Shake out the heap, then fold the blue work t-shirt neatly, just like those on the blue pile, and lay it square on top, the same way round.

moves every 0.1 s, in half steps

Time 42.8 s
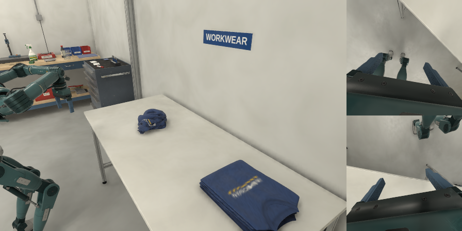C525 R340625538500600501417500556110e332582464 L296640615501600500583499444110e223587636

hold
B501499499
B504496496
B508491493
B512487489
B515483486
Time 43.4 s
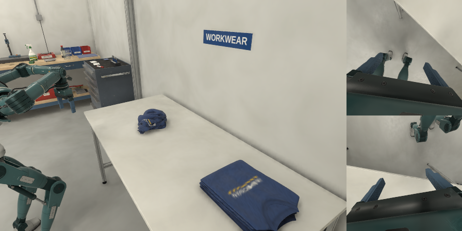C525 R344625537500600501418500557110e336582462 L302640615501600499582499443110e230587636

B518479483
B522476480
B525472476
B527469474
B529467473
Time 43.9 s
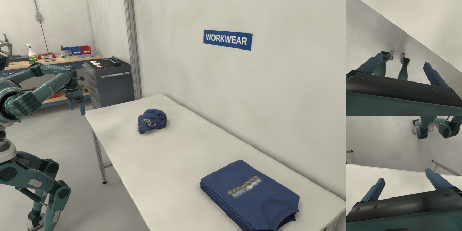C525 R363626529500600501423500564110e348582455 L327640610501600499577499436110e256587637

B531465470
B532463469
B533462468
B534461467
B534461468
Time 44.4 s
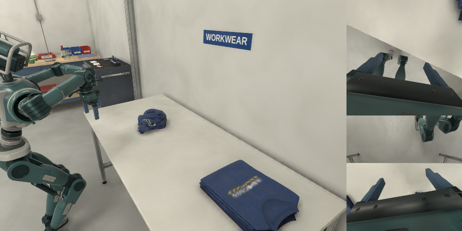C525 R388625514500600501431500572110e365582443 L362640599501600499569499428110e295587635

B534461468
B533462468
B532463469
B531465470
B529467472
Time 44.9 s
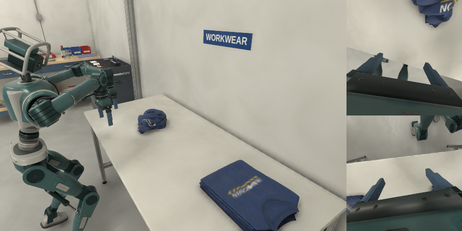C525 R412625497500600501440500580110e380582429 L396640584501600499560499420110e334587628

B527470475
B524472477
B521476480
B518480483
B515484486
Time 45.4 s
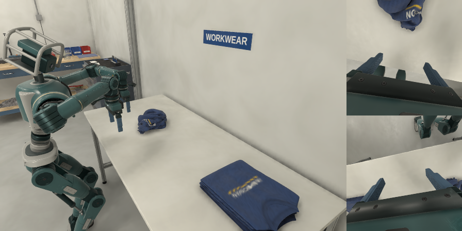C525 R427626483500600501447499585110e390582418 L419640572500600499553499415110e360587620

B511488489
B507492493
B504496497
hold
hold
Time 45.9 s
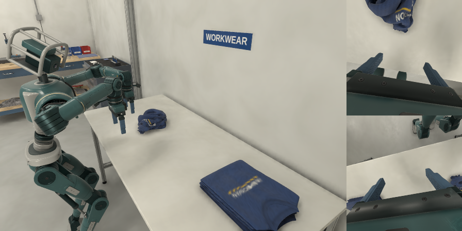C525 R431626479500600501449500586110e393582415 L425640568500600499551499414110e368587617

hold
hold
hold
hold
L505520510502500496500
L510542521505500492500
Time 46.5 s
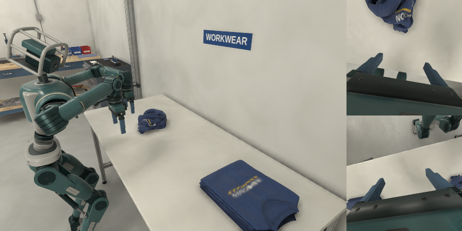C525 R431625479500600501449500586110e393582415 L425640568501600499551499414110e367588618

L513564533507500490500
L517578539509500487500
L519580540509500485500
L519578536509500485500
L518574529511500485500
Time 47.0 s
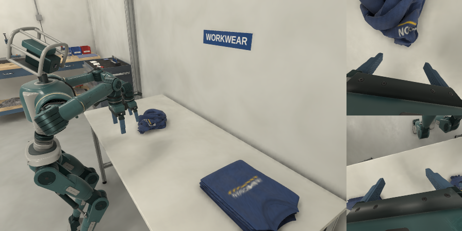C525 R431625479500600501449500586110e393582415 L430661578513599507551499414110e366596623

L518568525511500485500
L519564519507500488500
L517558513505500492500
L513556509
L512552507
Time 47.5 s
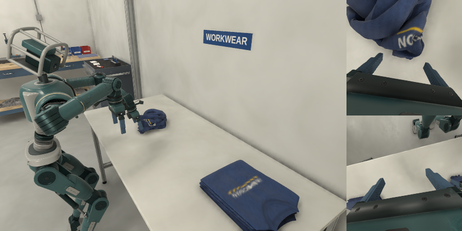C525 R431625479500600501449500586110e393582415 L434677583522597513552500414110e367605622

L512550507
L510544507
L508534505
L504520502
L502512500
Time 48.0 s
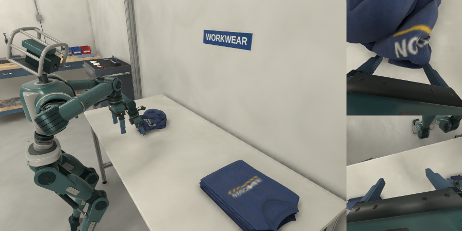C525 R431625479500600501449500586110e393582415 L437689584522597514552500414110e368611620

hold
hold
hold
L500502500500500500484
L500506500500500500460
L500506500500500500460
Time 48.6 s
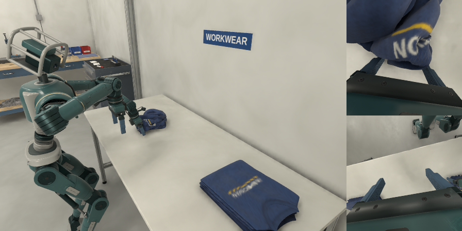C525 R431625479500600501449500586110e393582415 L437690584522597513551500414095e368612619

L498504502500500500460
L498502504500500500460
L498502504500500502460
L500502502502500502460
L500502502502498500490
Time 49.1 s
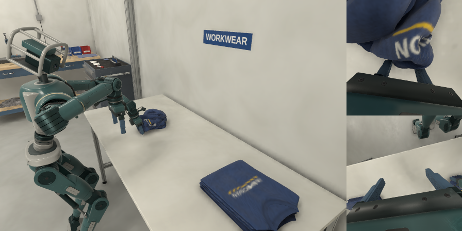C525 R431625479500600501449500586110e393582415 L437690584522597513551500414051e368612619

L500502502500498500490
L500502504500500500490
L500502500500500500490
L500502502502500500490
L500502502502500500490
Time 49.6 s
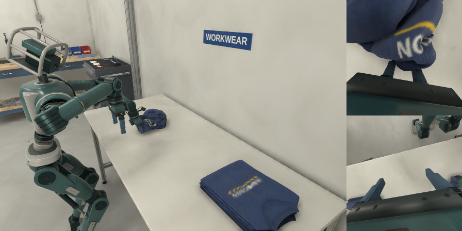C525 R431625479500600501449500586110e393582415 L437690584522597513552500415038e368612619

L500502502500500500490
L500502502500500500490
L500502502500500500490
L500502502502500500490
L500502500502500500491
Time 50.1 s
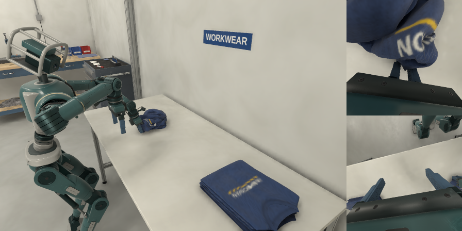C525 R431625479500600501449500586110e393582415 L437690584523596514552500415014e368612620

L500502500500500500491
L500502500500500500494
L500502500500500502495
hold
hold
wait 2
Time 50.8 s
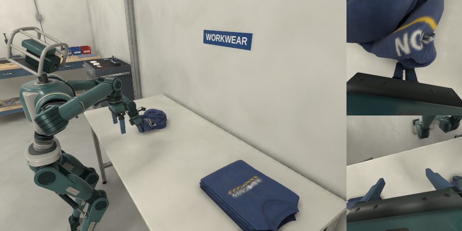C525 R431625479500600501449500586110e393582415 L437690585522597514552500415007e368612619

R500494500e500494500 L500496500e500492500
R500482500e500482500 L500484500e500478500
R500466500e500466500 L500468500e500466500
R500454500e500456500 L500454498e500456502
R500446500e502454502 L500446500e500450504
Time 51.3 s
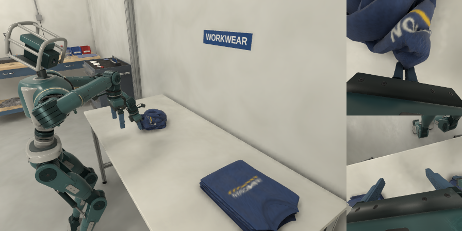C525 R431617479500600501449500586110e392575415 L437682584522597514552500415007e368605619

R500452500e502458502 L500450500e500454502
R500460500e500460500 L500458500e500460502
R500462500e500462500 L500462498e500462500
R500464500e500462500 L500462500e500462500
R500464500e500462500 L500462500e500462500
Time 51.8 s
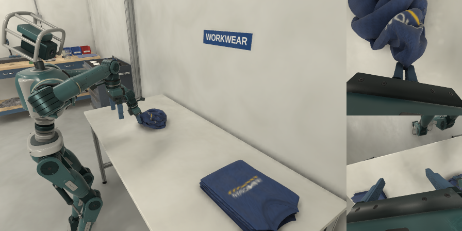C525 R431606479500600501449500586110e393564416 L437670585522597514552500415007e368593620

R500462500e500462500 L500462500e500462500
R500460500e500462500 L500462500e500462500
R500462500e500462500 L500462500e500462500
R500464500e500462500 L500464500e500462500
R500468500e500464500 L500466500e500464500
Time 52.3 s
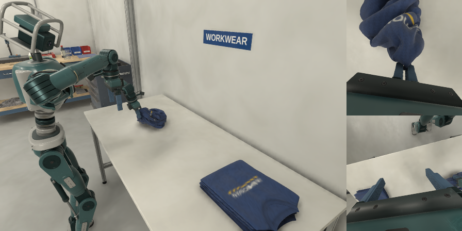C525 R431595479500600501449500586110e393554416 L437660585522597514552500415007e368583620

R500474500e500468498 L500474500e500470498
R500486500e500478498 L500486500e500482498
hold
hold
L502498500500500498500
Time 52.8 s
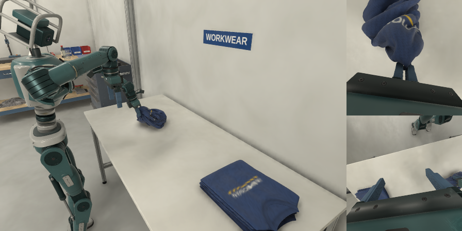C525 R431593479500600501449500586110e393549415 L437658585522597514552500415007e368579619

hold
L500498500
L502484502
L508462505
L513434507
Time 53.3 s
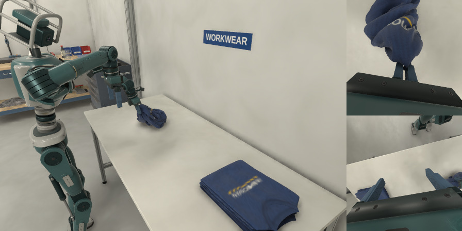C525 R431593479500600501449500586110e393549415 L438652585522597514552500415007e368577620

L519412510
L519398512
L517396509
L513396507
L512396507
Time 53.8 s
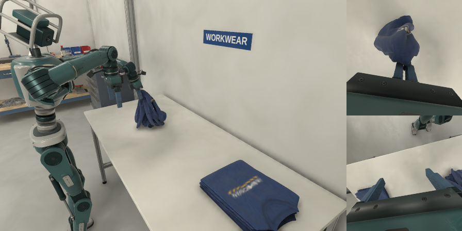C525 R431593479500600501449500586110e393549415 L442625588523596514552500414007e367564621

L508396505
L504398502500500498500
L504394500502500496500
L500398502504500494500
L498398500505500492500
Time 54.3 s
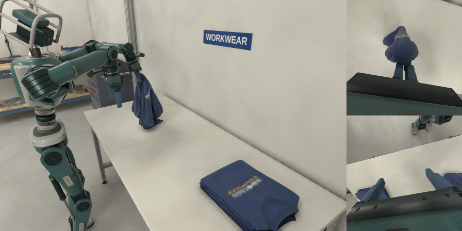C525 R431593479500600501449500586110e393549415 L443597588526595515551500414007e365550619

L498396500505500492500
L496396498505500492500
L492398495505500492500
L490396493505500492500
L490396495505498492500
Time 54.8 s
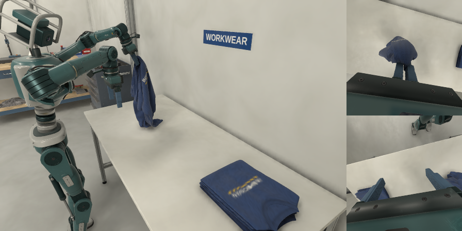C525 R431593479500600501449500586110e393549415 L441569587532593519551500414007e362537616

L487394493505498492500
L485396493505500492500
L483394491507500492500
L479396488507500492500
L477394486505500490500
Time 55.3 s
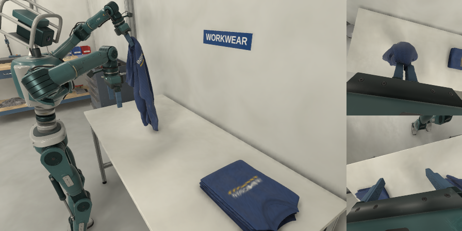C525 R431593479500600501449500586110e393549415 L436540585539589523552500414007e357525608

L475398486505500492500
L477412490504500494500
L481436490502500494500
L488462493
L496486498502500498500
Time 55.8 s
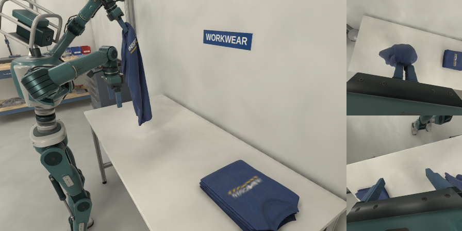C525 R431593479500600501449500586110e393549415 L431523582543587525551500414007e353516599

hold
hold
hold
hold
hold
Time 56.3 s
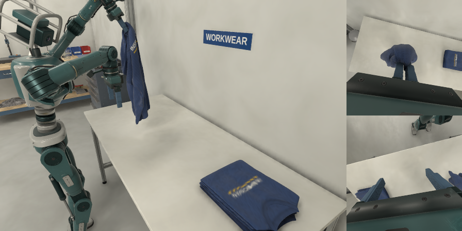C525 R431593479500600501449500586110e393549415 L431523582543587526551500414007e353516599

hold
hold
hold
hold
L500498500
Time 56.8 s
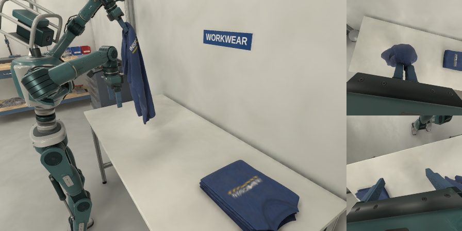C525 R431593479500600501449500586110e393549415 L431523582543587526551500414007e353516599

hold
hold
hold
hold
hold
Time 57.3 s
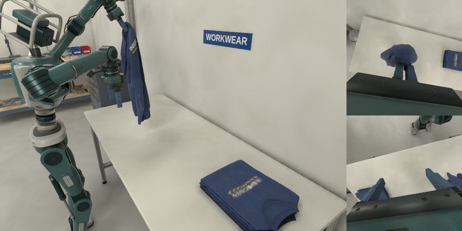C525 R431593479500600501449500586110e393549415 L431523582543587526551500414007e353516599

hold
hold
hold
hold
hold
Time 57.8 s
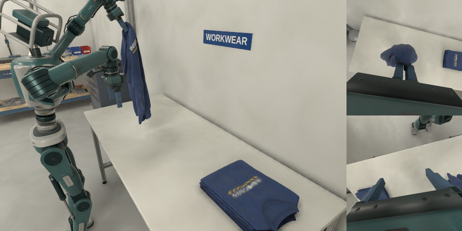C525 R431593479500600501449500586110e393549415 L431523582543587526551500414007e353516599

hold
hold
hold
hold
hold
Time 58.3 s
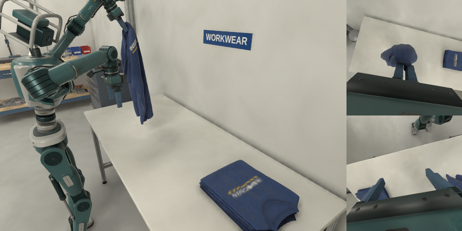C525 R431593479500600501449500586110e393549415 L431523582543587526551500414007e353516599

hold
hold
hold
hold
hold
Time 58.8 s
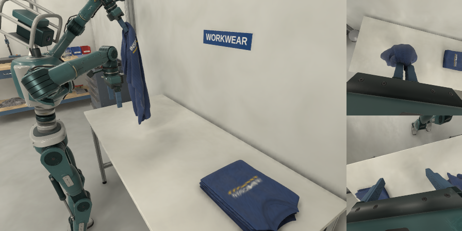C525 R431593479500600501449500586110e393549415 L431523582543587526551500414007e353516599

hold
hold
hold
hold
hold
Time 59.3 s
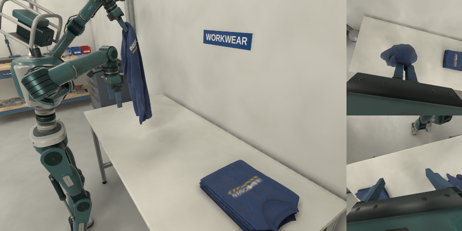C525 R431593479500600501449500586110e393549415 L431523582543587526551500414007e353516599

hold
hold
hold
L508564505
L515628509
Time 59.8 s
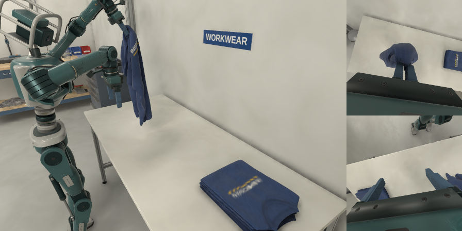C525 R431593479500600501449499586110e393549415 L432532582543586526551500414007e353518603

L519658516e508552581
L511606509
L502542500
L494460494
L489398491
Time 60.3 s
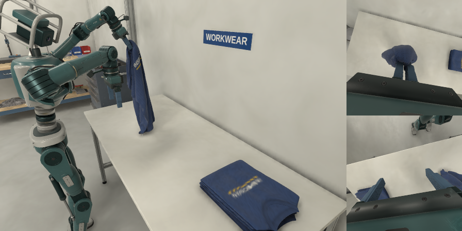C525 R431593479500600501449500586110e393549415 L434544584543586526552500414007e354524613

L483362489
L483368489
L490424493
L500490500
L511568509
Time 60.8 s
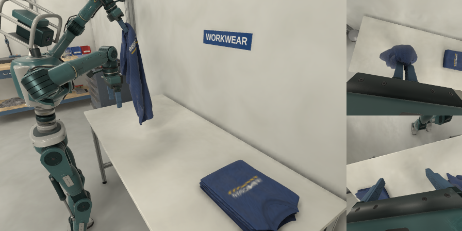C525 R431593479500600501449500586110e393549415 L432525582543586526551500414007e353516599

L517624513
L517646511
L510606507
L502540500
L494462496
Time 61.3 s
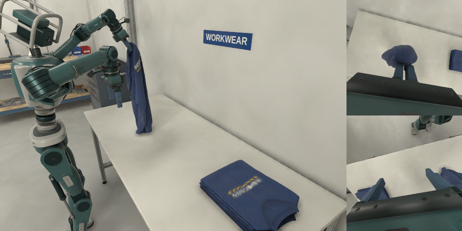C525 R431593479500600501449500586110e393549415 L434550584543586526552500414007e355526614

L489398491
L485362489
L483368489
L488422493
L498490500
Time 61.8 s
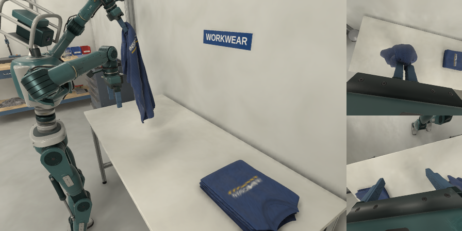C525 R431593479500600501449500586110e393549415 L431523582543587526551500414007e353516599

L511568509
L517624513
L517648511
L512604507
L504544500e501512516
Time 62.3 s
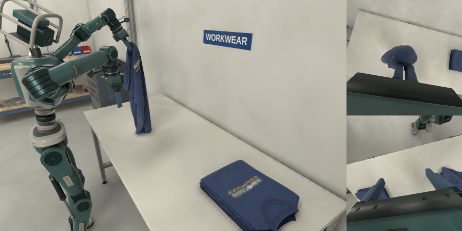C525 R432593480500600501449500586110e393549415 L435550584543586526552500414007e355526614

L494462496
L487396491
L483364489
L485370489
L490422493
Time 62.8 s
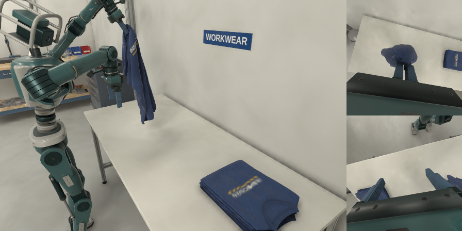C525 R431593479500600501449500586110e393549415 L431523582543587525551500414007e353517601

L498476498
hold
hold
hold
hold
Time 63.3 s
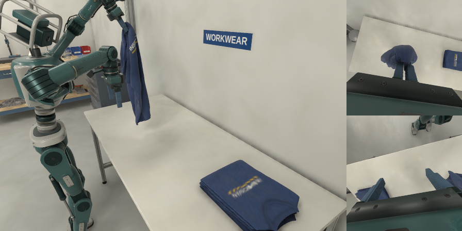C525 R431593479500600501449500586110e393549415 L431523582543587526551500414007e353516599

hold
hold
hold
L498498500
hold
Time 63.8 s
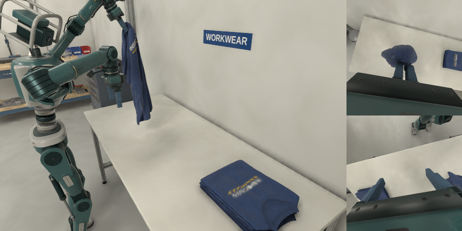C525 R431593479500600501449500586110e393549415 L431523582543587526551500414007e353516599

hold
hold
hold
hold
hold
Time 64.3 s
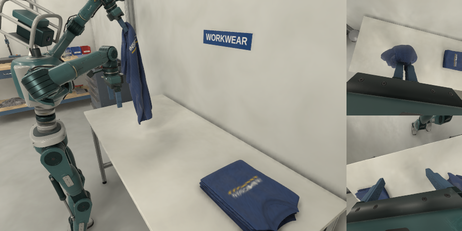C525 R431593479500600501449500586110e393549415 L431522582543587526551500414007e353516599

hold
hold
hold
hold
hold
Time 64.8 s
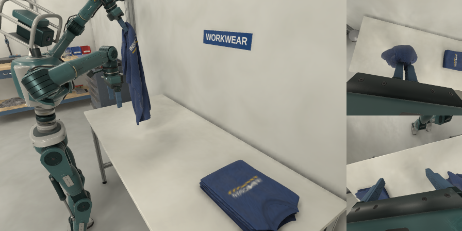C525 R431593479500600501449500586110e393549415 L431522582543587526551500414007e353516599

hold
hold
hold
hold
hold
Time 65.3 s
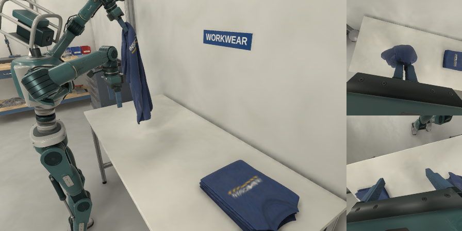C525 R431593479500600501449500586110e393549415 L431522582543587526551500414007e353516599

hold
hold
hold
hold
hold
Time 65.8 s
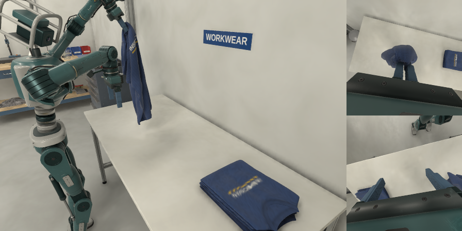C525 R431593479500600501449500586110e393549415 L431522582543587526551500414007e353516599

hold
hold
hold
hold
hold
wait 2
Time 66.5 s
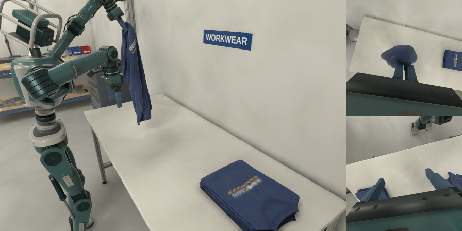C525 R431593479500600501449500586110e393549415 L431522582543587526551500414007e353516599

hold
hold
hold
hold
R497496508504506504500
R495492516507512511497
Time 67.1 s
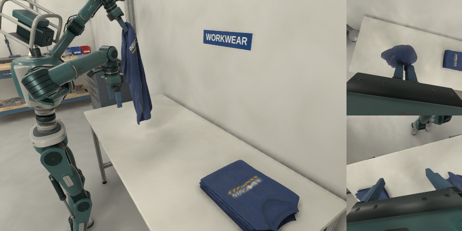C525 R431593480500600501449499586110e393549416 L431522582543587526551500414007e353516599

R494488524511518517500
R492484529512522523500
R491482533514524523500
R491482533514526523496
R491480533516526525500
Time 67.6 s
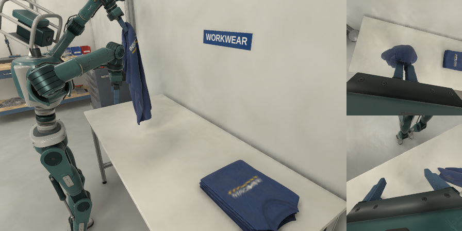C525 R429588488481597515472480594103e397547419 L431522582543587526551500414007e353516599

R491480533516524523500
R491480533514526523500
R491480535514526525496
R493478536516526523500
R493478534516526523500
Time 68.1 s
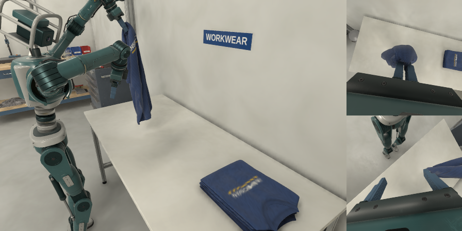C525 R427583497466587535501463593099e398545420 L431522582543587526551500414007e353516599

R494480532514524523500
R493480534514524523496e502502500
R495478534516526523500e500506498
R495478534516526525500e500512496
R495480534514526525500e502518494
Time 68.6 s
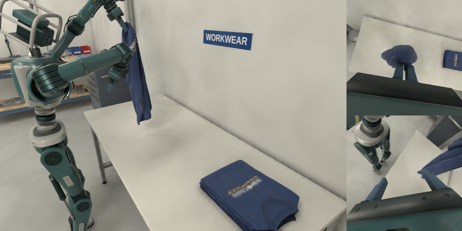C525 R426577506459572555532455583095e399547420 L431523582543587526551500414007e353516599

R497478534514526523497e501522492
R497476534516526523500e499522492
R495478534516526525500e499524492 L500500500
R497478534514526523500e499524492
R497478534514526523496e497524492
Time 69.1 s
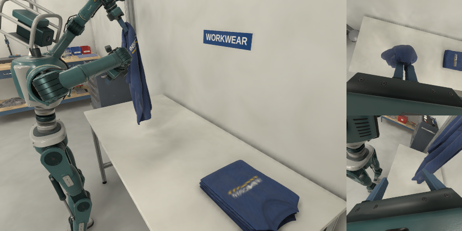C525 R425571515460554574561455565092e399553418 L431523582543587526551500414007e353516599

R500476532516526523500e493518491
R500476532516526523500
R500478532514526525500
R500478532514526525496
R502478530514526523500
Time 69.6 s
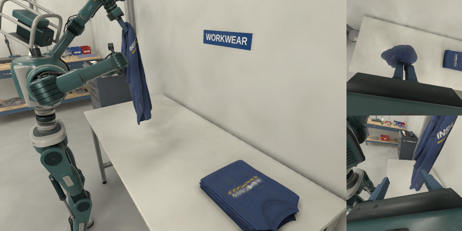C525 R425565524470534589584464542084e396555416 L431523582543587526551500414007e353516599

R502478530516526523500
R502478532516526523500
R502478530514526523496
R502478530514526525500
R502478530514524525500
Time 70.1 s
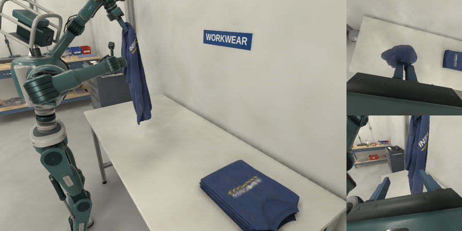C525 R425559533488516598597481515080e393554414 L431523582543587526551500414007e353516599

R502478528514524523500
R502480528514526521497
R502484524513522519500
R501488516509514515500
R501494508506506506500
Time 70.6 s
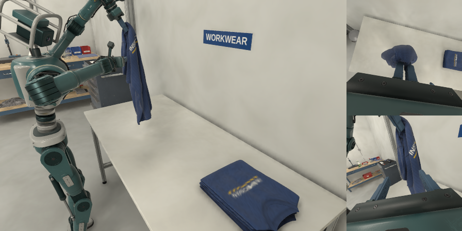C525 R426554539505504600600499495077e394555415 L431523582543587526551500414007e353516599

hold
hold
hold
R503492516498502500496
R506484533498506500487
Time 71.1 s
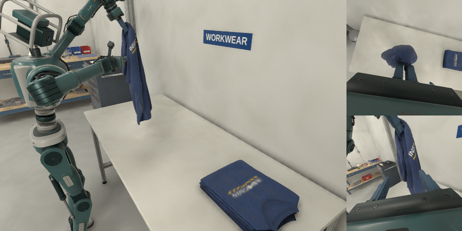C525 R426553541507504600600500493074e396554416 L431523582543586526551500414007e353516599

R507482543500506500500
R504480546500506500500
R504478546500506500491
R504476550500506500500
R502474558500508500493
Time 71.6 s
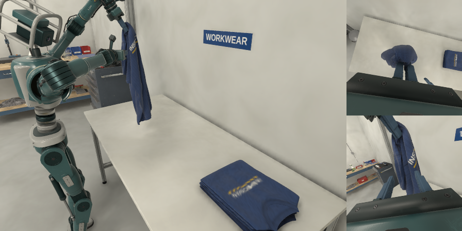C525 R428547553513504599599500487055e405544425 L431523582543586526551500414007e353516599

R495476560500512500500
R490478555502518500496
R484482547504522498500
R485484543506528496496e509444563
R487486539506532496500e503440570
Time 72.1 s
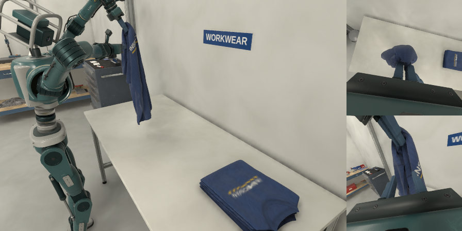C525 R425542568531501595595500469040e410528441 L431523582543587526551500414007e353516599

R487488537506532498500e494434578
R488492529504528498500e492442574
R490496521504522498500e495462560
R495498512502514498500e499482538
R500498504502506500497e501494514
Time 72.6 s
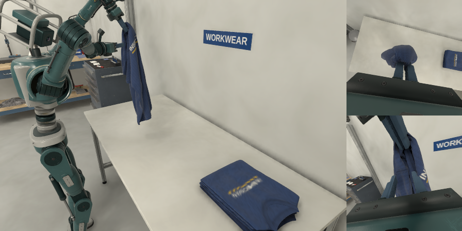C525 R422540575551498586586500449040e409516458 L431523582543587526551500414007e353516599

Re500498502
R500500498
hold
hold
hold
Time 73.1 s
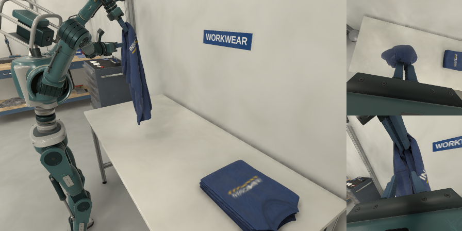C525 R422539575552497586586501448039e409516458 L431523582543587526551500414007e353516599

hold
hold
R502498506498506500500
R503498514498512500496e498484532
R504496520498520500500e506488551
R508496525496524500500e540518559
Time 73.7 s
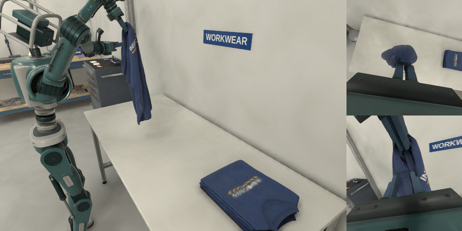C525 R423539577559498581581500441033e409514465 L431523582543587526551500414007e353516599

R510498525496518502500e564548555
R514500521498510502500e567562543
R519498519e552556532
R517500519e538546523
R515500517e525532516
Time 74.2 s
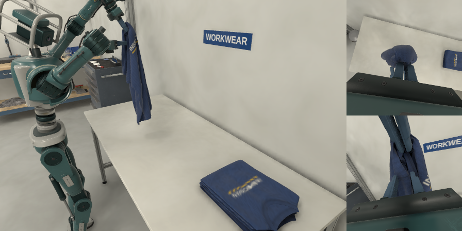C525 R427539583566501575575499434033e423527475 L431523582543586526551500414007e353516599

R511500511502500500500e513520509
R506498504e506510504
hold
R500498500
hold
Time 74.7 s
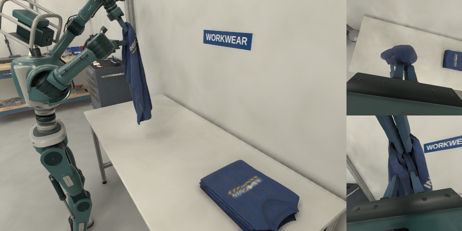C525 R429539584566500575575500434033e425530477 L431523582543587526551500414007e353516599

hold
hold
hold
hold
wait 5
R502500502500500500490
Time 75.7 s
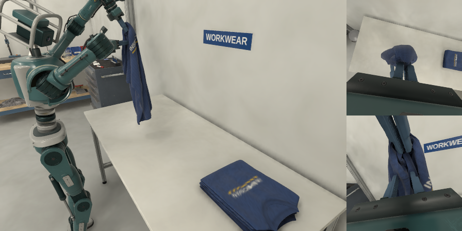C525 R429539585566500575575500434032e425529477 L431523582543587526551500414007e353516599

R504500504500500500490e508512505
R502500504500500500490
R502502500500500500490
R500500500500500500491
R500500500500500500493
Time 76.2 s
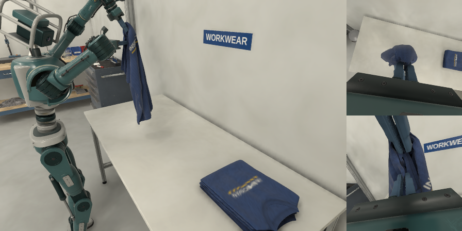C525 R430539585567500575575500433004e426531477 L431523582543587526551500414007e353516599

hold
R500500500500500500495
hold
hold
hold
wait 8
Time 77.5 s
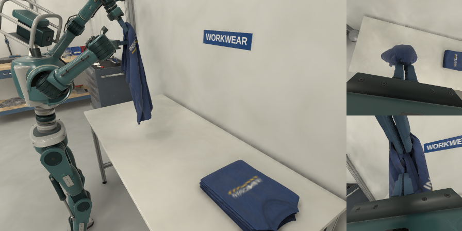C525 R430539585567500575575500433002e426531477 L431523582543587526551500414007e353516599

L500500500500500500538
hold
hold
hold
hold
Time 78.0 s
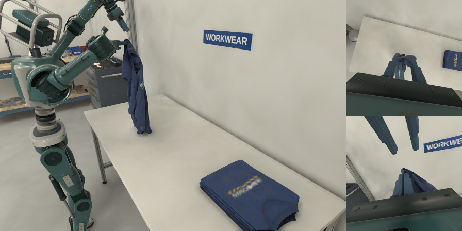C525 R430539585567500575575500433002e426531477 L431523582543587526551500414041e353516599

hold
R498498500
hold
hold
R500500498 L498498504500498500504
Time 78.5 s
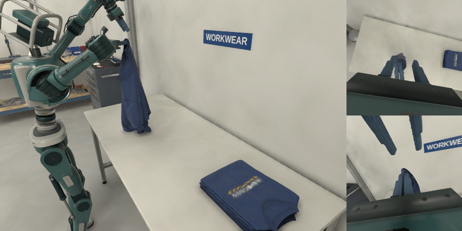C525 R430539585566500575575500434002e426531477 L431523582543587526551500414045e353516599

R501500492500494500500 L490486519500494498500
R503502482498488500500e499506458 L483470539502490496508
R504504472498482502500e497512434 L471458558505484492500
R503506466498478502500e492514423 L467454566507480492500
R502504478498486502500e480492446 L477470544504484496500
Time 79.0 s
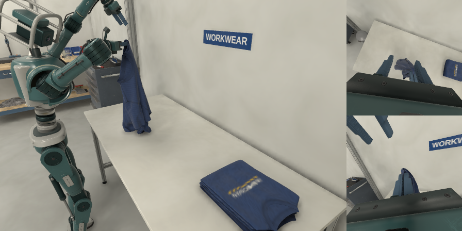C525 R430540579556502583583500444002e425533465 L425513595543583534562500422057e348513602

Re472466478 L493490515502494498500
R500500500e466454493
Re464452495
R500500500e464454499
R502500498e462454501
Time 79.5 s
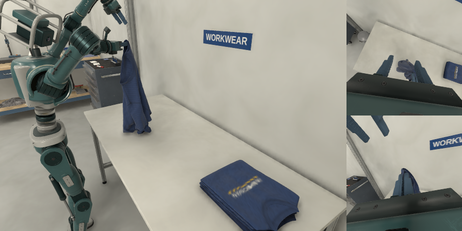C525 R430540579555502584584500445002e416522462 L425513596543583535563500422057e347513603

Re458456503
R503500492500496500500e463468489 L493500512496496496503
R504502480498490500500e479496464 L479496533493486489500
R502502472496486502500 L470500548487482483500
R502502470498486502500 L468510548479482480500
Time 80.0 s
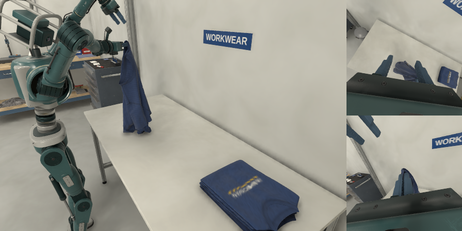C525 R431540574548504587588499452002e409518456 L420513603548581534570488429060e342513611

R504502472498488500500 L466520548476482478500
R504502474498490498500 L469528544476482478500
R504502474498490500500 L467534540474482478500
R504502476496488500500 L465538537474484478500
R502500478496488500500 L467542534476484478500
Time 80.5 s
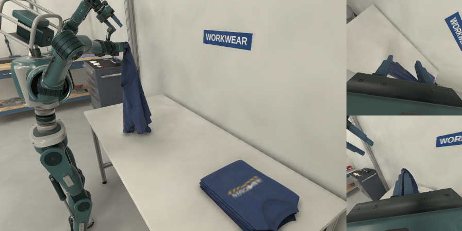C525 R432541567539506592592498461002e408524444 L411522614560577524574458448060e328521633

R502500478498490500500 L467548534476482478500
R502502478498490500500 L470550528476482478500e438546555
R504502478498488500500 L472550524474484478500
R504500478498490500500 L474550520474484478500
R504500480498490500500 L477552518476482478500
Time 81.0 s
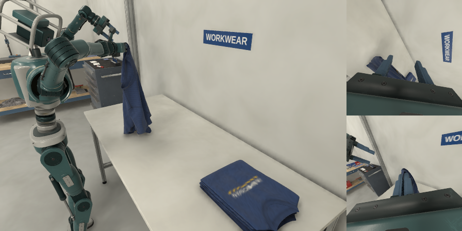C525 R433542562531508595595497469002e405529436 L404534621571568518570435470060e312535648

R503500482498490500500 L479552512476482478500
R504500480498488500500 L483548507476482478500
R504500480498490500500 L488546501473486482500
R506498480498494498500 L490548495469490488500
R505500482496496498500 L492548493464492493500
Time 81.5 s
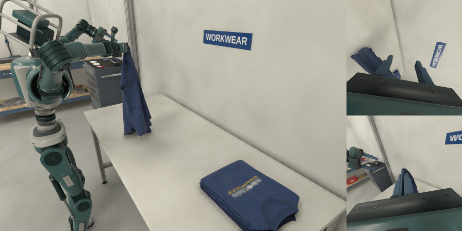C525 R434542556522510597597496478002e402531431 L400549622580558511559419501060e300547654

R507500483496496498500 L493548491462494497500
R507500483496498498500 L493548489462496499500
R507500483498498498500 L493550487464498499500e467528506
R507500485498498496500 L493550489464498497500
R507500483496498496500 L493550489462498497500
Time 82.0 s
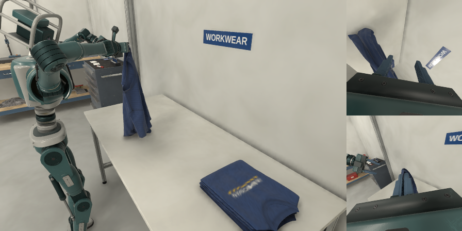C525 R436542552520513597598492481002e398530428 L398562619581558493556424532060e292556656

R505500482496498498500 L493552489462498499500
R505500484498498498500 L493550489464496499500
R507500485498498498500 L493552487462496499500
R507500485496498498500 L495552488462498499500
R505500484496498498500 L495552488462498499500
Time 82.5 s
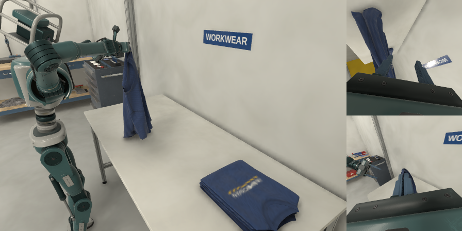C525 R437542547518515597598490483002e394530426 L397576616582551476555440558060e284565656

R505498486498498496500 L495552488462496499500
R507500487498498496500 L495552486464496497500
R507500485496498498500 L497552486464496497500
R505500484496498498500e486492499 L497554486462496499500
R505500486496498498500e488494499 L497556484462498499500
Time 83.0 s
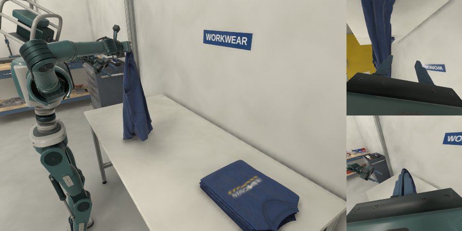C525 R439542543517518597598486485002e391529425 L396590612584539462552463577060e278571655

R505500488498498498500e494498498 L497556484462498499500
R507500488498498496500 L499556482462498497500
R507500488498496496500 L501552482466498497500
R505500490498498498500 L501546486470496500500
R505500492498498498500 L501540488474498500500
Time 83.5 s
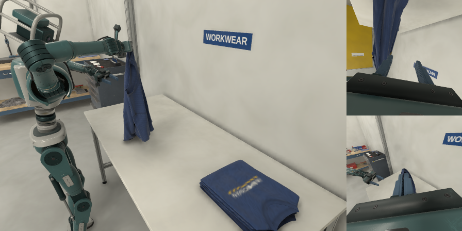C525 R440543540516519597598484487002e390529424 L396604608586524454549489586060e278577654

R503500492 L501536488476498498500
R502500494498498500500 L501532488478498498500
L501524492486498499500
L498510496494500500500
R500498498500500498500
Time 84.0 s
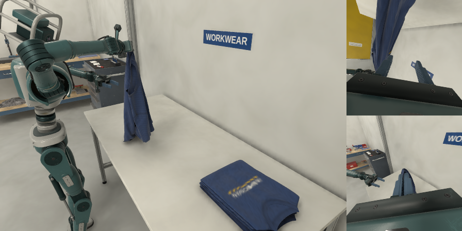C525 R441543539515520597598483489002e390529424 L396610606586517452548500588060e278587653

L500500500
R500500500
hold
hold
hold
R500498500498500498500
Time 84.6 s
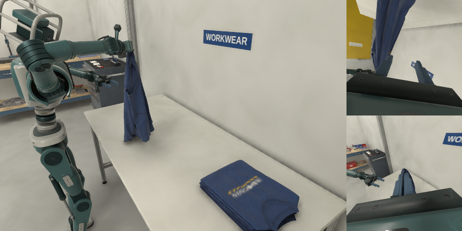C525 R441543539515521597598483489002e390529424 L396610606586517452548500588060e278587653

R504498502494498494500
R508496507489496487500e505492510
R509496511485496481500e511490515
R515494511480496474500e513486519
R521492514474494468500e516482525
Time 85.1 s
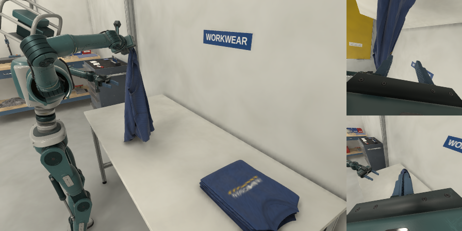C525 R444542542516531594593465496002e391526428 L396610606586517452548500588060e278587653

R529492516473496466500e520480530
R535490519473498466500e522480532 L500500500
R539486517473500464500e523482534
R541482517473502464500e521484534
R543478515477504466500e521486534
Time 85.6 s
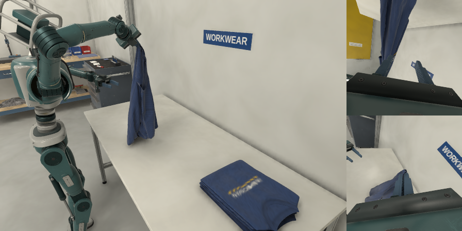C525 R454538546528548583577437510002e397521437 L396610606586517452548500588060e278587653

R541476515480506470500e522490530
R537476513484506475500e518492527
R529480510490506479500e512494521
R519484508495504486500e509498513
R512490503499502492500e506500506
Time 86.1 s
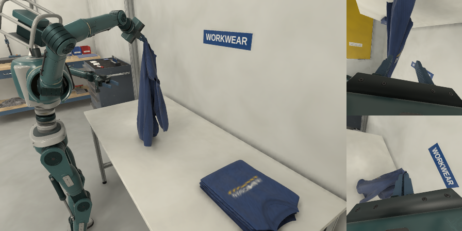C525 R462533549541550576565425514002e402519443 L396610606586517452548500588060e278587653

R504496500e502500502
hold
hold
hold
hold
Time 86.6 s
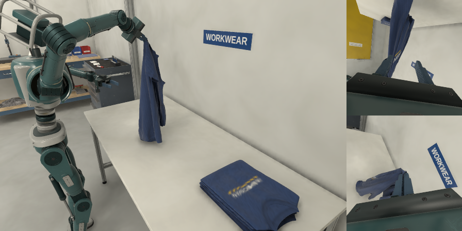C525 R462532549541550576565425514002e402519444 L396610606586517452548500588060e278587653

hold
hold
hold
hold
hold
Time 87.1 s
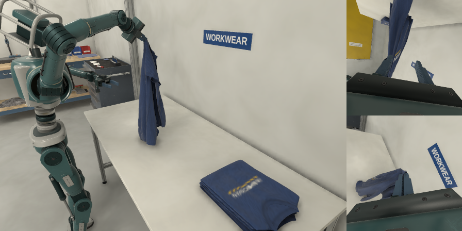C525 R462533549541550576565425514002e402519444 L396610606586517452548500588060e278587653

hold
hold
hold
hold
hold
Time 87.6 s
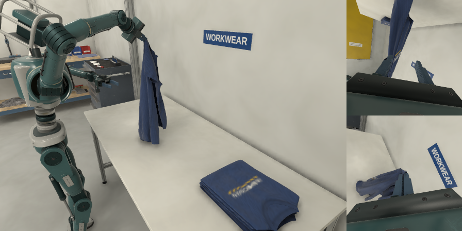C525 R462532549541550576565425514002e402519444 L396610606586517452548500588060e278587653

hold
hold
hold
hold
hold
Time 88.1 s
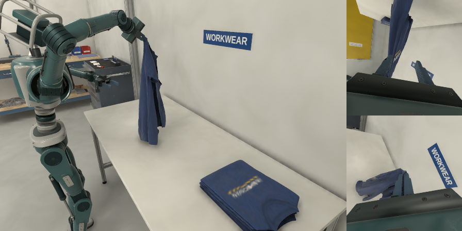C525 R462533549541550576565425514002e402519444 L396610606586517452548500588060e278587653

hold
hold
hold
hold
hold
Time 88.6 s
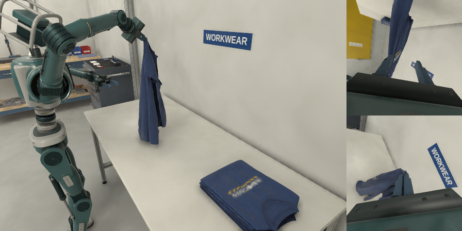C525 R462533549541550576565425514002e402519444 L396610606586517452548500588060e278587653

hold
hold
hold
hold
hold
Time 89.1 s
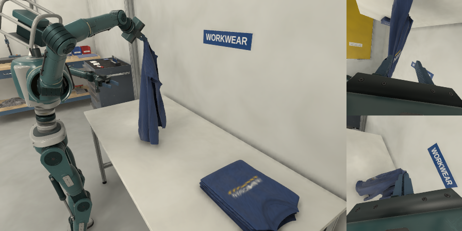C525 R462533549541550576565425514002e402519444 L396610606586517452548500588060e278587653

hold
hold
hold
hold
hold
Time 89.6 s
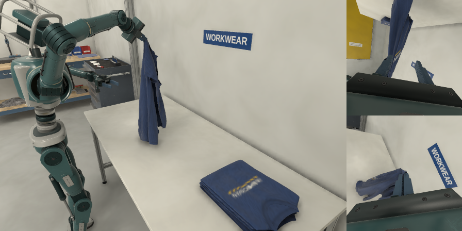C525 R462533549541550576565425514002e402519444 L396610606586517452548500588060e278587653

hold
hold
hold
hold
hold
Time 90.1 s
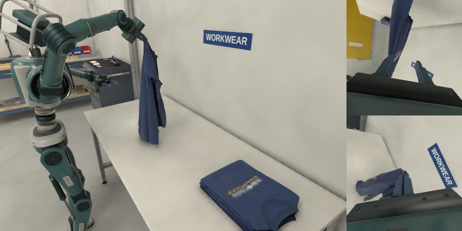C525 R462533549541550576565425514002e402519444 L396610606586517452548500588060e278587653

hold
hold
hold
hold
hold
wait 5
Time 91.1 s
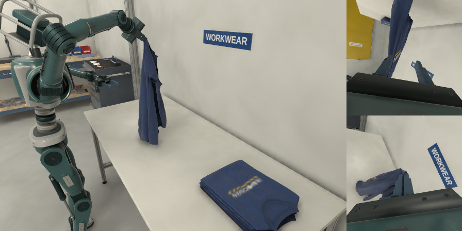C525 R462533549541550576565425514002e402519444 L396610606586517452548500588060e278587653

hold
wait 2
R499496486500502496500
R496492470500502494500
R494486451501500490500
R495482439501500486500
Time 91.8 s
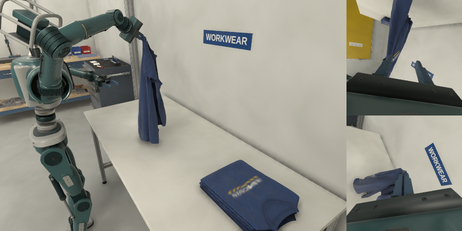C525 R461530542545547576560421513002e400521438 L396610606586517452548500588060e278587653

R495482433501502486500
R493482433501502486500
R493482433501502486500
R495482433501502486500
R493482433501500486500
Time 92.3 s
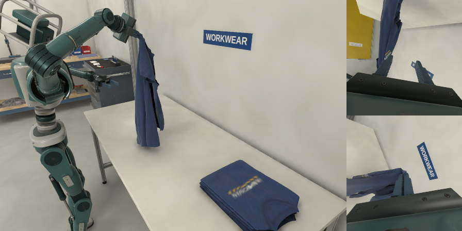C525 R460526523552539576549414511002e395533425 L396610606586517452548500588060e278587653

R493482433501500486500
R493482433501502486500
R493482433501502486500
R493482433501502486500
R495480433501502486500
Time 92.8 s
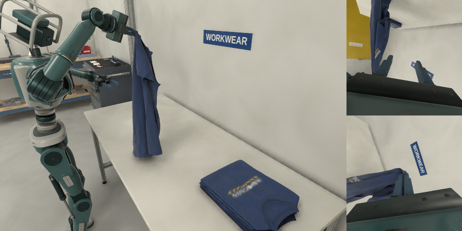C525 R458521505557531576538408509002e395551416 L396610606586517452548500588060e278587653

R495480433501502486500
R493482435501502486500
R494486447501502488500
R497488464501502492500
R498492480
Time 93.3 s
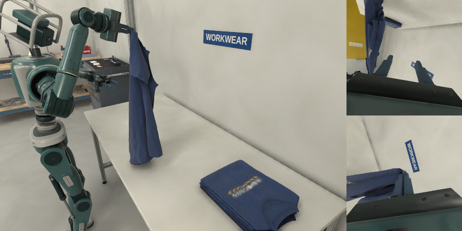C525 R456517491561524575529405508002e401567417 L396610606586517452548500588060e278587653

hold
hold
R502500500
hold
hold
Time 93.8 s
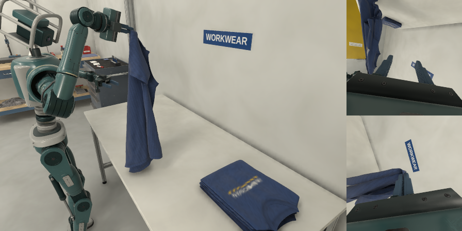C525 R457517491561525575529405508002e402567417 L396610606586517452548500588060e278587653

hold
hold
hold
hold
hold
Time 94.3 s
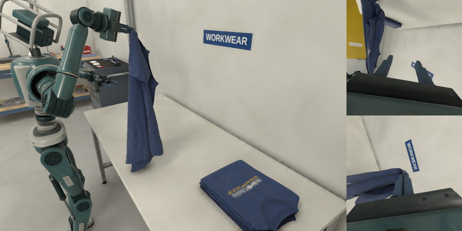C525 R457517491561525575529405508002e402567417 L396610606586517452548500588060e278587653

hold
hold
hold
hold
hold
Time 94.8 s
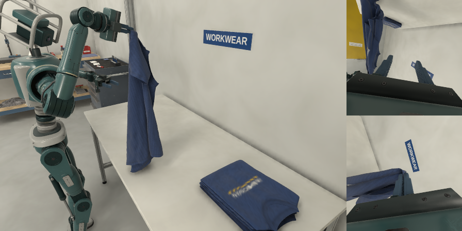C525 R457517491561525575529405508002e402567417 L396610606586517452548500588060e278587653

hold
hold
hold
hold
hold
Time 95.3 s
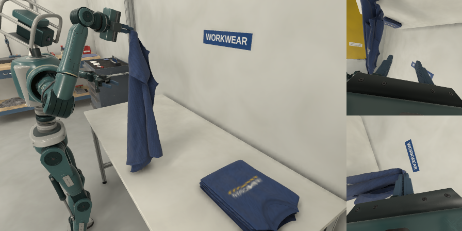C525 R457517491561525575529405508002e402567417 L396610606586517452548500588060e278587653

hold
hold
hold
hold
hold
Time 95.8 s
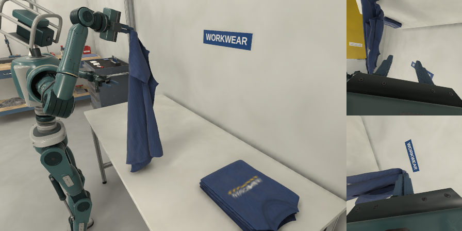C525 R457517491561525575529405508002e402567417 L396610606586517452548500588060e278587653

hold
hold
hold
hold
hold
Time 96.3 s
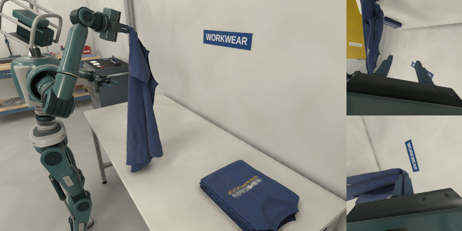C525 R457517491561525575529405508002e402567417 L396610606586517452548500588060e278587653

hold
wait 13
R500500498e506506502
Re521516514 Le500498502
Re530522522
Re546526534 Le500502500
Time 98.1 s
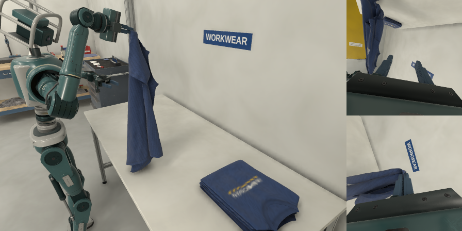C525 R457517491561524575529405508002e405570419 L396610606586517452548500588060e278586653

Re551526540
Re553526546
Re552524552
Re548518554
Re529512534
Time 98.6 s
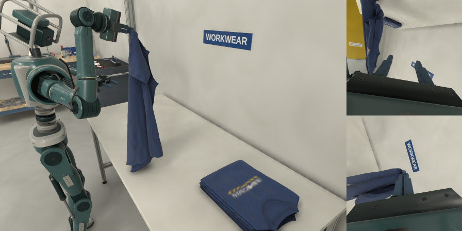C525 R457517491561525576529405508002e419576432 L396610606586517452548500588060e278587653

hold
hold
R498498498500500498500
hold
hold
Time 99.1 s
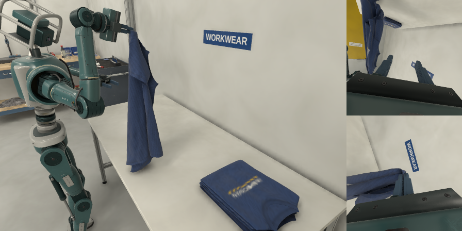C525 R456517491561524575528404508002e420577434 L396610606586517452548500588060e278587653

R500498500
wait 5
R500500502
R504502506498498500500 L502498506502506502500
R507504511494494502500 L503494514504514504500
R513508517490490501500 L504492522506522504500e515478509
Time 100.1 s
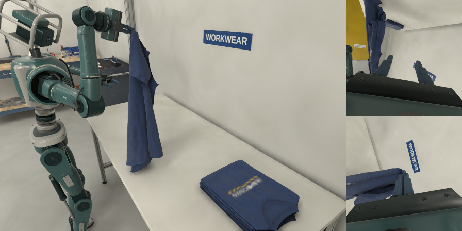C525 R458518493558527576529405512002e421576434 L397609608582520447554500584060e279585654

R514512521488486501500 L504490528508528507500e521482510
R516512523486486501500 L506488533509530509500
R516512523486486501500 L504490532509530509500
R516512523486486503500 L504488532509530509500
R516512521486486503500 L504488532508530507500
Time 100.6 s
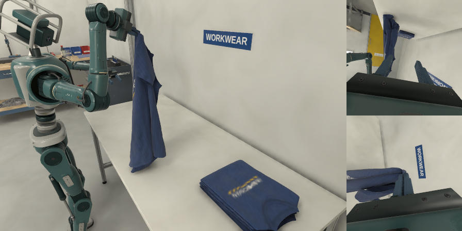C525 R462521499547539579528408528002e424573439 L398606617563530428576498565060e287583656

R516510521486486501500e513482519 L504488532508530507500e528506504
R516512523486486501500e507480513 L504488532509532509500e556498506
R514512521486488501500e509480515 L504488532509532509500e562496505
R516510521486488501500e509480517 L504488532509530509500e564494503
R513508517488488501500e503480508 L502492528508524507500
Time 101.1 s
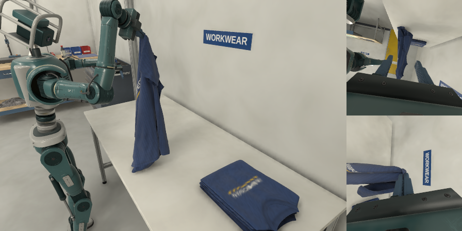C525 R467524505537550578525414544002e427568444 L399603626538540417591500542060e302583657

R509506513492492501500e503486508 L500492520506518504500
Re504494506
hold
R498500500500500500500 L500500500500500500500
hold
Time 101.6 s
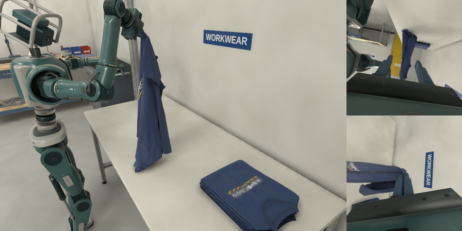C525 R467525506535552578524415546002e428566445 L399602628533542416593500536060e307582657

hold
hold
R500498502
R498498506 B501498499
R493500510500498500500 B501496498
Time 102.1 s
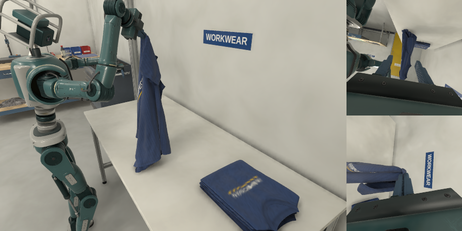C525 R467525507535552578524415547002e428566445 L399602627533542415593500536060e308582657

R493500513 B502494497
R491500517500498500500 B502493496
R488500521 B503491495
R486500525500498500500 B503490494
R484500527500496500500 B503489494
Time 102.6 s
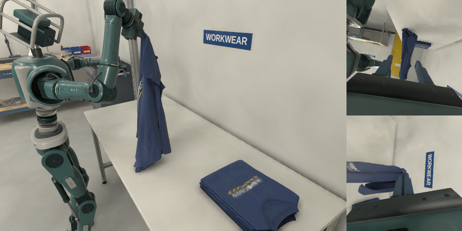C525 R467525506534553578525415547002e431566442 L405602623531542415594500535060e313582654

R482500529 B504488493
R479498533500496500500 B504487493
R481498537 B504486492
R481500537500496500500 B505486492
R477500536 B505485491
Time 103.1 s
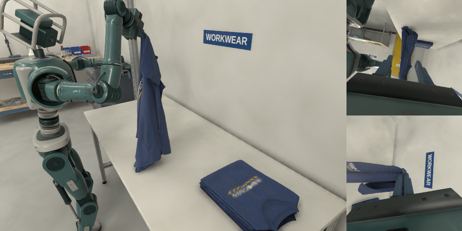C525 R467525507534553578524415547002e436565438 L413602615529542414595500532060e322582649

R477500540500496500500 B505485491
R477500538500496500500 B505484492
R477498540500496500500 B505484492
R479500538500496500500 B505484491
R477500538 B505485491
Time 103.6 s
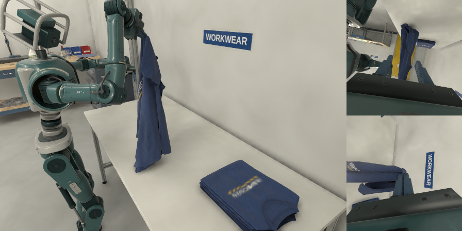C525 R467525507534553578524415547002e443564434 L423602606526542413596500529060e333582643

R479500536500496500500 B505486492
R479498536 B504486492
R479498535500496500500 B504486492
R482500529 B504488493
R484500527 B504489494
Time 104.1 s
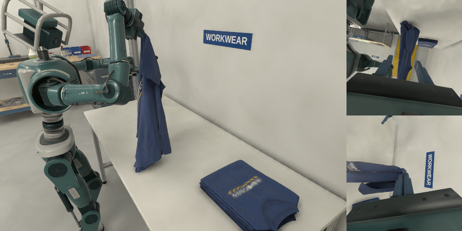C525 R467525506534553578525415547002e448563430 L431602597523542412597500526060e343582638

R486500527500498498500 B503490495
R488500523 B503491495
R489498517500498500500 B502493496
R491498513 B502494497
R493500512500498500500 B501496497
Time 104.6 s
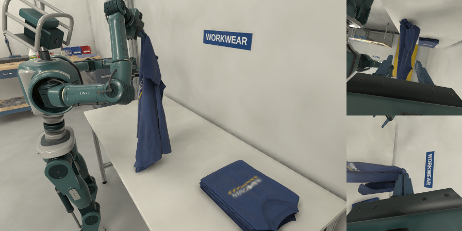C525 R467525507535553578524415547002e451562428 L435602593522542412597500524060e348582634

R495500508 B501497498
hold
R498500502
R498498504 B500499499
R496498506 B501498499
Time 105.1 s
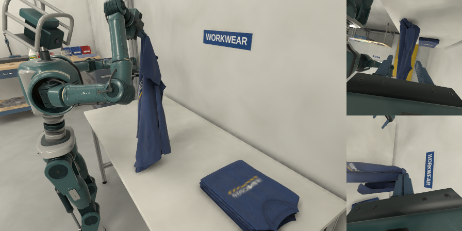C525 R467525507535553578524415547002e451562428 L436602592522542412597500524060e349582633

R496500506 B501497498
R495502510500498500500 B501496498
R493500513 B501495497
R491498513 B502494497
R491498515500498500500 B502494497
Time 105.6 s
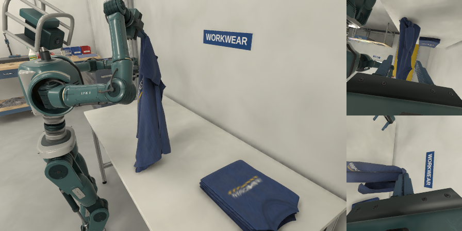C525 R467525507535553578524415547002e453561427 L438602590521542412597500523060e352582631

R491500517 B502493496
R490500519500498500500 B503493496
R488498519 B503492496
R488500521500498500500 B503491495
R486500523 B503491494
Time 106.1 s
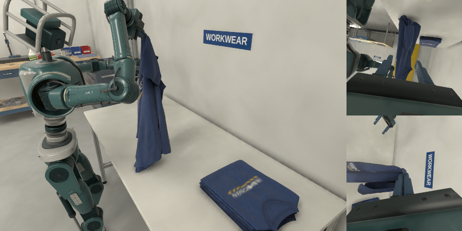C525 R467525507534553578524415547002e455560425 L442602585519542411598500522060e357582628

R486498521502498500500 B503491495
R486498525 B503490495
R486500527500496500500 B503490494
R486500525 L500500500 B503490494
R484500525 B503490494
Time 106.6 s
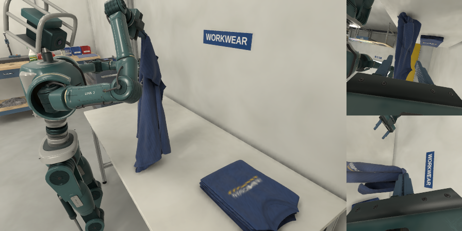C525 R467525507534553578525415547002e458558423 L448602578517542411598500519060e363582623

R484500527500498498500 B503489495
R484500525 B503490495
R486498525500496500500 B504490494
R486498525 B504490494
R486500525 B503490495
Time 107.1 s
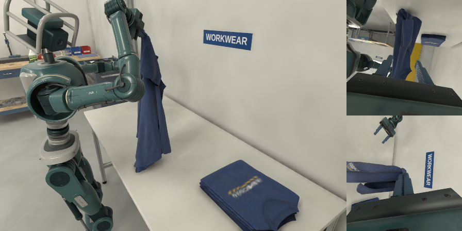C525 R467525507534553578524415547002e461556421 L454602571516542411598500517060e370582619

R486500521500498500500 B502491495
R486498521 B502492495
R488500521500498500500 B503492495
R490500519 B503492496
R491500517500498500500 B502493496
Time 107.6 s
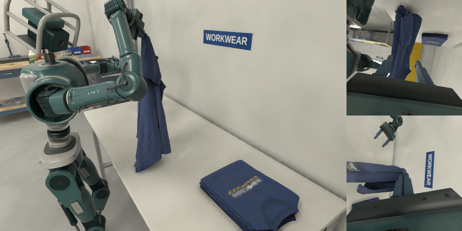C525 R468525507534553578525415547002e464555420 L458602566514542410599500516060e375582614

R491498513 B502494497
R491498513 B502495497
R493500513 B502495497
R495502510500498500500 B501496498
R496500506 B501497499
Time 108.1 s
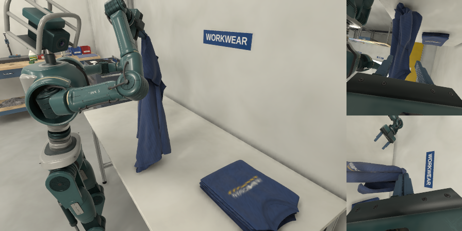C525 R467525507534553578524415547002e465554419 L461602562513542410599500515060e378582612

R496498504 B500498499
R498498504
hold
hold
hold
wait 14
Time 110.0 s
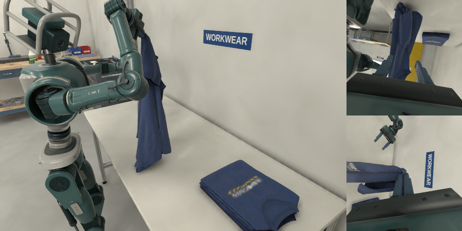C525 R467525507534553578524415547002e465554419 L461602562513542410599500514060e379582611

R500500502500496500500 L500500498
R498498504500490500500 L500500494
R498498504498482500500 L501502490502500500500
R498500506498478500500 L501502488502502500497
R498500506498476500500 L501500486502502500500
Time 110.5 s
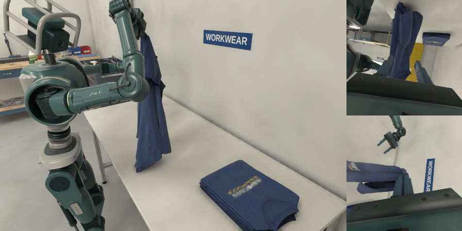C525 R467525508523554581518416551002e465555420 L461602560512543411599500514057e379582611

R498498506498478500500 L499500486
R498498506500478500500 L499502486502500500500
R496498506500476500500 L499502488504500500500
R498498506498476500500 L501500486
R498498506498476500500 L501500486502502500497
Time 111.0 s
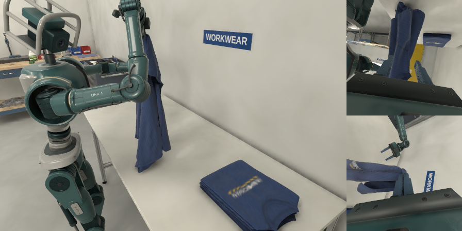C525 R466525509505555584506416554002e466557423 L461603556512545412599500513056e380582611

R498498506498478500500 L501502488502502500500
R498498504498478500500 L501502488
R496498504498476500500 L499502486502500500500
R496500504500478500500 L499502486504502500500
R498500504500478500500 L501500486
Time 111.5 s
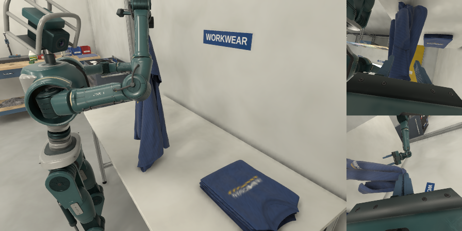C525 R465525511487556582495417555002e467558427 L461603552510548413599500512054e381582611

R498498504498476500500 L501500486502500500497
R498498504498476500500 L501502486502500500500
R496498506498478500500 L499502488502502500500
R498498504498478500500 L499502488502502500500
R498498502498478500500 L501500488502500500500
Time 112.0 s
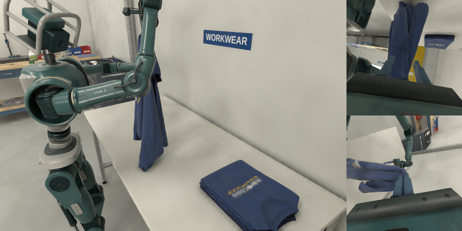C525 R465524512470557576483418555002e466557433 L461603549510549413599500511051e382582610

R498498502500482500500 L501500490502500500500
R498498502500488498500 L501500492
R500498500500494498500
R500498500500498500500 L500500498
R500500500
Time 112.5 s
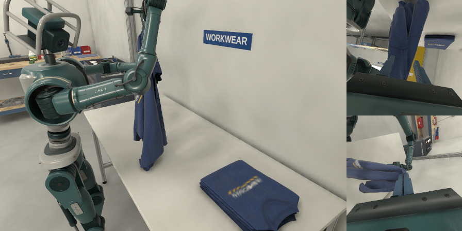C525 R465524512464557574478418553002e466556435 L461603547510550414599500511051e383582610

hold
hold
hold
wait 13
L501506486500500500497
L504512468500500500493
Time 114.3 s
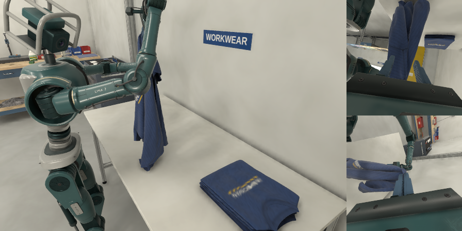C525 R465524512464557574478418553002e466556435 L461604546510550414599500511048e383582610

L508518452
L510522445498500500497
L508524442496500500500
L508524446496500500496e523508488
L506522450
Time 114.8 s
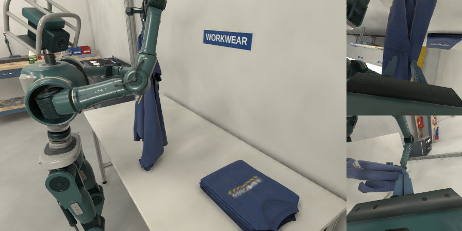C525 R465524512464557574478418553002e466556435 L464610532509548413599500511037e389585607

L506518454
L505518460
L505518464
L505516466
L504516468
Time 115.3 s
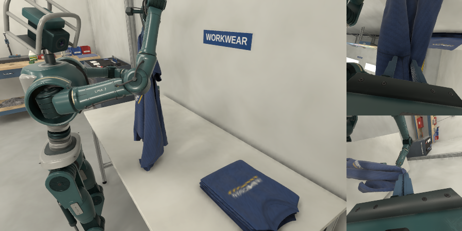C525 R465524512464557574478418553002e466556435 L465615521509548413599500511037e393588604

L502514472
L500514476
L501510484
L501508490
hold
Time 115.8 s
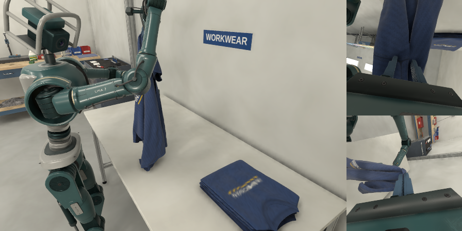C525 R465524512464557574478418553002e466556435 L466618516509548413599500511037e396589602

hold
hold
hold
hold
hold
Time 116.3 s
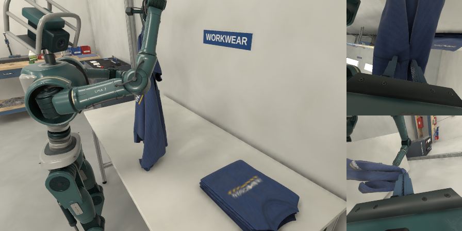C525 R465524512464557574478418553002e466556435 L466618515509548413599500511037e396589602

hold
hold
hold
hold
hold
hold
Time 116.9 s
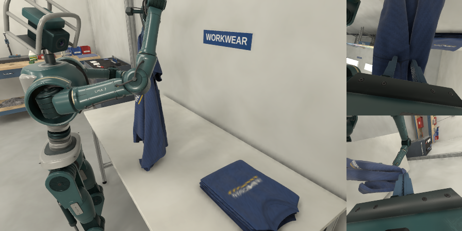C525 R465524512464557574478418553002e466556435 L466618516509548413599500511037e396589602

hold
hold
hold
hold
hold
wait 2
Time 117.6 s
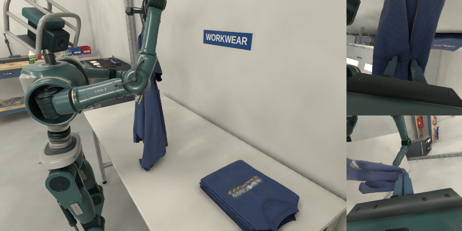C525 R465524512464557574478418553002e466556435 L466618516509548413599500511037e396589602

hold
hold
hold
hold
hold
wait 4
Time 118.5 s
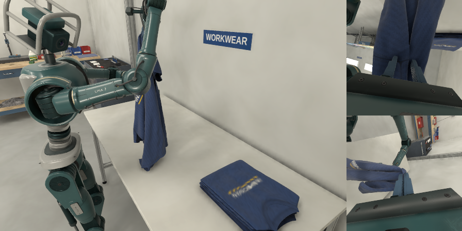C525 R465524512464557574478418553002e466556435 L466618516509548413599500511037e396589602

L500500494
L501498490498500500490
L501496488
L501496490500500500500
hold
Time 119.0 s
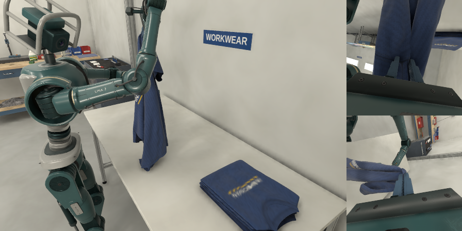C525 R465524512464557574478418553002e466556435 L466617513509547412599500511027e397590601

hold
L500500500
L500500500500500500490
L500500500500500500490
L500500500500500500490
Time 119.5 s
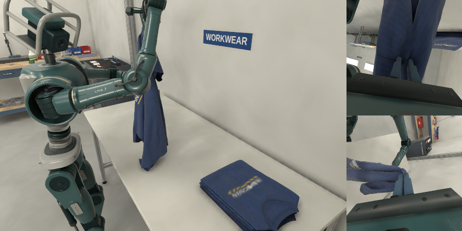C525 R465524512464557574478418553002e466556435 L466617513509547412599500511017e397589601

L500500500500500500492
L500500500500500500492
hold
L500500500500500500495
hold
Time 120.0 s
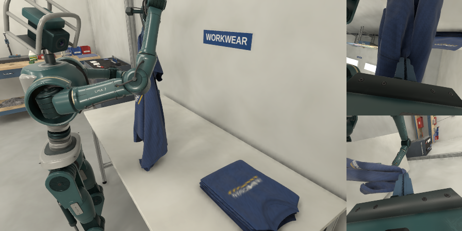C525 R465524512464557574478418553002e466556435 L466617513509547412599500511003e397589601

hold
hold
hold
hold
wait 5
R496500502498506502500 L497498516504502498500
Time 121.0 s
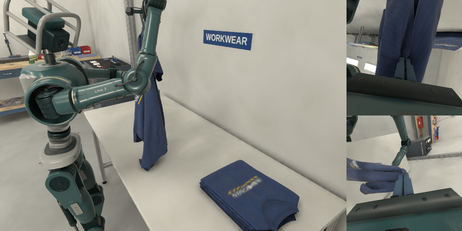C525 R465524512464557574478418553002e466556435 L466617513509547412599500511003e397589601

R490502503498514506500 L493496534508504495500
R484502505495522510500 L492492554515508491500
R481504507493530513500 L489490567519510487500
R481504507493532513500 L491486569521510488500
R479506506493532513500 L493486570521512488500
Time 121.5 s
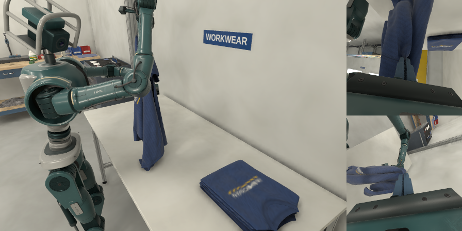C525 R461525513475558577498420560002e466556432 L464615528508558419599490503003e392584605

R479506506495532514500 L497484568521512488500
R481506507493534513500 L499482564521512488500e487468511
R482504505493532513500 L504480558521510488500
R482504505493532513500 L506480557521510486500
R481504507493534515500 L508478555521512486500
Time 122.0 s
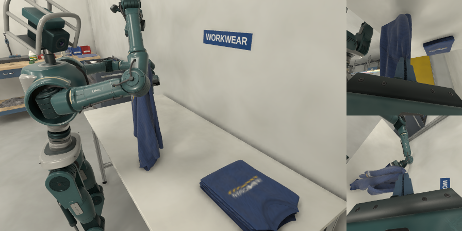C525 R455527515492561578527425561002e466554429 L464610545509572431597478490003e389577608

R481504509493534515500 L512476553521512488500
R479506506493534513500 L514474551521510488500
R479506506493532513500 L516470551521510486500
R479504506495532514500e493478512 L518466552521512486500
R479504508493534513500 L520464550521512488500
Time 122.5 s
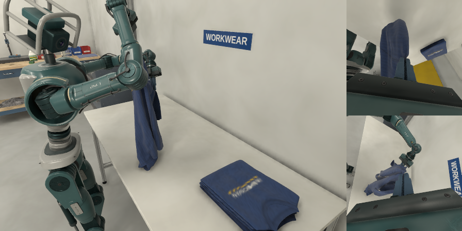C525 R450528517507566575554435553002e464547429 L468602559513583445592470475003e389571608

R479504506493534513500 L523464546521510488500
R479504506493532513500 L523462542521510488500
R482504505493532513500 L525462538521510486500
R484504505495532514500 L526462532521510486500
R484504505495532518500 L526464526519510487500
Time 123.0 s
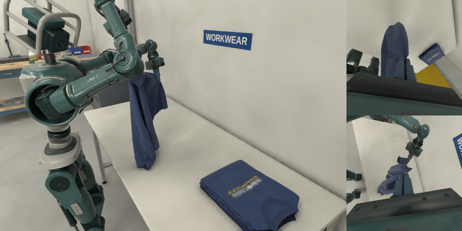C525 R445529519519572567574445539002e460539433 L473593569518590459586465462003e393564605

R484504505496528522500 L527464520519510489500
R484504505498526524500 L529464520519510489500
R484504505498526524500e490480505 L529466518517510489500
R483502507500526524500e486474497 L527466516515508489500
R483502507500526526500e488478499 L527464516517508487500
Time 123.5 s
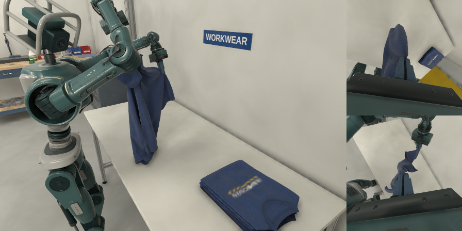C525 R440530521519579559592466517002e457533435 L482583575525593474577464448003e398558601

R484504503500526526500 L527464516517508489500
R486502503500524526500 L525464514517508489500
R486502505498524526500 L525464514517508489500
R485504507498526524500 L523462512517510489500
R484504505498526524500 L519462512517510489500
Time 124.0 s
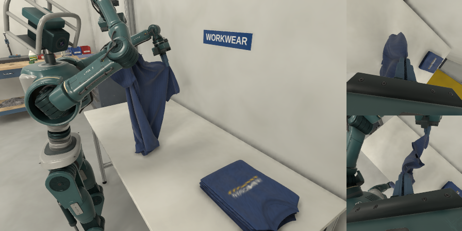C525 R436532522512583554599489494002e455530438 L488573579533593486569466436003e402552597

R484504505500526524500 L519460510517508487500
R484504505500526526500 L517460507517508487500
R486504505500526526500 L516458505517508489500
R484502505498524526500 L516458503517508489500
R484502505498524524500 L518456499517510489500
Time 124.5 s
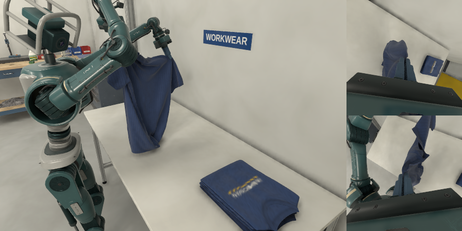C525 R432533523505586551595513470002e455529440 L493562581542591498561470426003e404546593

R484504505498526524500 L518456497517510489500
R486504505500526526500 L518454495517508489500
R486504505500526526500 L519454493517508489500
R486504505500526526500 L519452491517508489500
R484504505498526524500 L519452487517508489500
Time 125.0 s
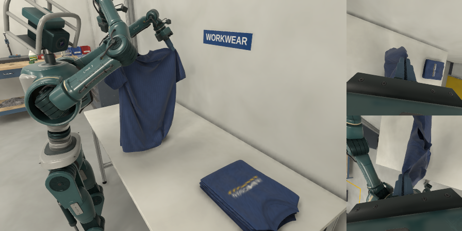C525 R428534525496587550579533448002e454529441 L498550579551586508552477417003e406540588

R484504505498526524500 L519450487517510487500
R484504505500524526500 L519450485517510487500
R486504505500524524500 L517452485515508489500
R488502503498520520500 L515460485513506491500
R492500503499514514500 L509470489511504493500
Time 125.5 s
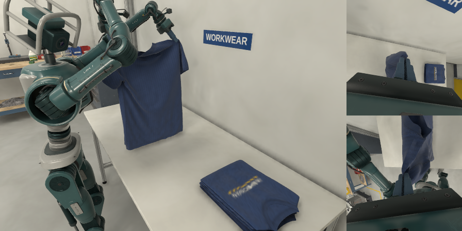C525 R423535526488586550557547432002e455529441 L503537575560579515543485411003e408534581

R496500504499508508500 L504484494
hold
hold
R500500498
hold
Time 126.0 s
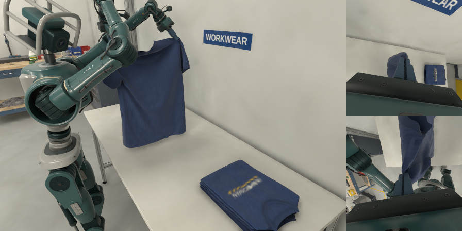C525 R423535526487585550552549430002e455530441 L503535575561577517542486410003e408533580

hold
hold
hold
hold
hold
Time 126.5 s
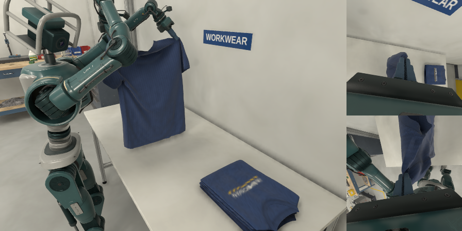C525 R423535526487585550553549430002e455530441 L503535575561577517542486411003e408533580

hold
hold
hold
hold
hold
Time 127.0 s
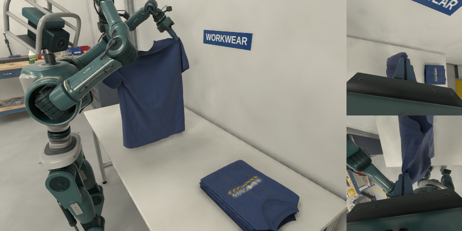C525 R423535526487585550553549430002e455530441 L503535575561577517542486411003e408533580

hold
hold
hold
hold
hold
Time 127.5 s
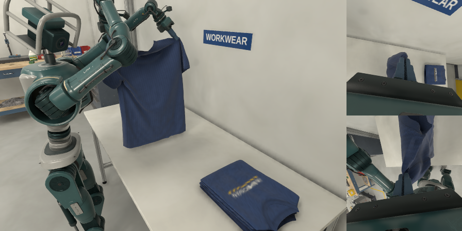C525 R423535526487585550553549430002e455530441 L503535575561577517542486411003e408533580

hold
hold
hold
hold
hold
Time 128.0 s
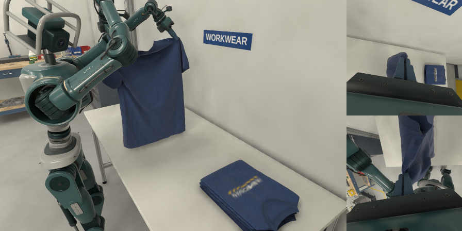C525 R423535526487585550553549430002e455530441 L503535575561577517542486411003e408533580

hold
hold
hold
hold
hold
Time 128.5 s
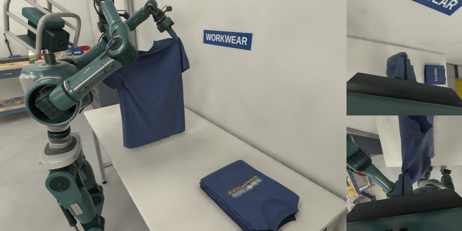C525 R423535526487585550553549430002e455530441 L503535575561577517542486411003e408533580

hold
hold
hold
R505502492 L505498492500506500500
R509504483496500500500 L511498485500512500500
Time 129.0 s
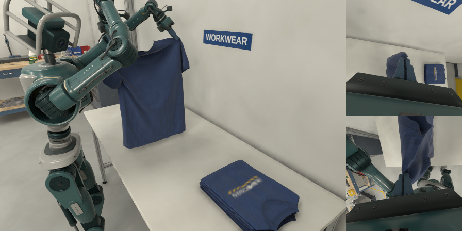C525 R424535525487586550553549430002e455530440 L504535574561577515540486409003e409533580

R516506473494502498500 L518498473500518500500
R519510465492502497500 L521496467500522500500
R521510462490502497500 L523496464500524500500
R523510462490502497500 L523496464502524500500
R521510464490502497500 L523496464500524500500
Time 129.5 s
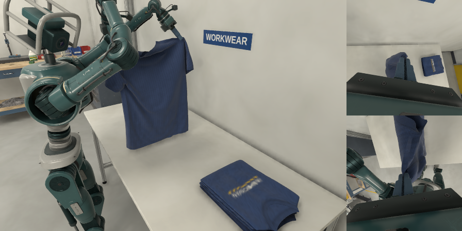C525 R429538516490590544553542426002e456531434 L510534565563578502520487403003e413533574

R521510464490502499500 L523496466500522500500
R516508471492500499500 L518496471500518500500
R512506479494500498500 L514498479500512500500
R507502488 L505498488500506498500
L500498498500502498500
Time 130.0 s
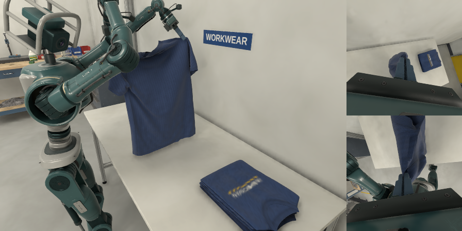C525 R433540510492592539553537424002e457532430 L513533559563578495509487401003e416533566

hold
hold
hold
B501497500
B502493500
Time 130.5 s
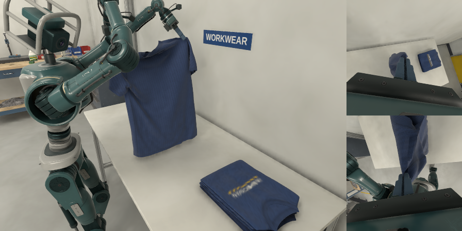C525 R433539510492592539553537424002e457532430 L513533559563577495508486401003e417533566

B502488500
B503483500
B505478500
B506474500
B506471500
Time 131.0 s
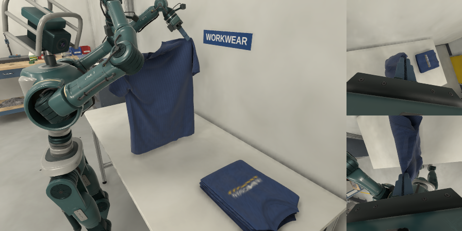C525 R439540500492592539553537424002e462532421 L519533549563578495508486401003e422533557

B507468500
B508466500
R500500498 B508465500
B508464500
B508463500
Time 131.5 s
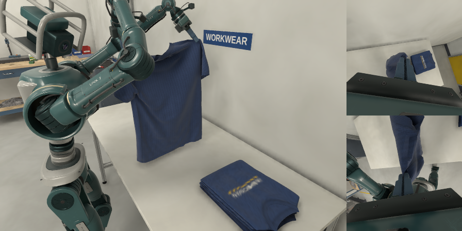C525 R448540483492592539553537424002e472532405 L529533532563578495508486401003e431533541

B508464500
B508465500
B507467501
B506470501
B506472500
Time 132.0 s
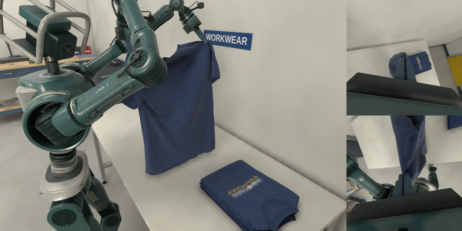C525 R458540467492592539553537424002e482532388 L538533516563578495509486401003e441533525

B505476500
B504481500
B503485500
B502490500
hold
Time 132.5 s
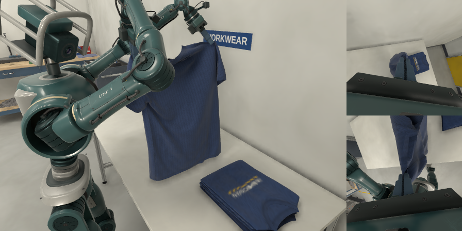C525 R462540459492592539553537424002e486532380 L543533508563578495509487401003e446533516

hold
hold
hold
hold
hold
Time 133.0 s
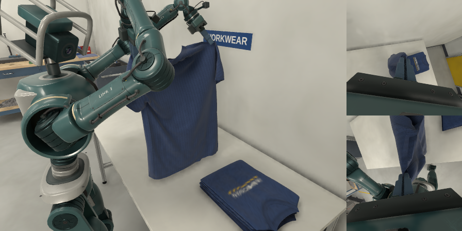C525 R462540459492592539553537424002e486532380 L542533509563578495509486401003e445533516

hold
hold
hold
hold
hold
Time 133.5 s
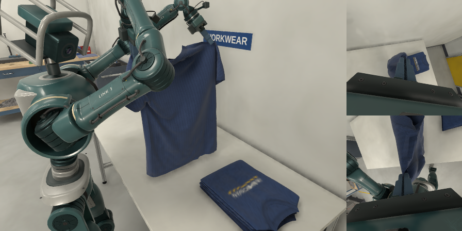C525 R462540459492592539553537424002e487532380 L542533509563578495509486401003e446533516

hold
hold
hold
hold
hold
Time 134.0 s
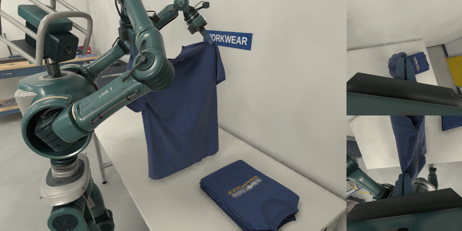C525 R462540459492592539553537424002e487532380 L542533509563578495509486401003e446533516

hold
hold
hold
hold
hold
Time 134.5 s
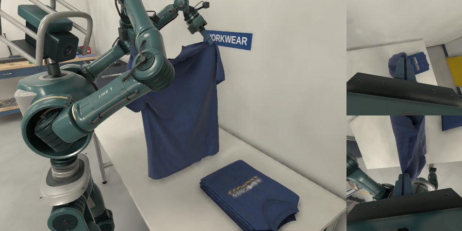C525 R462540459492592539553537424002e487532380 L542533509563578495509486401003e446533516

hold
hold
hold
hold
hold
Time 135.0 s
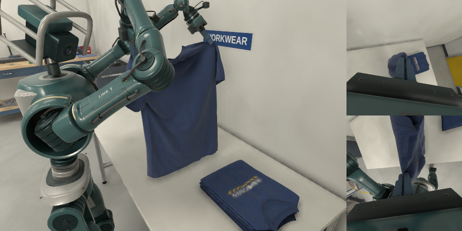C525 R462540459492592539553537424002e487532380 L542533509563578495509486401003e446533516

hold
hold
hold
hold
hold
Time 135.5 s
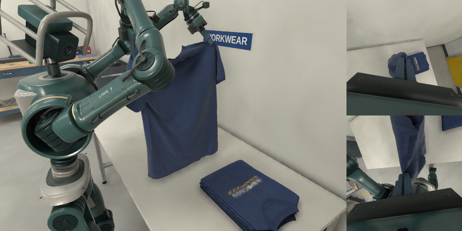C525 R462540459492592539553537424002e487532380 L542533509563578495509486401003e446533516

hold
hold
hold
hold
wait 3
R493506513 L493506513
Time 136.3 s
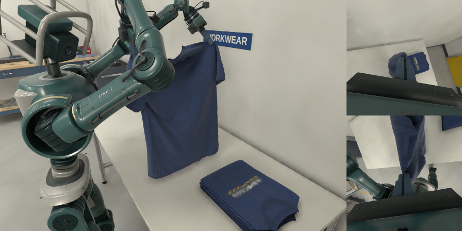C525 R462540459492592539553537424002e487532380 L542533509563578495509486401003e446533516

R486514529 L486514527
R478524546 L479526544
R472534556500502500500 L472534554
R470542556 L470542554
R470548552 L470546550
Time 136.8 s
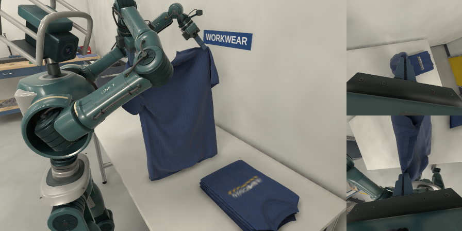C525 R455548473492592539552537423002e486532389 L536542521563577495509487401003e439539532

R472552546 L470552546
R475554544 L473556544
R475558544 L473560544
R475560544 L473562544
R475562542 L473562542
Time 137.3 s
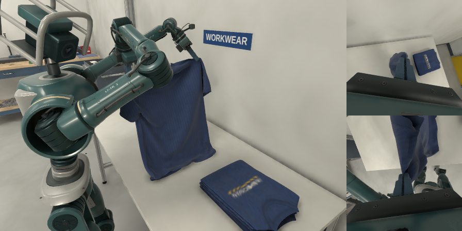C525 R447564485492592539552537423002e486536399 L528558534563577495509487401003e429550547

R475562540 L475562542
R477560540498500500500 L475562540500498502500
R477560540496500500500 L475560540
R477562540494502500500 L475560540500496502500
R477560538492502499500 L475562540502494502500
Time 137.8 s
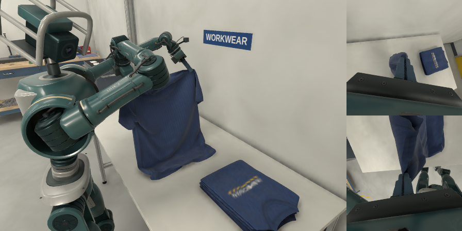C525 R441581496492593535552534422002e483541411 L521575545563578497512487402003e419559556

R477560536492502499500 L477562536502494504500
R479562536492502499500 L477562536500494504500
R479562536492500499500 L477562536502492502500
R479560535492500497500 L477562534502492502500
R484550529494502498500 L482552527
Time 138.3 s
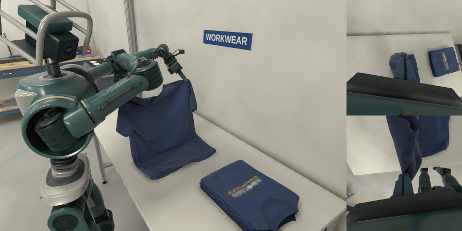C525 R435598505494596528552527419002e477547424 L515592554560580502519488402003e411566560

R488536521496502500500 L488536519500498502500
R495518510 L495518510
hold
hold
hold
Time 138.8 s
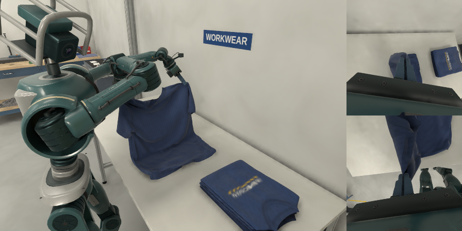C525 R434601507494596527552526419002e475549427 L514595556560580502519488403003e409568561

hold
hold
B499503500
B498508500
B497515500
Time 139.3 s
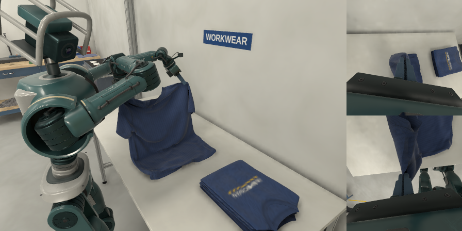C525 R433601509494596527552526419002e475549428 L513595558560580502519489403003e408568562

B495522500
B494527500
B493531500
R498500500 B492533500
B492534500
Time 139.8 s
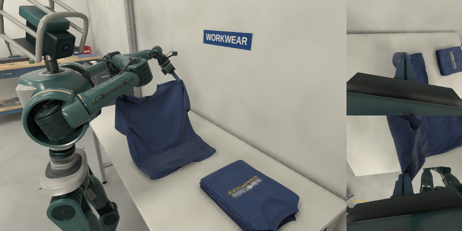C525 R424601523494596527552526418002e467549442 L505595572560580502519488403003e400568575

B492534500
B493532500
B493529500
R500500500 B494524500
B495520500
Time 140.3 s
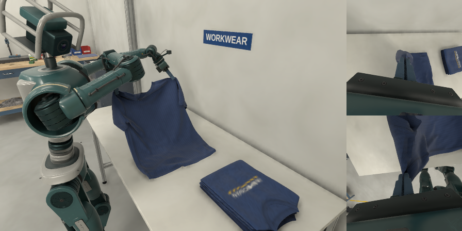C525 R416601537494596527552526418002e458549456 L496595586560580502519488403003e391568590

L500498498502498500500 B497514500
B499507500
L500500498500500500500
hold
hold
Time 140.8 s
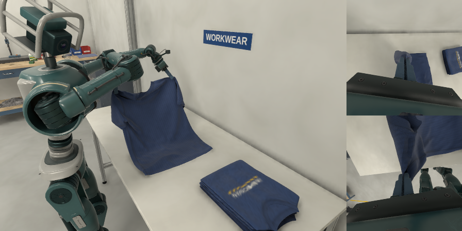C525 R415601539494596527552526419002e456549460 L495595588560580503520489403003e389568593

hold
hold
hold
hold
hold
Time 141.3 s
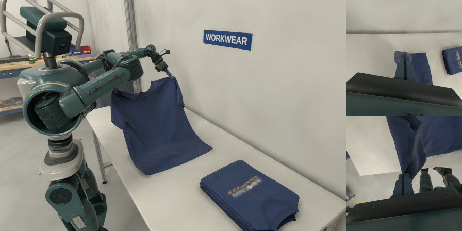C525 R414601540494596527552526419002e456549460 L495595589560580503520489403003e389568593

hold
hold
hold
hold
hold
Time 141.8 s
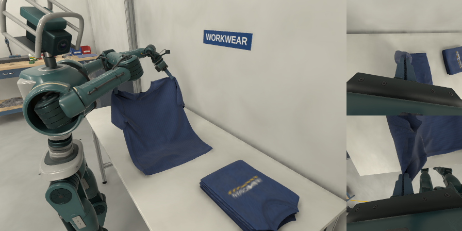C525 R414601540494596527552526419002e456549460 L495595589560580503520489403003e389568593

hold
hold
hold
hold
hold
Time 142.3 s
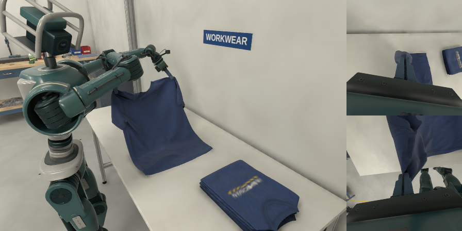C525 R414601540494596527552526419002e456549460 L495595589560580503520489403003e389568593

hold
hold
hold
hold
hold
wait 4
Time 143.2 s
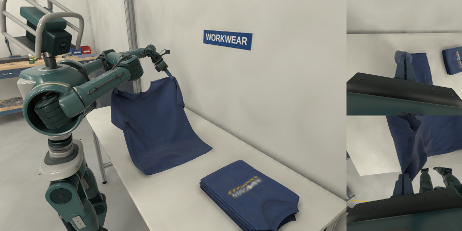C525 R414601540494596527552526419002e456549460 L495595589560580503520489403003e389568593

hold
hold
hold
hold
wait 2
R500504500 L500504500
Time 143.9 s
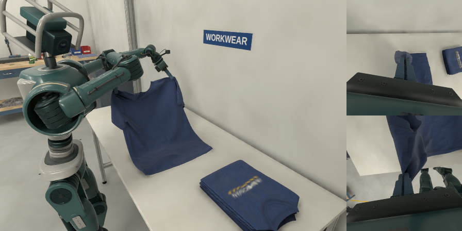C525 R414601540494596527552526419002e456549460 L495595589560580503520489403003e389568593

R500514500e500514500 L500514500e500516500
R500530500e500530500 L500530500e500532500
R500542500e500540500 L500544500e500540500
R500552500e502546500 L500552500e498544500
R500544500e500542500 L500544500e498542500
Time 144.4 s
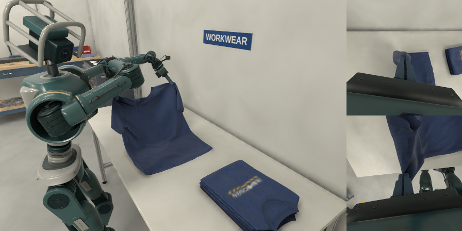C525 R414612540494596527552526418002e456557460 L495606589560580503520489403003e389576593

R500540500e500540500 L500540500e500540500
R500538500e500540500 L500540500e500540500
R500540500e500540500 L500540500e500540500
R500542500e500540500 L500540500e500540500
R500538500e500538500 L500538500e500538500
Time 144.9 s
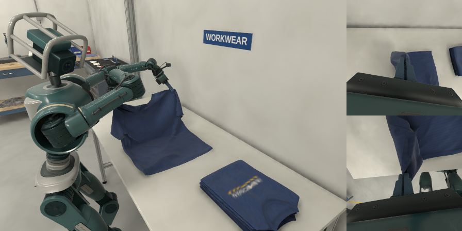C525 R415623540494596527552526419002e456568460 L495616589560580503520489403003e389587593

R500536500e500538500 L500536500e500538500
R500536500e500538500 L500538500e500538500
R500536500e500536500 L500536500e500538500
R500528500e498532500 L500528500e502534500
Re498520498 Le502520500
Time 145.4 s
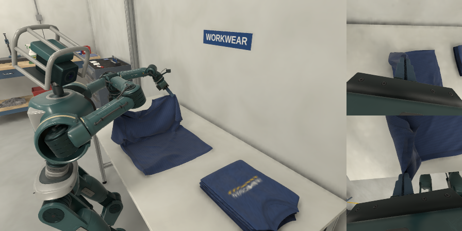C525 R415631540494596527552526419002e456578460 L495625589560580503520489403003e389597593

hold
hold
hold
hold
hold
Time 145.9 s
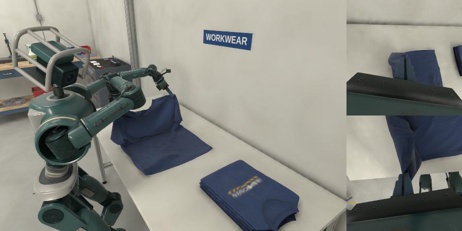C525 R415631540494596527552526419002e456579460 L495625589560580503520489403003e389598593

hold
hold
hold
hold
hold
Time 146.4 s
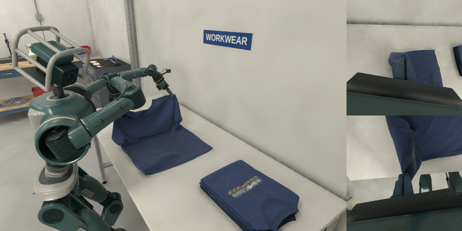C525 R415631540494596527552526419002e456579460 L495625589560580503520489403003e389598593

hold
hold
hold
hold
hold
hold
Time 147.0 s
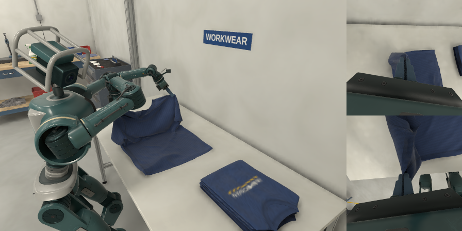C525 R415631540494596527552526419002e456579460 L495625589560580503520489403003e389598593

hold
hold
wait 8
R500500498 L500500498
R500500496
R502500496 L502500496 B500502500
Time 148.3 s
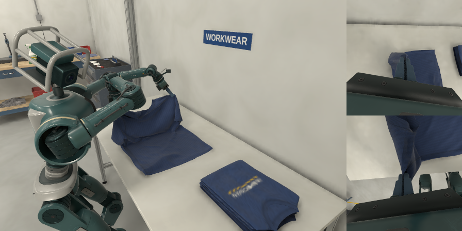C525 R415631539494596527552526418002e456579459 L495625588560580503520489403003e389598593

R502500496 L504500494 B499503500
R502500494 L504500494 B499504500
R503500492 L502500494 B499504500
R507500490 L505500490 B499505500
R507500490 L507500490 B499505501
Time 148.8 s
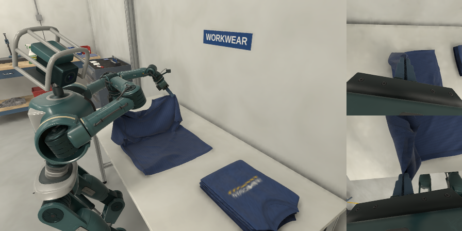C525 R414631539494596527552526419002e457579460 L495625588560580503520489403003e390598595

R507500488 L507500488 B499506501
R507500487 L509500487 B498507500
R509500487 L509500485 B498508500
R509500485 L509498487 B498509500
R509500483 L509498485 B498509501
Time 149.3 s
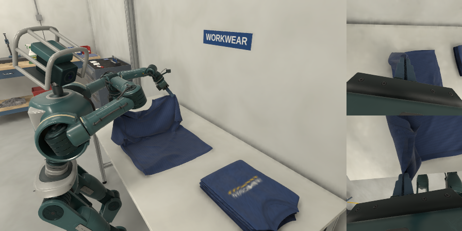C525 R415631539494596527552526419002e457579460 L495625588560580503520489403003e390598597

R509500483 L511500483 B498510501
R512500481 L512500479 B498510500
R512500481 L514500479 B497511500
R514500479 L514500479 B497512501
R512500477 L514500479 B497513501
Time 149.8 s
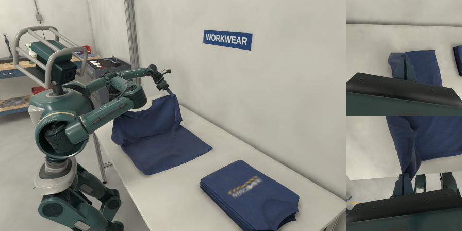C525 R414631539493596527552526419002e457578460 L495625588560580503520489403003e390597601

R514500479 L514500479 B497513500
R514500477 L514500475 B497513500
R514500475 L514500473 B497513501
R516500475 L516500475 B497514501
R516500473 L516500475500502500500 B497515501
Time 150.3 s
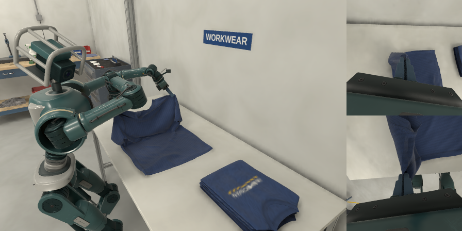C525 R414631540493596527552526419002e457579460 L495625589560580503520489403003e391597605

R516500473 L516500473 B497515500
R516500473500502500500 L516500471 B496515500
R516500471 L518500471 B496516501
R516500471 L518498471 B496516501
R516500471498500500500 L518500473 B497516501
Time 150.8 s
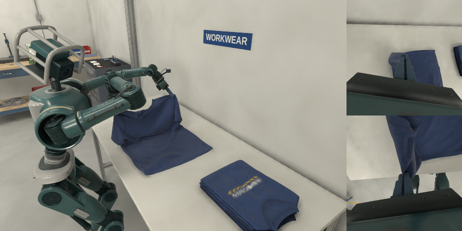C525 R414631540494596527552527419002e456579459 L495625589560580503520489403003e392597609

R518500469 L518500469 B496516501
R518500471 L518500469 B496517501
R516500471 L516500469 B496517500
R518500471 L518500469 B496517500
R518500469 L520500469 B496517501
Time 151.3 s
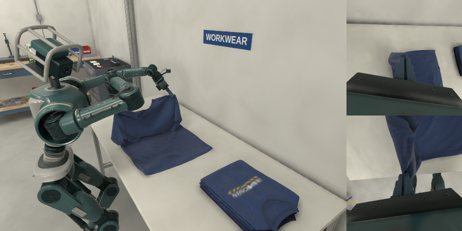C525 R414631540494596527552526419002e454580459 L495625589559580503520489403003e393596613

R518500469 L518498469 B496517501
R518500469 L518498469 B497517501
R518500469 L518500469 B496517501
R518500469 L520500469 B496517501
R516500469 L519500467 B496517500
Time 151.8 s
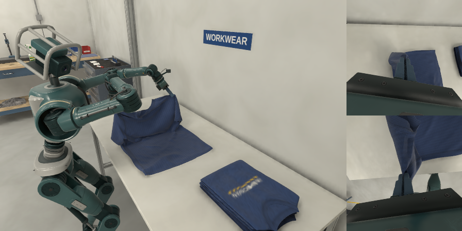C525 R414631540494596527552526419002e451581457 L495625589559580503520488403003e394595615

R516500471 L518498471502502498500 B497516500
R518500469 L518500469 B496517501
R516500471 L518500469 B496516501
R516500473 L516500471 B496516501
R516500471500502500500 L518498471 B497516501
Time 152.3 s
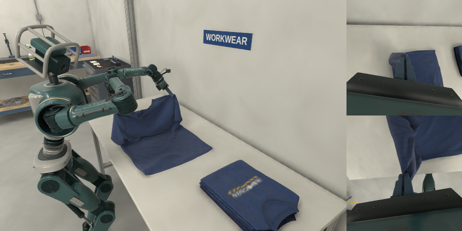C525 R414631540494596527552526419002e447583456 L495625589560580503520489403003e394595617

R518500471 L518500471 B497516501
R516500473 L516500473 B496515500
R514500475 L516498475 B496515500
R514498473 L516498473 B497515501
R516498475 L516500475 B497514501
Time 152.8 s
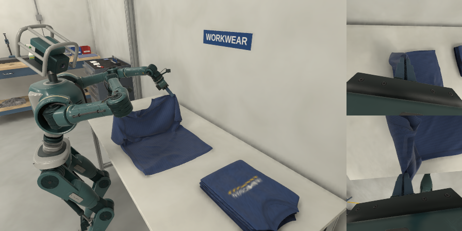C525 R414631540494596527552526419002e442585454 L495625589560580503520489403003e395594618

R516500477 L516500477 B497513501
R514500477 L514498475 B497513500
R512500477 L514498475 B497513500
R512500479 L514500479 B497512501
R512500481 L512500479 B497511501
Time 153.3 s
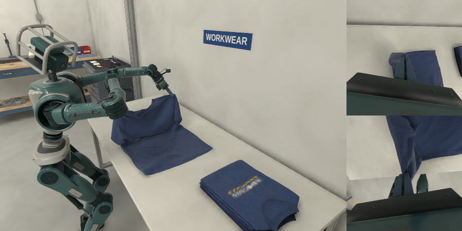C525 R414631540494596527552526419002e437586453 L495625589560580503520489403003e394594618

R512500481 L512500481 B498510500
R512500481 L511500483 B498510500
R511500483 L511500483 B498510501
R509500485 L509500485 B498509501
R507500487 L507498485 B498508500
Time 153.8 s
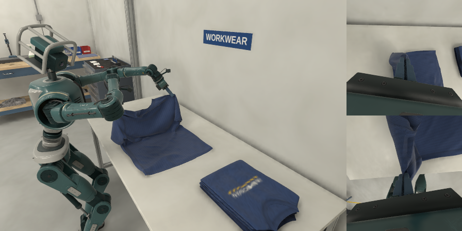C525 R414631540494596527552526419002e433588452 L495625590560580503521489403003e394593617

R507500487500500502500 L509500487 B498507500
R507500488 L507500488 B498507500
R507500490 L507500488 B499506500
R505500490 L505500490 B499506500
R507500490 L507500492 B499505501
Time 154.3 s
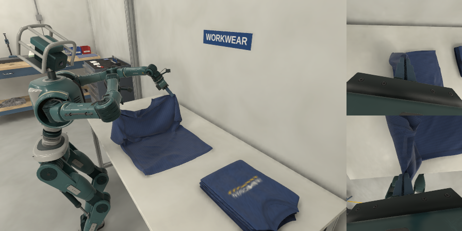C525 R414631540493596527552526419002e430589452 L495625589560580503520489403003e394593617

R504500494e497496492 L504500494 B499504501
R502500494e496494494 L502498494 B499503500
L502500496
R502500496 L502500496 B500501500
R502500498
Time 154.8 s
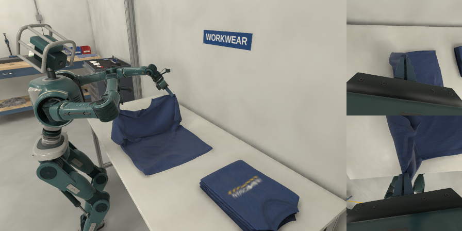C525 R414631540493596527552526419002e429588451 L494625590560580503521489403003e393593616

hold
hold
hold
L500500500
hold
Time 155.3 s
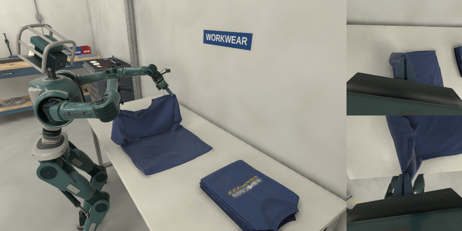C525 R414631540493596527552526419002e429588451 L495625590560580503521489403003e393593616

hold
hold
hold
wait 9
R493508510 L493508512
R484516521 L488516525
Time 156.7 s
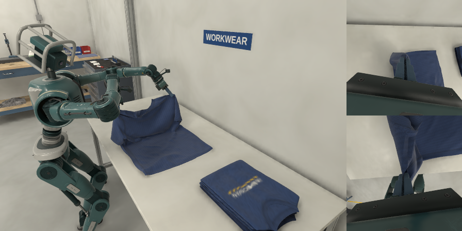C525 R413632542493596527552526419002e429589452 L494626591560580504521489403003e393593618

R475528534 L481528541
R471536542 L474536548
R468540546 L472540552
R468540546500500498500 L472542552500502500500
R470540546500502498500 L472542548
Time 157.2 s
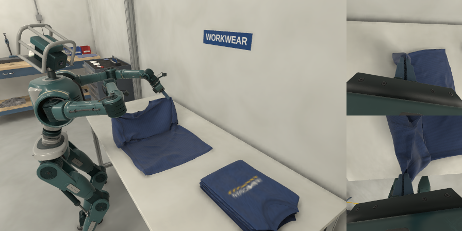C525 R405642553494596527552526419002e434591466 L487636604560580503520489403003e386598631

R471542544498502500500 L472544548500500502500
R473544542494500500500 L474544548500498502500
R475546542490500497500 L474546548500496502500
R475546542488500497500 L474546546498494504500
R475546540488502497500 L475550544498492504500
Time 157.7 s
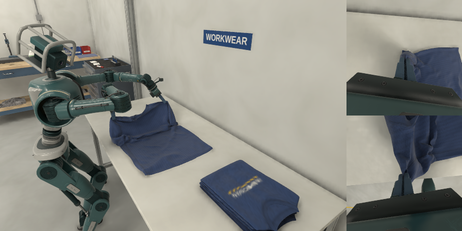C525 R397655565495598519552519417002e436594486 L480648617558581504524488404003e379604642

R475548538488502497500 L475550544500492502500
R475548538488500497500e488510575 L475550544500494502500
R475546538488500499500 L475550544500494504500
R477546538488500499500 L475552544500494504500
R477544538490500499500 L475548542500494502500
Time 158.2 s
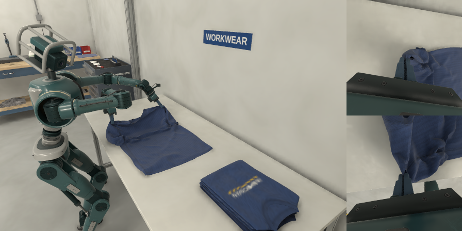C525 R391668575497600507552508415002e432599506 L473662629556583508530489405003e372610648

R477542536492502497500 L473550544498494502500
R477540536 L472548546
R477538536498500500500 L472548546
R477538536 L473546544
R479536536 L473546544
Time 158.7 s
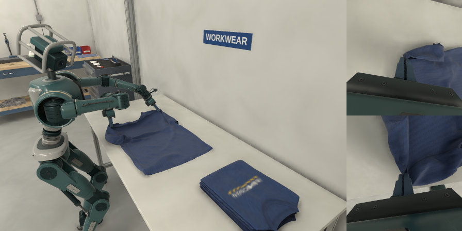C525 R384679585497600504552505415002e426606520 L466675641555583508532488406003e364615653

R479534535 L472546546
R479532533 L475544544
R484526527 L479536536
R488518519 L484526527
R495508510 L491512515
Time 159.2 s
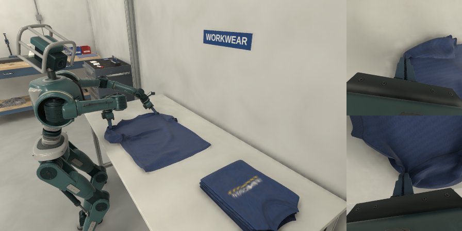C525 R380685592497600504552505415002e421611528 L460684650555583508532488406003e358619656

hold
R500500500
hold
hold
hold
hold
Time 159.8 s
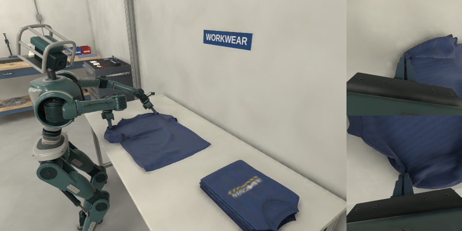C525 R380685593497600504552505415002e420611528 L460685651555583508532488406003e358619656

R500504500500500500510 L500506500500500500510
R500508500500500500526 L500512500500500500525
hold
R500502500
hold
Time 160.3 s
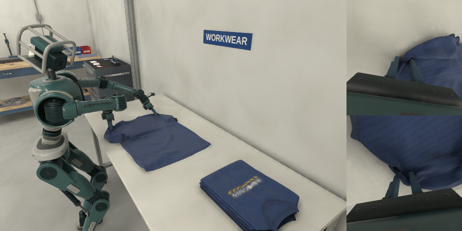C525 R380687593497600504552505415028e420612528 L460687651555583508532488406028e358620656

hold
hold
R498488502 L498488500
R498474502 L494476500
R498460504 L490460499
R500450504500500498503 L486450499500500502503
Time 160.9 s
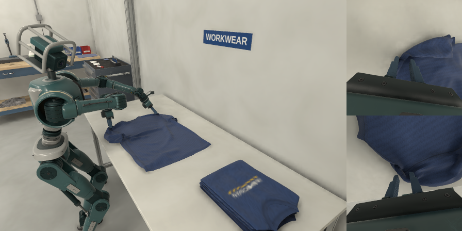C525 R379682593497600505552505415028e420609528 L459682651555583508532488406028e356618657

R498446502 L486444497500498504500
R500444500 L484446495500498506500
R506444496 L483444493497496510500
R514444495498500500500 L481442492497494516500
R521446492 L479442492497494518500
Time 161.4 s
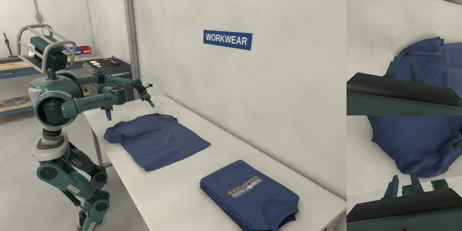C525 R381666593498600504552505415031e422601527 L454666649548587509536489407031e354610660

R527446488498500500503 L479444490497494518503
R535444485 L477442490497494518500
R539444483498500500500 L477440488497494516500
R548446482 L475440488497494516500
R554446478498500498500 L475442488497494518500
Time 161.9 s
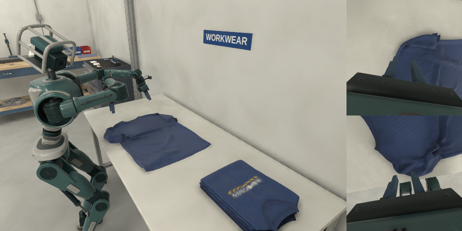C525 R391651589498600503552503414034e426593520 L447650646534594508542493410034e356602659

R560446475 L475440486497494518500
R566444471498500500504 L473436486497494518504
R571444469498500500500 L471438484497494516500
R577446466 L469438484497492516500
R583444464498500498500 L469436484497492518500e509462491
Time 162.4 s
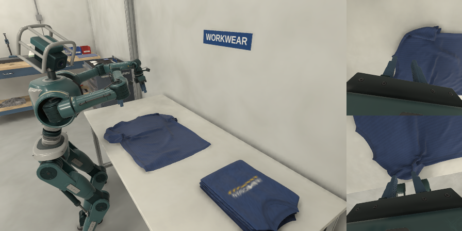C525 R410636581499600502552502414038e430586507 L439633642518598507548497412038e358594658

R583448462 L471438484497494518500
R569458469 L475450486497496514500
R554470476498500500500 L481464490497496510500
R527484488 L490480495
L496494498500500502500
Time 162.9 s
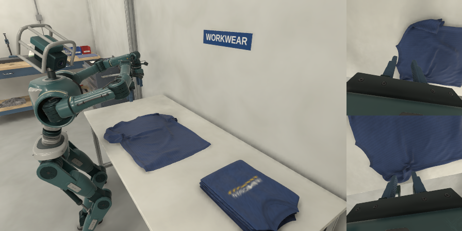C525 R426627573500600500552500414038e432582499 L434622639508600505552500414038e360588656

hold
hold
hold
B500497502
B499491506
R502500498 B498485510
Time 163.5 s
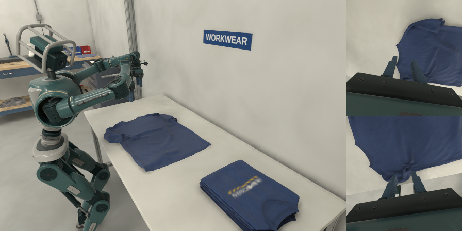C525 R426626573500600500552500415038e432582498 L433622639507600505552500415038e360588655

L500498498 B497480514
B497475517
B496471519
B496468521
B496465523
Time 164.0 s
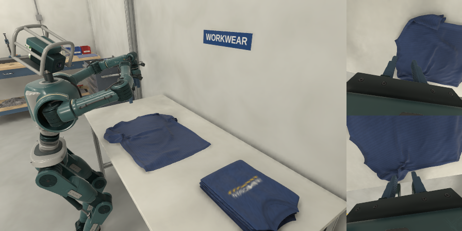C525 R427626565500600500558500418038e438582491 L429621631507600505558500418038e354588643

B496465524
B496465524
B496467523
B496469521
B497472519
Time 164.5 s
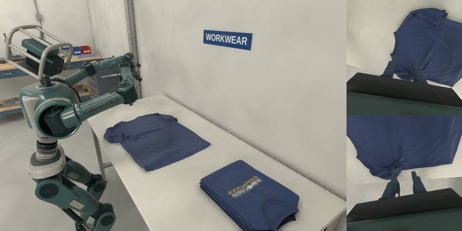C525 R428626555500600500565500424038e445582483 L424621621506600506565500424038e349588626

B497477516
B498482512
B498488508
B499493505
hold
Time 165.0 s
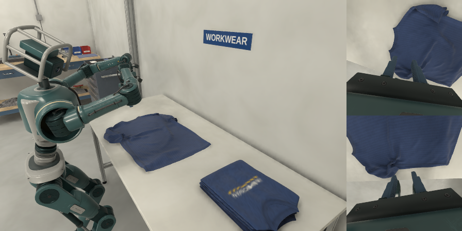C525 R429626551500600500568500427038e449582479 L422621617506600506568500427038e347588618

hold
hold
hold
hold
R505508486500492500500 L492510495500500500503
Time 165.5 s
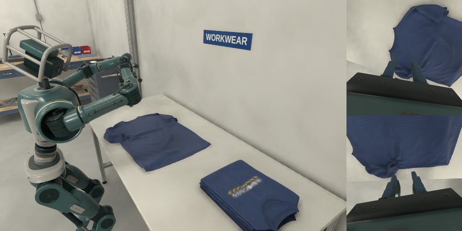C525 R429626551500600500568500427038e449582479 L422621617506600506568500427039e347588618

R512520471500484500503 L483522491500498500504
R520530453500474500500 L471534486498496502500
R522538444500468500500 L463540481498496502500
R525542438500464500500 L461544481498496502500
R525542438498464502500 L461546481498496502503
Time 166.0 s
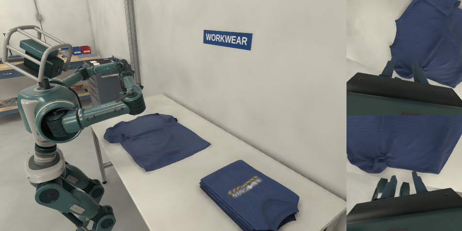C525 R434636537500600500586500449041e455588466 L413632612505600505570500429045e340592621

R527542436498464502500 L460548479
R527540438500464500500 L460546479498496502500
R525540438500464500500 L461544481
R525542436500464500503 L461546481498496502503
R525542438500464500500 L461544481498496502500
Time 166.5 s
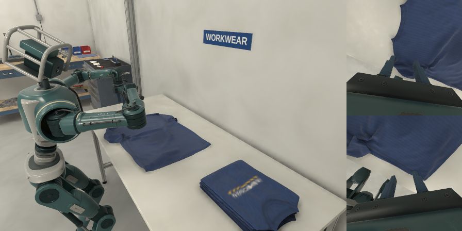C525 R441646521500600501597500477044e458596447 L404643607504600504572500431048e330598623

R525540438498464502500 L462544479498496502500
R527540438498464502500 L460546479498496502500
R525540440500466500500 L461544481496496502503
R525540438500466500500 L461544481
R525542436500464500500 L459546481498496502500
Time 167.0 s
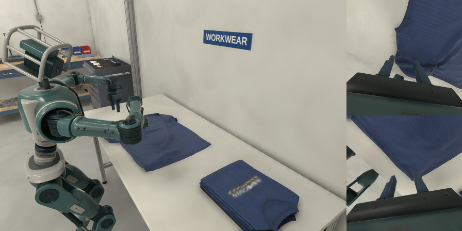C525 R449658502500600500599500514044e456602429 L392657601502600502575500434051e320602624

R525542438500464500500e481506438 L462546479498496502500
R527542438500464500500 L462546479498496502503e472506498
R527538438500464500500 L461544481498496502500
R525538440500466500500 L461542481498496502500
R520534451500472500500 L467536483
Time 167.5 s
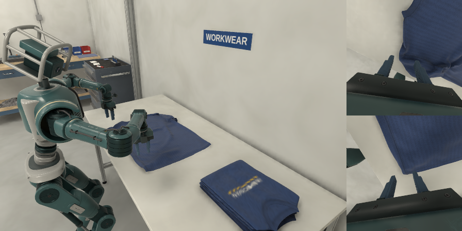C525 R455668487500600500590500543044e449604412 L383668597500600500577500437054e313605623

R515522465500478500500 L477524490
R508512481 L488514495
R502504494
R500500500498500500500
hold
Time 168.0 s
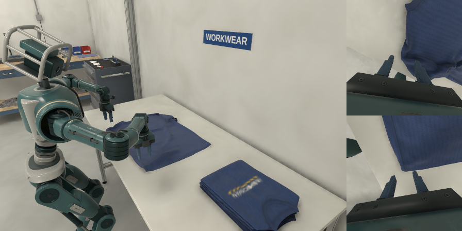C525 R457671482500600500585500552044e447605408 L379671595500600500578500437054e310606623

hold
R498508500 L508504507500492500497
R498516502 L515512515500484500500
R496524502 L522520522500478500493
R496530502 L524526524500472500486
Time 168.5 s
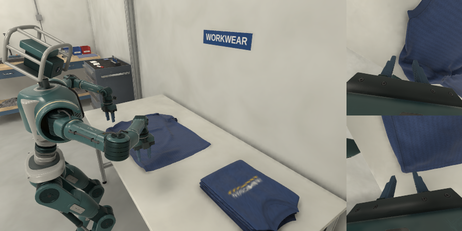C525 R456675482500600500586500552044e447606409 L383674599500600500585500447040e313607623

R496534500502500502500 L521530520500470500500
R498534500 L515532515500472500500
R498534500500500500500 L509532509500478500500
R498536500 L504532502502488500500
R500536500 L500534500
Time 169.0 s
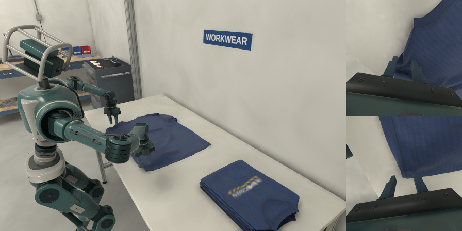C525 R456685482499600500586501552044e448609410 L386683601500600500594500465037e316610623

R500536500 L500534500
R502528500 L500528500
R500520500 L500520500
R500510500 L498510500
R500504500
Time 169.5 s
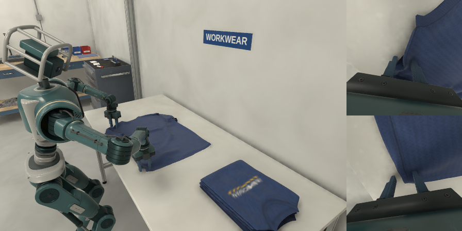C525 R456691482500600500585500552044e448612411 L386689601500600500594500465037e317612623

L500500500
hold
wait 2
R500500500500500500489 L500500500500500500490
hold
hold
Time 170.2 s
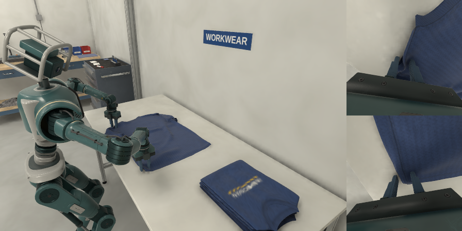C525 R456691483500600500585500552033e448612411 L386689601500600500594500465027e317612623

hold
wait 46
R500500500500500500489 L500500500500500500490
hold
hold
hold
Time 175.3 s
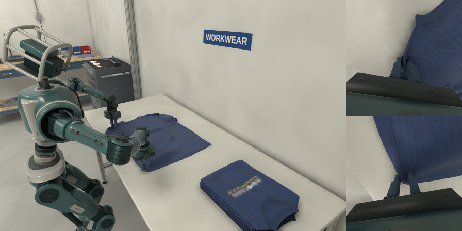C525 R456691483500600500585500552022e448612411 L386689601500600500594500465017e317612623

R500500500500500500490 L500500500500500500491
hold
R500500500500500500497
hold
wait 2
R500500500500500500494 L500500500498500500495
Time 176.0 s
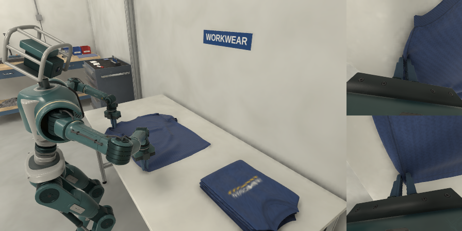C525 R456691483500600500585500552011e448612411 L386689601500600500594500465007e317612623

R500500500500500500494
hold
hold
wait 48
R498494498 L498496500
R494486496 L494490504
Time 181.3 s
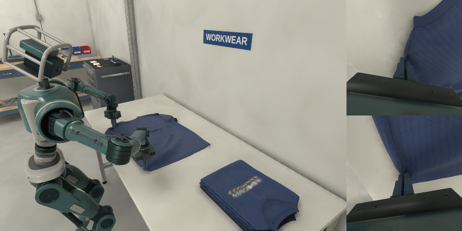C525 R456690482500600500585500552003e448611411 L386688601500600500594500465003e317612623

R493480491 L490484505502500500500
R491478489 L487484507
R487482489 L485488507500502500500
R485490487 L485492507500506500500
R485496487 L483498507500510502500
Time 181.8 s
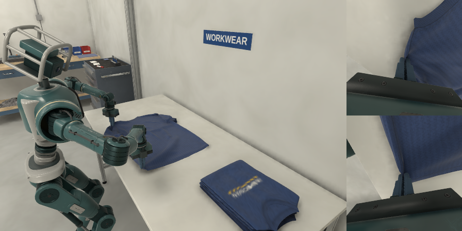C525 R453686480500600500585500552003e446610407 L383685603500600500593500463003e313610623

R483500485 L483500507500512502500
R481500484 L481502507500514500500
R479500482 L479504506500516500500
R475502482 L480508504500516500500
R475504482 L480508504500514500500
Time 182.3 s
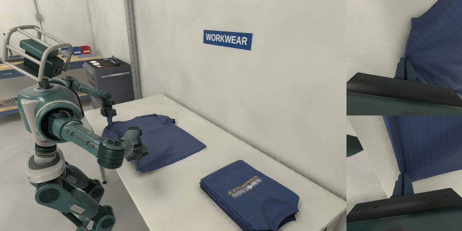C525 R448685476500600500585500552003e443609403 L378685605500600500588500452003e308609622

R481502484 L484508505500512500500
R485502489 L488508503500510500500
R490502493 L494506502
hold
hold
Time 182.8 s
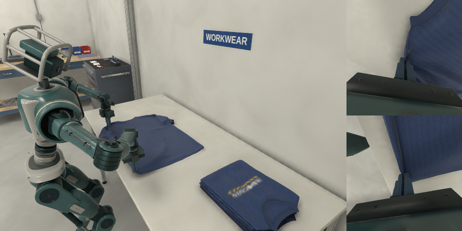C525 R444686473500600500585500552003e441609400 L375687606500600500583500445003e305609622

hold
hold
L500500500500500500521
hold
hold
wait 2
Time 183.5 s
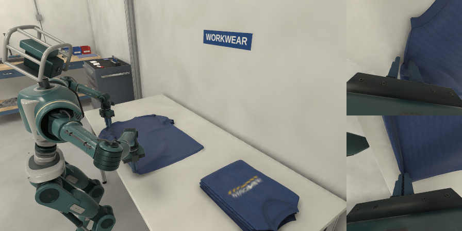C525 R444686473500600500585500552003e441609400 L375687606500600500583500445024e305609622

hold
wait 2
L498482504500496500503
L493462508500492500508
L492448505500486500500
L492444503500480500505
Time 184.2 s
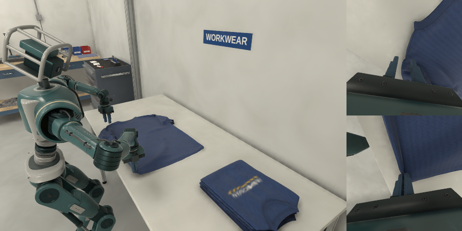C525 R444686473500600500585500552003e441609400 L373679606500600500587500451036e302607621

L494450498500472500500
L497460490500466500505
L499466482500464502500
L502466478500464502505
L504470472500466500500
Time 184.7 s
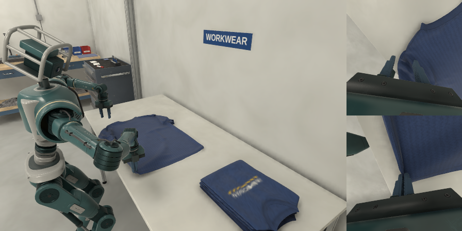C525 R444686473500600500585500552003e441609400 L373668602500600500598500481047e301605621

L507472466500464500505
L509474461500464500500e524494506
L512476453500464500505e527490508
L514478447500466500500
L517482439500466500505
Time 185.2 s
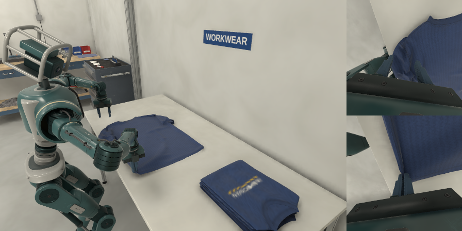C525 R444686473500600500585500552003e441609400 L376662590500600500599500514061e307603622

L521484433500464500500
L524486428500464500505
L526490422500464500500
L527492416500466500503
L524496428500472500500
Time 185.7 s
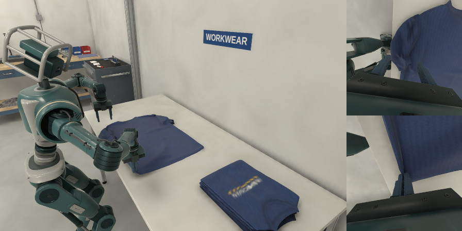C525 R444686473500600500585500552003e441609400 L382659569500600500589500545070e328605623

L518498445500478500500
L508500471
hold
L500500500
hold
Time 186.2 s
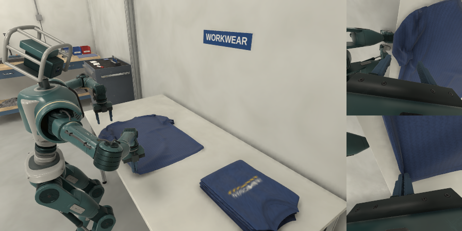C525 R444686473500600500585500552003e441609400 L384659564499600500586500551070e337605622

L500502498500500498497
L495514492
L489526483500500500490e506506500
L484540475
L480550468500500500494
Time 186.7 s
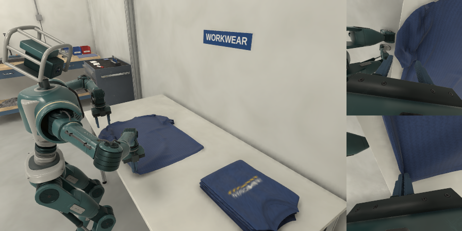C525 R444686473500600500585500552003e441609400 L382664561500600500586500551060e338607622

L480552468
L486552475500498498497
L491550485
L496546494
L498542498
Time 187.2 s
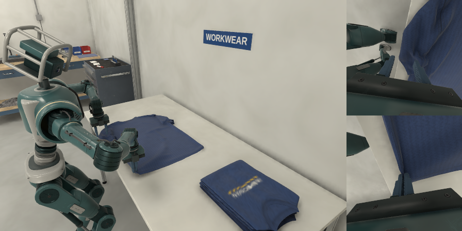C525 R444686473500600500585500552003e441609400 L379679555501600500585499552050e341616620

L500542500
L500540500
L500536500
L500528500
L500518500
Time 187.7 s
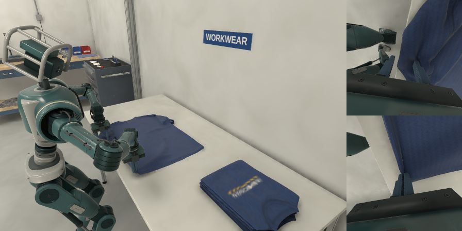C525 R444686473500600500585500552003e441609400 L379688555501600500585499552050e341621619

hold
L500502502
hold
L500500500
L500500500500500500490
L500502500
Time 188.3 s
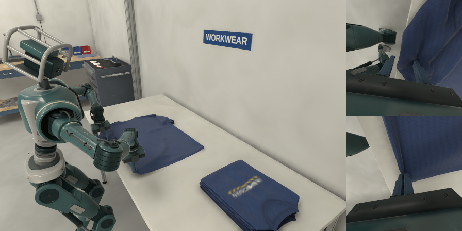C525 R444686473500600500585500552003e441609400 L379689555501600500585499552048e340622619

L500504500500500500460
L500504500500500500490
L500502500500500500490
L500500500500500500490
L500500500500500500490
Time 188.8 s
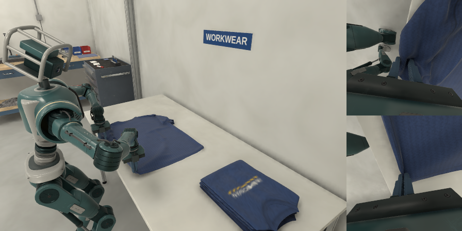C525 R444686473500600500585500552003e441609400 L379689555501600500585499552018e340622619

L500500500500500500491
L500500500500500500491
hold
L500500500500500500495
hold
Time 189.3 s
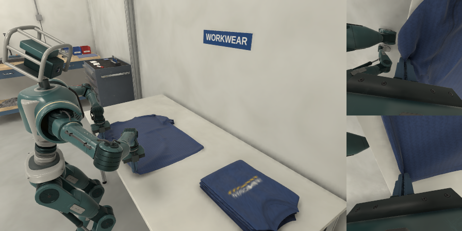C525 R444686473500600500585500552003e441609400 L379689555501600500585499552004e340622619

hold
hold
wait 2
R502496500 L500488500
R504494500 L500474502
R506490502 L502460506
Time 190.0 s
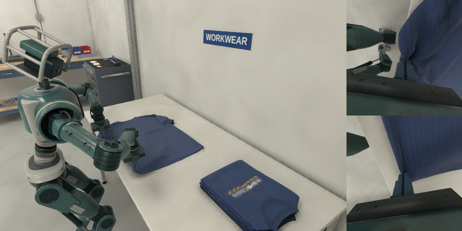C525 R445685473500600500586500552003e441609400 L379686556501600500585499552004e340621619

R508486505 L505452508500502502500e501466508
R510484507 L507448511
R513484507 L511448513
R513484507 L511450513
R513482509 L515450515
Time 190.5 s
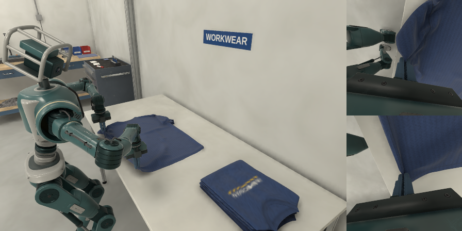C525 R448681475500600500586500552003e442608401 L381672559500600500586500551004e340612621

R515480509 L517452517
R519480510 L521454520
R521480512 L524456522
R521480514 L528458524
R521484514498502500500 L530464524498500502500
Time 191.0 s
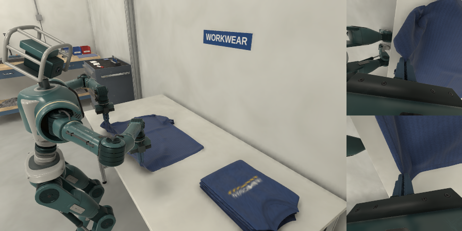C525 R453675478500600500586500552003e444607403 L387659564500600500586500551004e339606622

R521486514498500502500 L530466524498500504500
R523488514498500506500 L532468525498500506500
R523488514496500506500e516488523 L534470525498500506500
R525488516496500506500e516492525 L536474525496500506500
R525490516498500506500e514496525 L538478527498500506500
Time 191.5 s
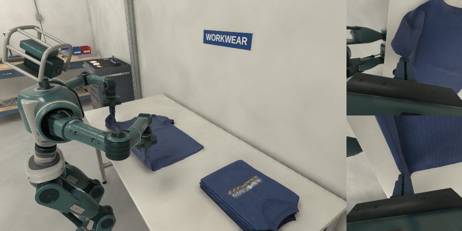C525 R459672482495600497586506551003e448605409 L397651571494600496586507551004e342602621

R521494512498500506500 L534482523498500504500
R515496509 L523488516
R508496505 L511494509500500500500
R502498502
hold
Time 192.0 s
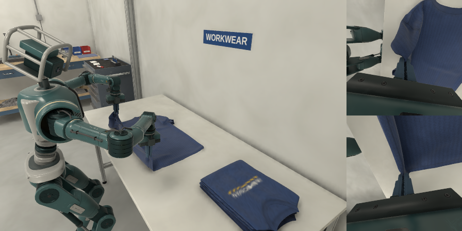C525 R462671483493600496585508551003e450605413 L401649574493600496586508551004e344601620

hold
hold
hold
L500500500500500502500
hold
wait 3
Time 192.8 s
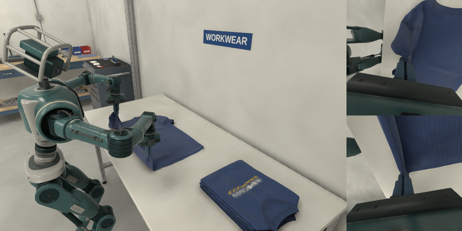C525 R462671484493600496585508551003e450605413 L401649574492600496585509551004e345601620

R504502502498500504500 L510504507498500502500
R510504505496500506500 L519510514498500504500
R515508509495500508500 L529516520495500508500
R517508511495500510500 L534520525495500510500
R519510512495500510500 L538524527495498510500e527506490
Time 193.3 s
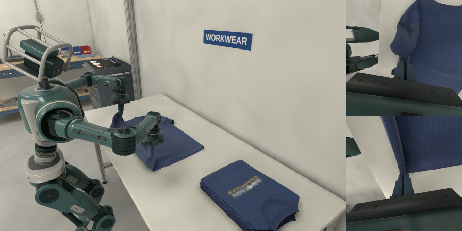C525 R465673485487599492585515551003e452606417 L407652578487599492585515551004e348603619

R519510512493498510500 L538526527493498510500e529506488
R517510511493500510500 L536526525493500510500
R515510511495500510500 L536526525495500510500
R513512509495500510500 L534528525495500508500
R513512509493500510500 L534528525495500508500
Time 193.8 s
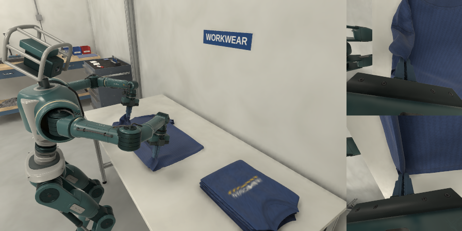C525 R470676488477596486583526550003e455607426 L418660586477596486582527550004e357605615

R513512509493500510500 L532530525495500510500
R513512509493500512500 L532532523495500512500
R513514507495500510500 L533534521495500510500
R512514507495500510500 L533534521493500510500
R512514507493500510500 L528536522493500510500
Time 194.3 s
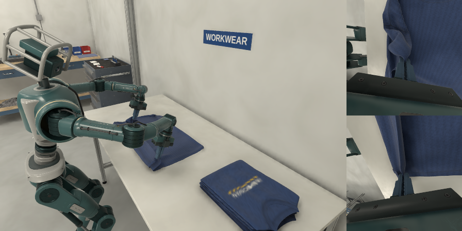C525 R473680490468593481579537548003e457610435 L427669592468592480579538548004e369610607

R512514507493500510500 L528538522495500510500
R510514507493500510500 L529540520495500510500
R508516507495498510500 L529538518495500510500
R508514505495500508500 L525532518497500508500
R504510502496500506500 L515522511500500506500
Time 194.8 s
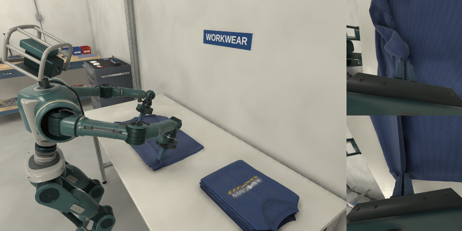C525 R475684492460589476576547546003e457613444 L434679597460588475575547546004e384615590

R502504502 L508510505500500502500
L502502502
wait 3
L500500500
hold
hold
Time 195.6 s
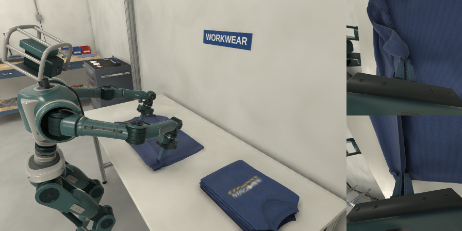C525 R475684492460588475575547546003e457614446 L434680597460588475575547546004e388616583

hold
R500502500 L498504504
L495508508500500498500
R500506500 L493512510502500496500
R502506502 L489514513502500494500
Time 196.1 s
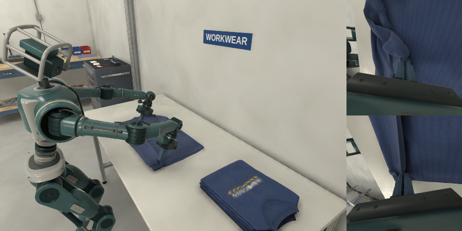C525 R475685492460588475575547546003e457614446 L433682599461589477576545546004e386617587

R502508502 L489516515502500494500
R502508502 L489516515502500494500
R502506500502502500500 L491514511502500496500
R500504500 L493508508502500498500
R500502500500500500500 L498504504
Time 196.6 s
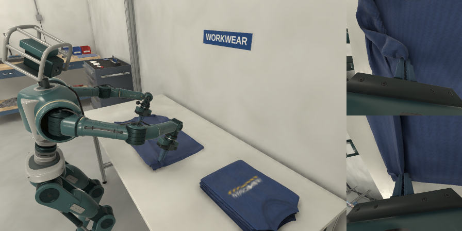C525 R476686493460588476576547546003e457615446 L431685602465591479578541547004e380618595

hold
hold
hold
R500500498500500500519 L500500500500500498518
hold
hold
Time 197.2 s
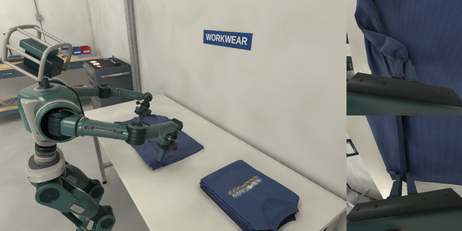C525 R476686493460588476576547546017e457615447 L431685602466591479578540547013e379618596

hold
hold
hold
R504492504500500498500 L504492502502500498500
R508484507502500496500 L510482507504500496503
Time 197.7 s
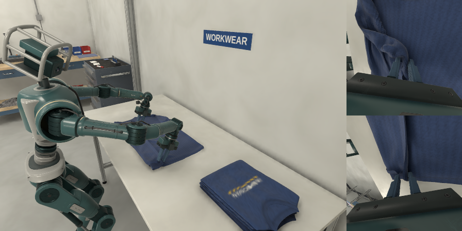C525 R476685493460589476576546546022e457615447 L431684602466592480579539548022e379617596

R511474509505500492503 L511470509504500494500
R515466509507500488506 L510462505505500490504
R517458511507500487500 L506456502507500488500
R517452513507500487509 L502452502509500489509
R517446515511500483500 L498446496509500485500
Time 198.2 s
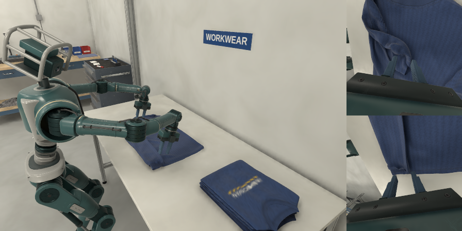C525 R481674496471594482581534549037e458609443 L433673603476596486582528550038e374611603

R515442517514500479510 L493444489509500483509
R515436517514500477500 L483438481512500481500
R514430521514500477510 L476432474512500481510
R512424523514500477500 L469428465509500483500
R510420523512500479504 L465428461509500483505
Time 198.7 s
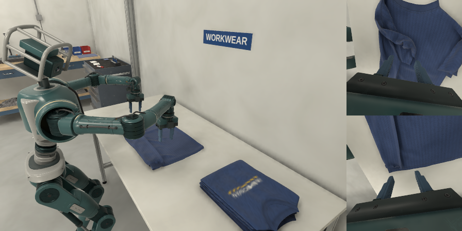C525 R485655502492600495585509551059e457601436 L427654597493600497585507552060e359602614

R509432519509500483500 L469438465507502487500
R505450514507500488500 L476454472505502490500
R503474508504500494500 L487478485502500496500
R502492502
hold
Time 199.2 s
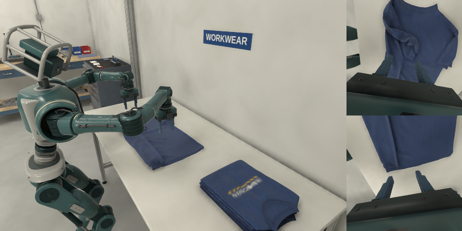C525 R486646505500600500586500552059e457596435 L423646592500600500586500552060e352598617

L500500498
hold
L502502502500508500500
L502504506500516500497
L503508508500526500500
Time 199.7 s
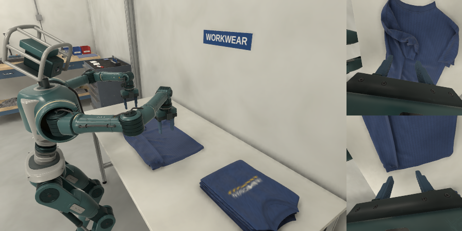C525 R486646504500600500586500552059e457596435 L423647593500600500590500544057e352598617

L503512510500532500500
L503516510500536502500
L503518510500536502500
L503520508500538500500
L503520508498538500496
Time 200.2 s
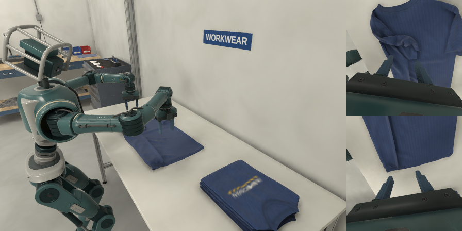C525 R486646504499600500586501552059e457596435 L424651595499600500599501511057e353600617

L503522508498536500500
L503524508500536500495
L502526506500536500500
L502528506500536500500e500506500
L502530506500536500500e500506500
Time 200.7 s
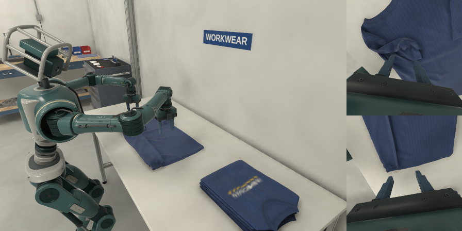C525 R486646504500600500586501552059e457596435 L425658597499600500597501477052e353602617

L502530504500536500497e500506500
Re500492500 L502532504500536500500e502512500
L502530504500536500500
L500534502498536500500
L500536502498536500497
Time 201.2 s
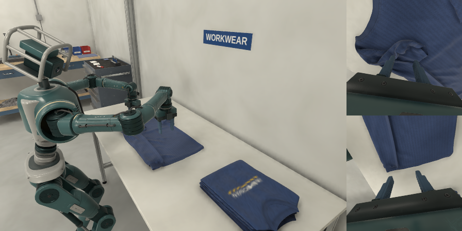C525 R486646505500600500586500552059e457595435 L425667598500600500584500446046e353606617

L500534502500536500500
L500534500500534500500
L500538500500528500500
L500542502500522500500
L500548500500518500500
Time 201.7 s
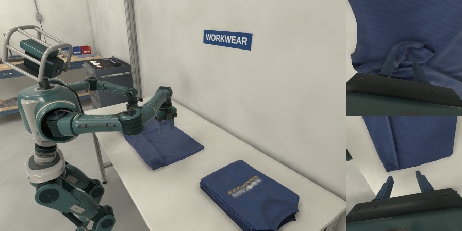C525 R486646505500600500586500552059e457595435 L425678598499600500566501425046e353610616

L500548500500516500500
L500540500500514500500
L500528500500510500500
L498516500
L500506500
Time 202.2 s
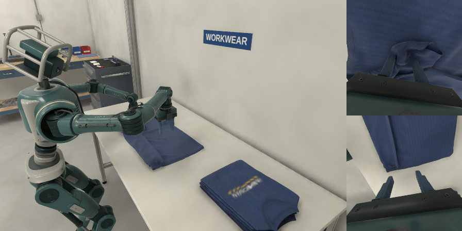C525 R486646504500600500586501552059e457595435 L425686598499600500559501419046e354614615

hold
hold
L500502500500500500492
L500506500500500500460
L500506500500500500460
L500502500500500500490
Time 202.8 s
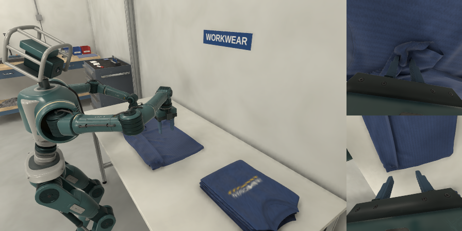C525 R486646504500600500586501552059e457595435 L425687598499600500559501419025e354615615

L500500500500500500490
L500500500500500500491
L500500500500500500490
L500500500500500500493
L500500500500500500495
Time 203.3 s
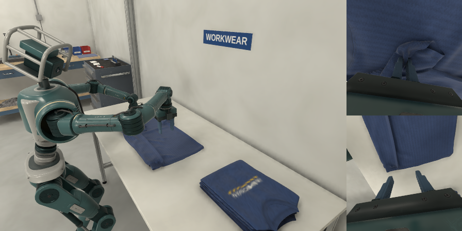C525 R486646504500600500586500552059e457595435 L425687598499600501559501419007e354615615

hold
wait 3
L500500500500500500490
hold
hold
hold
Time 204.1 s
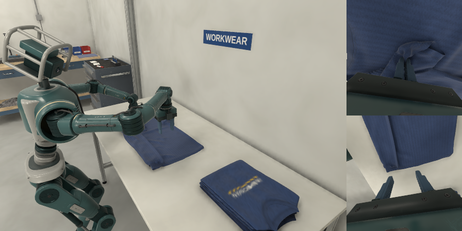C525 R486646504500600500586500552059e457595435 L425687598499600501559501419004e354615615

L500490502500502500500
L500480504500504500500
L501468508500506498500
L501464512498508498500
L501466514498508500500
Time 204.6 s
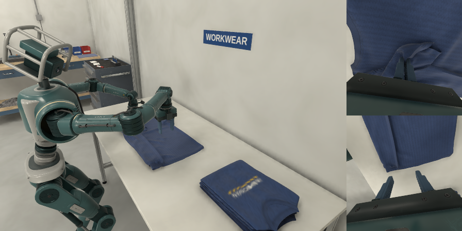C525 R486646504500600500586501552059e457595435 L425681600500600500556500417004e353612616

L503474518500510500500
L506482525500512498500
L506490531502514498500
L507494537502518496500
L507498539502520494500
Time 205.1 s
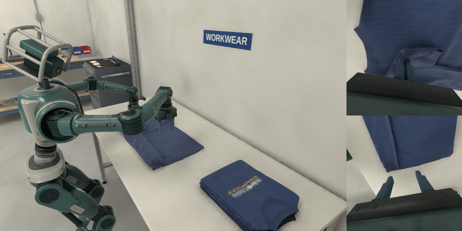C525 R486646504500600500586500552059e457595435 L426676607502600501545500411004e352610617

L511500537502520494500
L514502531502522494500
L514512527502524494500
L514522523503522492500
L513526517502518494500
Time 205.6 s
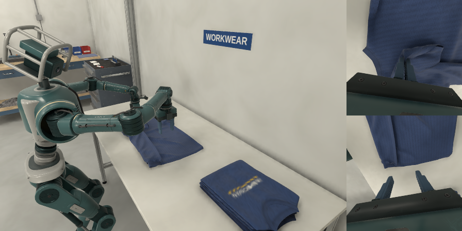C525 R486646504500600500586500552059e457595435 L429678615508600502527500404004e351611617

L509522509502514496500
L506512504
L502502502500504498500
L500500500
L498500500500500500500
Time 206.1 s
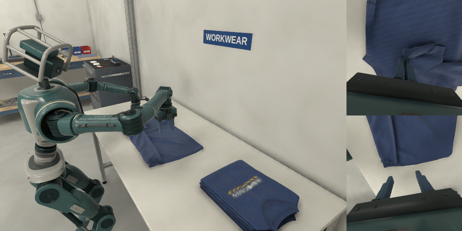C525 R486646504500600500586500552059e457595435 L431681617511599502519500402004e352612617

hold
L500500500
hold
R498506500500500500497
R492518497
R486536497
R480552494500500500495
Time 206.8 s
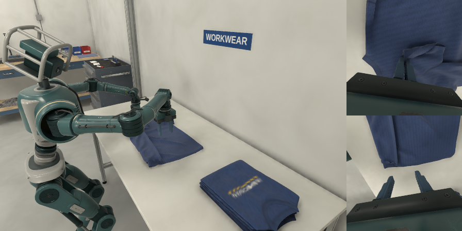C525 R484650504500600500586501552056e457597434 L431681617511599502519500402004e352612617

R478564494500500498490
R476568494
R474568494500500500494
R474568494
R476562494500500500497
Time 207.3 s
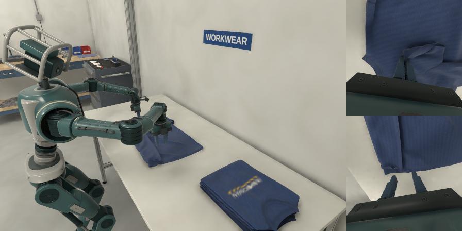C525 R477668503500600500585500552040e456604430 L431681617511599502519500402004e352612617

R482548495
R488532495
R494516498
hold
hold
hold
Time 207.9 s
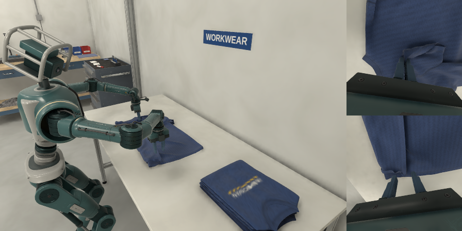C525 R475676502500600500586500552037e456608429 L431681617511599502519500402004e352612617

R500506500
R500516500
R498528500
R498536500
R500538500
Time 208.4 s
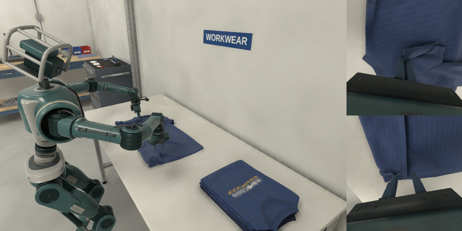C525 R474681502500600500585500552037e456610430 L431681617511599502519500402004e352612617

R500536498
R500530498
R500520500
R500510500
hold
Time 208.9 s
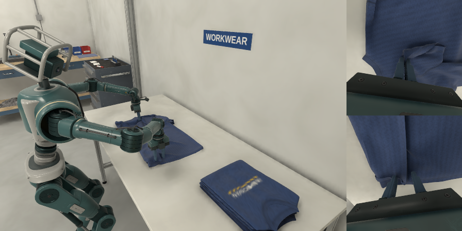C525 R474688501500600500585500552037e455613431 L431681617511599502519500402004e352612617

R500500500
hold
R500500500500500500462
hold
hold
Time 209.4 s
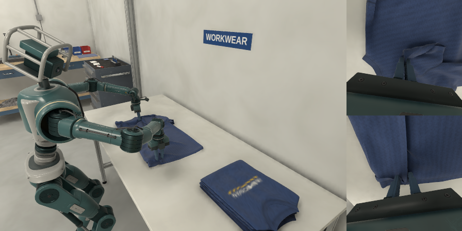C525 R474688501500600500585500552018e455613431 L431681617511599502519500402004e352612617

hold
hold
hold
hold
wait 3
R496494498 L492490493500496502500
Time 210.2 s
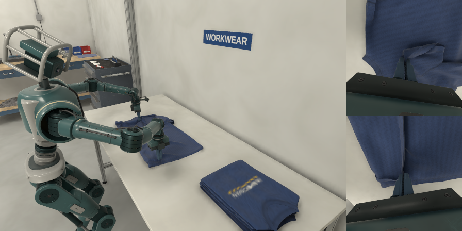C525 R474688501500600500585500552002e455613431 L431681617511599502519500402004e352612617

R494486496 L485476487498490504500
R493478491 L475462482498486504500
R489474485 L470456476498482506500
R487472483 L464456473498480506500
R487474483 L462456473498478506500
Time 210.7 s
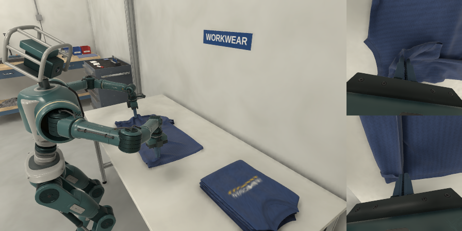C525 R472682499500600500586500552002e455610427 L424672611506600502533499406004e347608619

R485476483 L460458473497478508500
R485478483e496480480 L460460471497480508500
R485480483e495484482 L460464471498480506500
R483482481e497494492 L458466471498478506500e475480506
R483484481 L458468471498478504500e475482506
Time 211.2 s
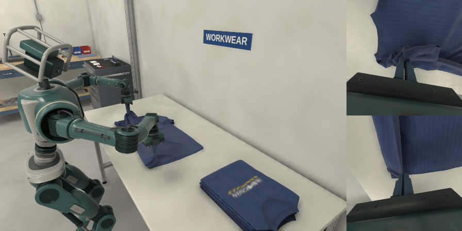C525 R468676494500600500586500552002e453607421 L413661603501600500551500414004e340603622

R484484479 L458470471500480502500e469484508
R484486479 L454474470500480502500
R482486479 L454474468500480500500
R480486476 L452474468500480500500
R480488476 L450476468498480502500
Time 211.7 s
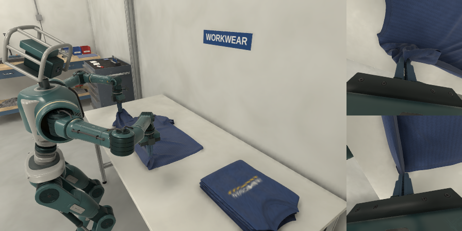C525 R463672488500600500585500552002e450605414 L401654595500600500566500425004e331600623

R480490474 L450478466498480502500
R480492476 L452480468500480500500
R484494479 L458484475500484500500
R487496485 L469490482500488500500
R495500492 L485496491
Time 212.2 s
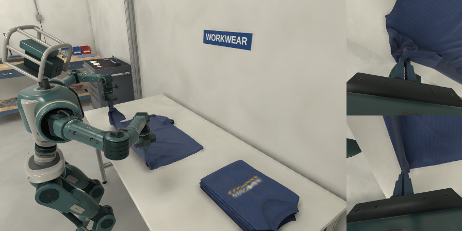C525 R458670482500600500586500552002e447604408 L389649588500600500577500436004e323599624

hold
L500500500
R500500500
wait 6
R498500498 L498500500
R494506494 L494506496500498500500
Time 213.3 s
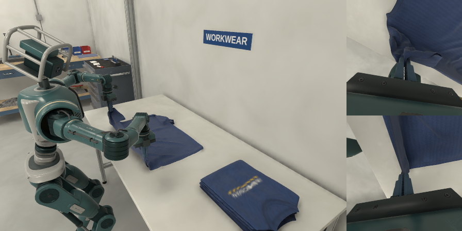C525 R458670482500600500586500552002e447604408 L388649587500600500578500437004e323599624

R487514487 L487510491500496500500
R480522478 L479516486500494502500
R474526472 L473522480500494502500
R474528470 L470524478500494500500
R472530470 L469524480502494500500
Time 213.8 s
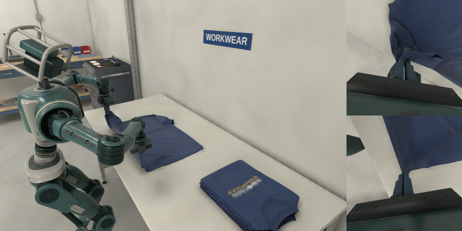C525 R453676476500600500586500552002e443606402 L383654583500600500580500440004e320601624

R470532470 L469526480500494500500
R472530472 L471524480500494500500
R480522476 L477518484500494500500
R485516483 L483512489
R493508491 L490506493
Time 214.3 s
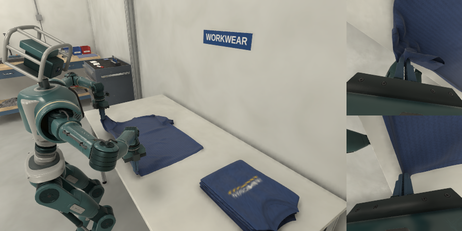C525 R446683469500600500585500552002e439607397 L376660578500600500583500444004e316603624

hold
R500500498
hold
hold
L500500500502498500500
hold
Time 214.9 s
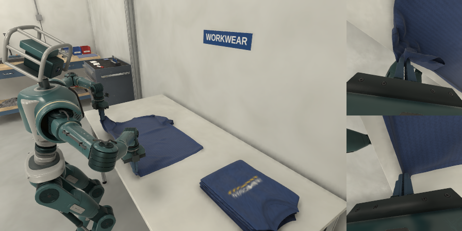C525 R446683469500600500585500552002e439607397 L375660578500600500583500445004e316603624

R506494504 L504494504e502488502
R515484511498500502500 L510484507500502502500e506488502
R529472518498500504500 L519476512500504502500e512492503
R538464525498500504500 L527470518500504500500
R540462527498500506500 L533470521502504500500
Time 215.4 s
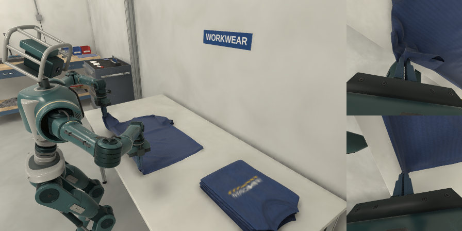C525 R451678473498600499586502552002e442606400 L379655580500600500582500442004e318601624

R538466527496500506500 L533476521502506500500
R538474527496500506500 L534484523500506500500
R536482525496500504500 L534488523500506500500
R532490523496500506500 L536496523500506500500
R529498520495500508500e521494538 L538504523500508502500
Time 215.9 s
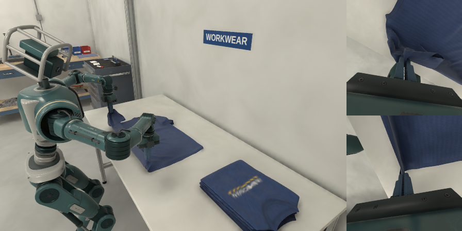C525 R462671480491599495585510551002e448605410 L390651586499600500578501437004e324600624

R527506518495500510500 L538514525498512504500
R525510518493500510500 L540524527496514504500e530504496
R521514516493500512500 L542532527496512504500e530504496
R519516516493500512500 L542536525496512504500
R519516514493500512500 L540536523496514504500
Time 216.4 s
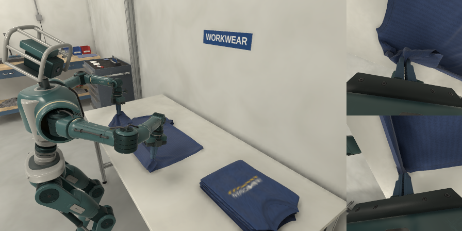C525 R468675485481598489584522550002e453606420 L401659593495600496569501428004e333601623

R519516514493500512500 L538536525496514504500
R517516511493500512500 L536536525498512504500
R515516511491500513500 L535538521500512504500
R515516511491500513500 L535538519500512502500
R515518511493500512500 L535540521498512502500
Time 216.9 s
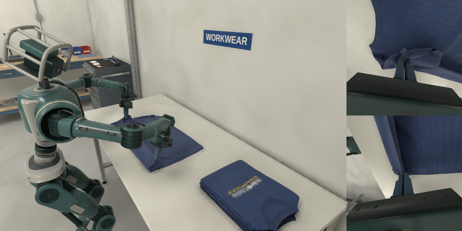C525 R472679488470594482580535548002e456609431 L410668599491599494561501421004e343606621

R515518509493500512500 L533540521498512502500
R513518509491500513500 L533542519498512502500
R509516509493500512500 L529538516500510502500
R508514507495500508500 L521530512500508502500
R504508502498500504500 L512516505500506500500
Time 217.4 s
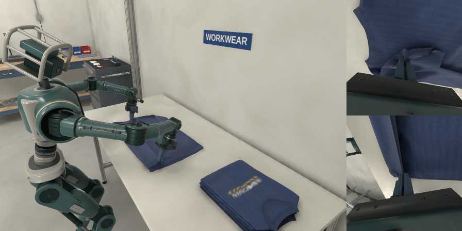C525 R475684490460589476576546546002e457613442 L418678603488599493553501415004e352610617

R502502500498498502500 L504506502
R500500500
hold
hold
R502502500 L504504502500504500500
R502502502 L506508506500506500500
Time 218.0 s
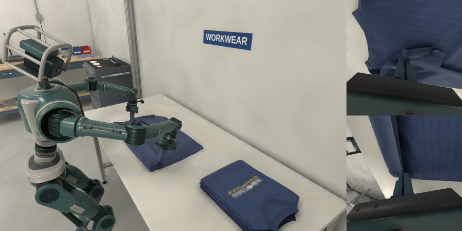C525 R475684490460588475576547546002e457613443 L419679604488599494552501414004e352611617

R504506504500502502500 L509514511500510500500
R506508504 L511516513500512500500
R506508504500500500500 L513516515500512500500
R506506504 L513516515500512500500
R504506502 L511514513500512500500
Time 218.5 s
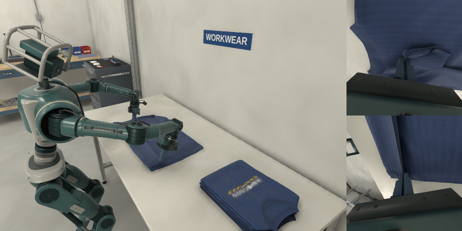C525 R476686492460588476576547545002e457614446 L422683607487599494543500410004e356613615

R504504502 L507510509500508500500
L504506504500504500500
hold
hold
hold
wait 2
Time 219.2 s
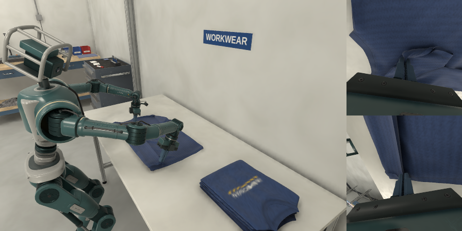C525 R477686492460588476576547545002e457615446 L423685608487599495539500408004e357614614

R500500500500500500520 L500500500500500500518
hold
hold
hold
hold
hold
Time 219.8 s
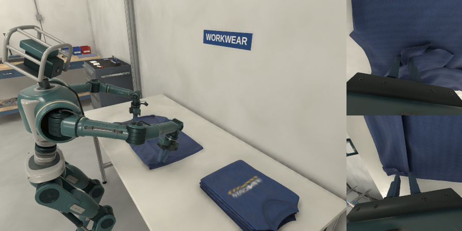C525 R477686492460588476576547545022e457615446 L423685608487599495539500408022e357614614

R504492500502500498500 L500490502500498498500
R506482502502500494500 L500478502500498496500
R512470507505500492503 L500464504502496494503
R515464511507500490505 L502456504505494492506
R521458514507500488500 L506452504505488490500
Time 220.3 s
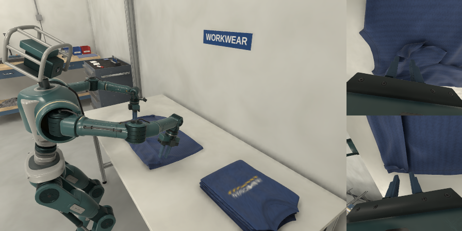C525 R480679494466592480579540547027e457611444 L423677609492600497543500410028e354610616

R523456516509500487503 L508452501505484492504
R523454520509500485500 L512450499507480492500
R524454526509500483500 L516448495507476490505
R523452534511500483500 L525448490507472490500
R525450538511500483505 L531448486507472492505
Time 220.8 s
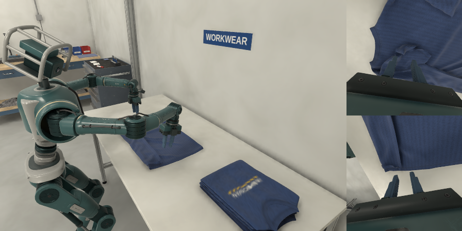C525 R486666501480597489583523550034e458605443 L428663608501600502562501421041e352605617

R525448544511500483500 L538446481509472493500
R524448550509500483503e501484510 L542446479509472491505e529468486
R526444556510500481500e500466530 L548444476509472491500
R526446556509500483500 L548448474507474492503
R522452550509500485500 L544456475507478492500
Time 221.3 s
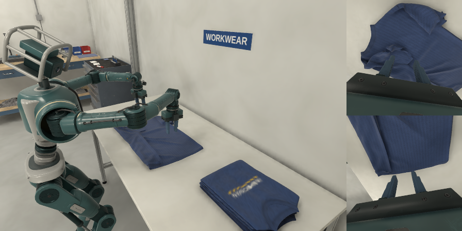C525 R493652515496600498586504552038e458597449 L440648601507599510580500440050e362597613

R515470535507500490500 L531470482504484494500
R510482521 L517482489
hold
L500500500500500500500
hold
B501500500
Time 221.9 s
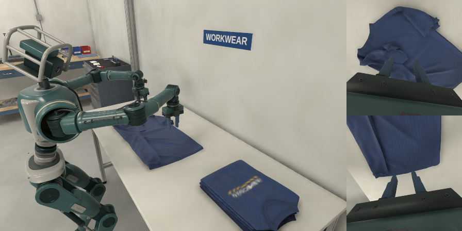C525 R495649519499600500586501552038e458595453 L443645599508599511583500444050e365595610

B509498500
B524495501
R504504500500500500500 B538491501
B546489501
B545489501
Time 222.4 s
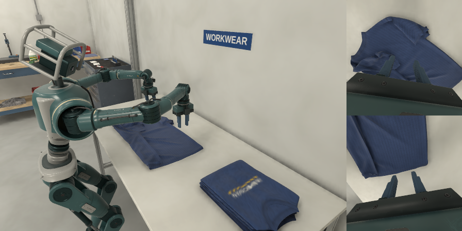C525 R512649524499600500585500552038e472595457 L459645605508599511583500444050e379595615

B536491501
B522495501
hold
hold
hold
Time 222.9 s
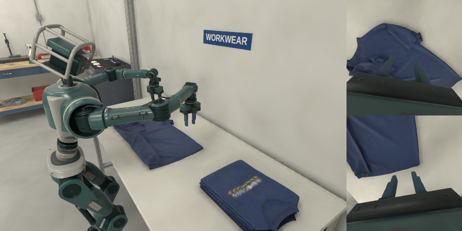C525 R518649527500600500585500552038e482595461 L466645608508599511583500444050e389595618

hold
hold
hold
hold
R506504502 L506504502500492500500
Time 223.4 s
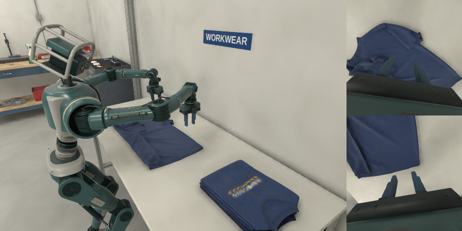C525 R519649527500600500585500552038e482595461 L466645608508599511584500445050e389595618

R514510503500500500503 L512508507498484498497
R520518506500500498500 L517514509496474496500
R524522506 L523518512496468496500
R525524508502500498500 L525522514496464496500
R523526508502500498500 L523524514496464494497
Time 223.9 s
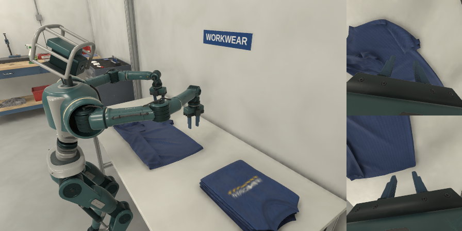C525 R525654529501600501585499552041e482598465 L472650611508599510595495470044e393597615

R522526506502500496500 L521526512496464494500
R522528506 L519526512496464494500
R522530506 L519528510496464496500
R522532506500500498500 L519530510494464496496
R518532505502500496500 L517532509494466494500
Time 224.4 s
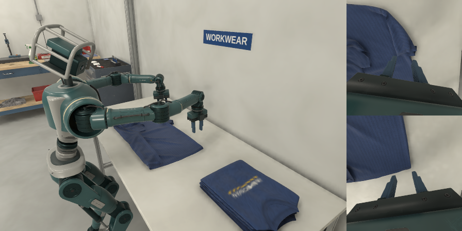C525 R530662530503600502585497552041e481602470 L477657614509599508599490504040e397601612

R516534505502500496503 L515532507496466494500
R516532505 L513532507496464496500
R514534505500500498500 L512534507496464496497
R512536503 L512536507496464494500
R508536503502500498500 L510536505496466494500
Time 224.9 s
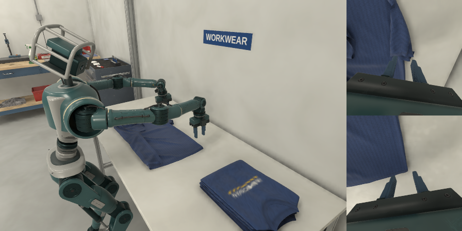C525 R534672531504600503585495552044e480606475 L481667616511599508592487537037e400606609

R508536503502500496500 L510538505496470496500
R508536503 L508538503496474496500
R506542504 L506540502498484498500
R504542504 L506542504
R504544502 L506548502
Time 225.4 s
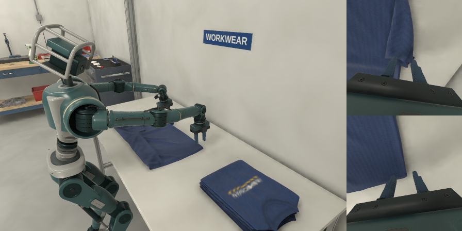C525 R535682532506600503585493552044e478612479 L482677617512599507584486552037e402612606

R504544502 L504548502
R502538502 L502540502
R502526500 L500530502
R500514500 L500516500
L500504500500500500497
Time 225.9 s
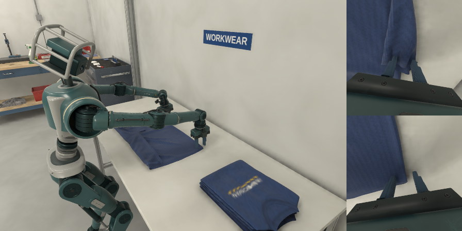C525 R536690532506600504585493552044e476617484 L483686617512599507585486551037e404617603

hold
hold
hold
hold
R500502500500502500494 L500502500500500500496
R500504500500502500460 L500504500500500500490
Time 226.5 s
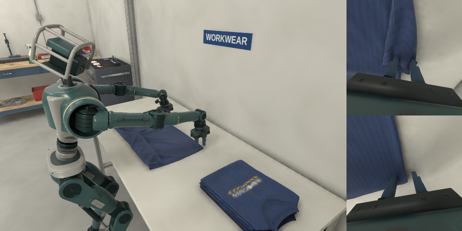C525 R536690532506600503585493552040e476617484 L483686617512599507585486552030e404617603

R500504500500500500460 L500504500500500500490
L500502500500500500490
L500502500500500500490
L500502500500500500493
L500500500500500500495
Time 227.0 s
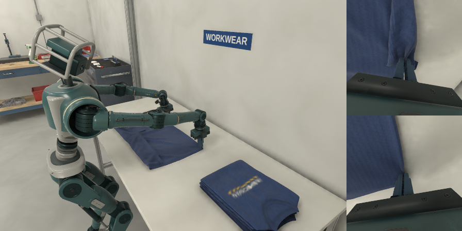C525 R536691532506600503585493552002e475617484 L483687617512599507585486552004e404617603

hold
hold
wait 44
R500498500 L500492502
R498496500 L498482504
R496492500 L493470508
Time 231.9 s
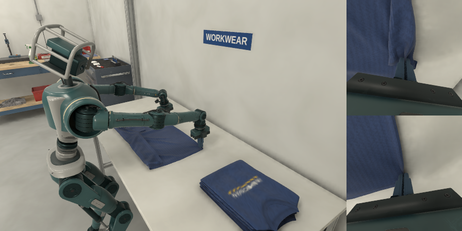C525 R535690532506600504585493552002e476617484 L483685617512599507585486552003e403616604

R496488498 L491462509
R494486496 L489460509
R492486495 L487462507500502500500
R492484493 L487462509
R490484493 L485462509500500500500
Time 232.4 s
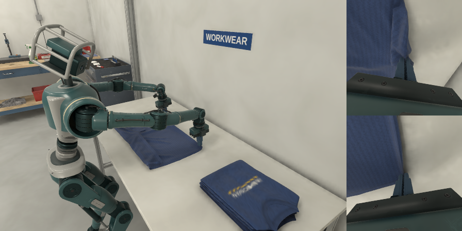C525 R534687531506600504585493552002e478615477 L480674620512599507585486551003e399611610

R488484493 L483462507
R487482491502500500500 L481462507
R485480489 L481462507
R485482487500500498500 L479464506
R487486489 L482472505
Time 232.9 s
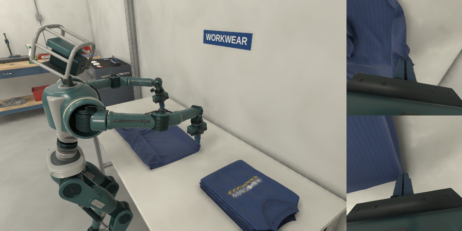C525 R530682529507600504585491552002e481611468 L475664621512599507585486551003e393606615

R488488493 L488480505
L494490502
hold
hold
L500500502
hold
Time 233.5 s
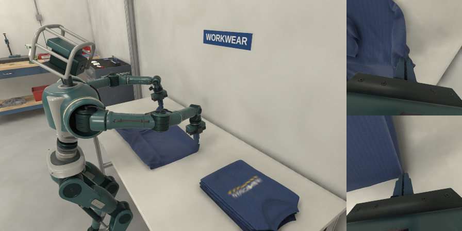C525 R529680528507600504585491551002e481610465 L473661622512599507585486551003e391605617

hold
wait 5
R492488493500500498500 L493492489
R485476489502500498500 L486482477
R475464482502500496500 L479474466502500498500
R469460480502500494500 L473474458
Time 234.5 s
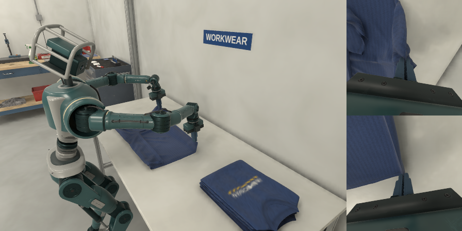C525 R526675526509599506585489551002e482608459 L470658618513599508585485551003e388603619

R468464477502500494500 L467480455500498498500
R468470477502500496500 L465484455500498498500
R467480479502500496500 L465490459500500498500
R469488482504500494500 L465496463502500498500
R471498480505500492500 L465504465502500496500
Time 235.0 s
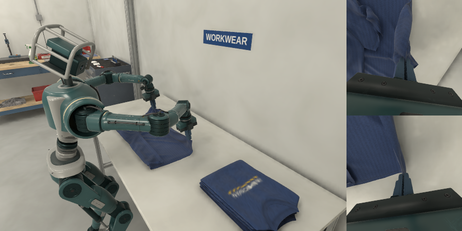C525 R516668519516598510584481551002e482604445 L460654605516598510584481551003e381601623

R471508480507500490500 L462510467502500494500
R471516480507500488500 L460522469502500494500
R473520482507500488500 L460530469504500494500
R475524484507500490500 L460534471504500494500
R475526482507500488500 L460538471502500494500
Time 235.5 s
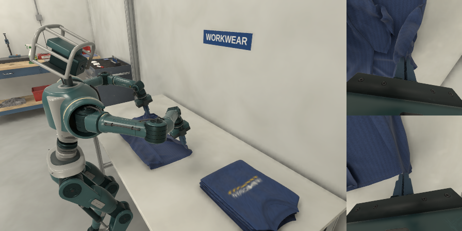C525 R509673514526595516582470549002e479605434 L449661597522597514583475550003e373604626

R475524484507500488500 L464536473502500494500e479512506
R477522486507500490500 L466536473502500494500e484508505
R479524484507500490500 L468538473502500494500e484514505
R479524484505500488500 L468540477502500496500
R479526486505500488500 L468544477504500496500
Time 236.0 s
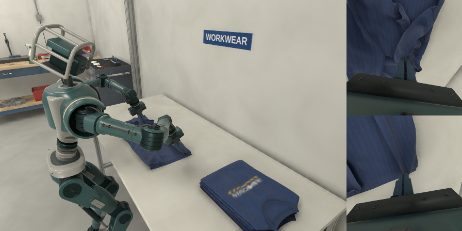C525 R503679510535591521578459547002e476608426 L440672590526595516581469550003e368608628

R483524489507500490500 L472542478504500494500
R487520491505500492500 L477536482
R490514493502500494500 L483526489500500498500
L490514495
R498502500
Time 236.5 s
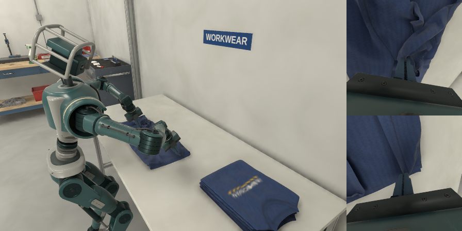C525 R500683509540588524575453546002e475611423 L435679587529594517580466549003e366613628

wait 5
R500502498 L498502500
R498504496 L494506500498502504500
R494508494e500494498 L488510499495502508500
R492508493e498496494 L484512499495500510500
R492508493e496504494 L484514499495500510500
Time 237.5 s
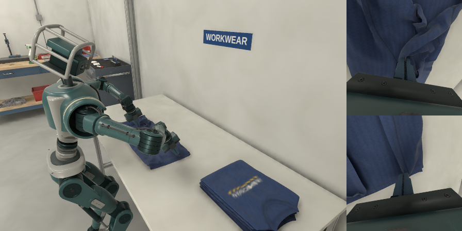C525 R499684508540588524575453546002e475611423 L434681587526595515582470549003e366613628

R492508493500500498500e496506494 L484514499493500510500
R494506494e498500496 L486512499495500508500
R496504496 L492508499498500506500
L496504500498500504500
hold
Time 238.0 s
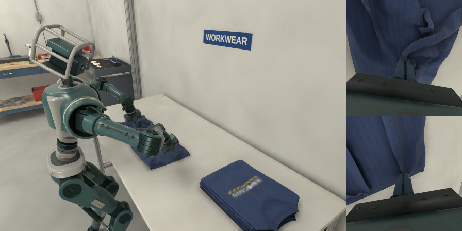C525 R498686506541588525575453546002e474611422 L430684586518598511584478550003e365614628

R500502500
hold
hold
hold
L498500500500500500523
hold
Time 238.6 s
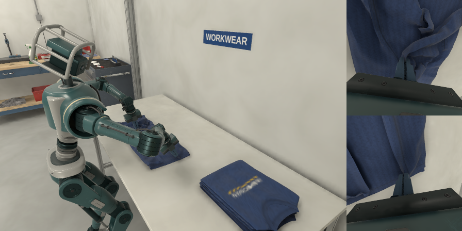C525 R498686506540588524575453546002e474611422 L430684586519598511584478550006e365614628

L500500500
hold
hold
hold
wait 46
L498488502498500504504
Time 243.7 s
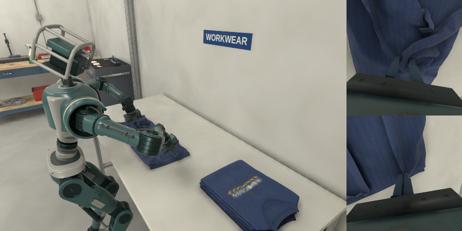C525 R498686506540588524575453546002e474611422 L430684586518598511584478550026e365614628

L498476502495500508512
L496462504493500512500
L494452506491500515511
L494446506491500517500
L494448506491500517504
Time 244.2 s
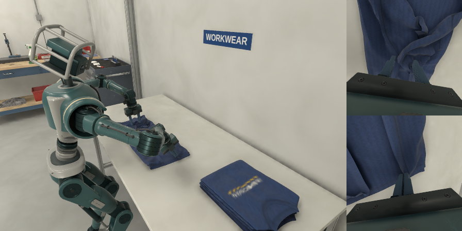C525 R498686506540588524575453546002e474611422 L429673587507600504585492551046e365609629

L496458504493498513500
L496470504495498510500
L498484502
hold
hold
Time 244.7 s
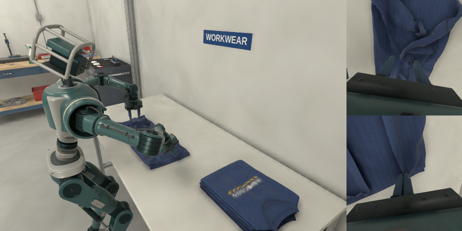C525 R498686506540588524575453546002e474611422 L428666588500600500585500552050e365606629

L500514498500500500496
L498528496500500500489e504504498
L496542496
L498552494500502500491
L497558492
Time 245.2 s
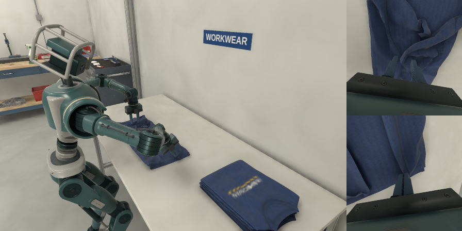C525 R498686506541588524575453546002e474611422 L428675587500600500586500552032e366608628

L497556492498500500497
L496544494
L498532496
L500518498
hold
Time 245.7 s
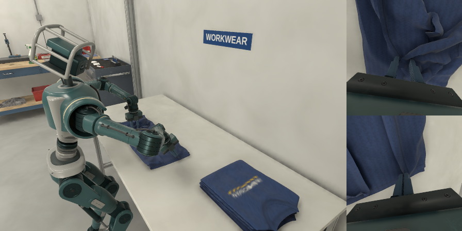C525 R498686506540588524575453546002e474611422 L427685586499600500586501552029e367614627

hold
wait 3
L500500500500500500490
L500500500500500500490
L500500500500500500490
L500500500500500500491
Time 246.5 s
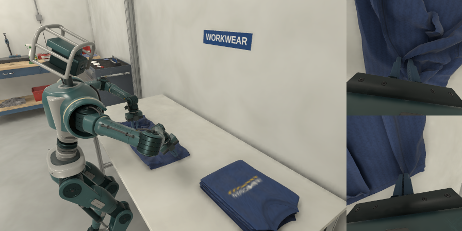C525 R498686506540588524575453546002e474611422 L427685586500600500586501552014e367614627

L500500500500500500491
L500500500500500500495
hold
hold
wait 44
L494488502502508498500
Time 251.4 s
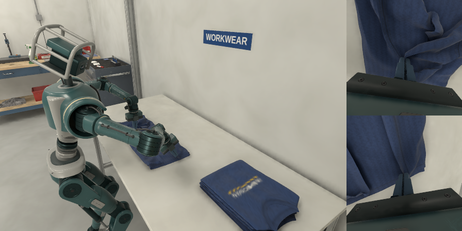C525 R498686506540588524575453546002e474611422 L427685586500600500586500551003e367614627

L490478505502516496500
L485468509502522494500
L481464511503530492500
L479468510503532492500
L477476510503532492500
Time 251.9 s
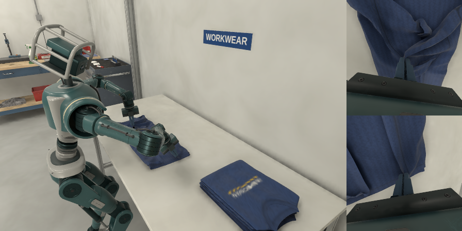C525 R498686506540588525575453546002e474611422 L422677588507600502596493528003e360609630

L475488510501534490500
L477498510501532488500
L475504508501532488500
L475508506499532488500
L473514506499530486500
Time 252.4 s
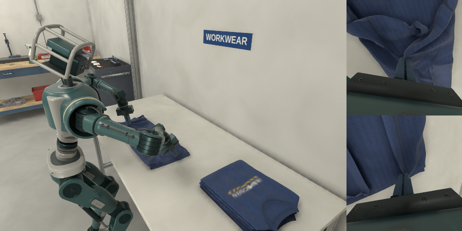C525 R498686506540588525575453546002e474611422 L416677590518598499598481498003e345608631

L473518506499528486500
L478518504499524490500
L484516503501518492500
L492510501500510496500
hold
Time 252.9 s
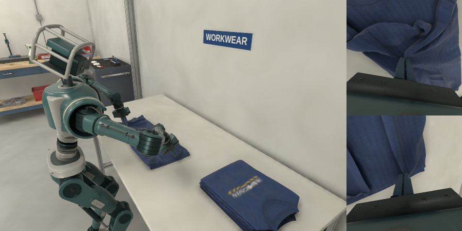C525 R498686506540588524575453546002e474611422 L411681591526597495595474482003e334609630

hold
hold
hold
L500504502500500496500
L500508506499500492500
L499512510497500488500
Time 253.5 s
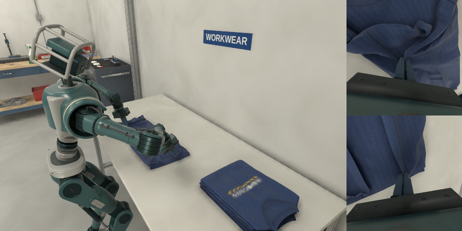C525 R498686506540588525575453546002e474611422 L411682592529595494594470482003e333609630

L499514512497498486500
L497512510497498488500
L497508508499500492500
hold
hold
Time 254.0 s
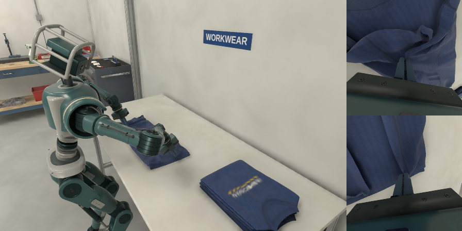C525 R498686506540588524575453546002e474611422 L411684594537593493591463483003e327609629

hold
R500500500500502500520 L500500500500500500519
hold
hold
hold
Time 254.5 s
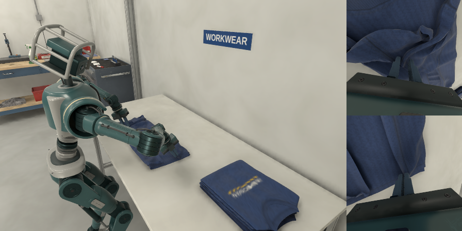C525 R498686506541588524575453545003e474611422 L411684594537593493591463483022e327609629

hold
hold
hold
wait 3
R494488496500498504500 L496490502
R487476491498498506503 L490478503500500504504
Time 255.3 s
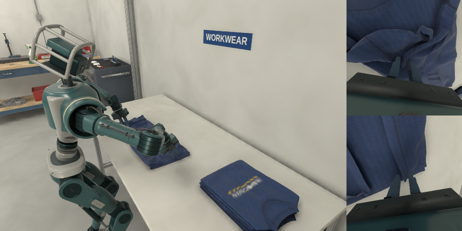C525 R497685506539589524576454546022e474611421 L411683594537593493591463483022e326609629

R481462488495500510500 L484464501502500506500
R479456488493500513503 L484456501501498508505
R487456493493506513500 L490454499501492510500
R492462497495512514503 L496458498499484512503
R500466504497520516500 L505462490497474514500e535490509
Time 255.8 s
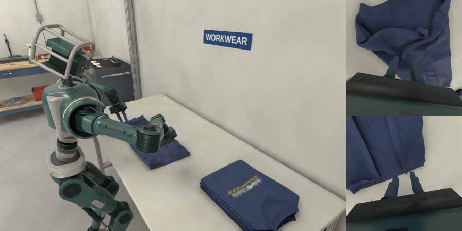C525 R493674504531593518582464545031e474606420 L407672594529596496595471489031e325606629

R503468508497524518503 L514460481497468514503e553490512
R505468514495526516500 L520460473499466514500e569488513
R504468520495526516503 L525460466499464514503
R504470522497526516500 L527462462497464514500
R506472523497524516503 L529464458497466512503
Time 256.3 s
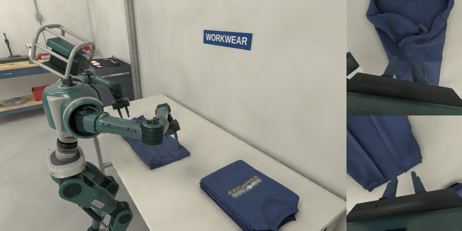C525 R494666508519598509595480524037e477603428 L413662587517599500597483520037e343602631

R506474527497524516500 L532468454497466512500
R506476527495526516503 L532472454497466514503
R506478527495526516500 L530476454497464514500
R504482524497526516500 L525482456497464512500
R502486520497526514500 L523490460497466510500e564486481
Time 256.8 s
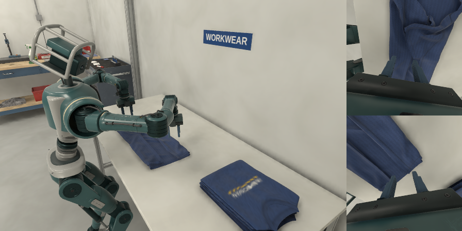C525 R496660515505600502600495501043e481601439 L420654574504600501586496551043e367600629

R503488518497524510503 L521496464497466508503
R505490518500524506500e504494522 L521498465498464504500
R505492516500524502500e503492518 L518500469500464502500
R503494516500524498500e503490518 L518502469500462500500
R503494516500524498500 L518500469500462500500
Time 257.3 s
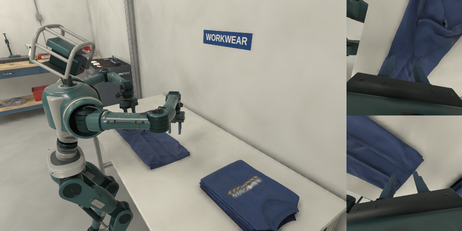C525 R497657519500600500598500478046e482599445 L426654565500600500564500577046e379598624

R503492518500524500500 L520498469500462498500
R505494516500524500503 L518500469500464498503
R505494516500526500500 L518500471500464500500
R503494516500524500500 L516500471500464500500
R503494514500524500500 L516500471500462500500
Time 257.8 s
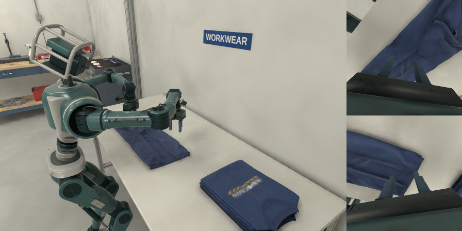C525 R498656524500600500590500456049e482598450 L431654557500600500534500594049e388597619

R501494514500524498500 L518500471500462498500
R503496514500524498500 L518500473500464498500
R503496514500524500500 L516500473500464500500
R501496514500524500500 L516500473500464500500
R501496514500524500503 L516500475500464500503
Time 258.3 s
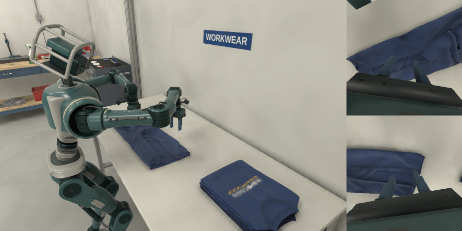C525 R498654527500600500579500438049e483598454 L435654550500600500503500600049e396597613

R501498512500526500500 L516500475500462500500
R501498512500526500500 L514500475500462500500
R501498512500524500500 L514500475500462498500
R499498512500524500500 L514500477500464498500
R497500510500520498500 L511500483500472500500
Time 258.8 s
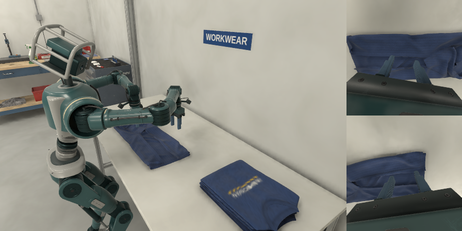C525 R498654531500600500560500420052e483598457 L439654543500600500465500594052e402597608

R500500506500514498500 L509500489500480500500
L504500494500488500500
hold
R500500500
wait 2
B499496500
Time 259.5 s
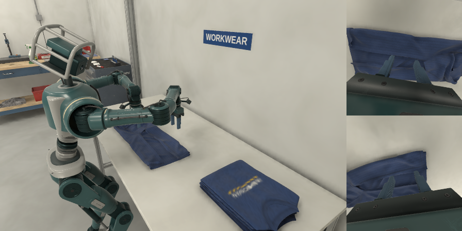C525 R498654532501600500555500416052e483598458 L440654541500600500455500589052e403597606

B499490500
B499482500
B500476499
B499471499
B499468499
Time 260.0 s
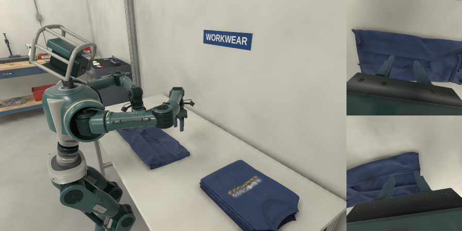C525 R503654523501600500555499416052e487598449 L445654532500600500456500590052e408597597

B499467499
R500500500 B499469499
B499471500
B499476500
B500482500
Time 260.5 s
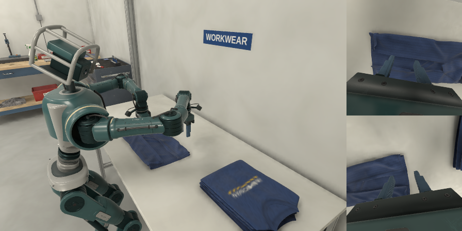C525 R511654508501600500555500416052e495598434 L453654517500600500456500590052e416597583

B500489499
hold
hold
hold
hold
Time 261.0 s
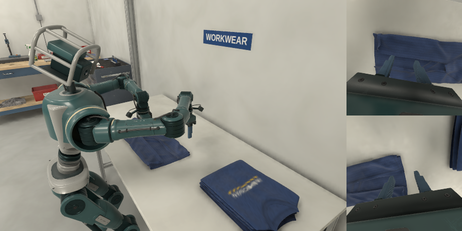C525 R512654506501600500555500416052e496598432 L455654515500600500456500590052e418597580

hold
R500508502 L505508488
R498518506 L512518477500498500500
R497530510500502500500 L519528465500496500500
R497536512500502500503 L523536456500496500503
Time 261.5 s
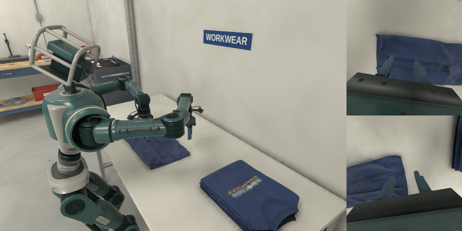C525 R512656507501600500554499416052e497599433 L457656512500600500455500589052e421599576

R495538514500502502500 L526538452500496500500
R495538514 L526540450500496500500
R497540514500502500500 L526538450500496498500
R497538514 L526538450500494498500
R495538514500502500500 L524538452
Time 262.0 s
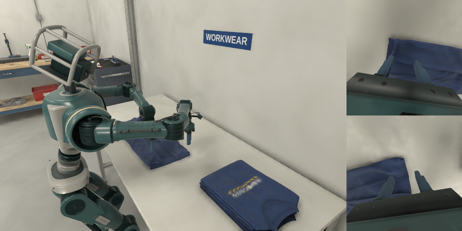C525 R511667510500600500553500415055e496604437 L464667498500600500451500587055e430605563

R497538512 L524536454500496498500
R497530510 L521530462500496498500
R497520508502502500500 L514522471
R500510504 L507512485
R500504502500500500500
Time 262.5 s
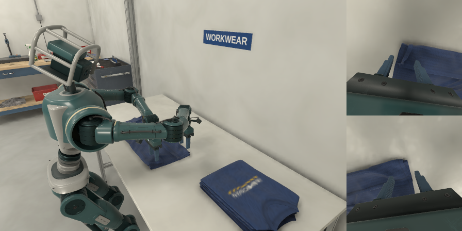C525 R510675513500600500551500414055e496608440 L469675488500600500449500586055e433610553

hold
hold
hold
hold
R500514500 L500514502
R500530500500500500503 L498530502500498500503
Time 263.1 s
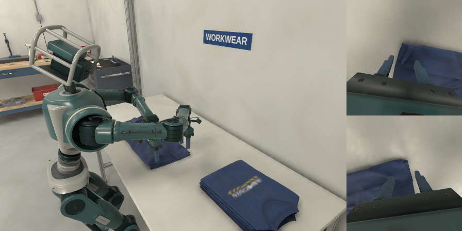C525 R510676513500600500552500414055e496608440 L469676488500600500449500586055e433610553

R500544500 L498542500
R500548500 L498548500
R500546500 L500544500
R502536500 L500536500
R500528500 L500528500
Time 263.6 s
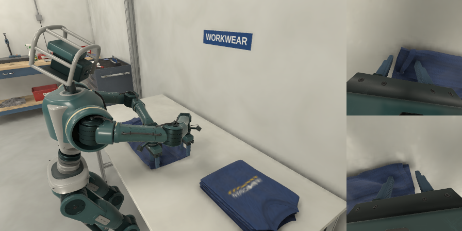C525 R510688513500600500552500415058e495614442 L469687488500600500448500585058e433616552

R500522500 L500522500
R500516500 L500514500
R500508500
L500510500498500502500
hold
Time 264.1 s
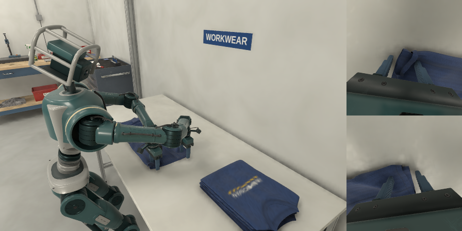C525 R510691513500600500552500414058e494616442 L469690488499600501448499585058e433617551

hold
R500506502506500502500 L498510502506500502500
R500508504512500507490 L498510504510500507490
R498506504510500507500 L498508506508500505500
R496506506504500502486 L495508510502500502482
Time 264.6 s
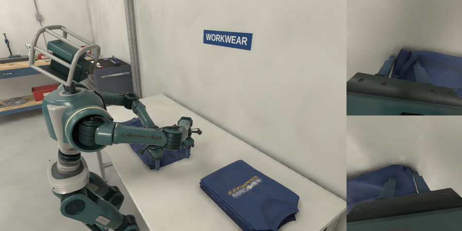C525 R510692514496600506552507415048e494617440 L469690488497600505448494585049e434617548

R495504508 L493508515
R495504508498500500490 L493508513500500500490
R495504508 L493508512
R496504506498500500490 L495508508500500500490
R496504506 L495508510500500502490
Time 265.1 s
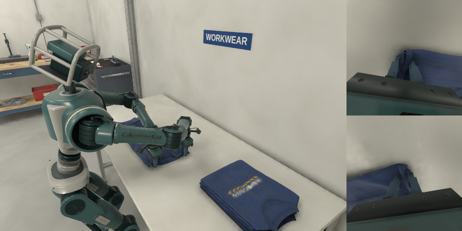C525 R508691516497600506552507415021e494617441 L467690491496600506448493585022e433617551

R498506504500500500490 L495508508500498502490
R496506506 L495508510500498500490
R496506506498500500493 L495510508498500500493
R493506508498500500494 L495510510500500500494
R496506506 L493510510
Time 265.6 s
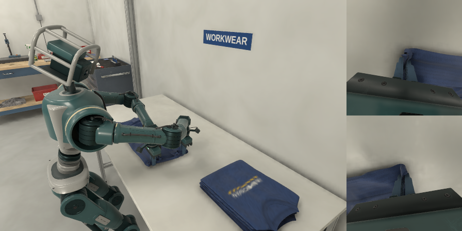C525 R508691518497600506552507415006e494617443 L466690492496600506448493585007e432617552

R496506504
L498510506500500502500
hold
R500506500 L498510504
hold
hold
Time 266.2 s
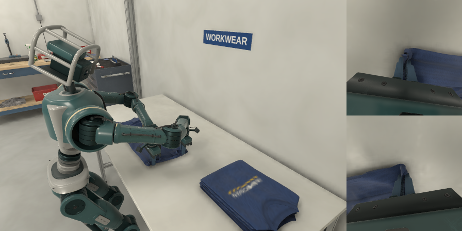C525 R507691518497600506552507415006e494617443 L466690493496600506448493585007e432616553

R496496506498500500500 L493500510498500500500
R491482513496500500500 L489488517496500498500
R482466523492500497490 L486470525494500496490
R478456528492500497500 L482456529494500496500
R475454532494500498500 L477454534494500498500
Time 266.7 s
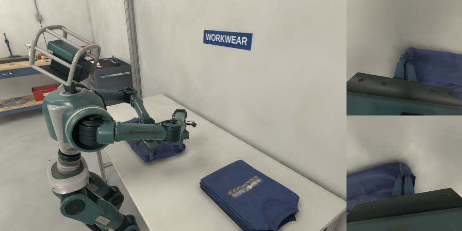C525 R504685523498600502552502415004e493614448 L463684498499600502448498585005e429613562

R475456536496500498500 L475458534496500500500
R473458538 L473458536
R471458538 L471458538
R469460540 L469462538
R467462540 L469464538
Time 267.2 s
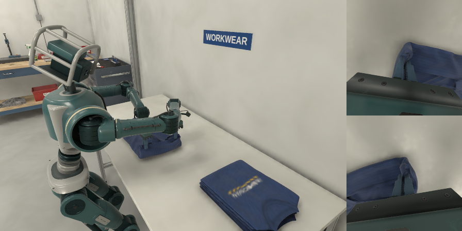C525 R495672534499600500552501415004e491609458 L454672508500600500448500585005e423606574

R467466542 L469464540
R467468542 L467466540
R471474534 L471474532
R478482524 L478482524
R489492513
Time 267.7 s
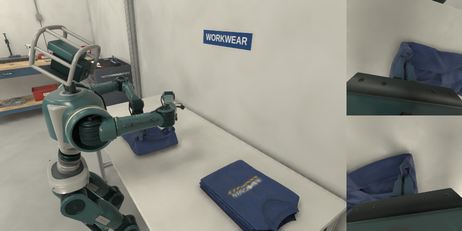C525 R488666542499600500552501414004e487605467 L447665517500600500448500586005e415602584

L498498504
hold
hold
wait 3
B500501500
B500503500
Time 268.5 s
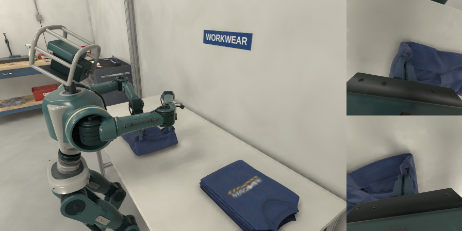C525 R488665543499600500552501414004e487605467 L447664517500600501448499586005e414601584

B500507500
B500510500
R500500500498500500500 B500514500
B500517500
B500520501
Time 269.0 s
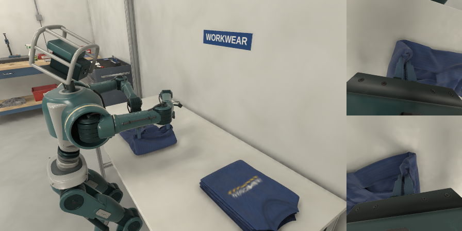C525 R484665549499600500552500414004e484605473 L443664523500600501448499586005e411601589

B500523501
B501526500
B501529500
B500531501
B500533501
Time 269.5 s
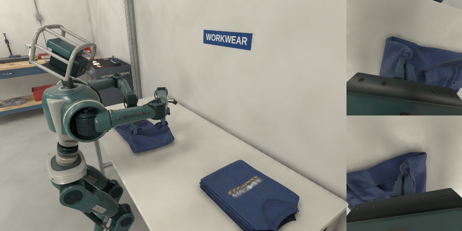C525 R476665563499600500552500415004e477605486 L436664537500600501448499585005e404602602

B500535500
B501536500
B501537501
B500537501
B500539501
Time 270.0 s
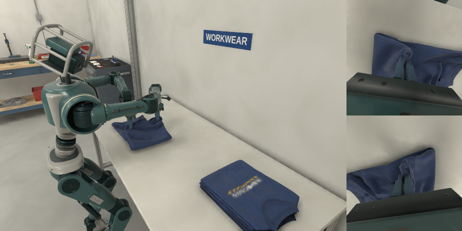C525 R467665578499600500552500415004e466605503 L426664553500600501448499585005e393602619

B500539500
B501538500
B501538501
B500537501
B500537501
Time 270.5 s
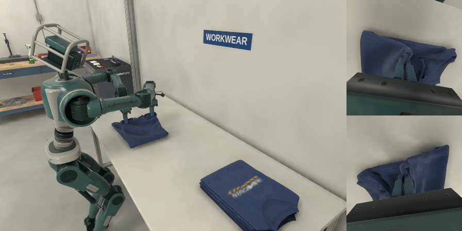C525 R455665598499600500552500415004e456605521 L414664573500600500448500585005e382602637

B500534500
B501532500
B501530500
B500528501
R500500500 B500526501
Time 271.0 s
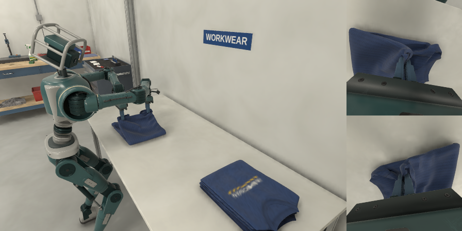C525 R447665613499600499553500415004e447605536 L406664587500600500447500585005e373602652

B500523500
B500520500
B500517500
B500516501
B500510501
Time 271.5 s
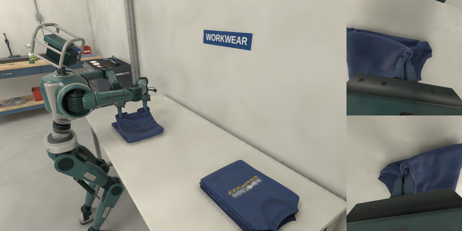C525 R441665621499600499553500415004e442605545 L401664595500600500447500585005e368602661

B500505500
hold
hold
hold
hold
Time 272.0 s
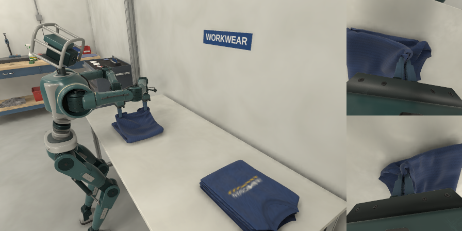C525 R441665622499600500553500415004e441605546 L401664596500600501447499585005e367602662

hold
hold
R494504506 L494504506
R487510513 L487510513
R480520523 L480518521
R476526528 L476524524
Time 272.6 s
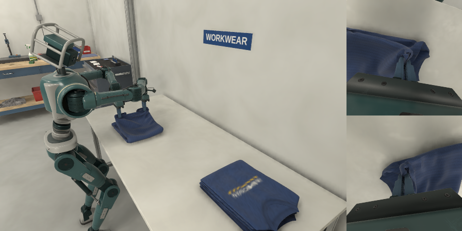C525 R439668624499600500553500415004e439606549 L398667598500600501447499585005e365603664

R474528528500502498500 L474526526500502500500
R476526528 L474528526
R476528528 L476530526
R476532526 L478530526
R478532524 L478532522
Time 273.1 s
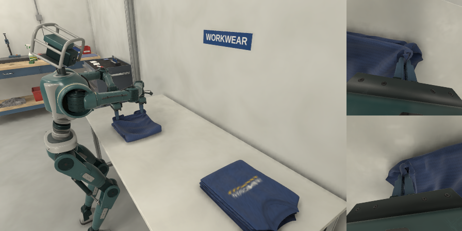C525 R432675632500600500552500415004e433610557 L392674605500600500448500585005e357606670

R480534525 L478534522
R480536525 L478534522
R480534525 L480534523
R484528519 L485530517
R491520513 L489522511
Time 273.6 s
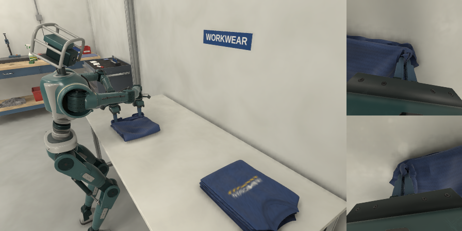C525 R427684638500600500552500415004e426615564 L387683611500600501448500585005e350611674

R496512506 L496512506
hold
hold
hold
hold
R495498508500500500510 L495498508498500500510
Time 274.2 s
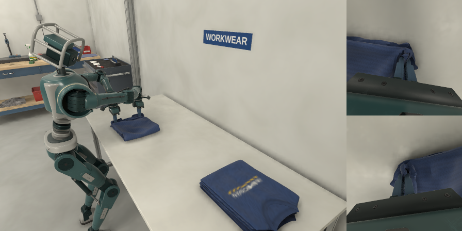C525 R426686639500600500552500415004e425616565 L386685612500600501448500585005e349612674

R493498513500502500536 L493498513498502500535
R488496519 L488494519
R488492521502500500536 L486492521500502500535
R489488517502500498500 L489488517500506500500
R493484513502500496523 L493486513500512500522
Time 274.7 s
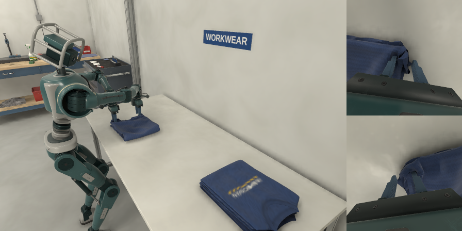C525 R423684643500600501551500414044e420615569 L383683616500600500450500587045e343610677

R495482510502500496500 L495480510500516500500
R498478506502500496510 L498476506500520500509e494476506
R498472504502500494500 L500470506500522500500
R500470504502500494500 L500468504500522502503
R498476502502500496500 L498472502500516502500
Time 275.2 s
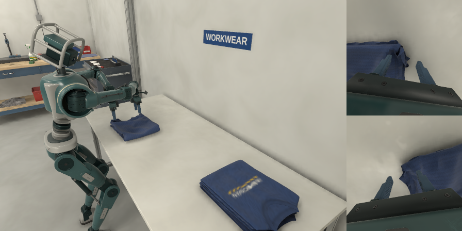C525 R422677645505600503551500414063e421611569 L382676618500600500467500594066e341604679

R498480500502500498500 L500480502500512500500
R500488500 L500490500
R500496500500500500503 L500496500500502500500
hold
hold
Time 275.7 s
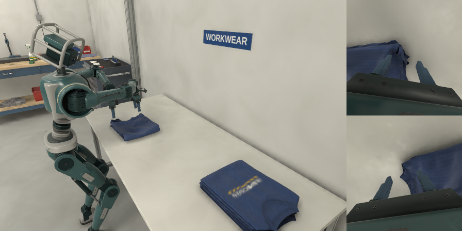C525 R422675645506600504551500414066e422610568 L382673618500600500473500596066e341603679

hold
hold
R500500500500500498500 L500500500500508500500
R500498500502500496500 L502498500500516500500
R502494500502500496500 L502494500500526500500
R502492500502500496500 L502492500500532500500
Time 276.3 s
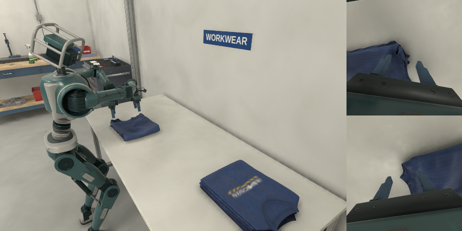C525 R422674645508600505551500414066e423609568 L383673618500600500484500599066e341602679

R500494500502500494500 L502494500500536500500
R500494500502500494500 L502494500500538500503
R500494498502500496500 L502494500500536500500
R500494498502500496503 L502494500500536500500
R502494500502500494500 L500494500500536500500e502488498
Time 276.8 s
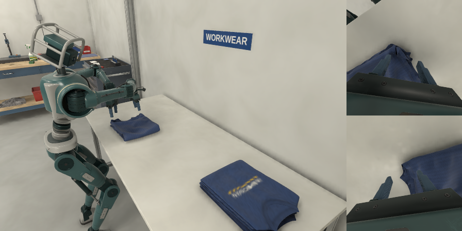C525 R422672645512599507551500414069e424608567 L383671618500600500518500598069e341601679

R502494500504500494500 L500494502500536500500
R502494498504500494500 L502496500500536500500
L502496500500536500500
R500496500502500496500 L502496500500536500500
R500496500502500494500 L500496500500536502500
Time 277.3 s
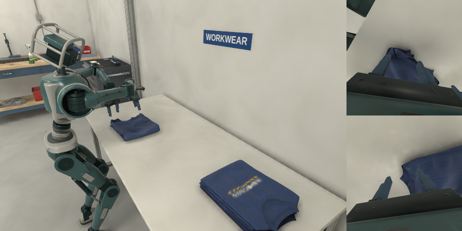C525 R423671645517598510551500414069e426606565 L383670619500600500550500587069e341599679

R500496500502500494500 L500496500500536502500
R500498500502500494503 L500498500498534500503
R502498498502500494500 L500498500498536500500
R502498498502500496500 L500498500500536500500
R500498498502500496500 L502498498500536500500
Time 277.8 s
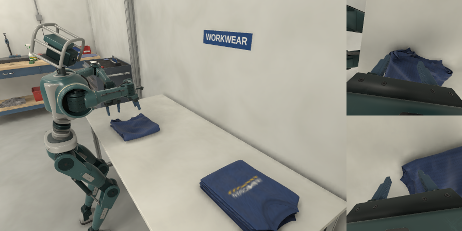C525 R423670645522597513552500414072e427605565 L383669618500600500576500565072e341598679

R500500500504500494500 L502500498500536500500e506490496
R500500500 L500500500502536500500
R500500500502500496500 L500500502504536498500
R500500500502500494500 L502500502504534498500
L502500500506536498500
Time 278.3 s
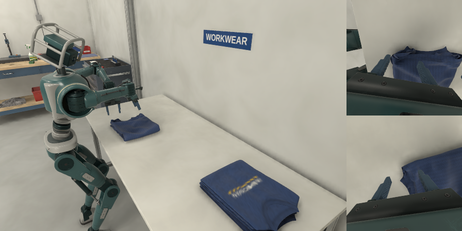C525 R423670645525596515552500414072e428605564 L384669618501600502592498539072e343597678

R502500498502500496500 L500502500506536498500
R502500498502500496500 L500502500504536498500
R500500498502500496500 L500502500504534500500
R500502500502500496500 L500502500506536500500
R500502500502500496500 L500502498506536498500
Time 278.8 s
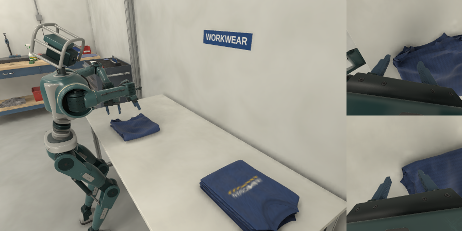C525 R423670644529594518552500414072e428604563 L384669618504600507600496502072e345596677

R500502498502500496500 L500500498504536498500
R500502498502500494500 L502502500504536498500
R502502498502500494500 L502502500504536498500e504488496
R500502500502500496500 L500502498506536500500
R500502500502500496500 L500502498506536498500
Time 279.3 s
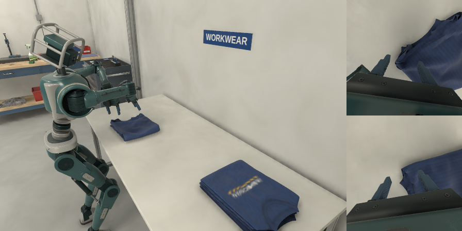C525 R423671644533592519552500414072e429604563 L384670618508599509596495472072e346594676

R500504500502500496500 L500504498504534498500
R500504500502500496500 L500504500504534498500
R500504498502500496500 L500504498506536500500
R500504498502500496500 L500504498506536500500
R500504498502500496500 L500506498504536498500
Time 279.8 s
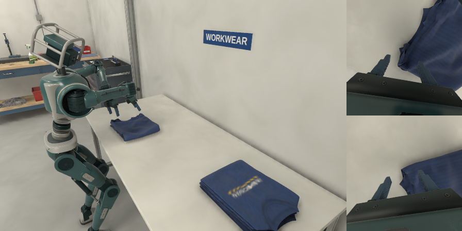C525 R423672644536591522552500414072e429604563 L384671618512599511581497441072e347594676

R500506500502500496500 L500506498504536498500
R500506500502500496500 L500506498504534498500
R500506498502500496500 L500504498504534498500
R500504498502500496500 L500504498504528500500
R500504500 L500504498504520500500
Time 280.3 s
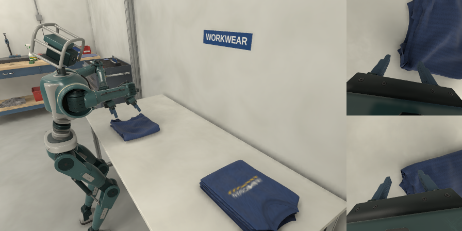C525 R423673643540589524552500414072e429605563 L384672617517598511556499417072e346593676

L500502498502510500500
hold
L500500500
hold
R500502500 L500502500
R500512500498500498500 L502514500498500498500
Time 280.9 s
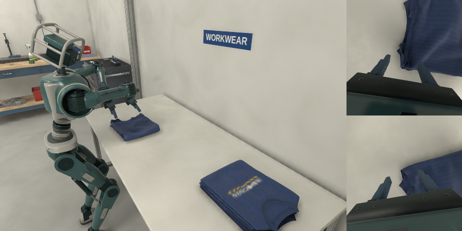C525 R423674644540588524552500414072e429605563 L384673617518598511552500415072e347593676

R500524498496500496500 L502526502494500496500
R500536498492500493500 L502538502490500495500
R500544498490500493500 L502546500488500493500
R500544500492500495500 L502546498
R502540500 L502538500496500498500e502520500
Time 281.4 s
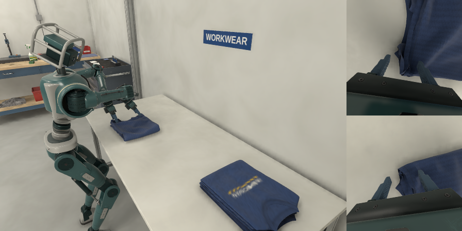C525 R423684643544588518551492415072e424610566 L385684617522597504552492415072e343601678

R500536500 L500532498
R500530500 L500528498
R500520500 L500522498
R500514500 L500514500
hold
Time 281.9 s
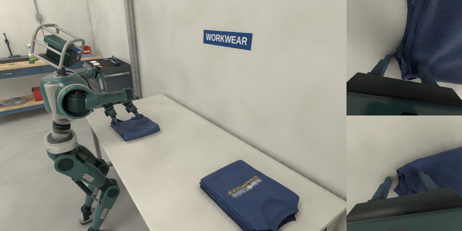C525 R423690643545588518551492415072e423614567 L385689617523597503552490415072e344605677

hold
R500506496500500500491 L502506498502500500491
R502506494500500500482 L502506496502500500482
R505506492 L504508494
R505506492500500502485 L504508494502500502473
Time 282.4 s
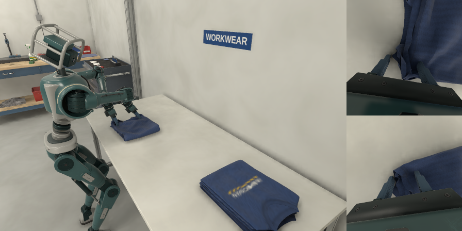C525 R424690642546587518551491415050e424614566 L386689616524597503552490415072e345605677

R504506494 L504508494
R504508494500500502490 L504508494502500502464
R505508492 L502508496
R502508494500500502490 L502510498502500502490
R504510494 L502510498502500504490
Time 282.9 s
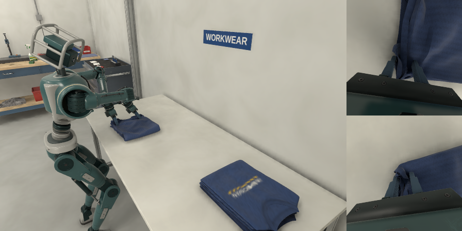C525 R425690640546587518551490415028e425614565 L387689614524597502551490415046e347606676

R504510494500498502490 L502512496504500504490
R505510492 L504512494502500502490
R505512492502500502490 L502512498502500502490
R507512492 L502512498502500502490
R507514490500500504493 L502514494502500502490
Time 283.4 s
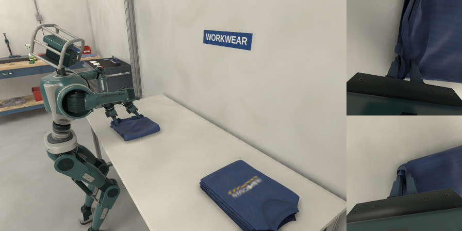C525 R426689639545587519552491415009e427613563 L388689612524597502551489415025e349606675

R507514490498500502494 L502514496504500504490
R507514492 L502514498502500504490
R507514492498502502500 L500516500502498504491
L498516502502500502491
L498516504502500502494
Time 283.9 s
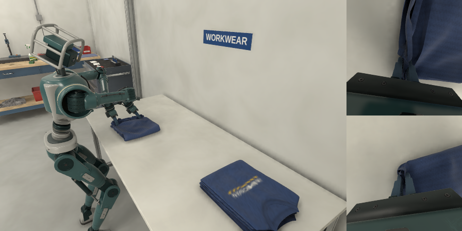C525 R426689638545587519552492415008e428613563 L389688611524597503551490415009e351606674

L498516504502500502494
L498516502502500504495
hold
hold
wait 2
R506506494500500502500 L500508500
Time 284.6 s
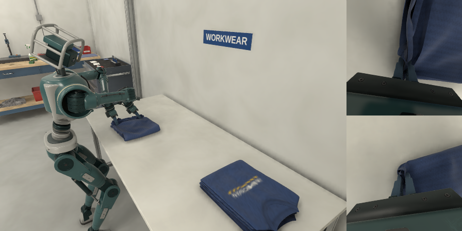C525 R426689638545587519552492415008e428613563 L389688611523597503551491415008e351606674

R507494490 L502496498502500504500
R509480491502502504500 L504482494504500504500
R509464491 L505468492
R509456491502500502500 L507458492504500502500
R507456490504500504500 L507456492506500504500
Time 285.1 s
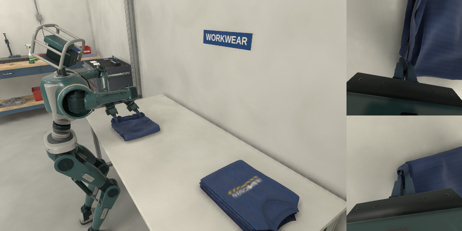C525 R428683636543588520552494415007e432609559 L390682609521598505552494415007e354602672

R507456490504500504500e517464481 L507456492
R507456490504500502500e515470483 L507458492504498502500
R507456492504500502500e516474481 L507458490504500502500
R507460490 L507460492506500504500
R507466492502500502500 L506466494
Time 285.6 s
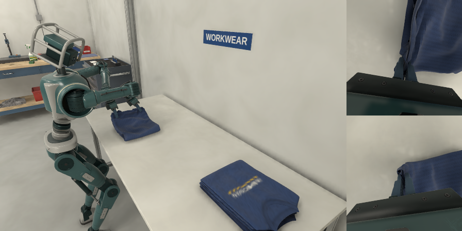C525 R430670633541588523552498414007e437601554 L391670607518598510552499415007e358594669

R502478494502500502500 L502478496502500502500
R502488498 L500488498
R500496500
L500500500
hold
hold
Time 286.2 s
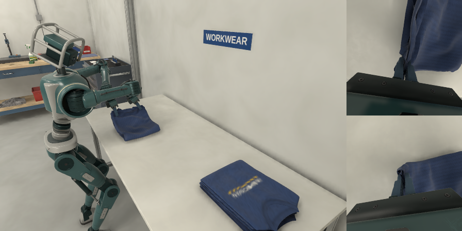C525 R430667633540589524552500414007e438599552 L392667607517598511552500415007e359592669

R502490498 L502490498
R502476496502500500500 L504478496
R505462492 L507464492
R507452492502500500500 L507454492502500498500
R507446492502500500500 L507448492
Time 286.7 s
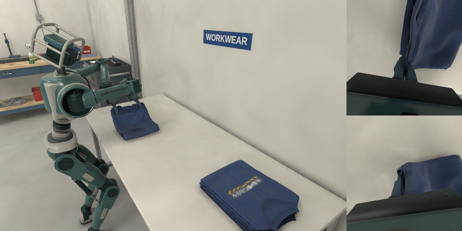C525 R431660631540588525552501414007e439595550 L393660605517598511552500414007e359587668

R508446495502500500500 L506448494
R506450496502500500500 L508450497e492466497
R508448499502500500500 L508452499
R508448499502500500500 L508452499500500498500
R508448501502500500500 L508450501
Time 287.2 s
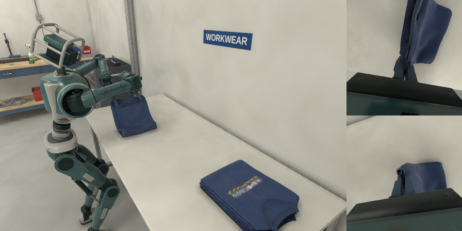C525 R434645630540588526552502415007e440588546 L395646604518598511552500414007e357579667

R506450502502500500500 L508450503
R506450504504500500500 L508452503
R508450505 L508454505502500498500
R510448507504500498500 L509452509
R509450509 L511450511502500498500
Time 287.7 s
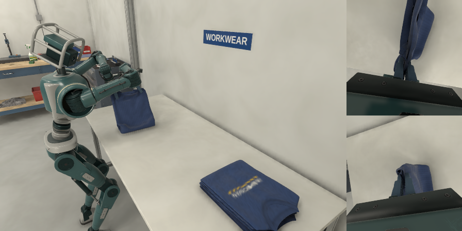C525 R436631631540587529552505415007e440582544 L397633606520597512552500414007e354573666

R513450513504500500500 L513450513502498498500
R513452517504500500500 L515452515e484476499
R517450517504500498500 L517452517500500496500
R517450519504500498500 L519454519502500496500
R518454521504500498500 L518456521502500498500
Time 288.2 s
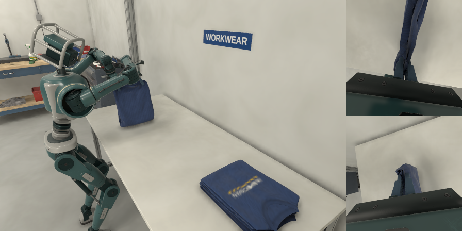C525 R439619635540586531552507415007e437577546 L401621609522597513552500415007e350568666

R520456524504500498500 L520456522502500498500
R520456524504500498500 L520458524
R520458524504500498500 L522460524502500496500
R522460524506500500500 L522462526
R524464526506500500500 L524466528502500498500
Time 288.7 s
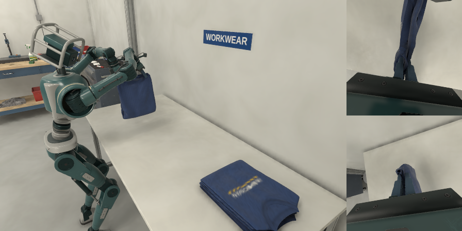C525 R446606642541584535552510415007e433574550 L407608616524596515552500415007e348566666

R526466528506500498500 L526468530502500498500
R528466532506500498500 L528470532502500496500
R527466534506502498500 L530470532
R522474530506500498500 L524476528
R516484521 L517484519502500498500
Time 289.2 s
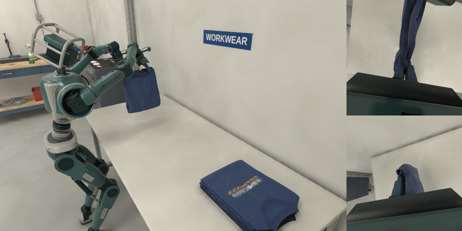C525 R453598650541583538551513415007e427572556 L414600625525595516552500415007e347565666

R511492509502500500500 L509492509
R504496502
hold
hold
L500500500
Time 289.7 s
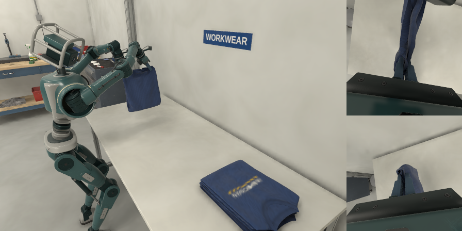C525 R454597652541582539552514415007e426572558 L415599626526595517552501415007e347565666

hold
hold
hold
hold
hold
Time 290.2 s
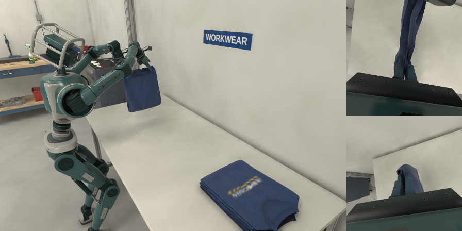C525 R454597652541582539551514415007e426572558 L415599626526595517552501415007e347565666

hold
hold
hold
hold
hold
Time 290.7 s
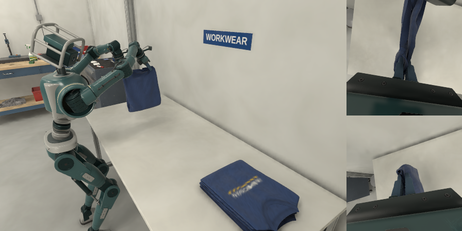C525 R454597652541582539551514415007e426572558 L415599626526595517552501415007e347565666

hold
hold
hold
B500499500
B500497500
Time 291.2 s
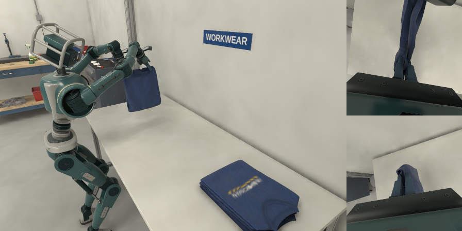C525 R454597651541582539551514415007e426572558 L415599626526595517552500415007e347565666

B500494500
B500492500
B500491500
B500489500
B500487500
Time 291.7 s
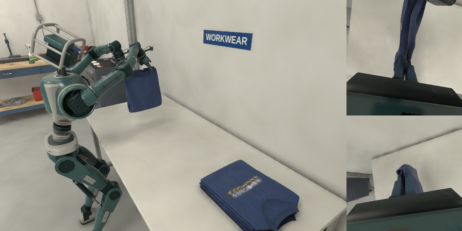C525 R457597647541582539551514415007e428572554 L418599622526595517552500415007e350565662

B500485500
B500484499
B500482499
B500480500
B501478500
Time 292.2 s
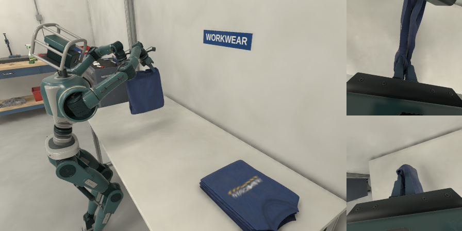C525 R462597639541582539551514415007e433572546 L423599613526595517552501415007e355565654

B501477500
B500475500
B500474500
B500472499
B500471499
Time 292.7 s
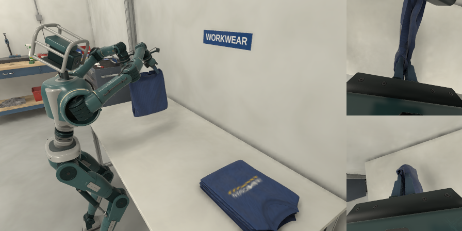C525 R470597626541582539551514415007e441572534 L431599601526595516552500414007e362565643

B500469500
B500468500
B501467499
B501466499
B500465500
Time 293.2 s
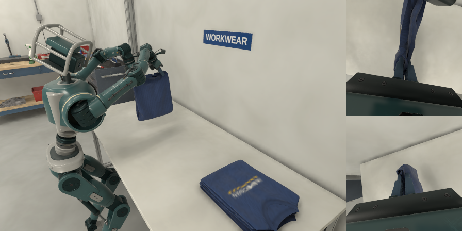C525 R479597611542582539551514415007e450572519 L441599586526595516552501414007e372565628

B500464500
B500463499
B500462499
B500461500
B501461500
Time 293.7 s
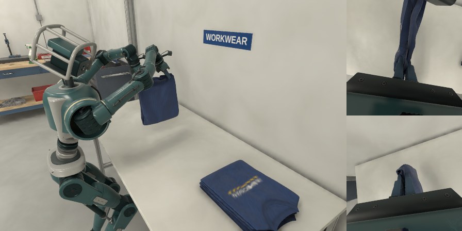C525 R490597593542582539551514415007e461572501 L451599568526595516552501414007e382565610

B501460499
B500460499
L500500500 B500460500
B500460500
B501460499
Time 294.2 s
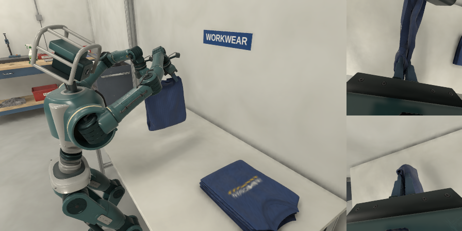C525 R502597574542582539551514415007e472572483 L463599549526595516551501414007e394565592

B501459499
B500459500
B500459500
B500459499
B500460499
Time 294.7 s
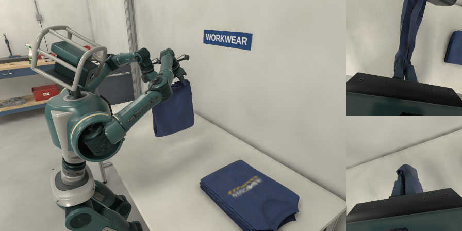C525 R514597555542582538551514415007e484572463 L475599530526595516551501414007e406565572

B500461499
B501461500
B501461500
B500462500
B500463499
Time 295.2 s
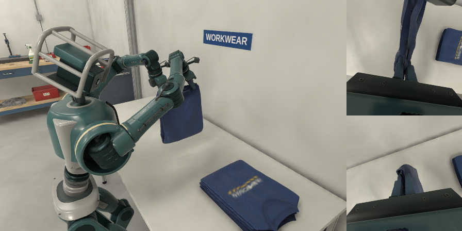C525 R525597537542582538550514415007e495572445 L486599511526595516551501414007e417565554

B500464499
B500465499
B501465500
B501467500
B500468500
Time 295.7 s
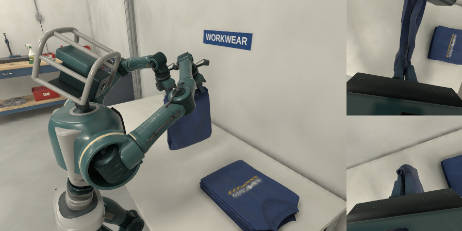C525 R535597521542582538550514415007e505572429 L496599495526595516551501414007e428565538

B500469499
B500470499
B500472500
B500473500
B501475500
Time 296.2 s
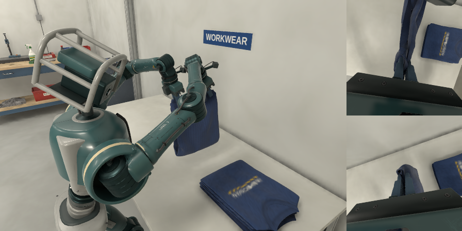C525 R543597507542582538550514415007e513572415 L504599482526595516551501414007e436565524

B501477500
B500478500
B500479499
B500481499
B500483500
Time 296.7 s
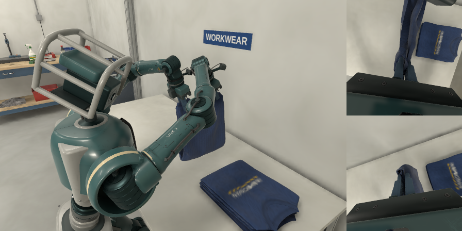C525 R549597497542582538550514415007e519572404 L510599472526595516551501414007e442565514

B500485500
B500487500
B500489500
B500491500
B500492500
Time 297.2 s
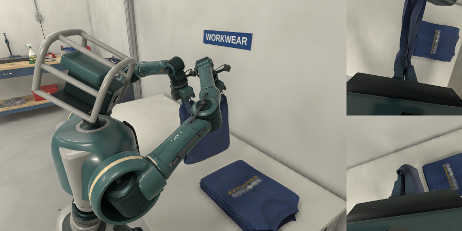C525 R552597492542582538550514415007e523572399 L513599467526595516551501414007e446565508

B500494500
B500496500
hold
hold
B501499500
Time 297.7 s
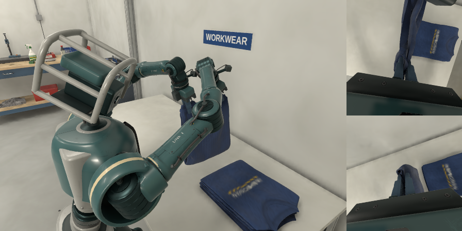C525 R553597491542582538550514415007e524572397 L514599465527595516551501414007e447565507

B501498500
B501497500
B502496500
B502495500
B503494500
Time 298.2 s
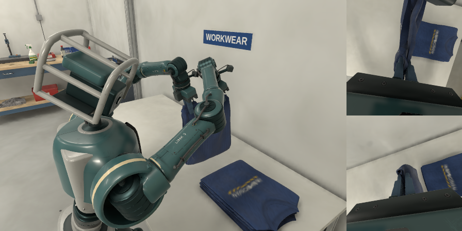C525 R555597489542582538550514415007e525572396 L516599464526595516551501414007e448565506

B503494500
B503493500
B503492500
B504492500
B504492500
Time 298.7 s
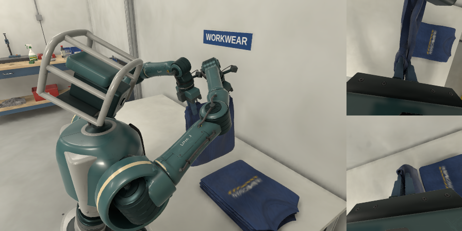C525 R559597487542582538550514415007e529572394 L519599461527595516551501414007e452565503

B504491500
B504490500
B505490500
B505491500
B505491500
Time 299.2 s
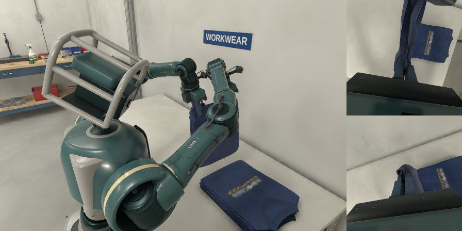C525 R563597484542582538550514415007e533572390 L524599458526595516551501414007e456565500

B504490500
B504490500
B504491500
B504491500
B504491500
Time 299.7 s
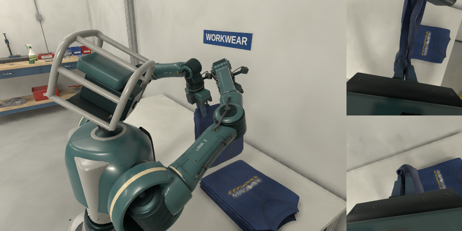C525 R568597480542582538550514415007e538572387 L529599455527595516551501414007e461565497

B504492500
B504493500
B503494500
B503494500
B502494500
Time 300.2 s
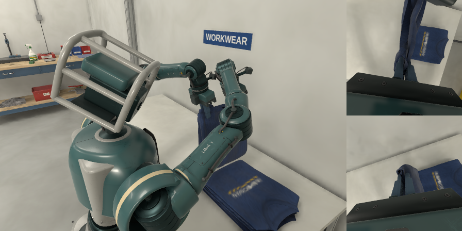C525 R571597478542582538550514415007e542572385 L532599453527595516551501414007e465565495

B502495500
B502497500
B501498500
hold
B500499500
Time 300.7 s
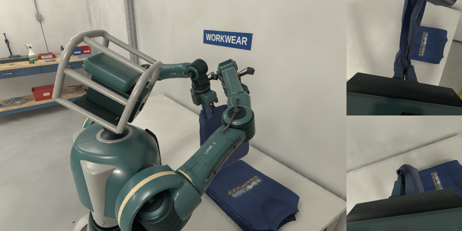C525 R573597477542582538550514415007e543572384 L533599452526595516551501414007e466565493

hold
hold
hold
hold
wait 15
R498504498 L498506498
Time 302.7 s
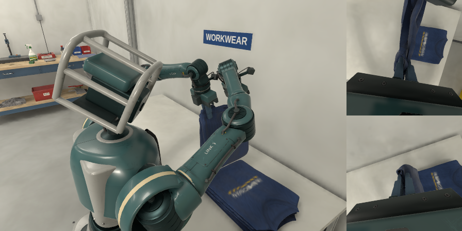C525 R573597477542582538550514415007e543572384 L533599452527595516551501414007e466565493

R496510496 L498512494
R498518494502500500500 L499518488502500502500
R499524490 L501522484
R501526486502498502500 L503524482502498500500
R503524486504498502500 L505524482502498500500
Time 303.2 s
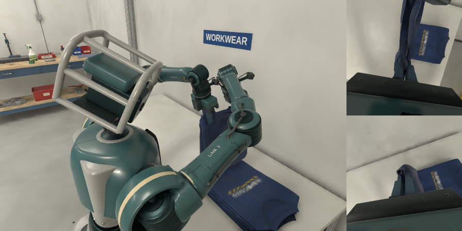C525 R572602475541582539550515415007e547574380 L534604449526595517551502414007e469566492

R505526486 L505526482504498502500
R507526485502500502500 L508526481
R510526481504500504500 L512526479
R514528479506500504500 L516526477502500500500
R518528475506498504500 L518528475
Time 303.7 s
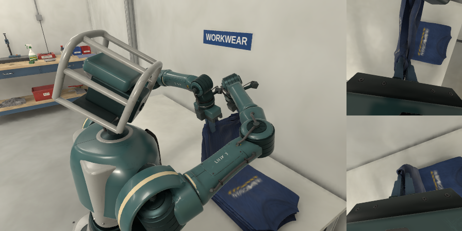C525 R574609470539582543550520416007e554579372 L536612443524595520552504415007e475568489

R520530473504498504500 L520528473502500502500
R522530472504500504500 L522526474504500502500
R522530472506500504500 L522526474
R522530472506500504500 L520528473
R520530471504500504500 L520530473502500500500
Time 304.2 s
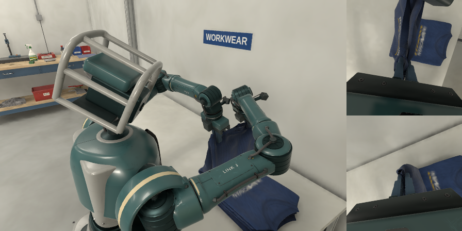C525 R580617462536581547550526417007e560584362 L542619436523595521552507415007e483570483

R520532473504500504500 L518530473
R520532473504500504500 L518530473
R520532473504500504500 L520530473
R520532473506500504500 L520532473
R520534471 L520532473
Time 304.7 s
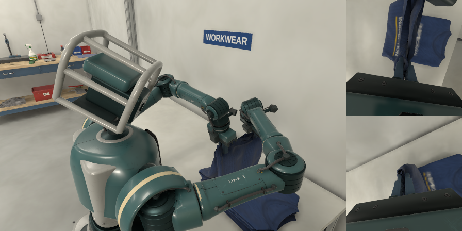C525 R586626455532580550549531418007e564591353 L547628429522595522552508415007e490573477

R522534472504500502500 L520532473502502500500
R522534474504498504500 L520532473e522508470
R520532473506500504500 L520534473
R516526477504500502500 L518526479
R511520483502500502500 L511518485
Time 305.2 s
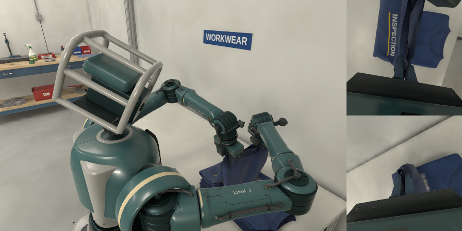C525 R591635448530579553548535420007e567597344 L553637422522595523551509415007e496577469

R507512492 L505510492500500500500
hold
L500500500
hold
hold
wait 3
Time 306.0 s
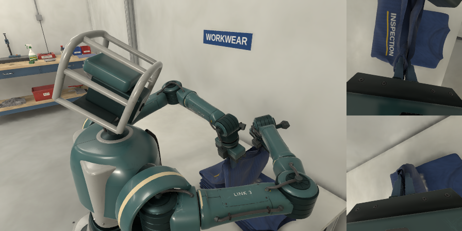C525 R592636447529580553548536420007e567598343 L554638421522595523551508415007e497578468

R505502492502500500500 L504502494
R509506485504500500500 L509504487
R514512475504500502500 L514510477500500498500
R518514471504500502500 L518514471
R518516471504500502500 L518514471498500498500
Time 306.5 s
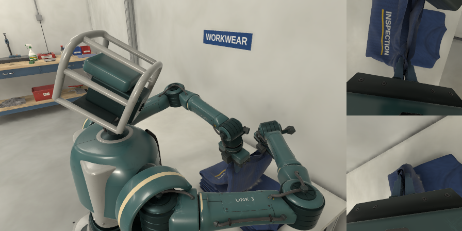C525 R596639442529578555548538421007e567600338 L557640416523595522552508415007e499579464

R518518469504500502500 L518516471498500498500
R518518471506500502500 L518518471
R518518473506500502500 L518518473500500498500
R518520473504500502500 L518518475498500496500
R518522473504500502500 L518520475
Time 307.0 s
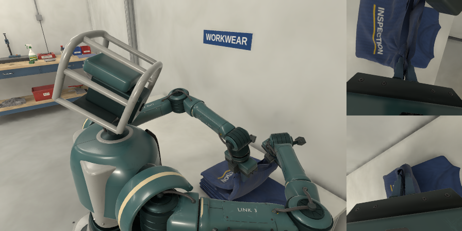C525 R600644434527577558547542423007e567604329 L562645409525594521552505415007e503583457

R518522477 L516522475498500498500
R518526475502500502500e498504480 L518522475
R518526477e497504482 L518524479498500496500
R520526477502500500500 L518528479
R518530479502500500500 L518528479
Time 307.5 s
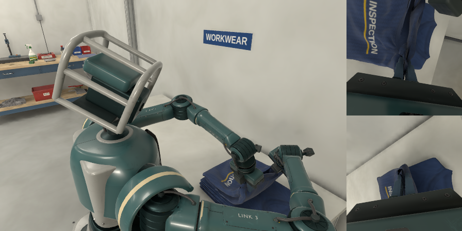C525 R605651428526576560547544423007e566606324 L567652402527594520552503415007e506587450

R517530481502500502500 L517528481498502498500
R513524487502500502500 L513524485
R509518491 L509516489
R504510494 L504508494500500498500
hold
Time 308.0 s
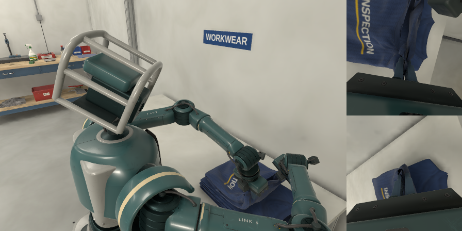C525 R608656425525575561546545424007e566609322 L569657399528594519552502414007e507591446

hold
hold
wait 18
R504504496502500500500 L502504496
R507510490502500502500 L505510492498500500500
R511516487504500504500 L507516490
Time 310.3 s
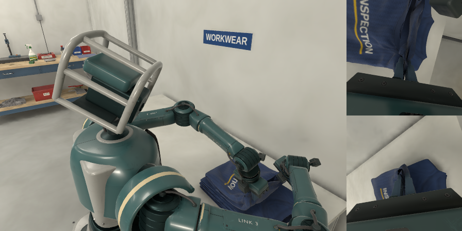C525 R609657424525575561546546424007e565610321 L570658399528594519552502414007e508592445

R513520487504498504500 L509518489498500500500
R513524485504498504500 L509522487498500500500
R511526487504500504500 L509524489496500500500
R511526487504500504500 L507524488
R509526489506498504500 L507524490496500500500
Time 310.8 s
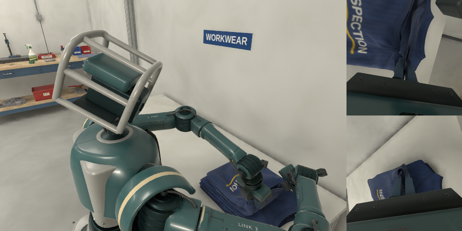C525 R612664420521574564545550426007e564614319 L572664396528595517552500415007e508596442

R509528489 L507526490496500500500
R509526493504500502500 L507526490496500500500
R506522494504500504500 L505522492496502498500
R502518496 L502516496
R502508498502500500500 L502510498498500500500
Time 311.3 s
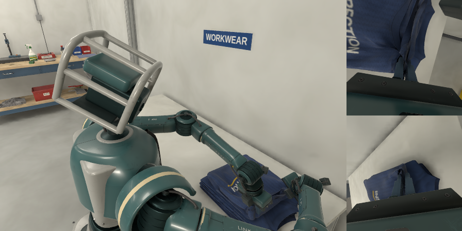C525 R614670418519573566544554428007e564618319 L573670394529595513552497414007e509600441

R500502500
hold
hold
R502500498498500500505 L500500498498500500503
R502500494498500500519 L502500494496500498520
R505500492496500500500 L505500492494500496500
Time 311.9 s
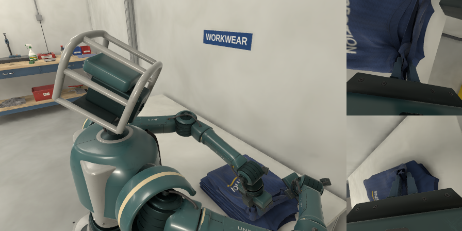C525 R614670417519573566544554428019e564618318 L574670393529595512552495415019e509601441

R507498490494500498521 L507498490492500495522
R507496488494500498500 L509496489490500495500
R507496485494500498510 L509494487490500495510
R509492483494500496500 L509490485490500495500
R510486481494500496505 L509484483490500495504
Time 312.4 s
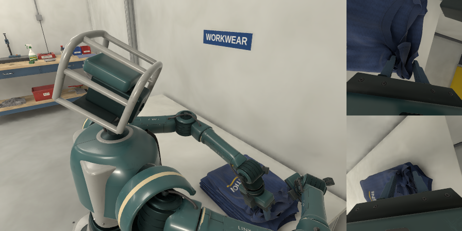C525 R616669414521576562545549425044e564616317 L576669389533594504551486415045e509601442

R508480479494500498500 L509480483490500493500
R508476479494500498503 L507478483490500493504
R508474479494500498500 L505476484492500495500
R506472480494500496503 L503472488492500495500
R504468480492500495500 L499470490494500496500
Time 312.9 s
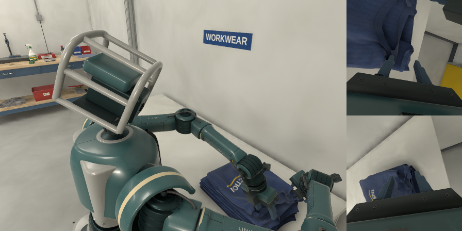C525 R618663408523578558546543423055e563612314 L578662385538592497550476417053e508599443

R500466480492500495503 L497466492496500498505
R497458482492500495500 L495460492
R497456482492500495500 L494458494498500500500
R497462486492500495500 L494464496496500498500
R497472492494500498500 L496474498
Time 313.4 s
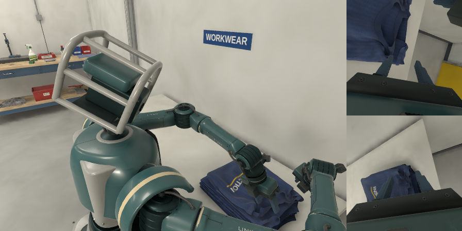C525 R618652403527581552548535420058e563607310 L576652383540592494550473418058e508594445

R496484496 L498486498
hold
hold
hold
R491498515498500498500 L493498515502500502500
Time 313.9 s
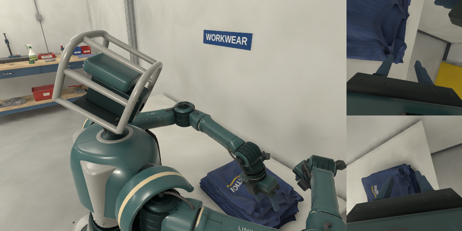C525 R617650403527582551548534419058e563606310 L576650383540591493550472418058e508593445

R481494533496500498500e508486523 L486494531504500504500
R470492554494500498500 L476490550506500504500
R461490565492500495500 L469490562508500505500
R456494571492500495500 L467492570510500507500
R458494571492500495500 L467496568509500509500
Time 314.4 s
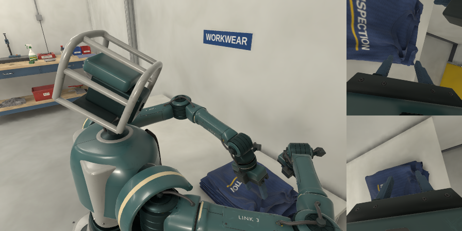C525 R609648417530583547549529418058e566603320 L569648396536593499551479416058e505589457

R458496573492500495500 L465498567509500509500
R458498571492500495500 L465498567510500507500
R459500569492500495500 L465498569510500507500
R459500569494500496500 L467500570508500507500
R458502571494500494500 L467504568506500506500
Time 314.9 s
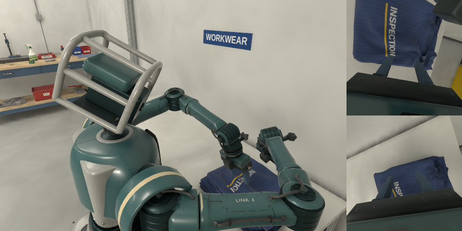C525 R597648436533585541550521416058e567601339 L560648415531595506551489415058e498586471

R458506571492500493500 L465506567506500506500
R458510571492500495500e486488577 L465508567506500504500
R458514571492500495500e482494583 L465512567506500504500
R458514571492500495500e476500582 L465518567504500504500
R461520569492500495497e472506580 L467522568504500504497
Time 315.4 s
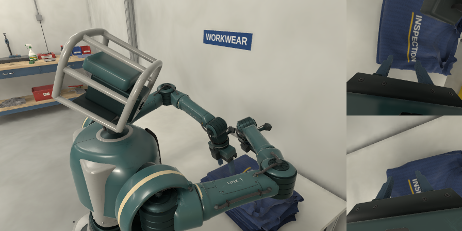C525 R586651456537586535551512415058e563600361 L550650433527596511552495414058e488585484

R461522569492500495500e464508581 L467524570506500504500
R461522567494500496500e460508577 L467522566506500504500
R468520556494500496500 L472520554504500504500
R477514538 L481514539
R488508519 L490508519502500502500
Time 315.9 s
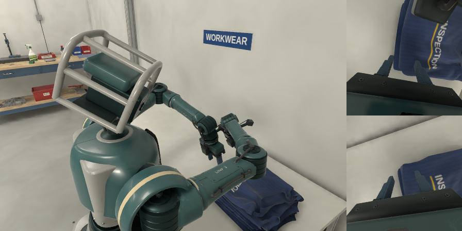C525 R577656471540587530551505414055e553602380 L543656449524596514552499414055e479587494

hold
hold
hold
R498506504498500500500 L498506502
R495514508 L496514504500498500500
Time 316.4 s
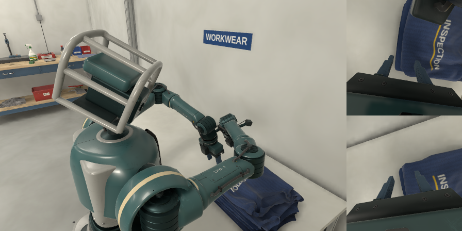C525 R576657472540587530551505414055e552602381 L542657450523596514551500414055e478588494

R493524510 L494522506
R493528510 L493528508
R495532510 L496530506
R495532508498498498500 L498530504
R498532502 L500530502
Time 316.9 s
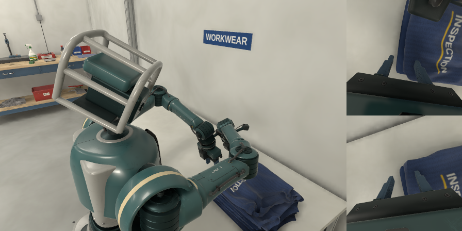C525 R575664475541587529552504415055e550606384 L541664451523596515552500415055e478591495

R498534500496500498500 L500530500
R500534500496500498500 L500530498
R500532502496500498500 L498530500
R502528500496500498500 L500524500
R500520500 L500518500
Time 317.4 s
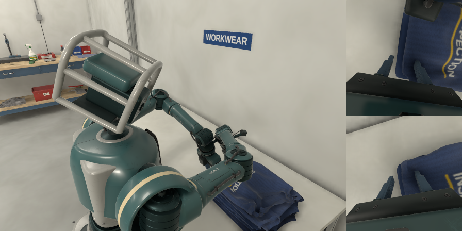C525 R574673475542587526552500415055e547610387 L541672451523596515552500415055e479595495

R500510500
hold
R500504500 L500502500
hold
R500504500500500500491 L500502500500500500491
R500506498 L502504498
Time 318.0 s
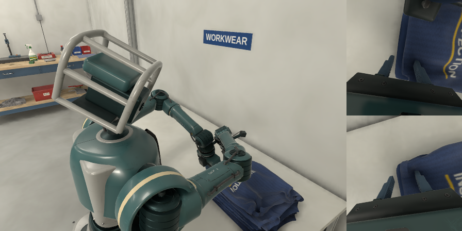C525 R575674475543586526552499415051e547611387 L541673451524596514552500415049e479596495

R502508496500500502482 L502506496500500500484
R502510496 L502508496
R500510498500500502490 L502508498500500500490
R500510498 L502508498
R500510498502500502490 L502508500502500502490
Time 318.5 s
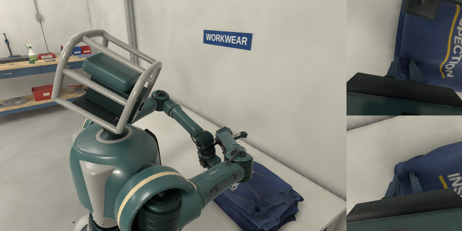C525 R576674473544586525552498415025e547611386 L542673449524596514552499415024e480597494

R500510498 L502506500
R500510498502500502490 L502506500502498502490
R500510498 L502506500
R500510496500500502494 L502506498500500500494
R502510496500500502494 L504506496500500500494
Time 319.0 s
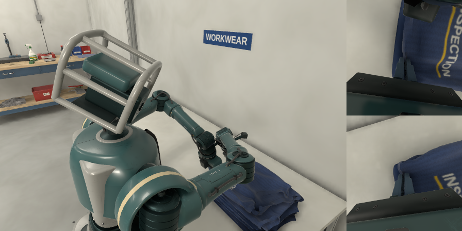C525 R576674472544586526552499415004e548611385 L542673449524596515552500415004e481597493

R504508496 L504506494
hold
hold
R502508496 L500506498498500502490
hold
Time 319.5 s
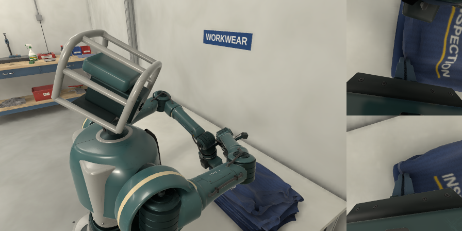C525 R576674472543586526552499415004e549611384 L543673449523596515553500415003e482597493

hold
R502502498 L500500500500502500500
R500496500 L498494502
R498488504500500502500 L496486504
R493484508500500504500 L493482508498502500500
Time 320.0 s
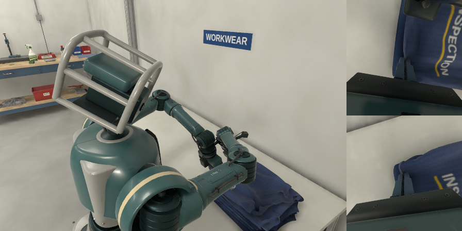C525 R576673473543587526552500415003e549610384 L542671449524596514552500414003e481596493

R491486509 L491486511
R489494511498500500500 L491494513496500498500
R489498513498500498500 L489498515496500498500
R489498515 L487500517
R487498517498500498500 L484500519498500498500
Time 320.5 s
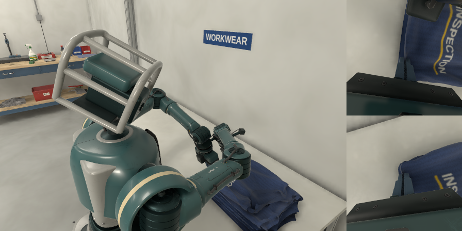C525 R573671476543587524552499414003e546610388 L539670453525596512551497414003e476595497

R487500517 L484500521496500498500
R482500521 L482500523496500498500
R482500521498500500500 L480500523496500500500
R487500517 L484500521
R491500513 L489500515498500500500
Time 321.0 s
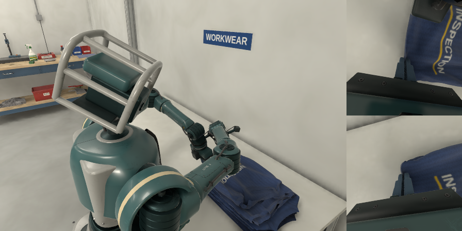C525 R569671481543587523552497415003e540610394 L535670459527596509551494414003e468595502

R495500508 L493500508
R498500502
hold
hold
hold
R498502504500500498500 L498502504500500500510
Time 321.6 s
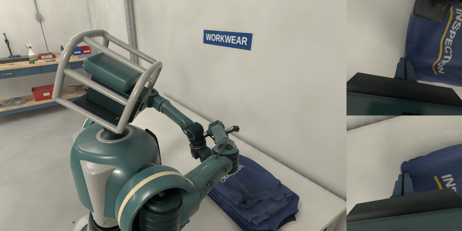C525 R568671481543587523552497414003e539610395 L534670459527596508551493414003e466595503

R496502506502500498515 L495504508500500498515
R493502510 L493504510
R495502510504500498522 L493502512500498500516
R495502510506500498500 L495502510
R498498506504500500511 L495498508500500500510e492492503
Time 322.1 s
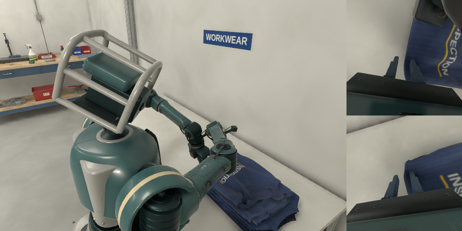C525 R567672484544586526552499414034e538611395 L532670462527596509552493415035e464596504

R498486506504500500500 L496486506
R498470506504500500506 L498470506502500502506
R498456502504500502500 L498458504504500502500
R500448500504500502500 L500448500504500502500
R507446488506500504500 L507446487504500502500
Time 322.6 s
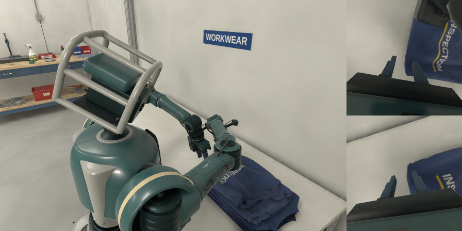C525 R566661484543585529552503415043e540606394 L532660463526596511552496414043e462591504

R518448473508500505503 L516448469504500502503
R534452454508500505500 L528454450506500502500
R541462441508500505500 L535464435506500504500
R545478435508500507500 L540480429e572478447
R545496435505500508500 L540494427502500502500
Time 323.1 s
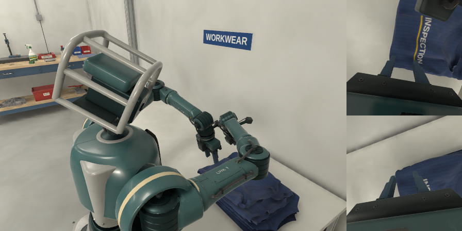C525 R576652470539585535551512415046e555601377 L540651447523596515552501414046e476584495

R547502431503500508500 L540500425502500502500
R552502426506498506500 L542500419502500502500
R554502424506498506500 L545500417502500502500
R554500422505500508500 L547500415502500500500
R554500424505500508500e520500419 L546500419502500500500e529504458
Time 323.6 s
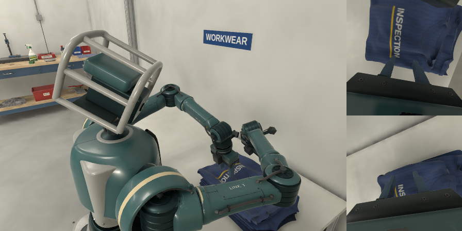C525 R591652450533586540551520416046e565602355 L552651425521596516552503414046e494584477

R554500424505500508500 L544500421502500502500e549504417
R550502430504500506500 L542502425
R547504431504498506500 L542504427504500500500
R543512437502498506500 L537512435502500500500
R539518443502500506500 L535518440502500500500
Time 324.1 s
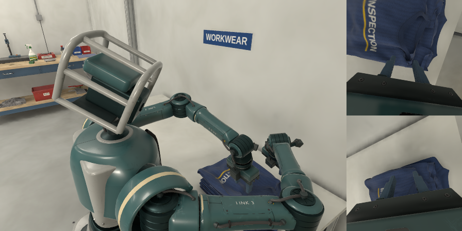C525 R603653433528586543550525417046e567604337 L562652407519596518552506415046e505587454

R532516454502500506500 L528516454
R523512468 L518512469
R511508485 L509508485
hold
L500500500
hold
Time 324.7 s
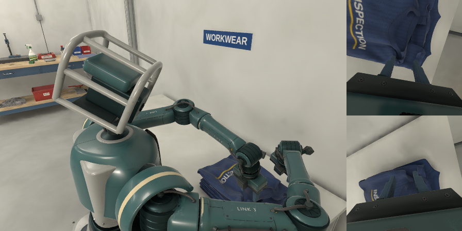C525 R608656426526586543550527417046e567606331 L566655400519596519552507415046e507590445

L500500500
R500504504 L496504502500500502500
R499508508502500502500 L490512501500500504500
R499516510502498504500 L482520501502500506500
R501522512 L480524502502500506500
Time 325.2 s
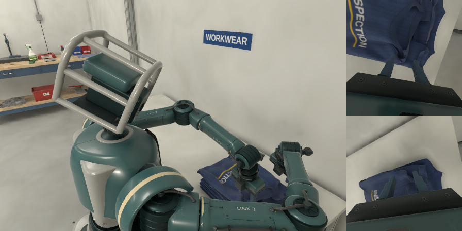C525 R608658427524586544550528418046e567607332 L563658400516597520552509415046e507591446

R499526510500500502500 L482526501502500506500
R499526508502500502500 L486528501500500506500
R502526504 L490528499500500506500
R502528502 L494530502
R500530502 L498530500
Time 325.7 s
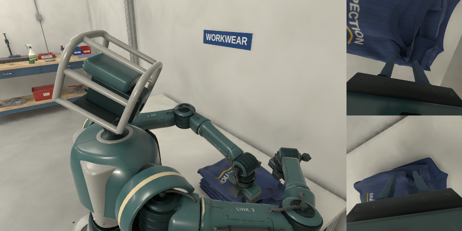C525 R608665429523586545550530418046e567610334 L561665400512597520551511415046e508595446

R500528502 L498530500
R500526502 L498526500
R500518500 L500518500
R500508500 L500510500
hold
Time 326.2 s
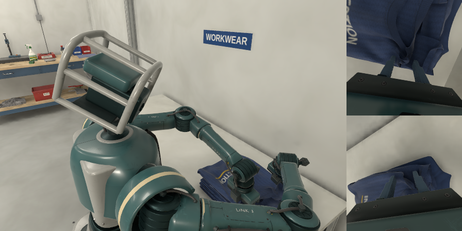C525 R608670429523586545550530418046e566613335 L560671400512597520551511415046e508598445

L500500500
hold
R500502500 L500500500500500500492
R500506502
R498510504500500502491 L498500502500500500490
R498508504 L498500504
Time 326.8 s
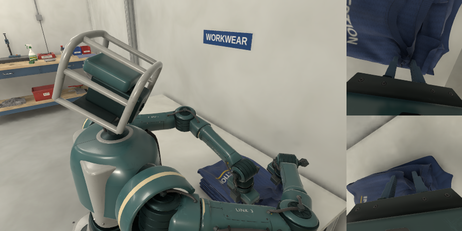C525 R607672430522587545549530418037e566614336 L560671400512597520551511415033e508598446

R498506504500500500490 L498500506500500498490
R498504506500500498490 L498502504
R496504506500500500490 L498502504500500500490
R498502504500500500490 L498502504
R498502504500500500490 L498502504500500500495
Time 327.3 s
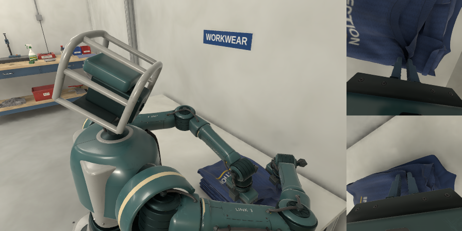C525 R607673431522586545550530418013e566614337 L560671401513597520551511415010e508598447

R498502506500500500492 L498500504
R498504506500500500494 L498500506500500500495
R498502504 L498502506
R498502504 L498502504
hold
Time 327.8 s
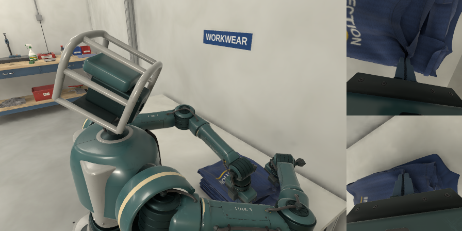C525 R606673432522586545550530418004e566614338 L559671402513597520551510415003e508598449

hold
L500500500500500502490
hold
L500502500500500500500
hold
L500500500
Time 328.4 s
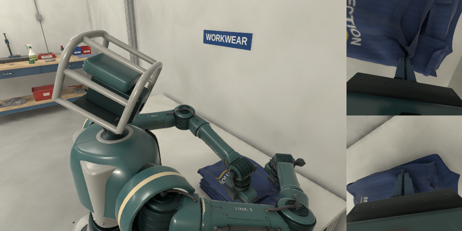C525 R606673432522586545550530418004e566614338 L559671402512597519551510415003e508598449

R500494500 L500494500
R502486500 L500486500
R504478500498500500500 L502478500
R506472500 L502472496
R508470501 L504472494500500498500
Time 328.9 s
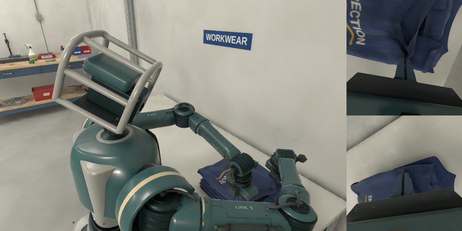C525 R607668432522587544550529418003e566612338 L559666402513597519551510415003e507595449

R510472499502500500500 L505474492
R514474495502500502500 L507476490498500498500
R517476491504500502500 L511478487494500498500
R521478490504500502500 L513480485494500496500
R523482488504500502500 L513482483494498496500
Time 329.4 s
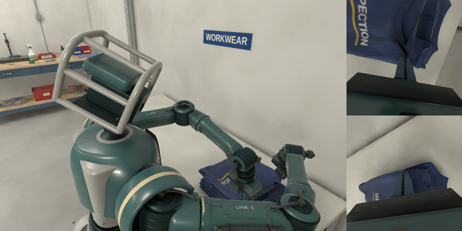C525 R612662430521586547549532419003e567610337 L562660399515597516551506414003e507593448

R521484490504500502500 L511486483
R515490491 L509490487496500498500
R508494495502500500500
hold
hold
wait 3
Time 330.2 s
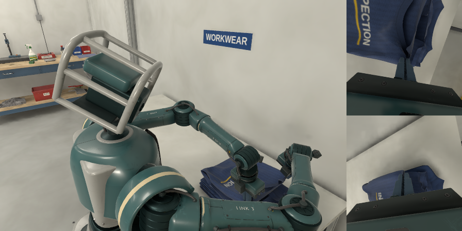C525 R614660429520585548549534420003e567610336 L563658397517598514552504415003e508592446

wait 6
R504502496 L504502494498500500500
R509506493502500500500 L507504490496500498500
R511508487504500502500 L509508485496500498500
R513508483506500502500 L514508481494500496500
R515510483 L516510479494500496500
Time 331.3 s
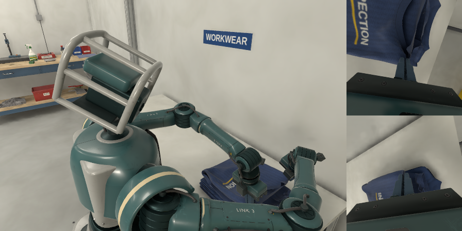C525 R616661426519584550548536420003e567611334 L565660394518598511552500414003e508594444

R515512483504502500500 L516510481492500493500
R515510483506502500500 L514510481492500493500
R515508483506500500500 L514508481494500496500
R511508489504500502500 L511506483494500498500
R509506491 L507506488496500498500
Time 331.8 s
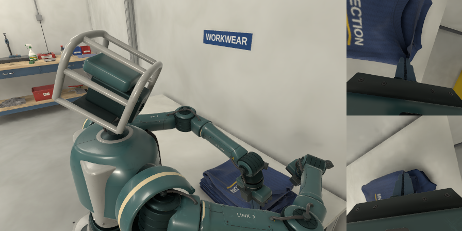C525 R620664422519582554547540422003e566614331 L569662389522597506552493415003e509596442

R504502496502500500500 L504502494
R502500498 L502500498498500498500
L500500500
L500500500500500500500
L500500500
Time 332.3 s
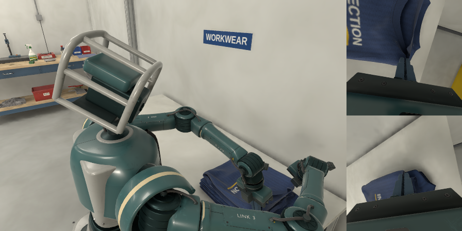C525 R621664421519582554547541422003e566614331 L570662388524597504552491415003e509597442

hold
hold
R500504498 L500504498
R502508496502500502500 L502508496498500500500
R505514492504500502500 L504514494
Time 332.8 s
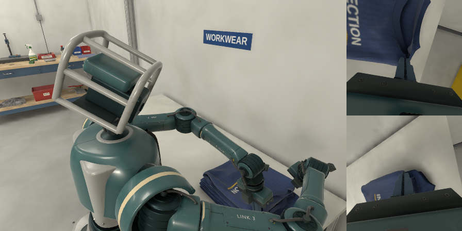C525 R621665421518582555547542422003e566614331 L570664387523597504552491415003e509597441

R507516492504500502500 L504516494498500498500
R507516490506500502500 L505518492496500498500
R505516492506500502500 L505516492496500498500
R505516492504500502500 L504514494
R502510494 L504510496498500498500
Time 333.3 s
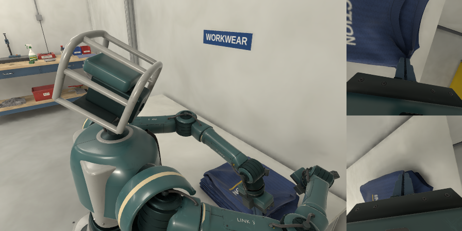C525 R623670418516580558546546424003e565618329 L571668386525597502551489415003e509600440

L502506498
hold
L500500500
hold
R500500500500500500505 L500500500500500500510
R502500500 L502500498498500500505
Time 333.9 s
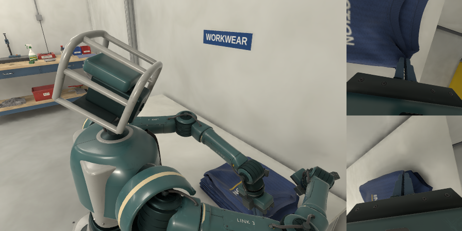C525 R623670418516580558546546424004e565618329 L571668386525597502551488415009e509601440

R504500498500500500514 L504498496498500498510
R504498494 L504498494496500498500
R505498492500502500512 L505496490494500498515
R505494490498502500500 L507492490492500495500
R505490488496500498508 L507486490492500493508
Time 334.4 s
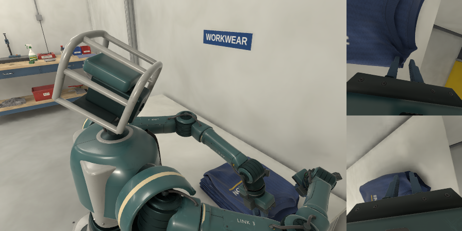C525 R624670417516580558546546424027e565618328 L573668384527596498551484416027e509601441

R503480484494500496500e505480490 L505478490494500494500
R501470482492500495507e503470484 L503472488494500496507
R499464484492500495500e503474486 L501468490496500496500
R497464488492500495505 L498466494496498496505
R493462489492500495500 L498464498
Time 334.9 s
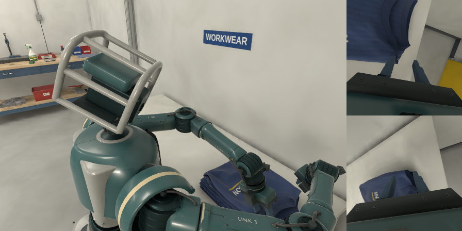C525 R624663413519583553547540421046e566612325 L573661381532595493550477417046e508597443

R489460491490500495506 L494464500500500498506
R485458491490500495500 L490460499
R481456488490500495503 L488458501500500498503
R483462491492500495500 L490464503
R488470495494500498500 L492474503
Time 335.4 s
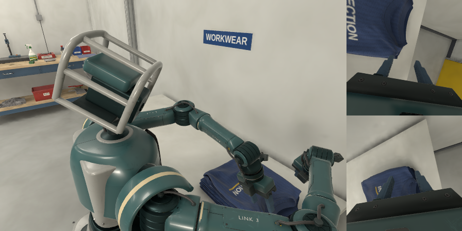C525 R620650410524586546549530418056e566605321 L571649381534594493550475417056e508591445

R494486498496500498500 L496486502
hold
hold
R500500500
R498500502 L500502502
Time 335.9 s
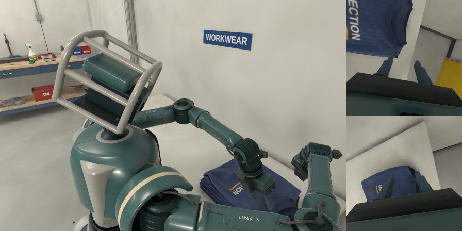C525 R619648410525586544549528418056e566604321 L570647382534594493550476417056e507590446

R491500515498500500500 L491502515502500502500
R479500535496500498497 L481500533504500504497
R468500556492500495500 L470500554506500506500
R458502571492500495496 L461502567505500508500
R454502579490500493500 L456502575507500509500
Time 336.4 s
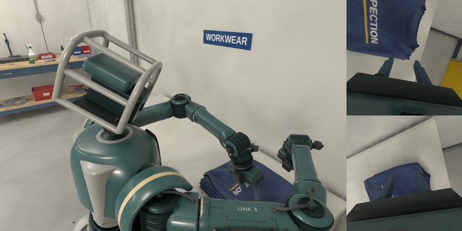C525 R613649421527587541550523417052e567603329 L564648392530595496551481416053e505588455

R456502577490500493500 L456502575507500509497
R458502573492500493500 L458504571507502509500
R458504573492500493497 L458504571507502511500
R458504575492500493500e490488579 L458506573507500509500
R456508579490500493500e483490587 L458508575505500508500
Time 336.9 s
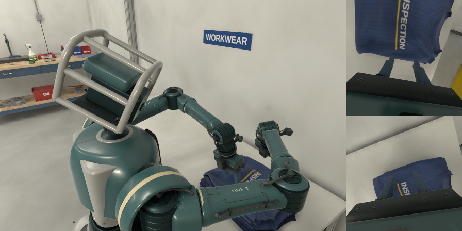C525 R599650444533589533551512415049e566600349 L551649414523597503551491415050e497586472

R455514583492500493500e477498590 L458514577506500506500
R457520585492500493500e469504592 L458520577506500506497
R460522579492500493500e461506589 L460524573506500506500
R465524569492500493497e459506583 L463528565505500508496
R474528552492500495500 L472530550506500506500
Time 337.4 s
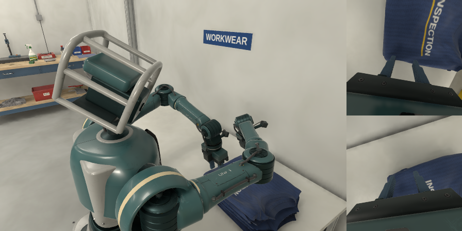C525 R588655465538589526552503414049e557601374 L541655434517598508552498414046e487587486

R483530533494500496500 L481530533504500504500
R491538517 L489538517502500504500
R497544510 L495542508
R500546504 L498544506
R498540504 L498540504
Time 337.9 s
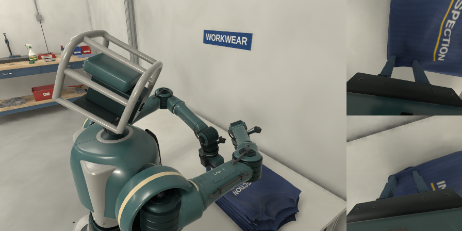C525 R587666468539589524552500414046e552606381 L539666438515599509551500414046e485592489

R498536504 L498534502
R500532502 L498530502
R500522500 L500522502
R498516500 L500514500
L500506500
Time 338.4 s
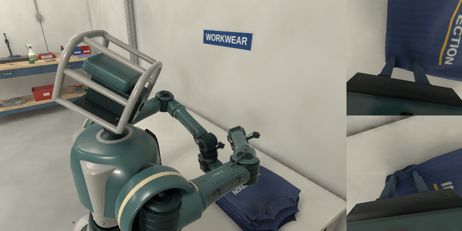C525 R586673469540589524552500414046e551610382 L538672438515599509552500414046e486596489

hold
L500502500
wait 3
R500496500 L500492500
R500486500 L500482500
R500474500500500500500 L500472502
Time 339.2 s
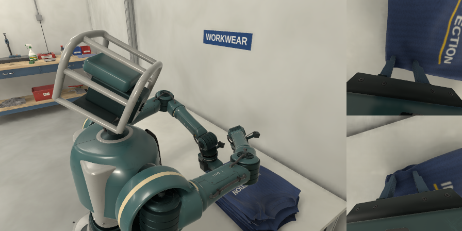C525 R586671469539589524552500414046e551610382 L538670438515598509552500414046e485595489

R498466498 L500464502
R498458498500500498500 L500458500502498500500
R498456496500500500507 L502454500502498500507
R496452494500500504500 L500452498500500500500
R495452488500500506511 L500450496500500500509
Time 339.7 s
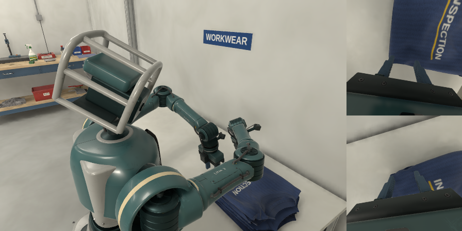C525 R586660468539589524552501414053e553604380 L538659438515598509552500415053e484589490

R494448479499500508500 L501448490500500500500
R496444470501500510507 L501444484500500500507e501466490
R495442461501498510500 L499442482e501464488
R495442460499498510504 L500442480500500500504e501468488
R497452464499500508500 L499452484e501476490
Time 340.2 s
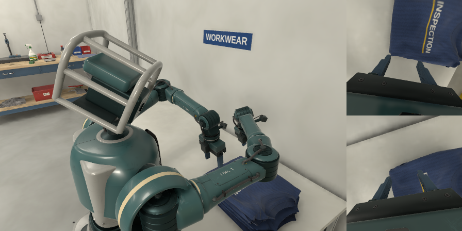C525 R584645459531592525552505415070e558596371 L538643434515598510552500415070e484581487

R498464474500500506500 L499466488e503482490
R499482486500500504500 L500482494
hold
R500502500
hold
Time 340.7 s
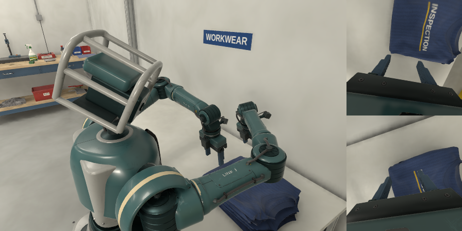C525 R584640456529592525552507415070e560594367 L538639432515598510552500415070e484578486

R502500496500500500497 L502500496
R513502485500500500497 L514502481
R528504470 L531506460500500500495
R544510451502500500500 L549512440500500498500
R555514440504502500495 L558516426500500498496
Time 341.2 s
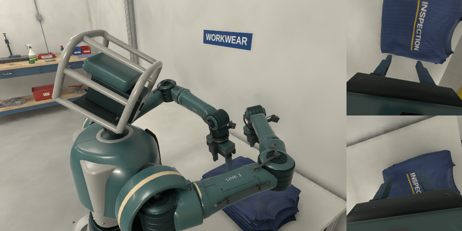C525 R591642448529592526552507415063e563595361 L546640423515598510552500415062e491579479

R555518442 L558518424500500498500
R554520444502500500496 L556522428500500496497
R548524450 L553524436
R546526455502500500497 L549526442498502496497
R541528463504500498500 L542528449
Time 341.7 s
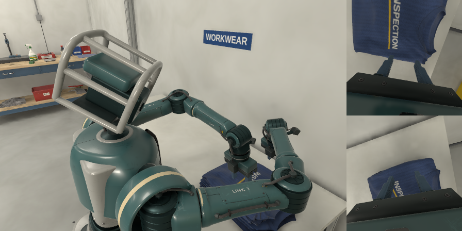C525 R604647435529592527552509415055e566599348 L559646406517598509552499415056e503584459

R537530467 L535530459500500496497
R530532472 L531532464
R530536476500502500496 L527536468498500498500
R528542480 L524542472
R523548484502500500500 L520546477498500498497
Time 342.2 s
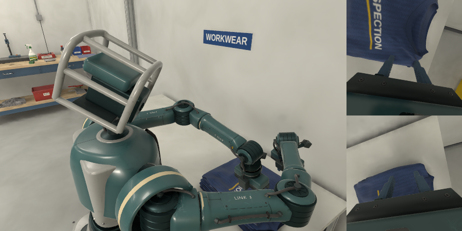C525 R613658427530591528551510415051e567604343 L568657395518598509552498415050e507592447

R515546489 L513544483
R508540495 L507540488498500498500
R504534498 L502536496
R502536498 L502534498
R502532498 L502532498
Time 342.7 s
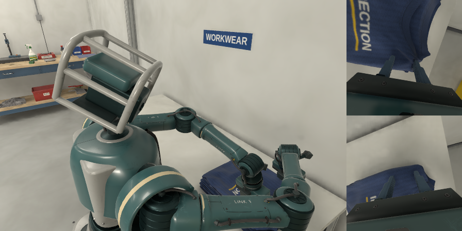C525 R615669426529591529551511415051e566609342 L569667393519598508552496415050e508598443

R502528498 L500528498
R502520500 L500520500
R500512500500500500497 L500514500
R498508500498500500509
hold
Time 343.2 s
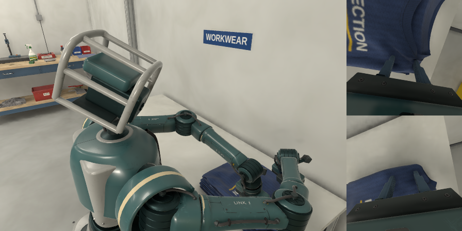C525 R615673426530591529551510415050e566612343 L569671393519598508552496415050e509601442

R500502500500500500500
hold
hold
hold
R500492500 L500492500
R500482500 L500482500
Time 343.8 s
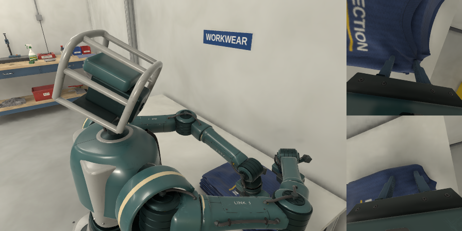C525 R615672426530591529551510415050e566611342 L569670393519598508552496415050e509600442

R498468500 L500470502
R498460500 L498464502500502500500
R498454498 L498458502
R496456498500500500508 L498456502500500500508
R494454498 L492456505500500502500
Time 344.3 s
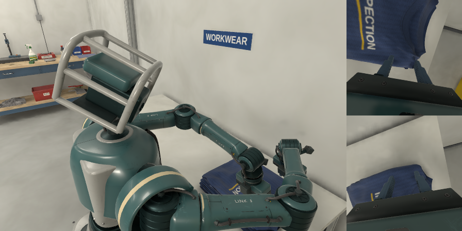C525 R614662425530591529551510415052e567607341 L569661394520598508552496414055e508595444

R490452495498500502516 L485452511502500502514
R482448495498498504500 L474448520502500504500
R477448492496498506512 L462448527500500504513
R473450490 L451450536500500504500
R471452488496500504512 L443452542502500504511
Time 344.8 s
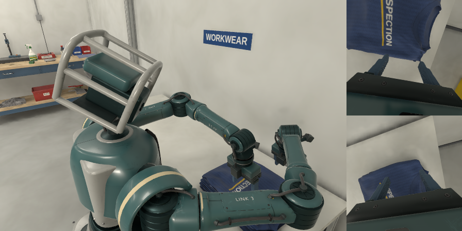C525 R609647423527593527552509415083e567600338 L559646401517598508551498414084e505586454

R471458486496500504500 L443458540502500504500
R471464486496500506507e499472488 L441464540500500506507e470466554
R469470482493500508500e499474490 L439470539
R465472479493500508506 L437474541498498506506
R464476477493498508500 L433478541498498506500
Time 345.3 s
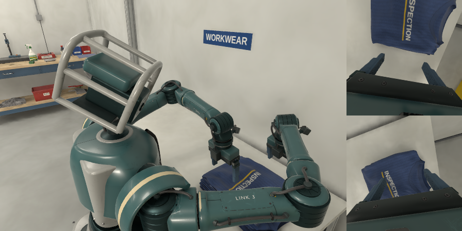C525 R600638418522595522551508415101e567594335 L542637412513599507552499414101e496578470

R464480475491498507506 L429478541498500506506
R460484471491500507500 L423482542498500506500
R458486471491500507503 L422486544498500506500
R466492475493498508500 L437492537498500506500
R477496482 L452496528
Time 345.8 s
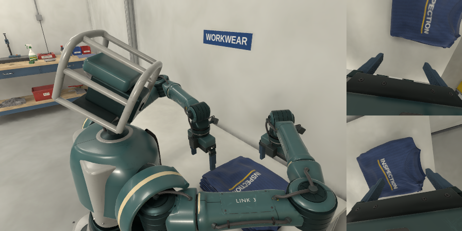C525 R590634411516597516552506415110e566592330 L523633423510599505551499414107e484575485

R489498491498500502500 L475498514
R496498496
hold
hold
hold
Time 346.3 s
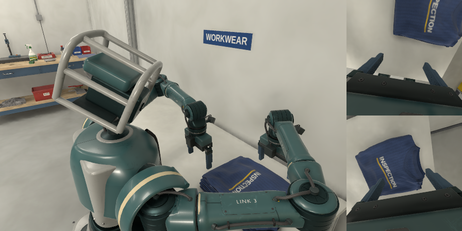C525 R589634410515598515552505415110e566591329 L521633424509599505551500414107e482575487

hold
hold
hold
hold
hold
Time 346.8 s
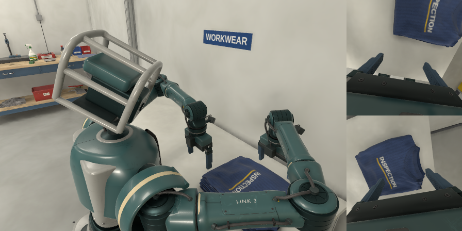C525 R589634410515598515552505415110e566591329 L521633424509599505551500414107e482575487

done
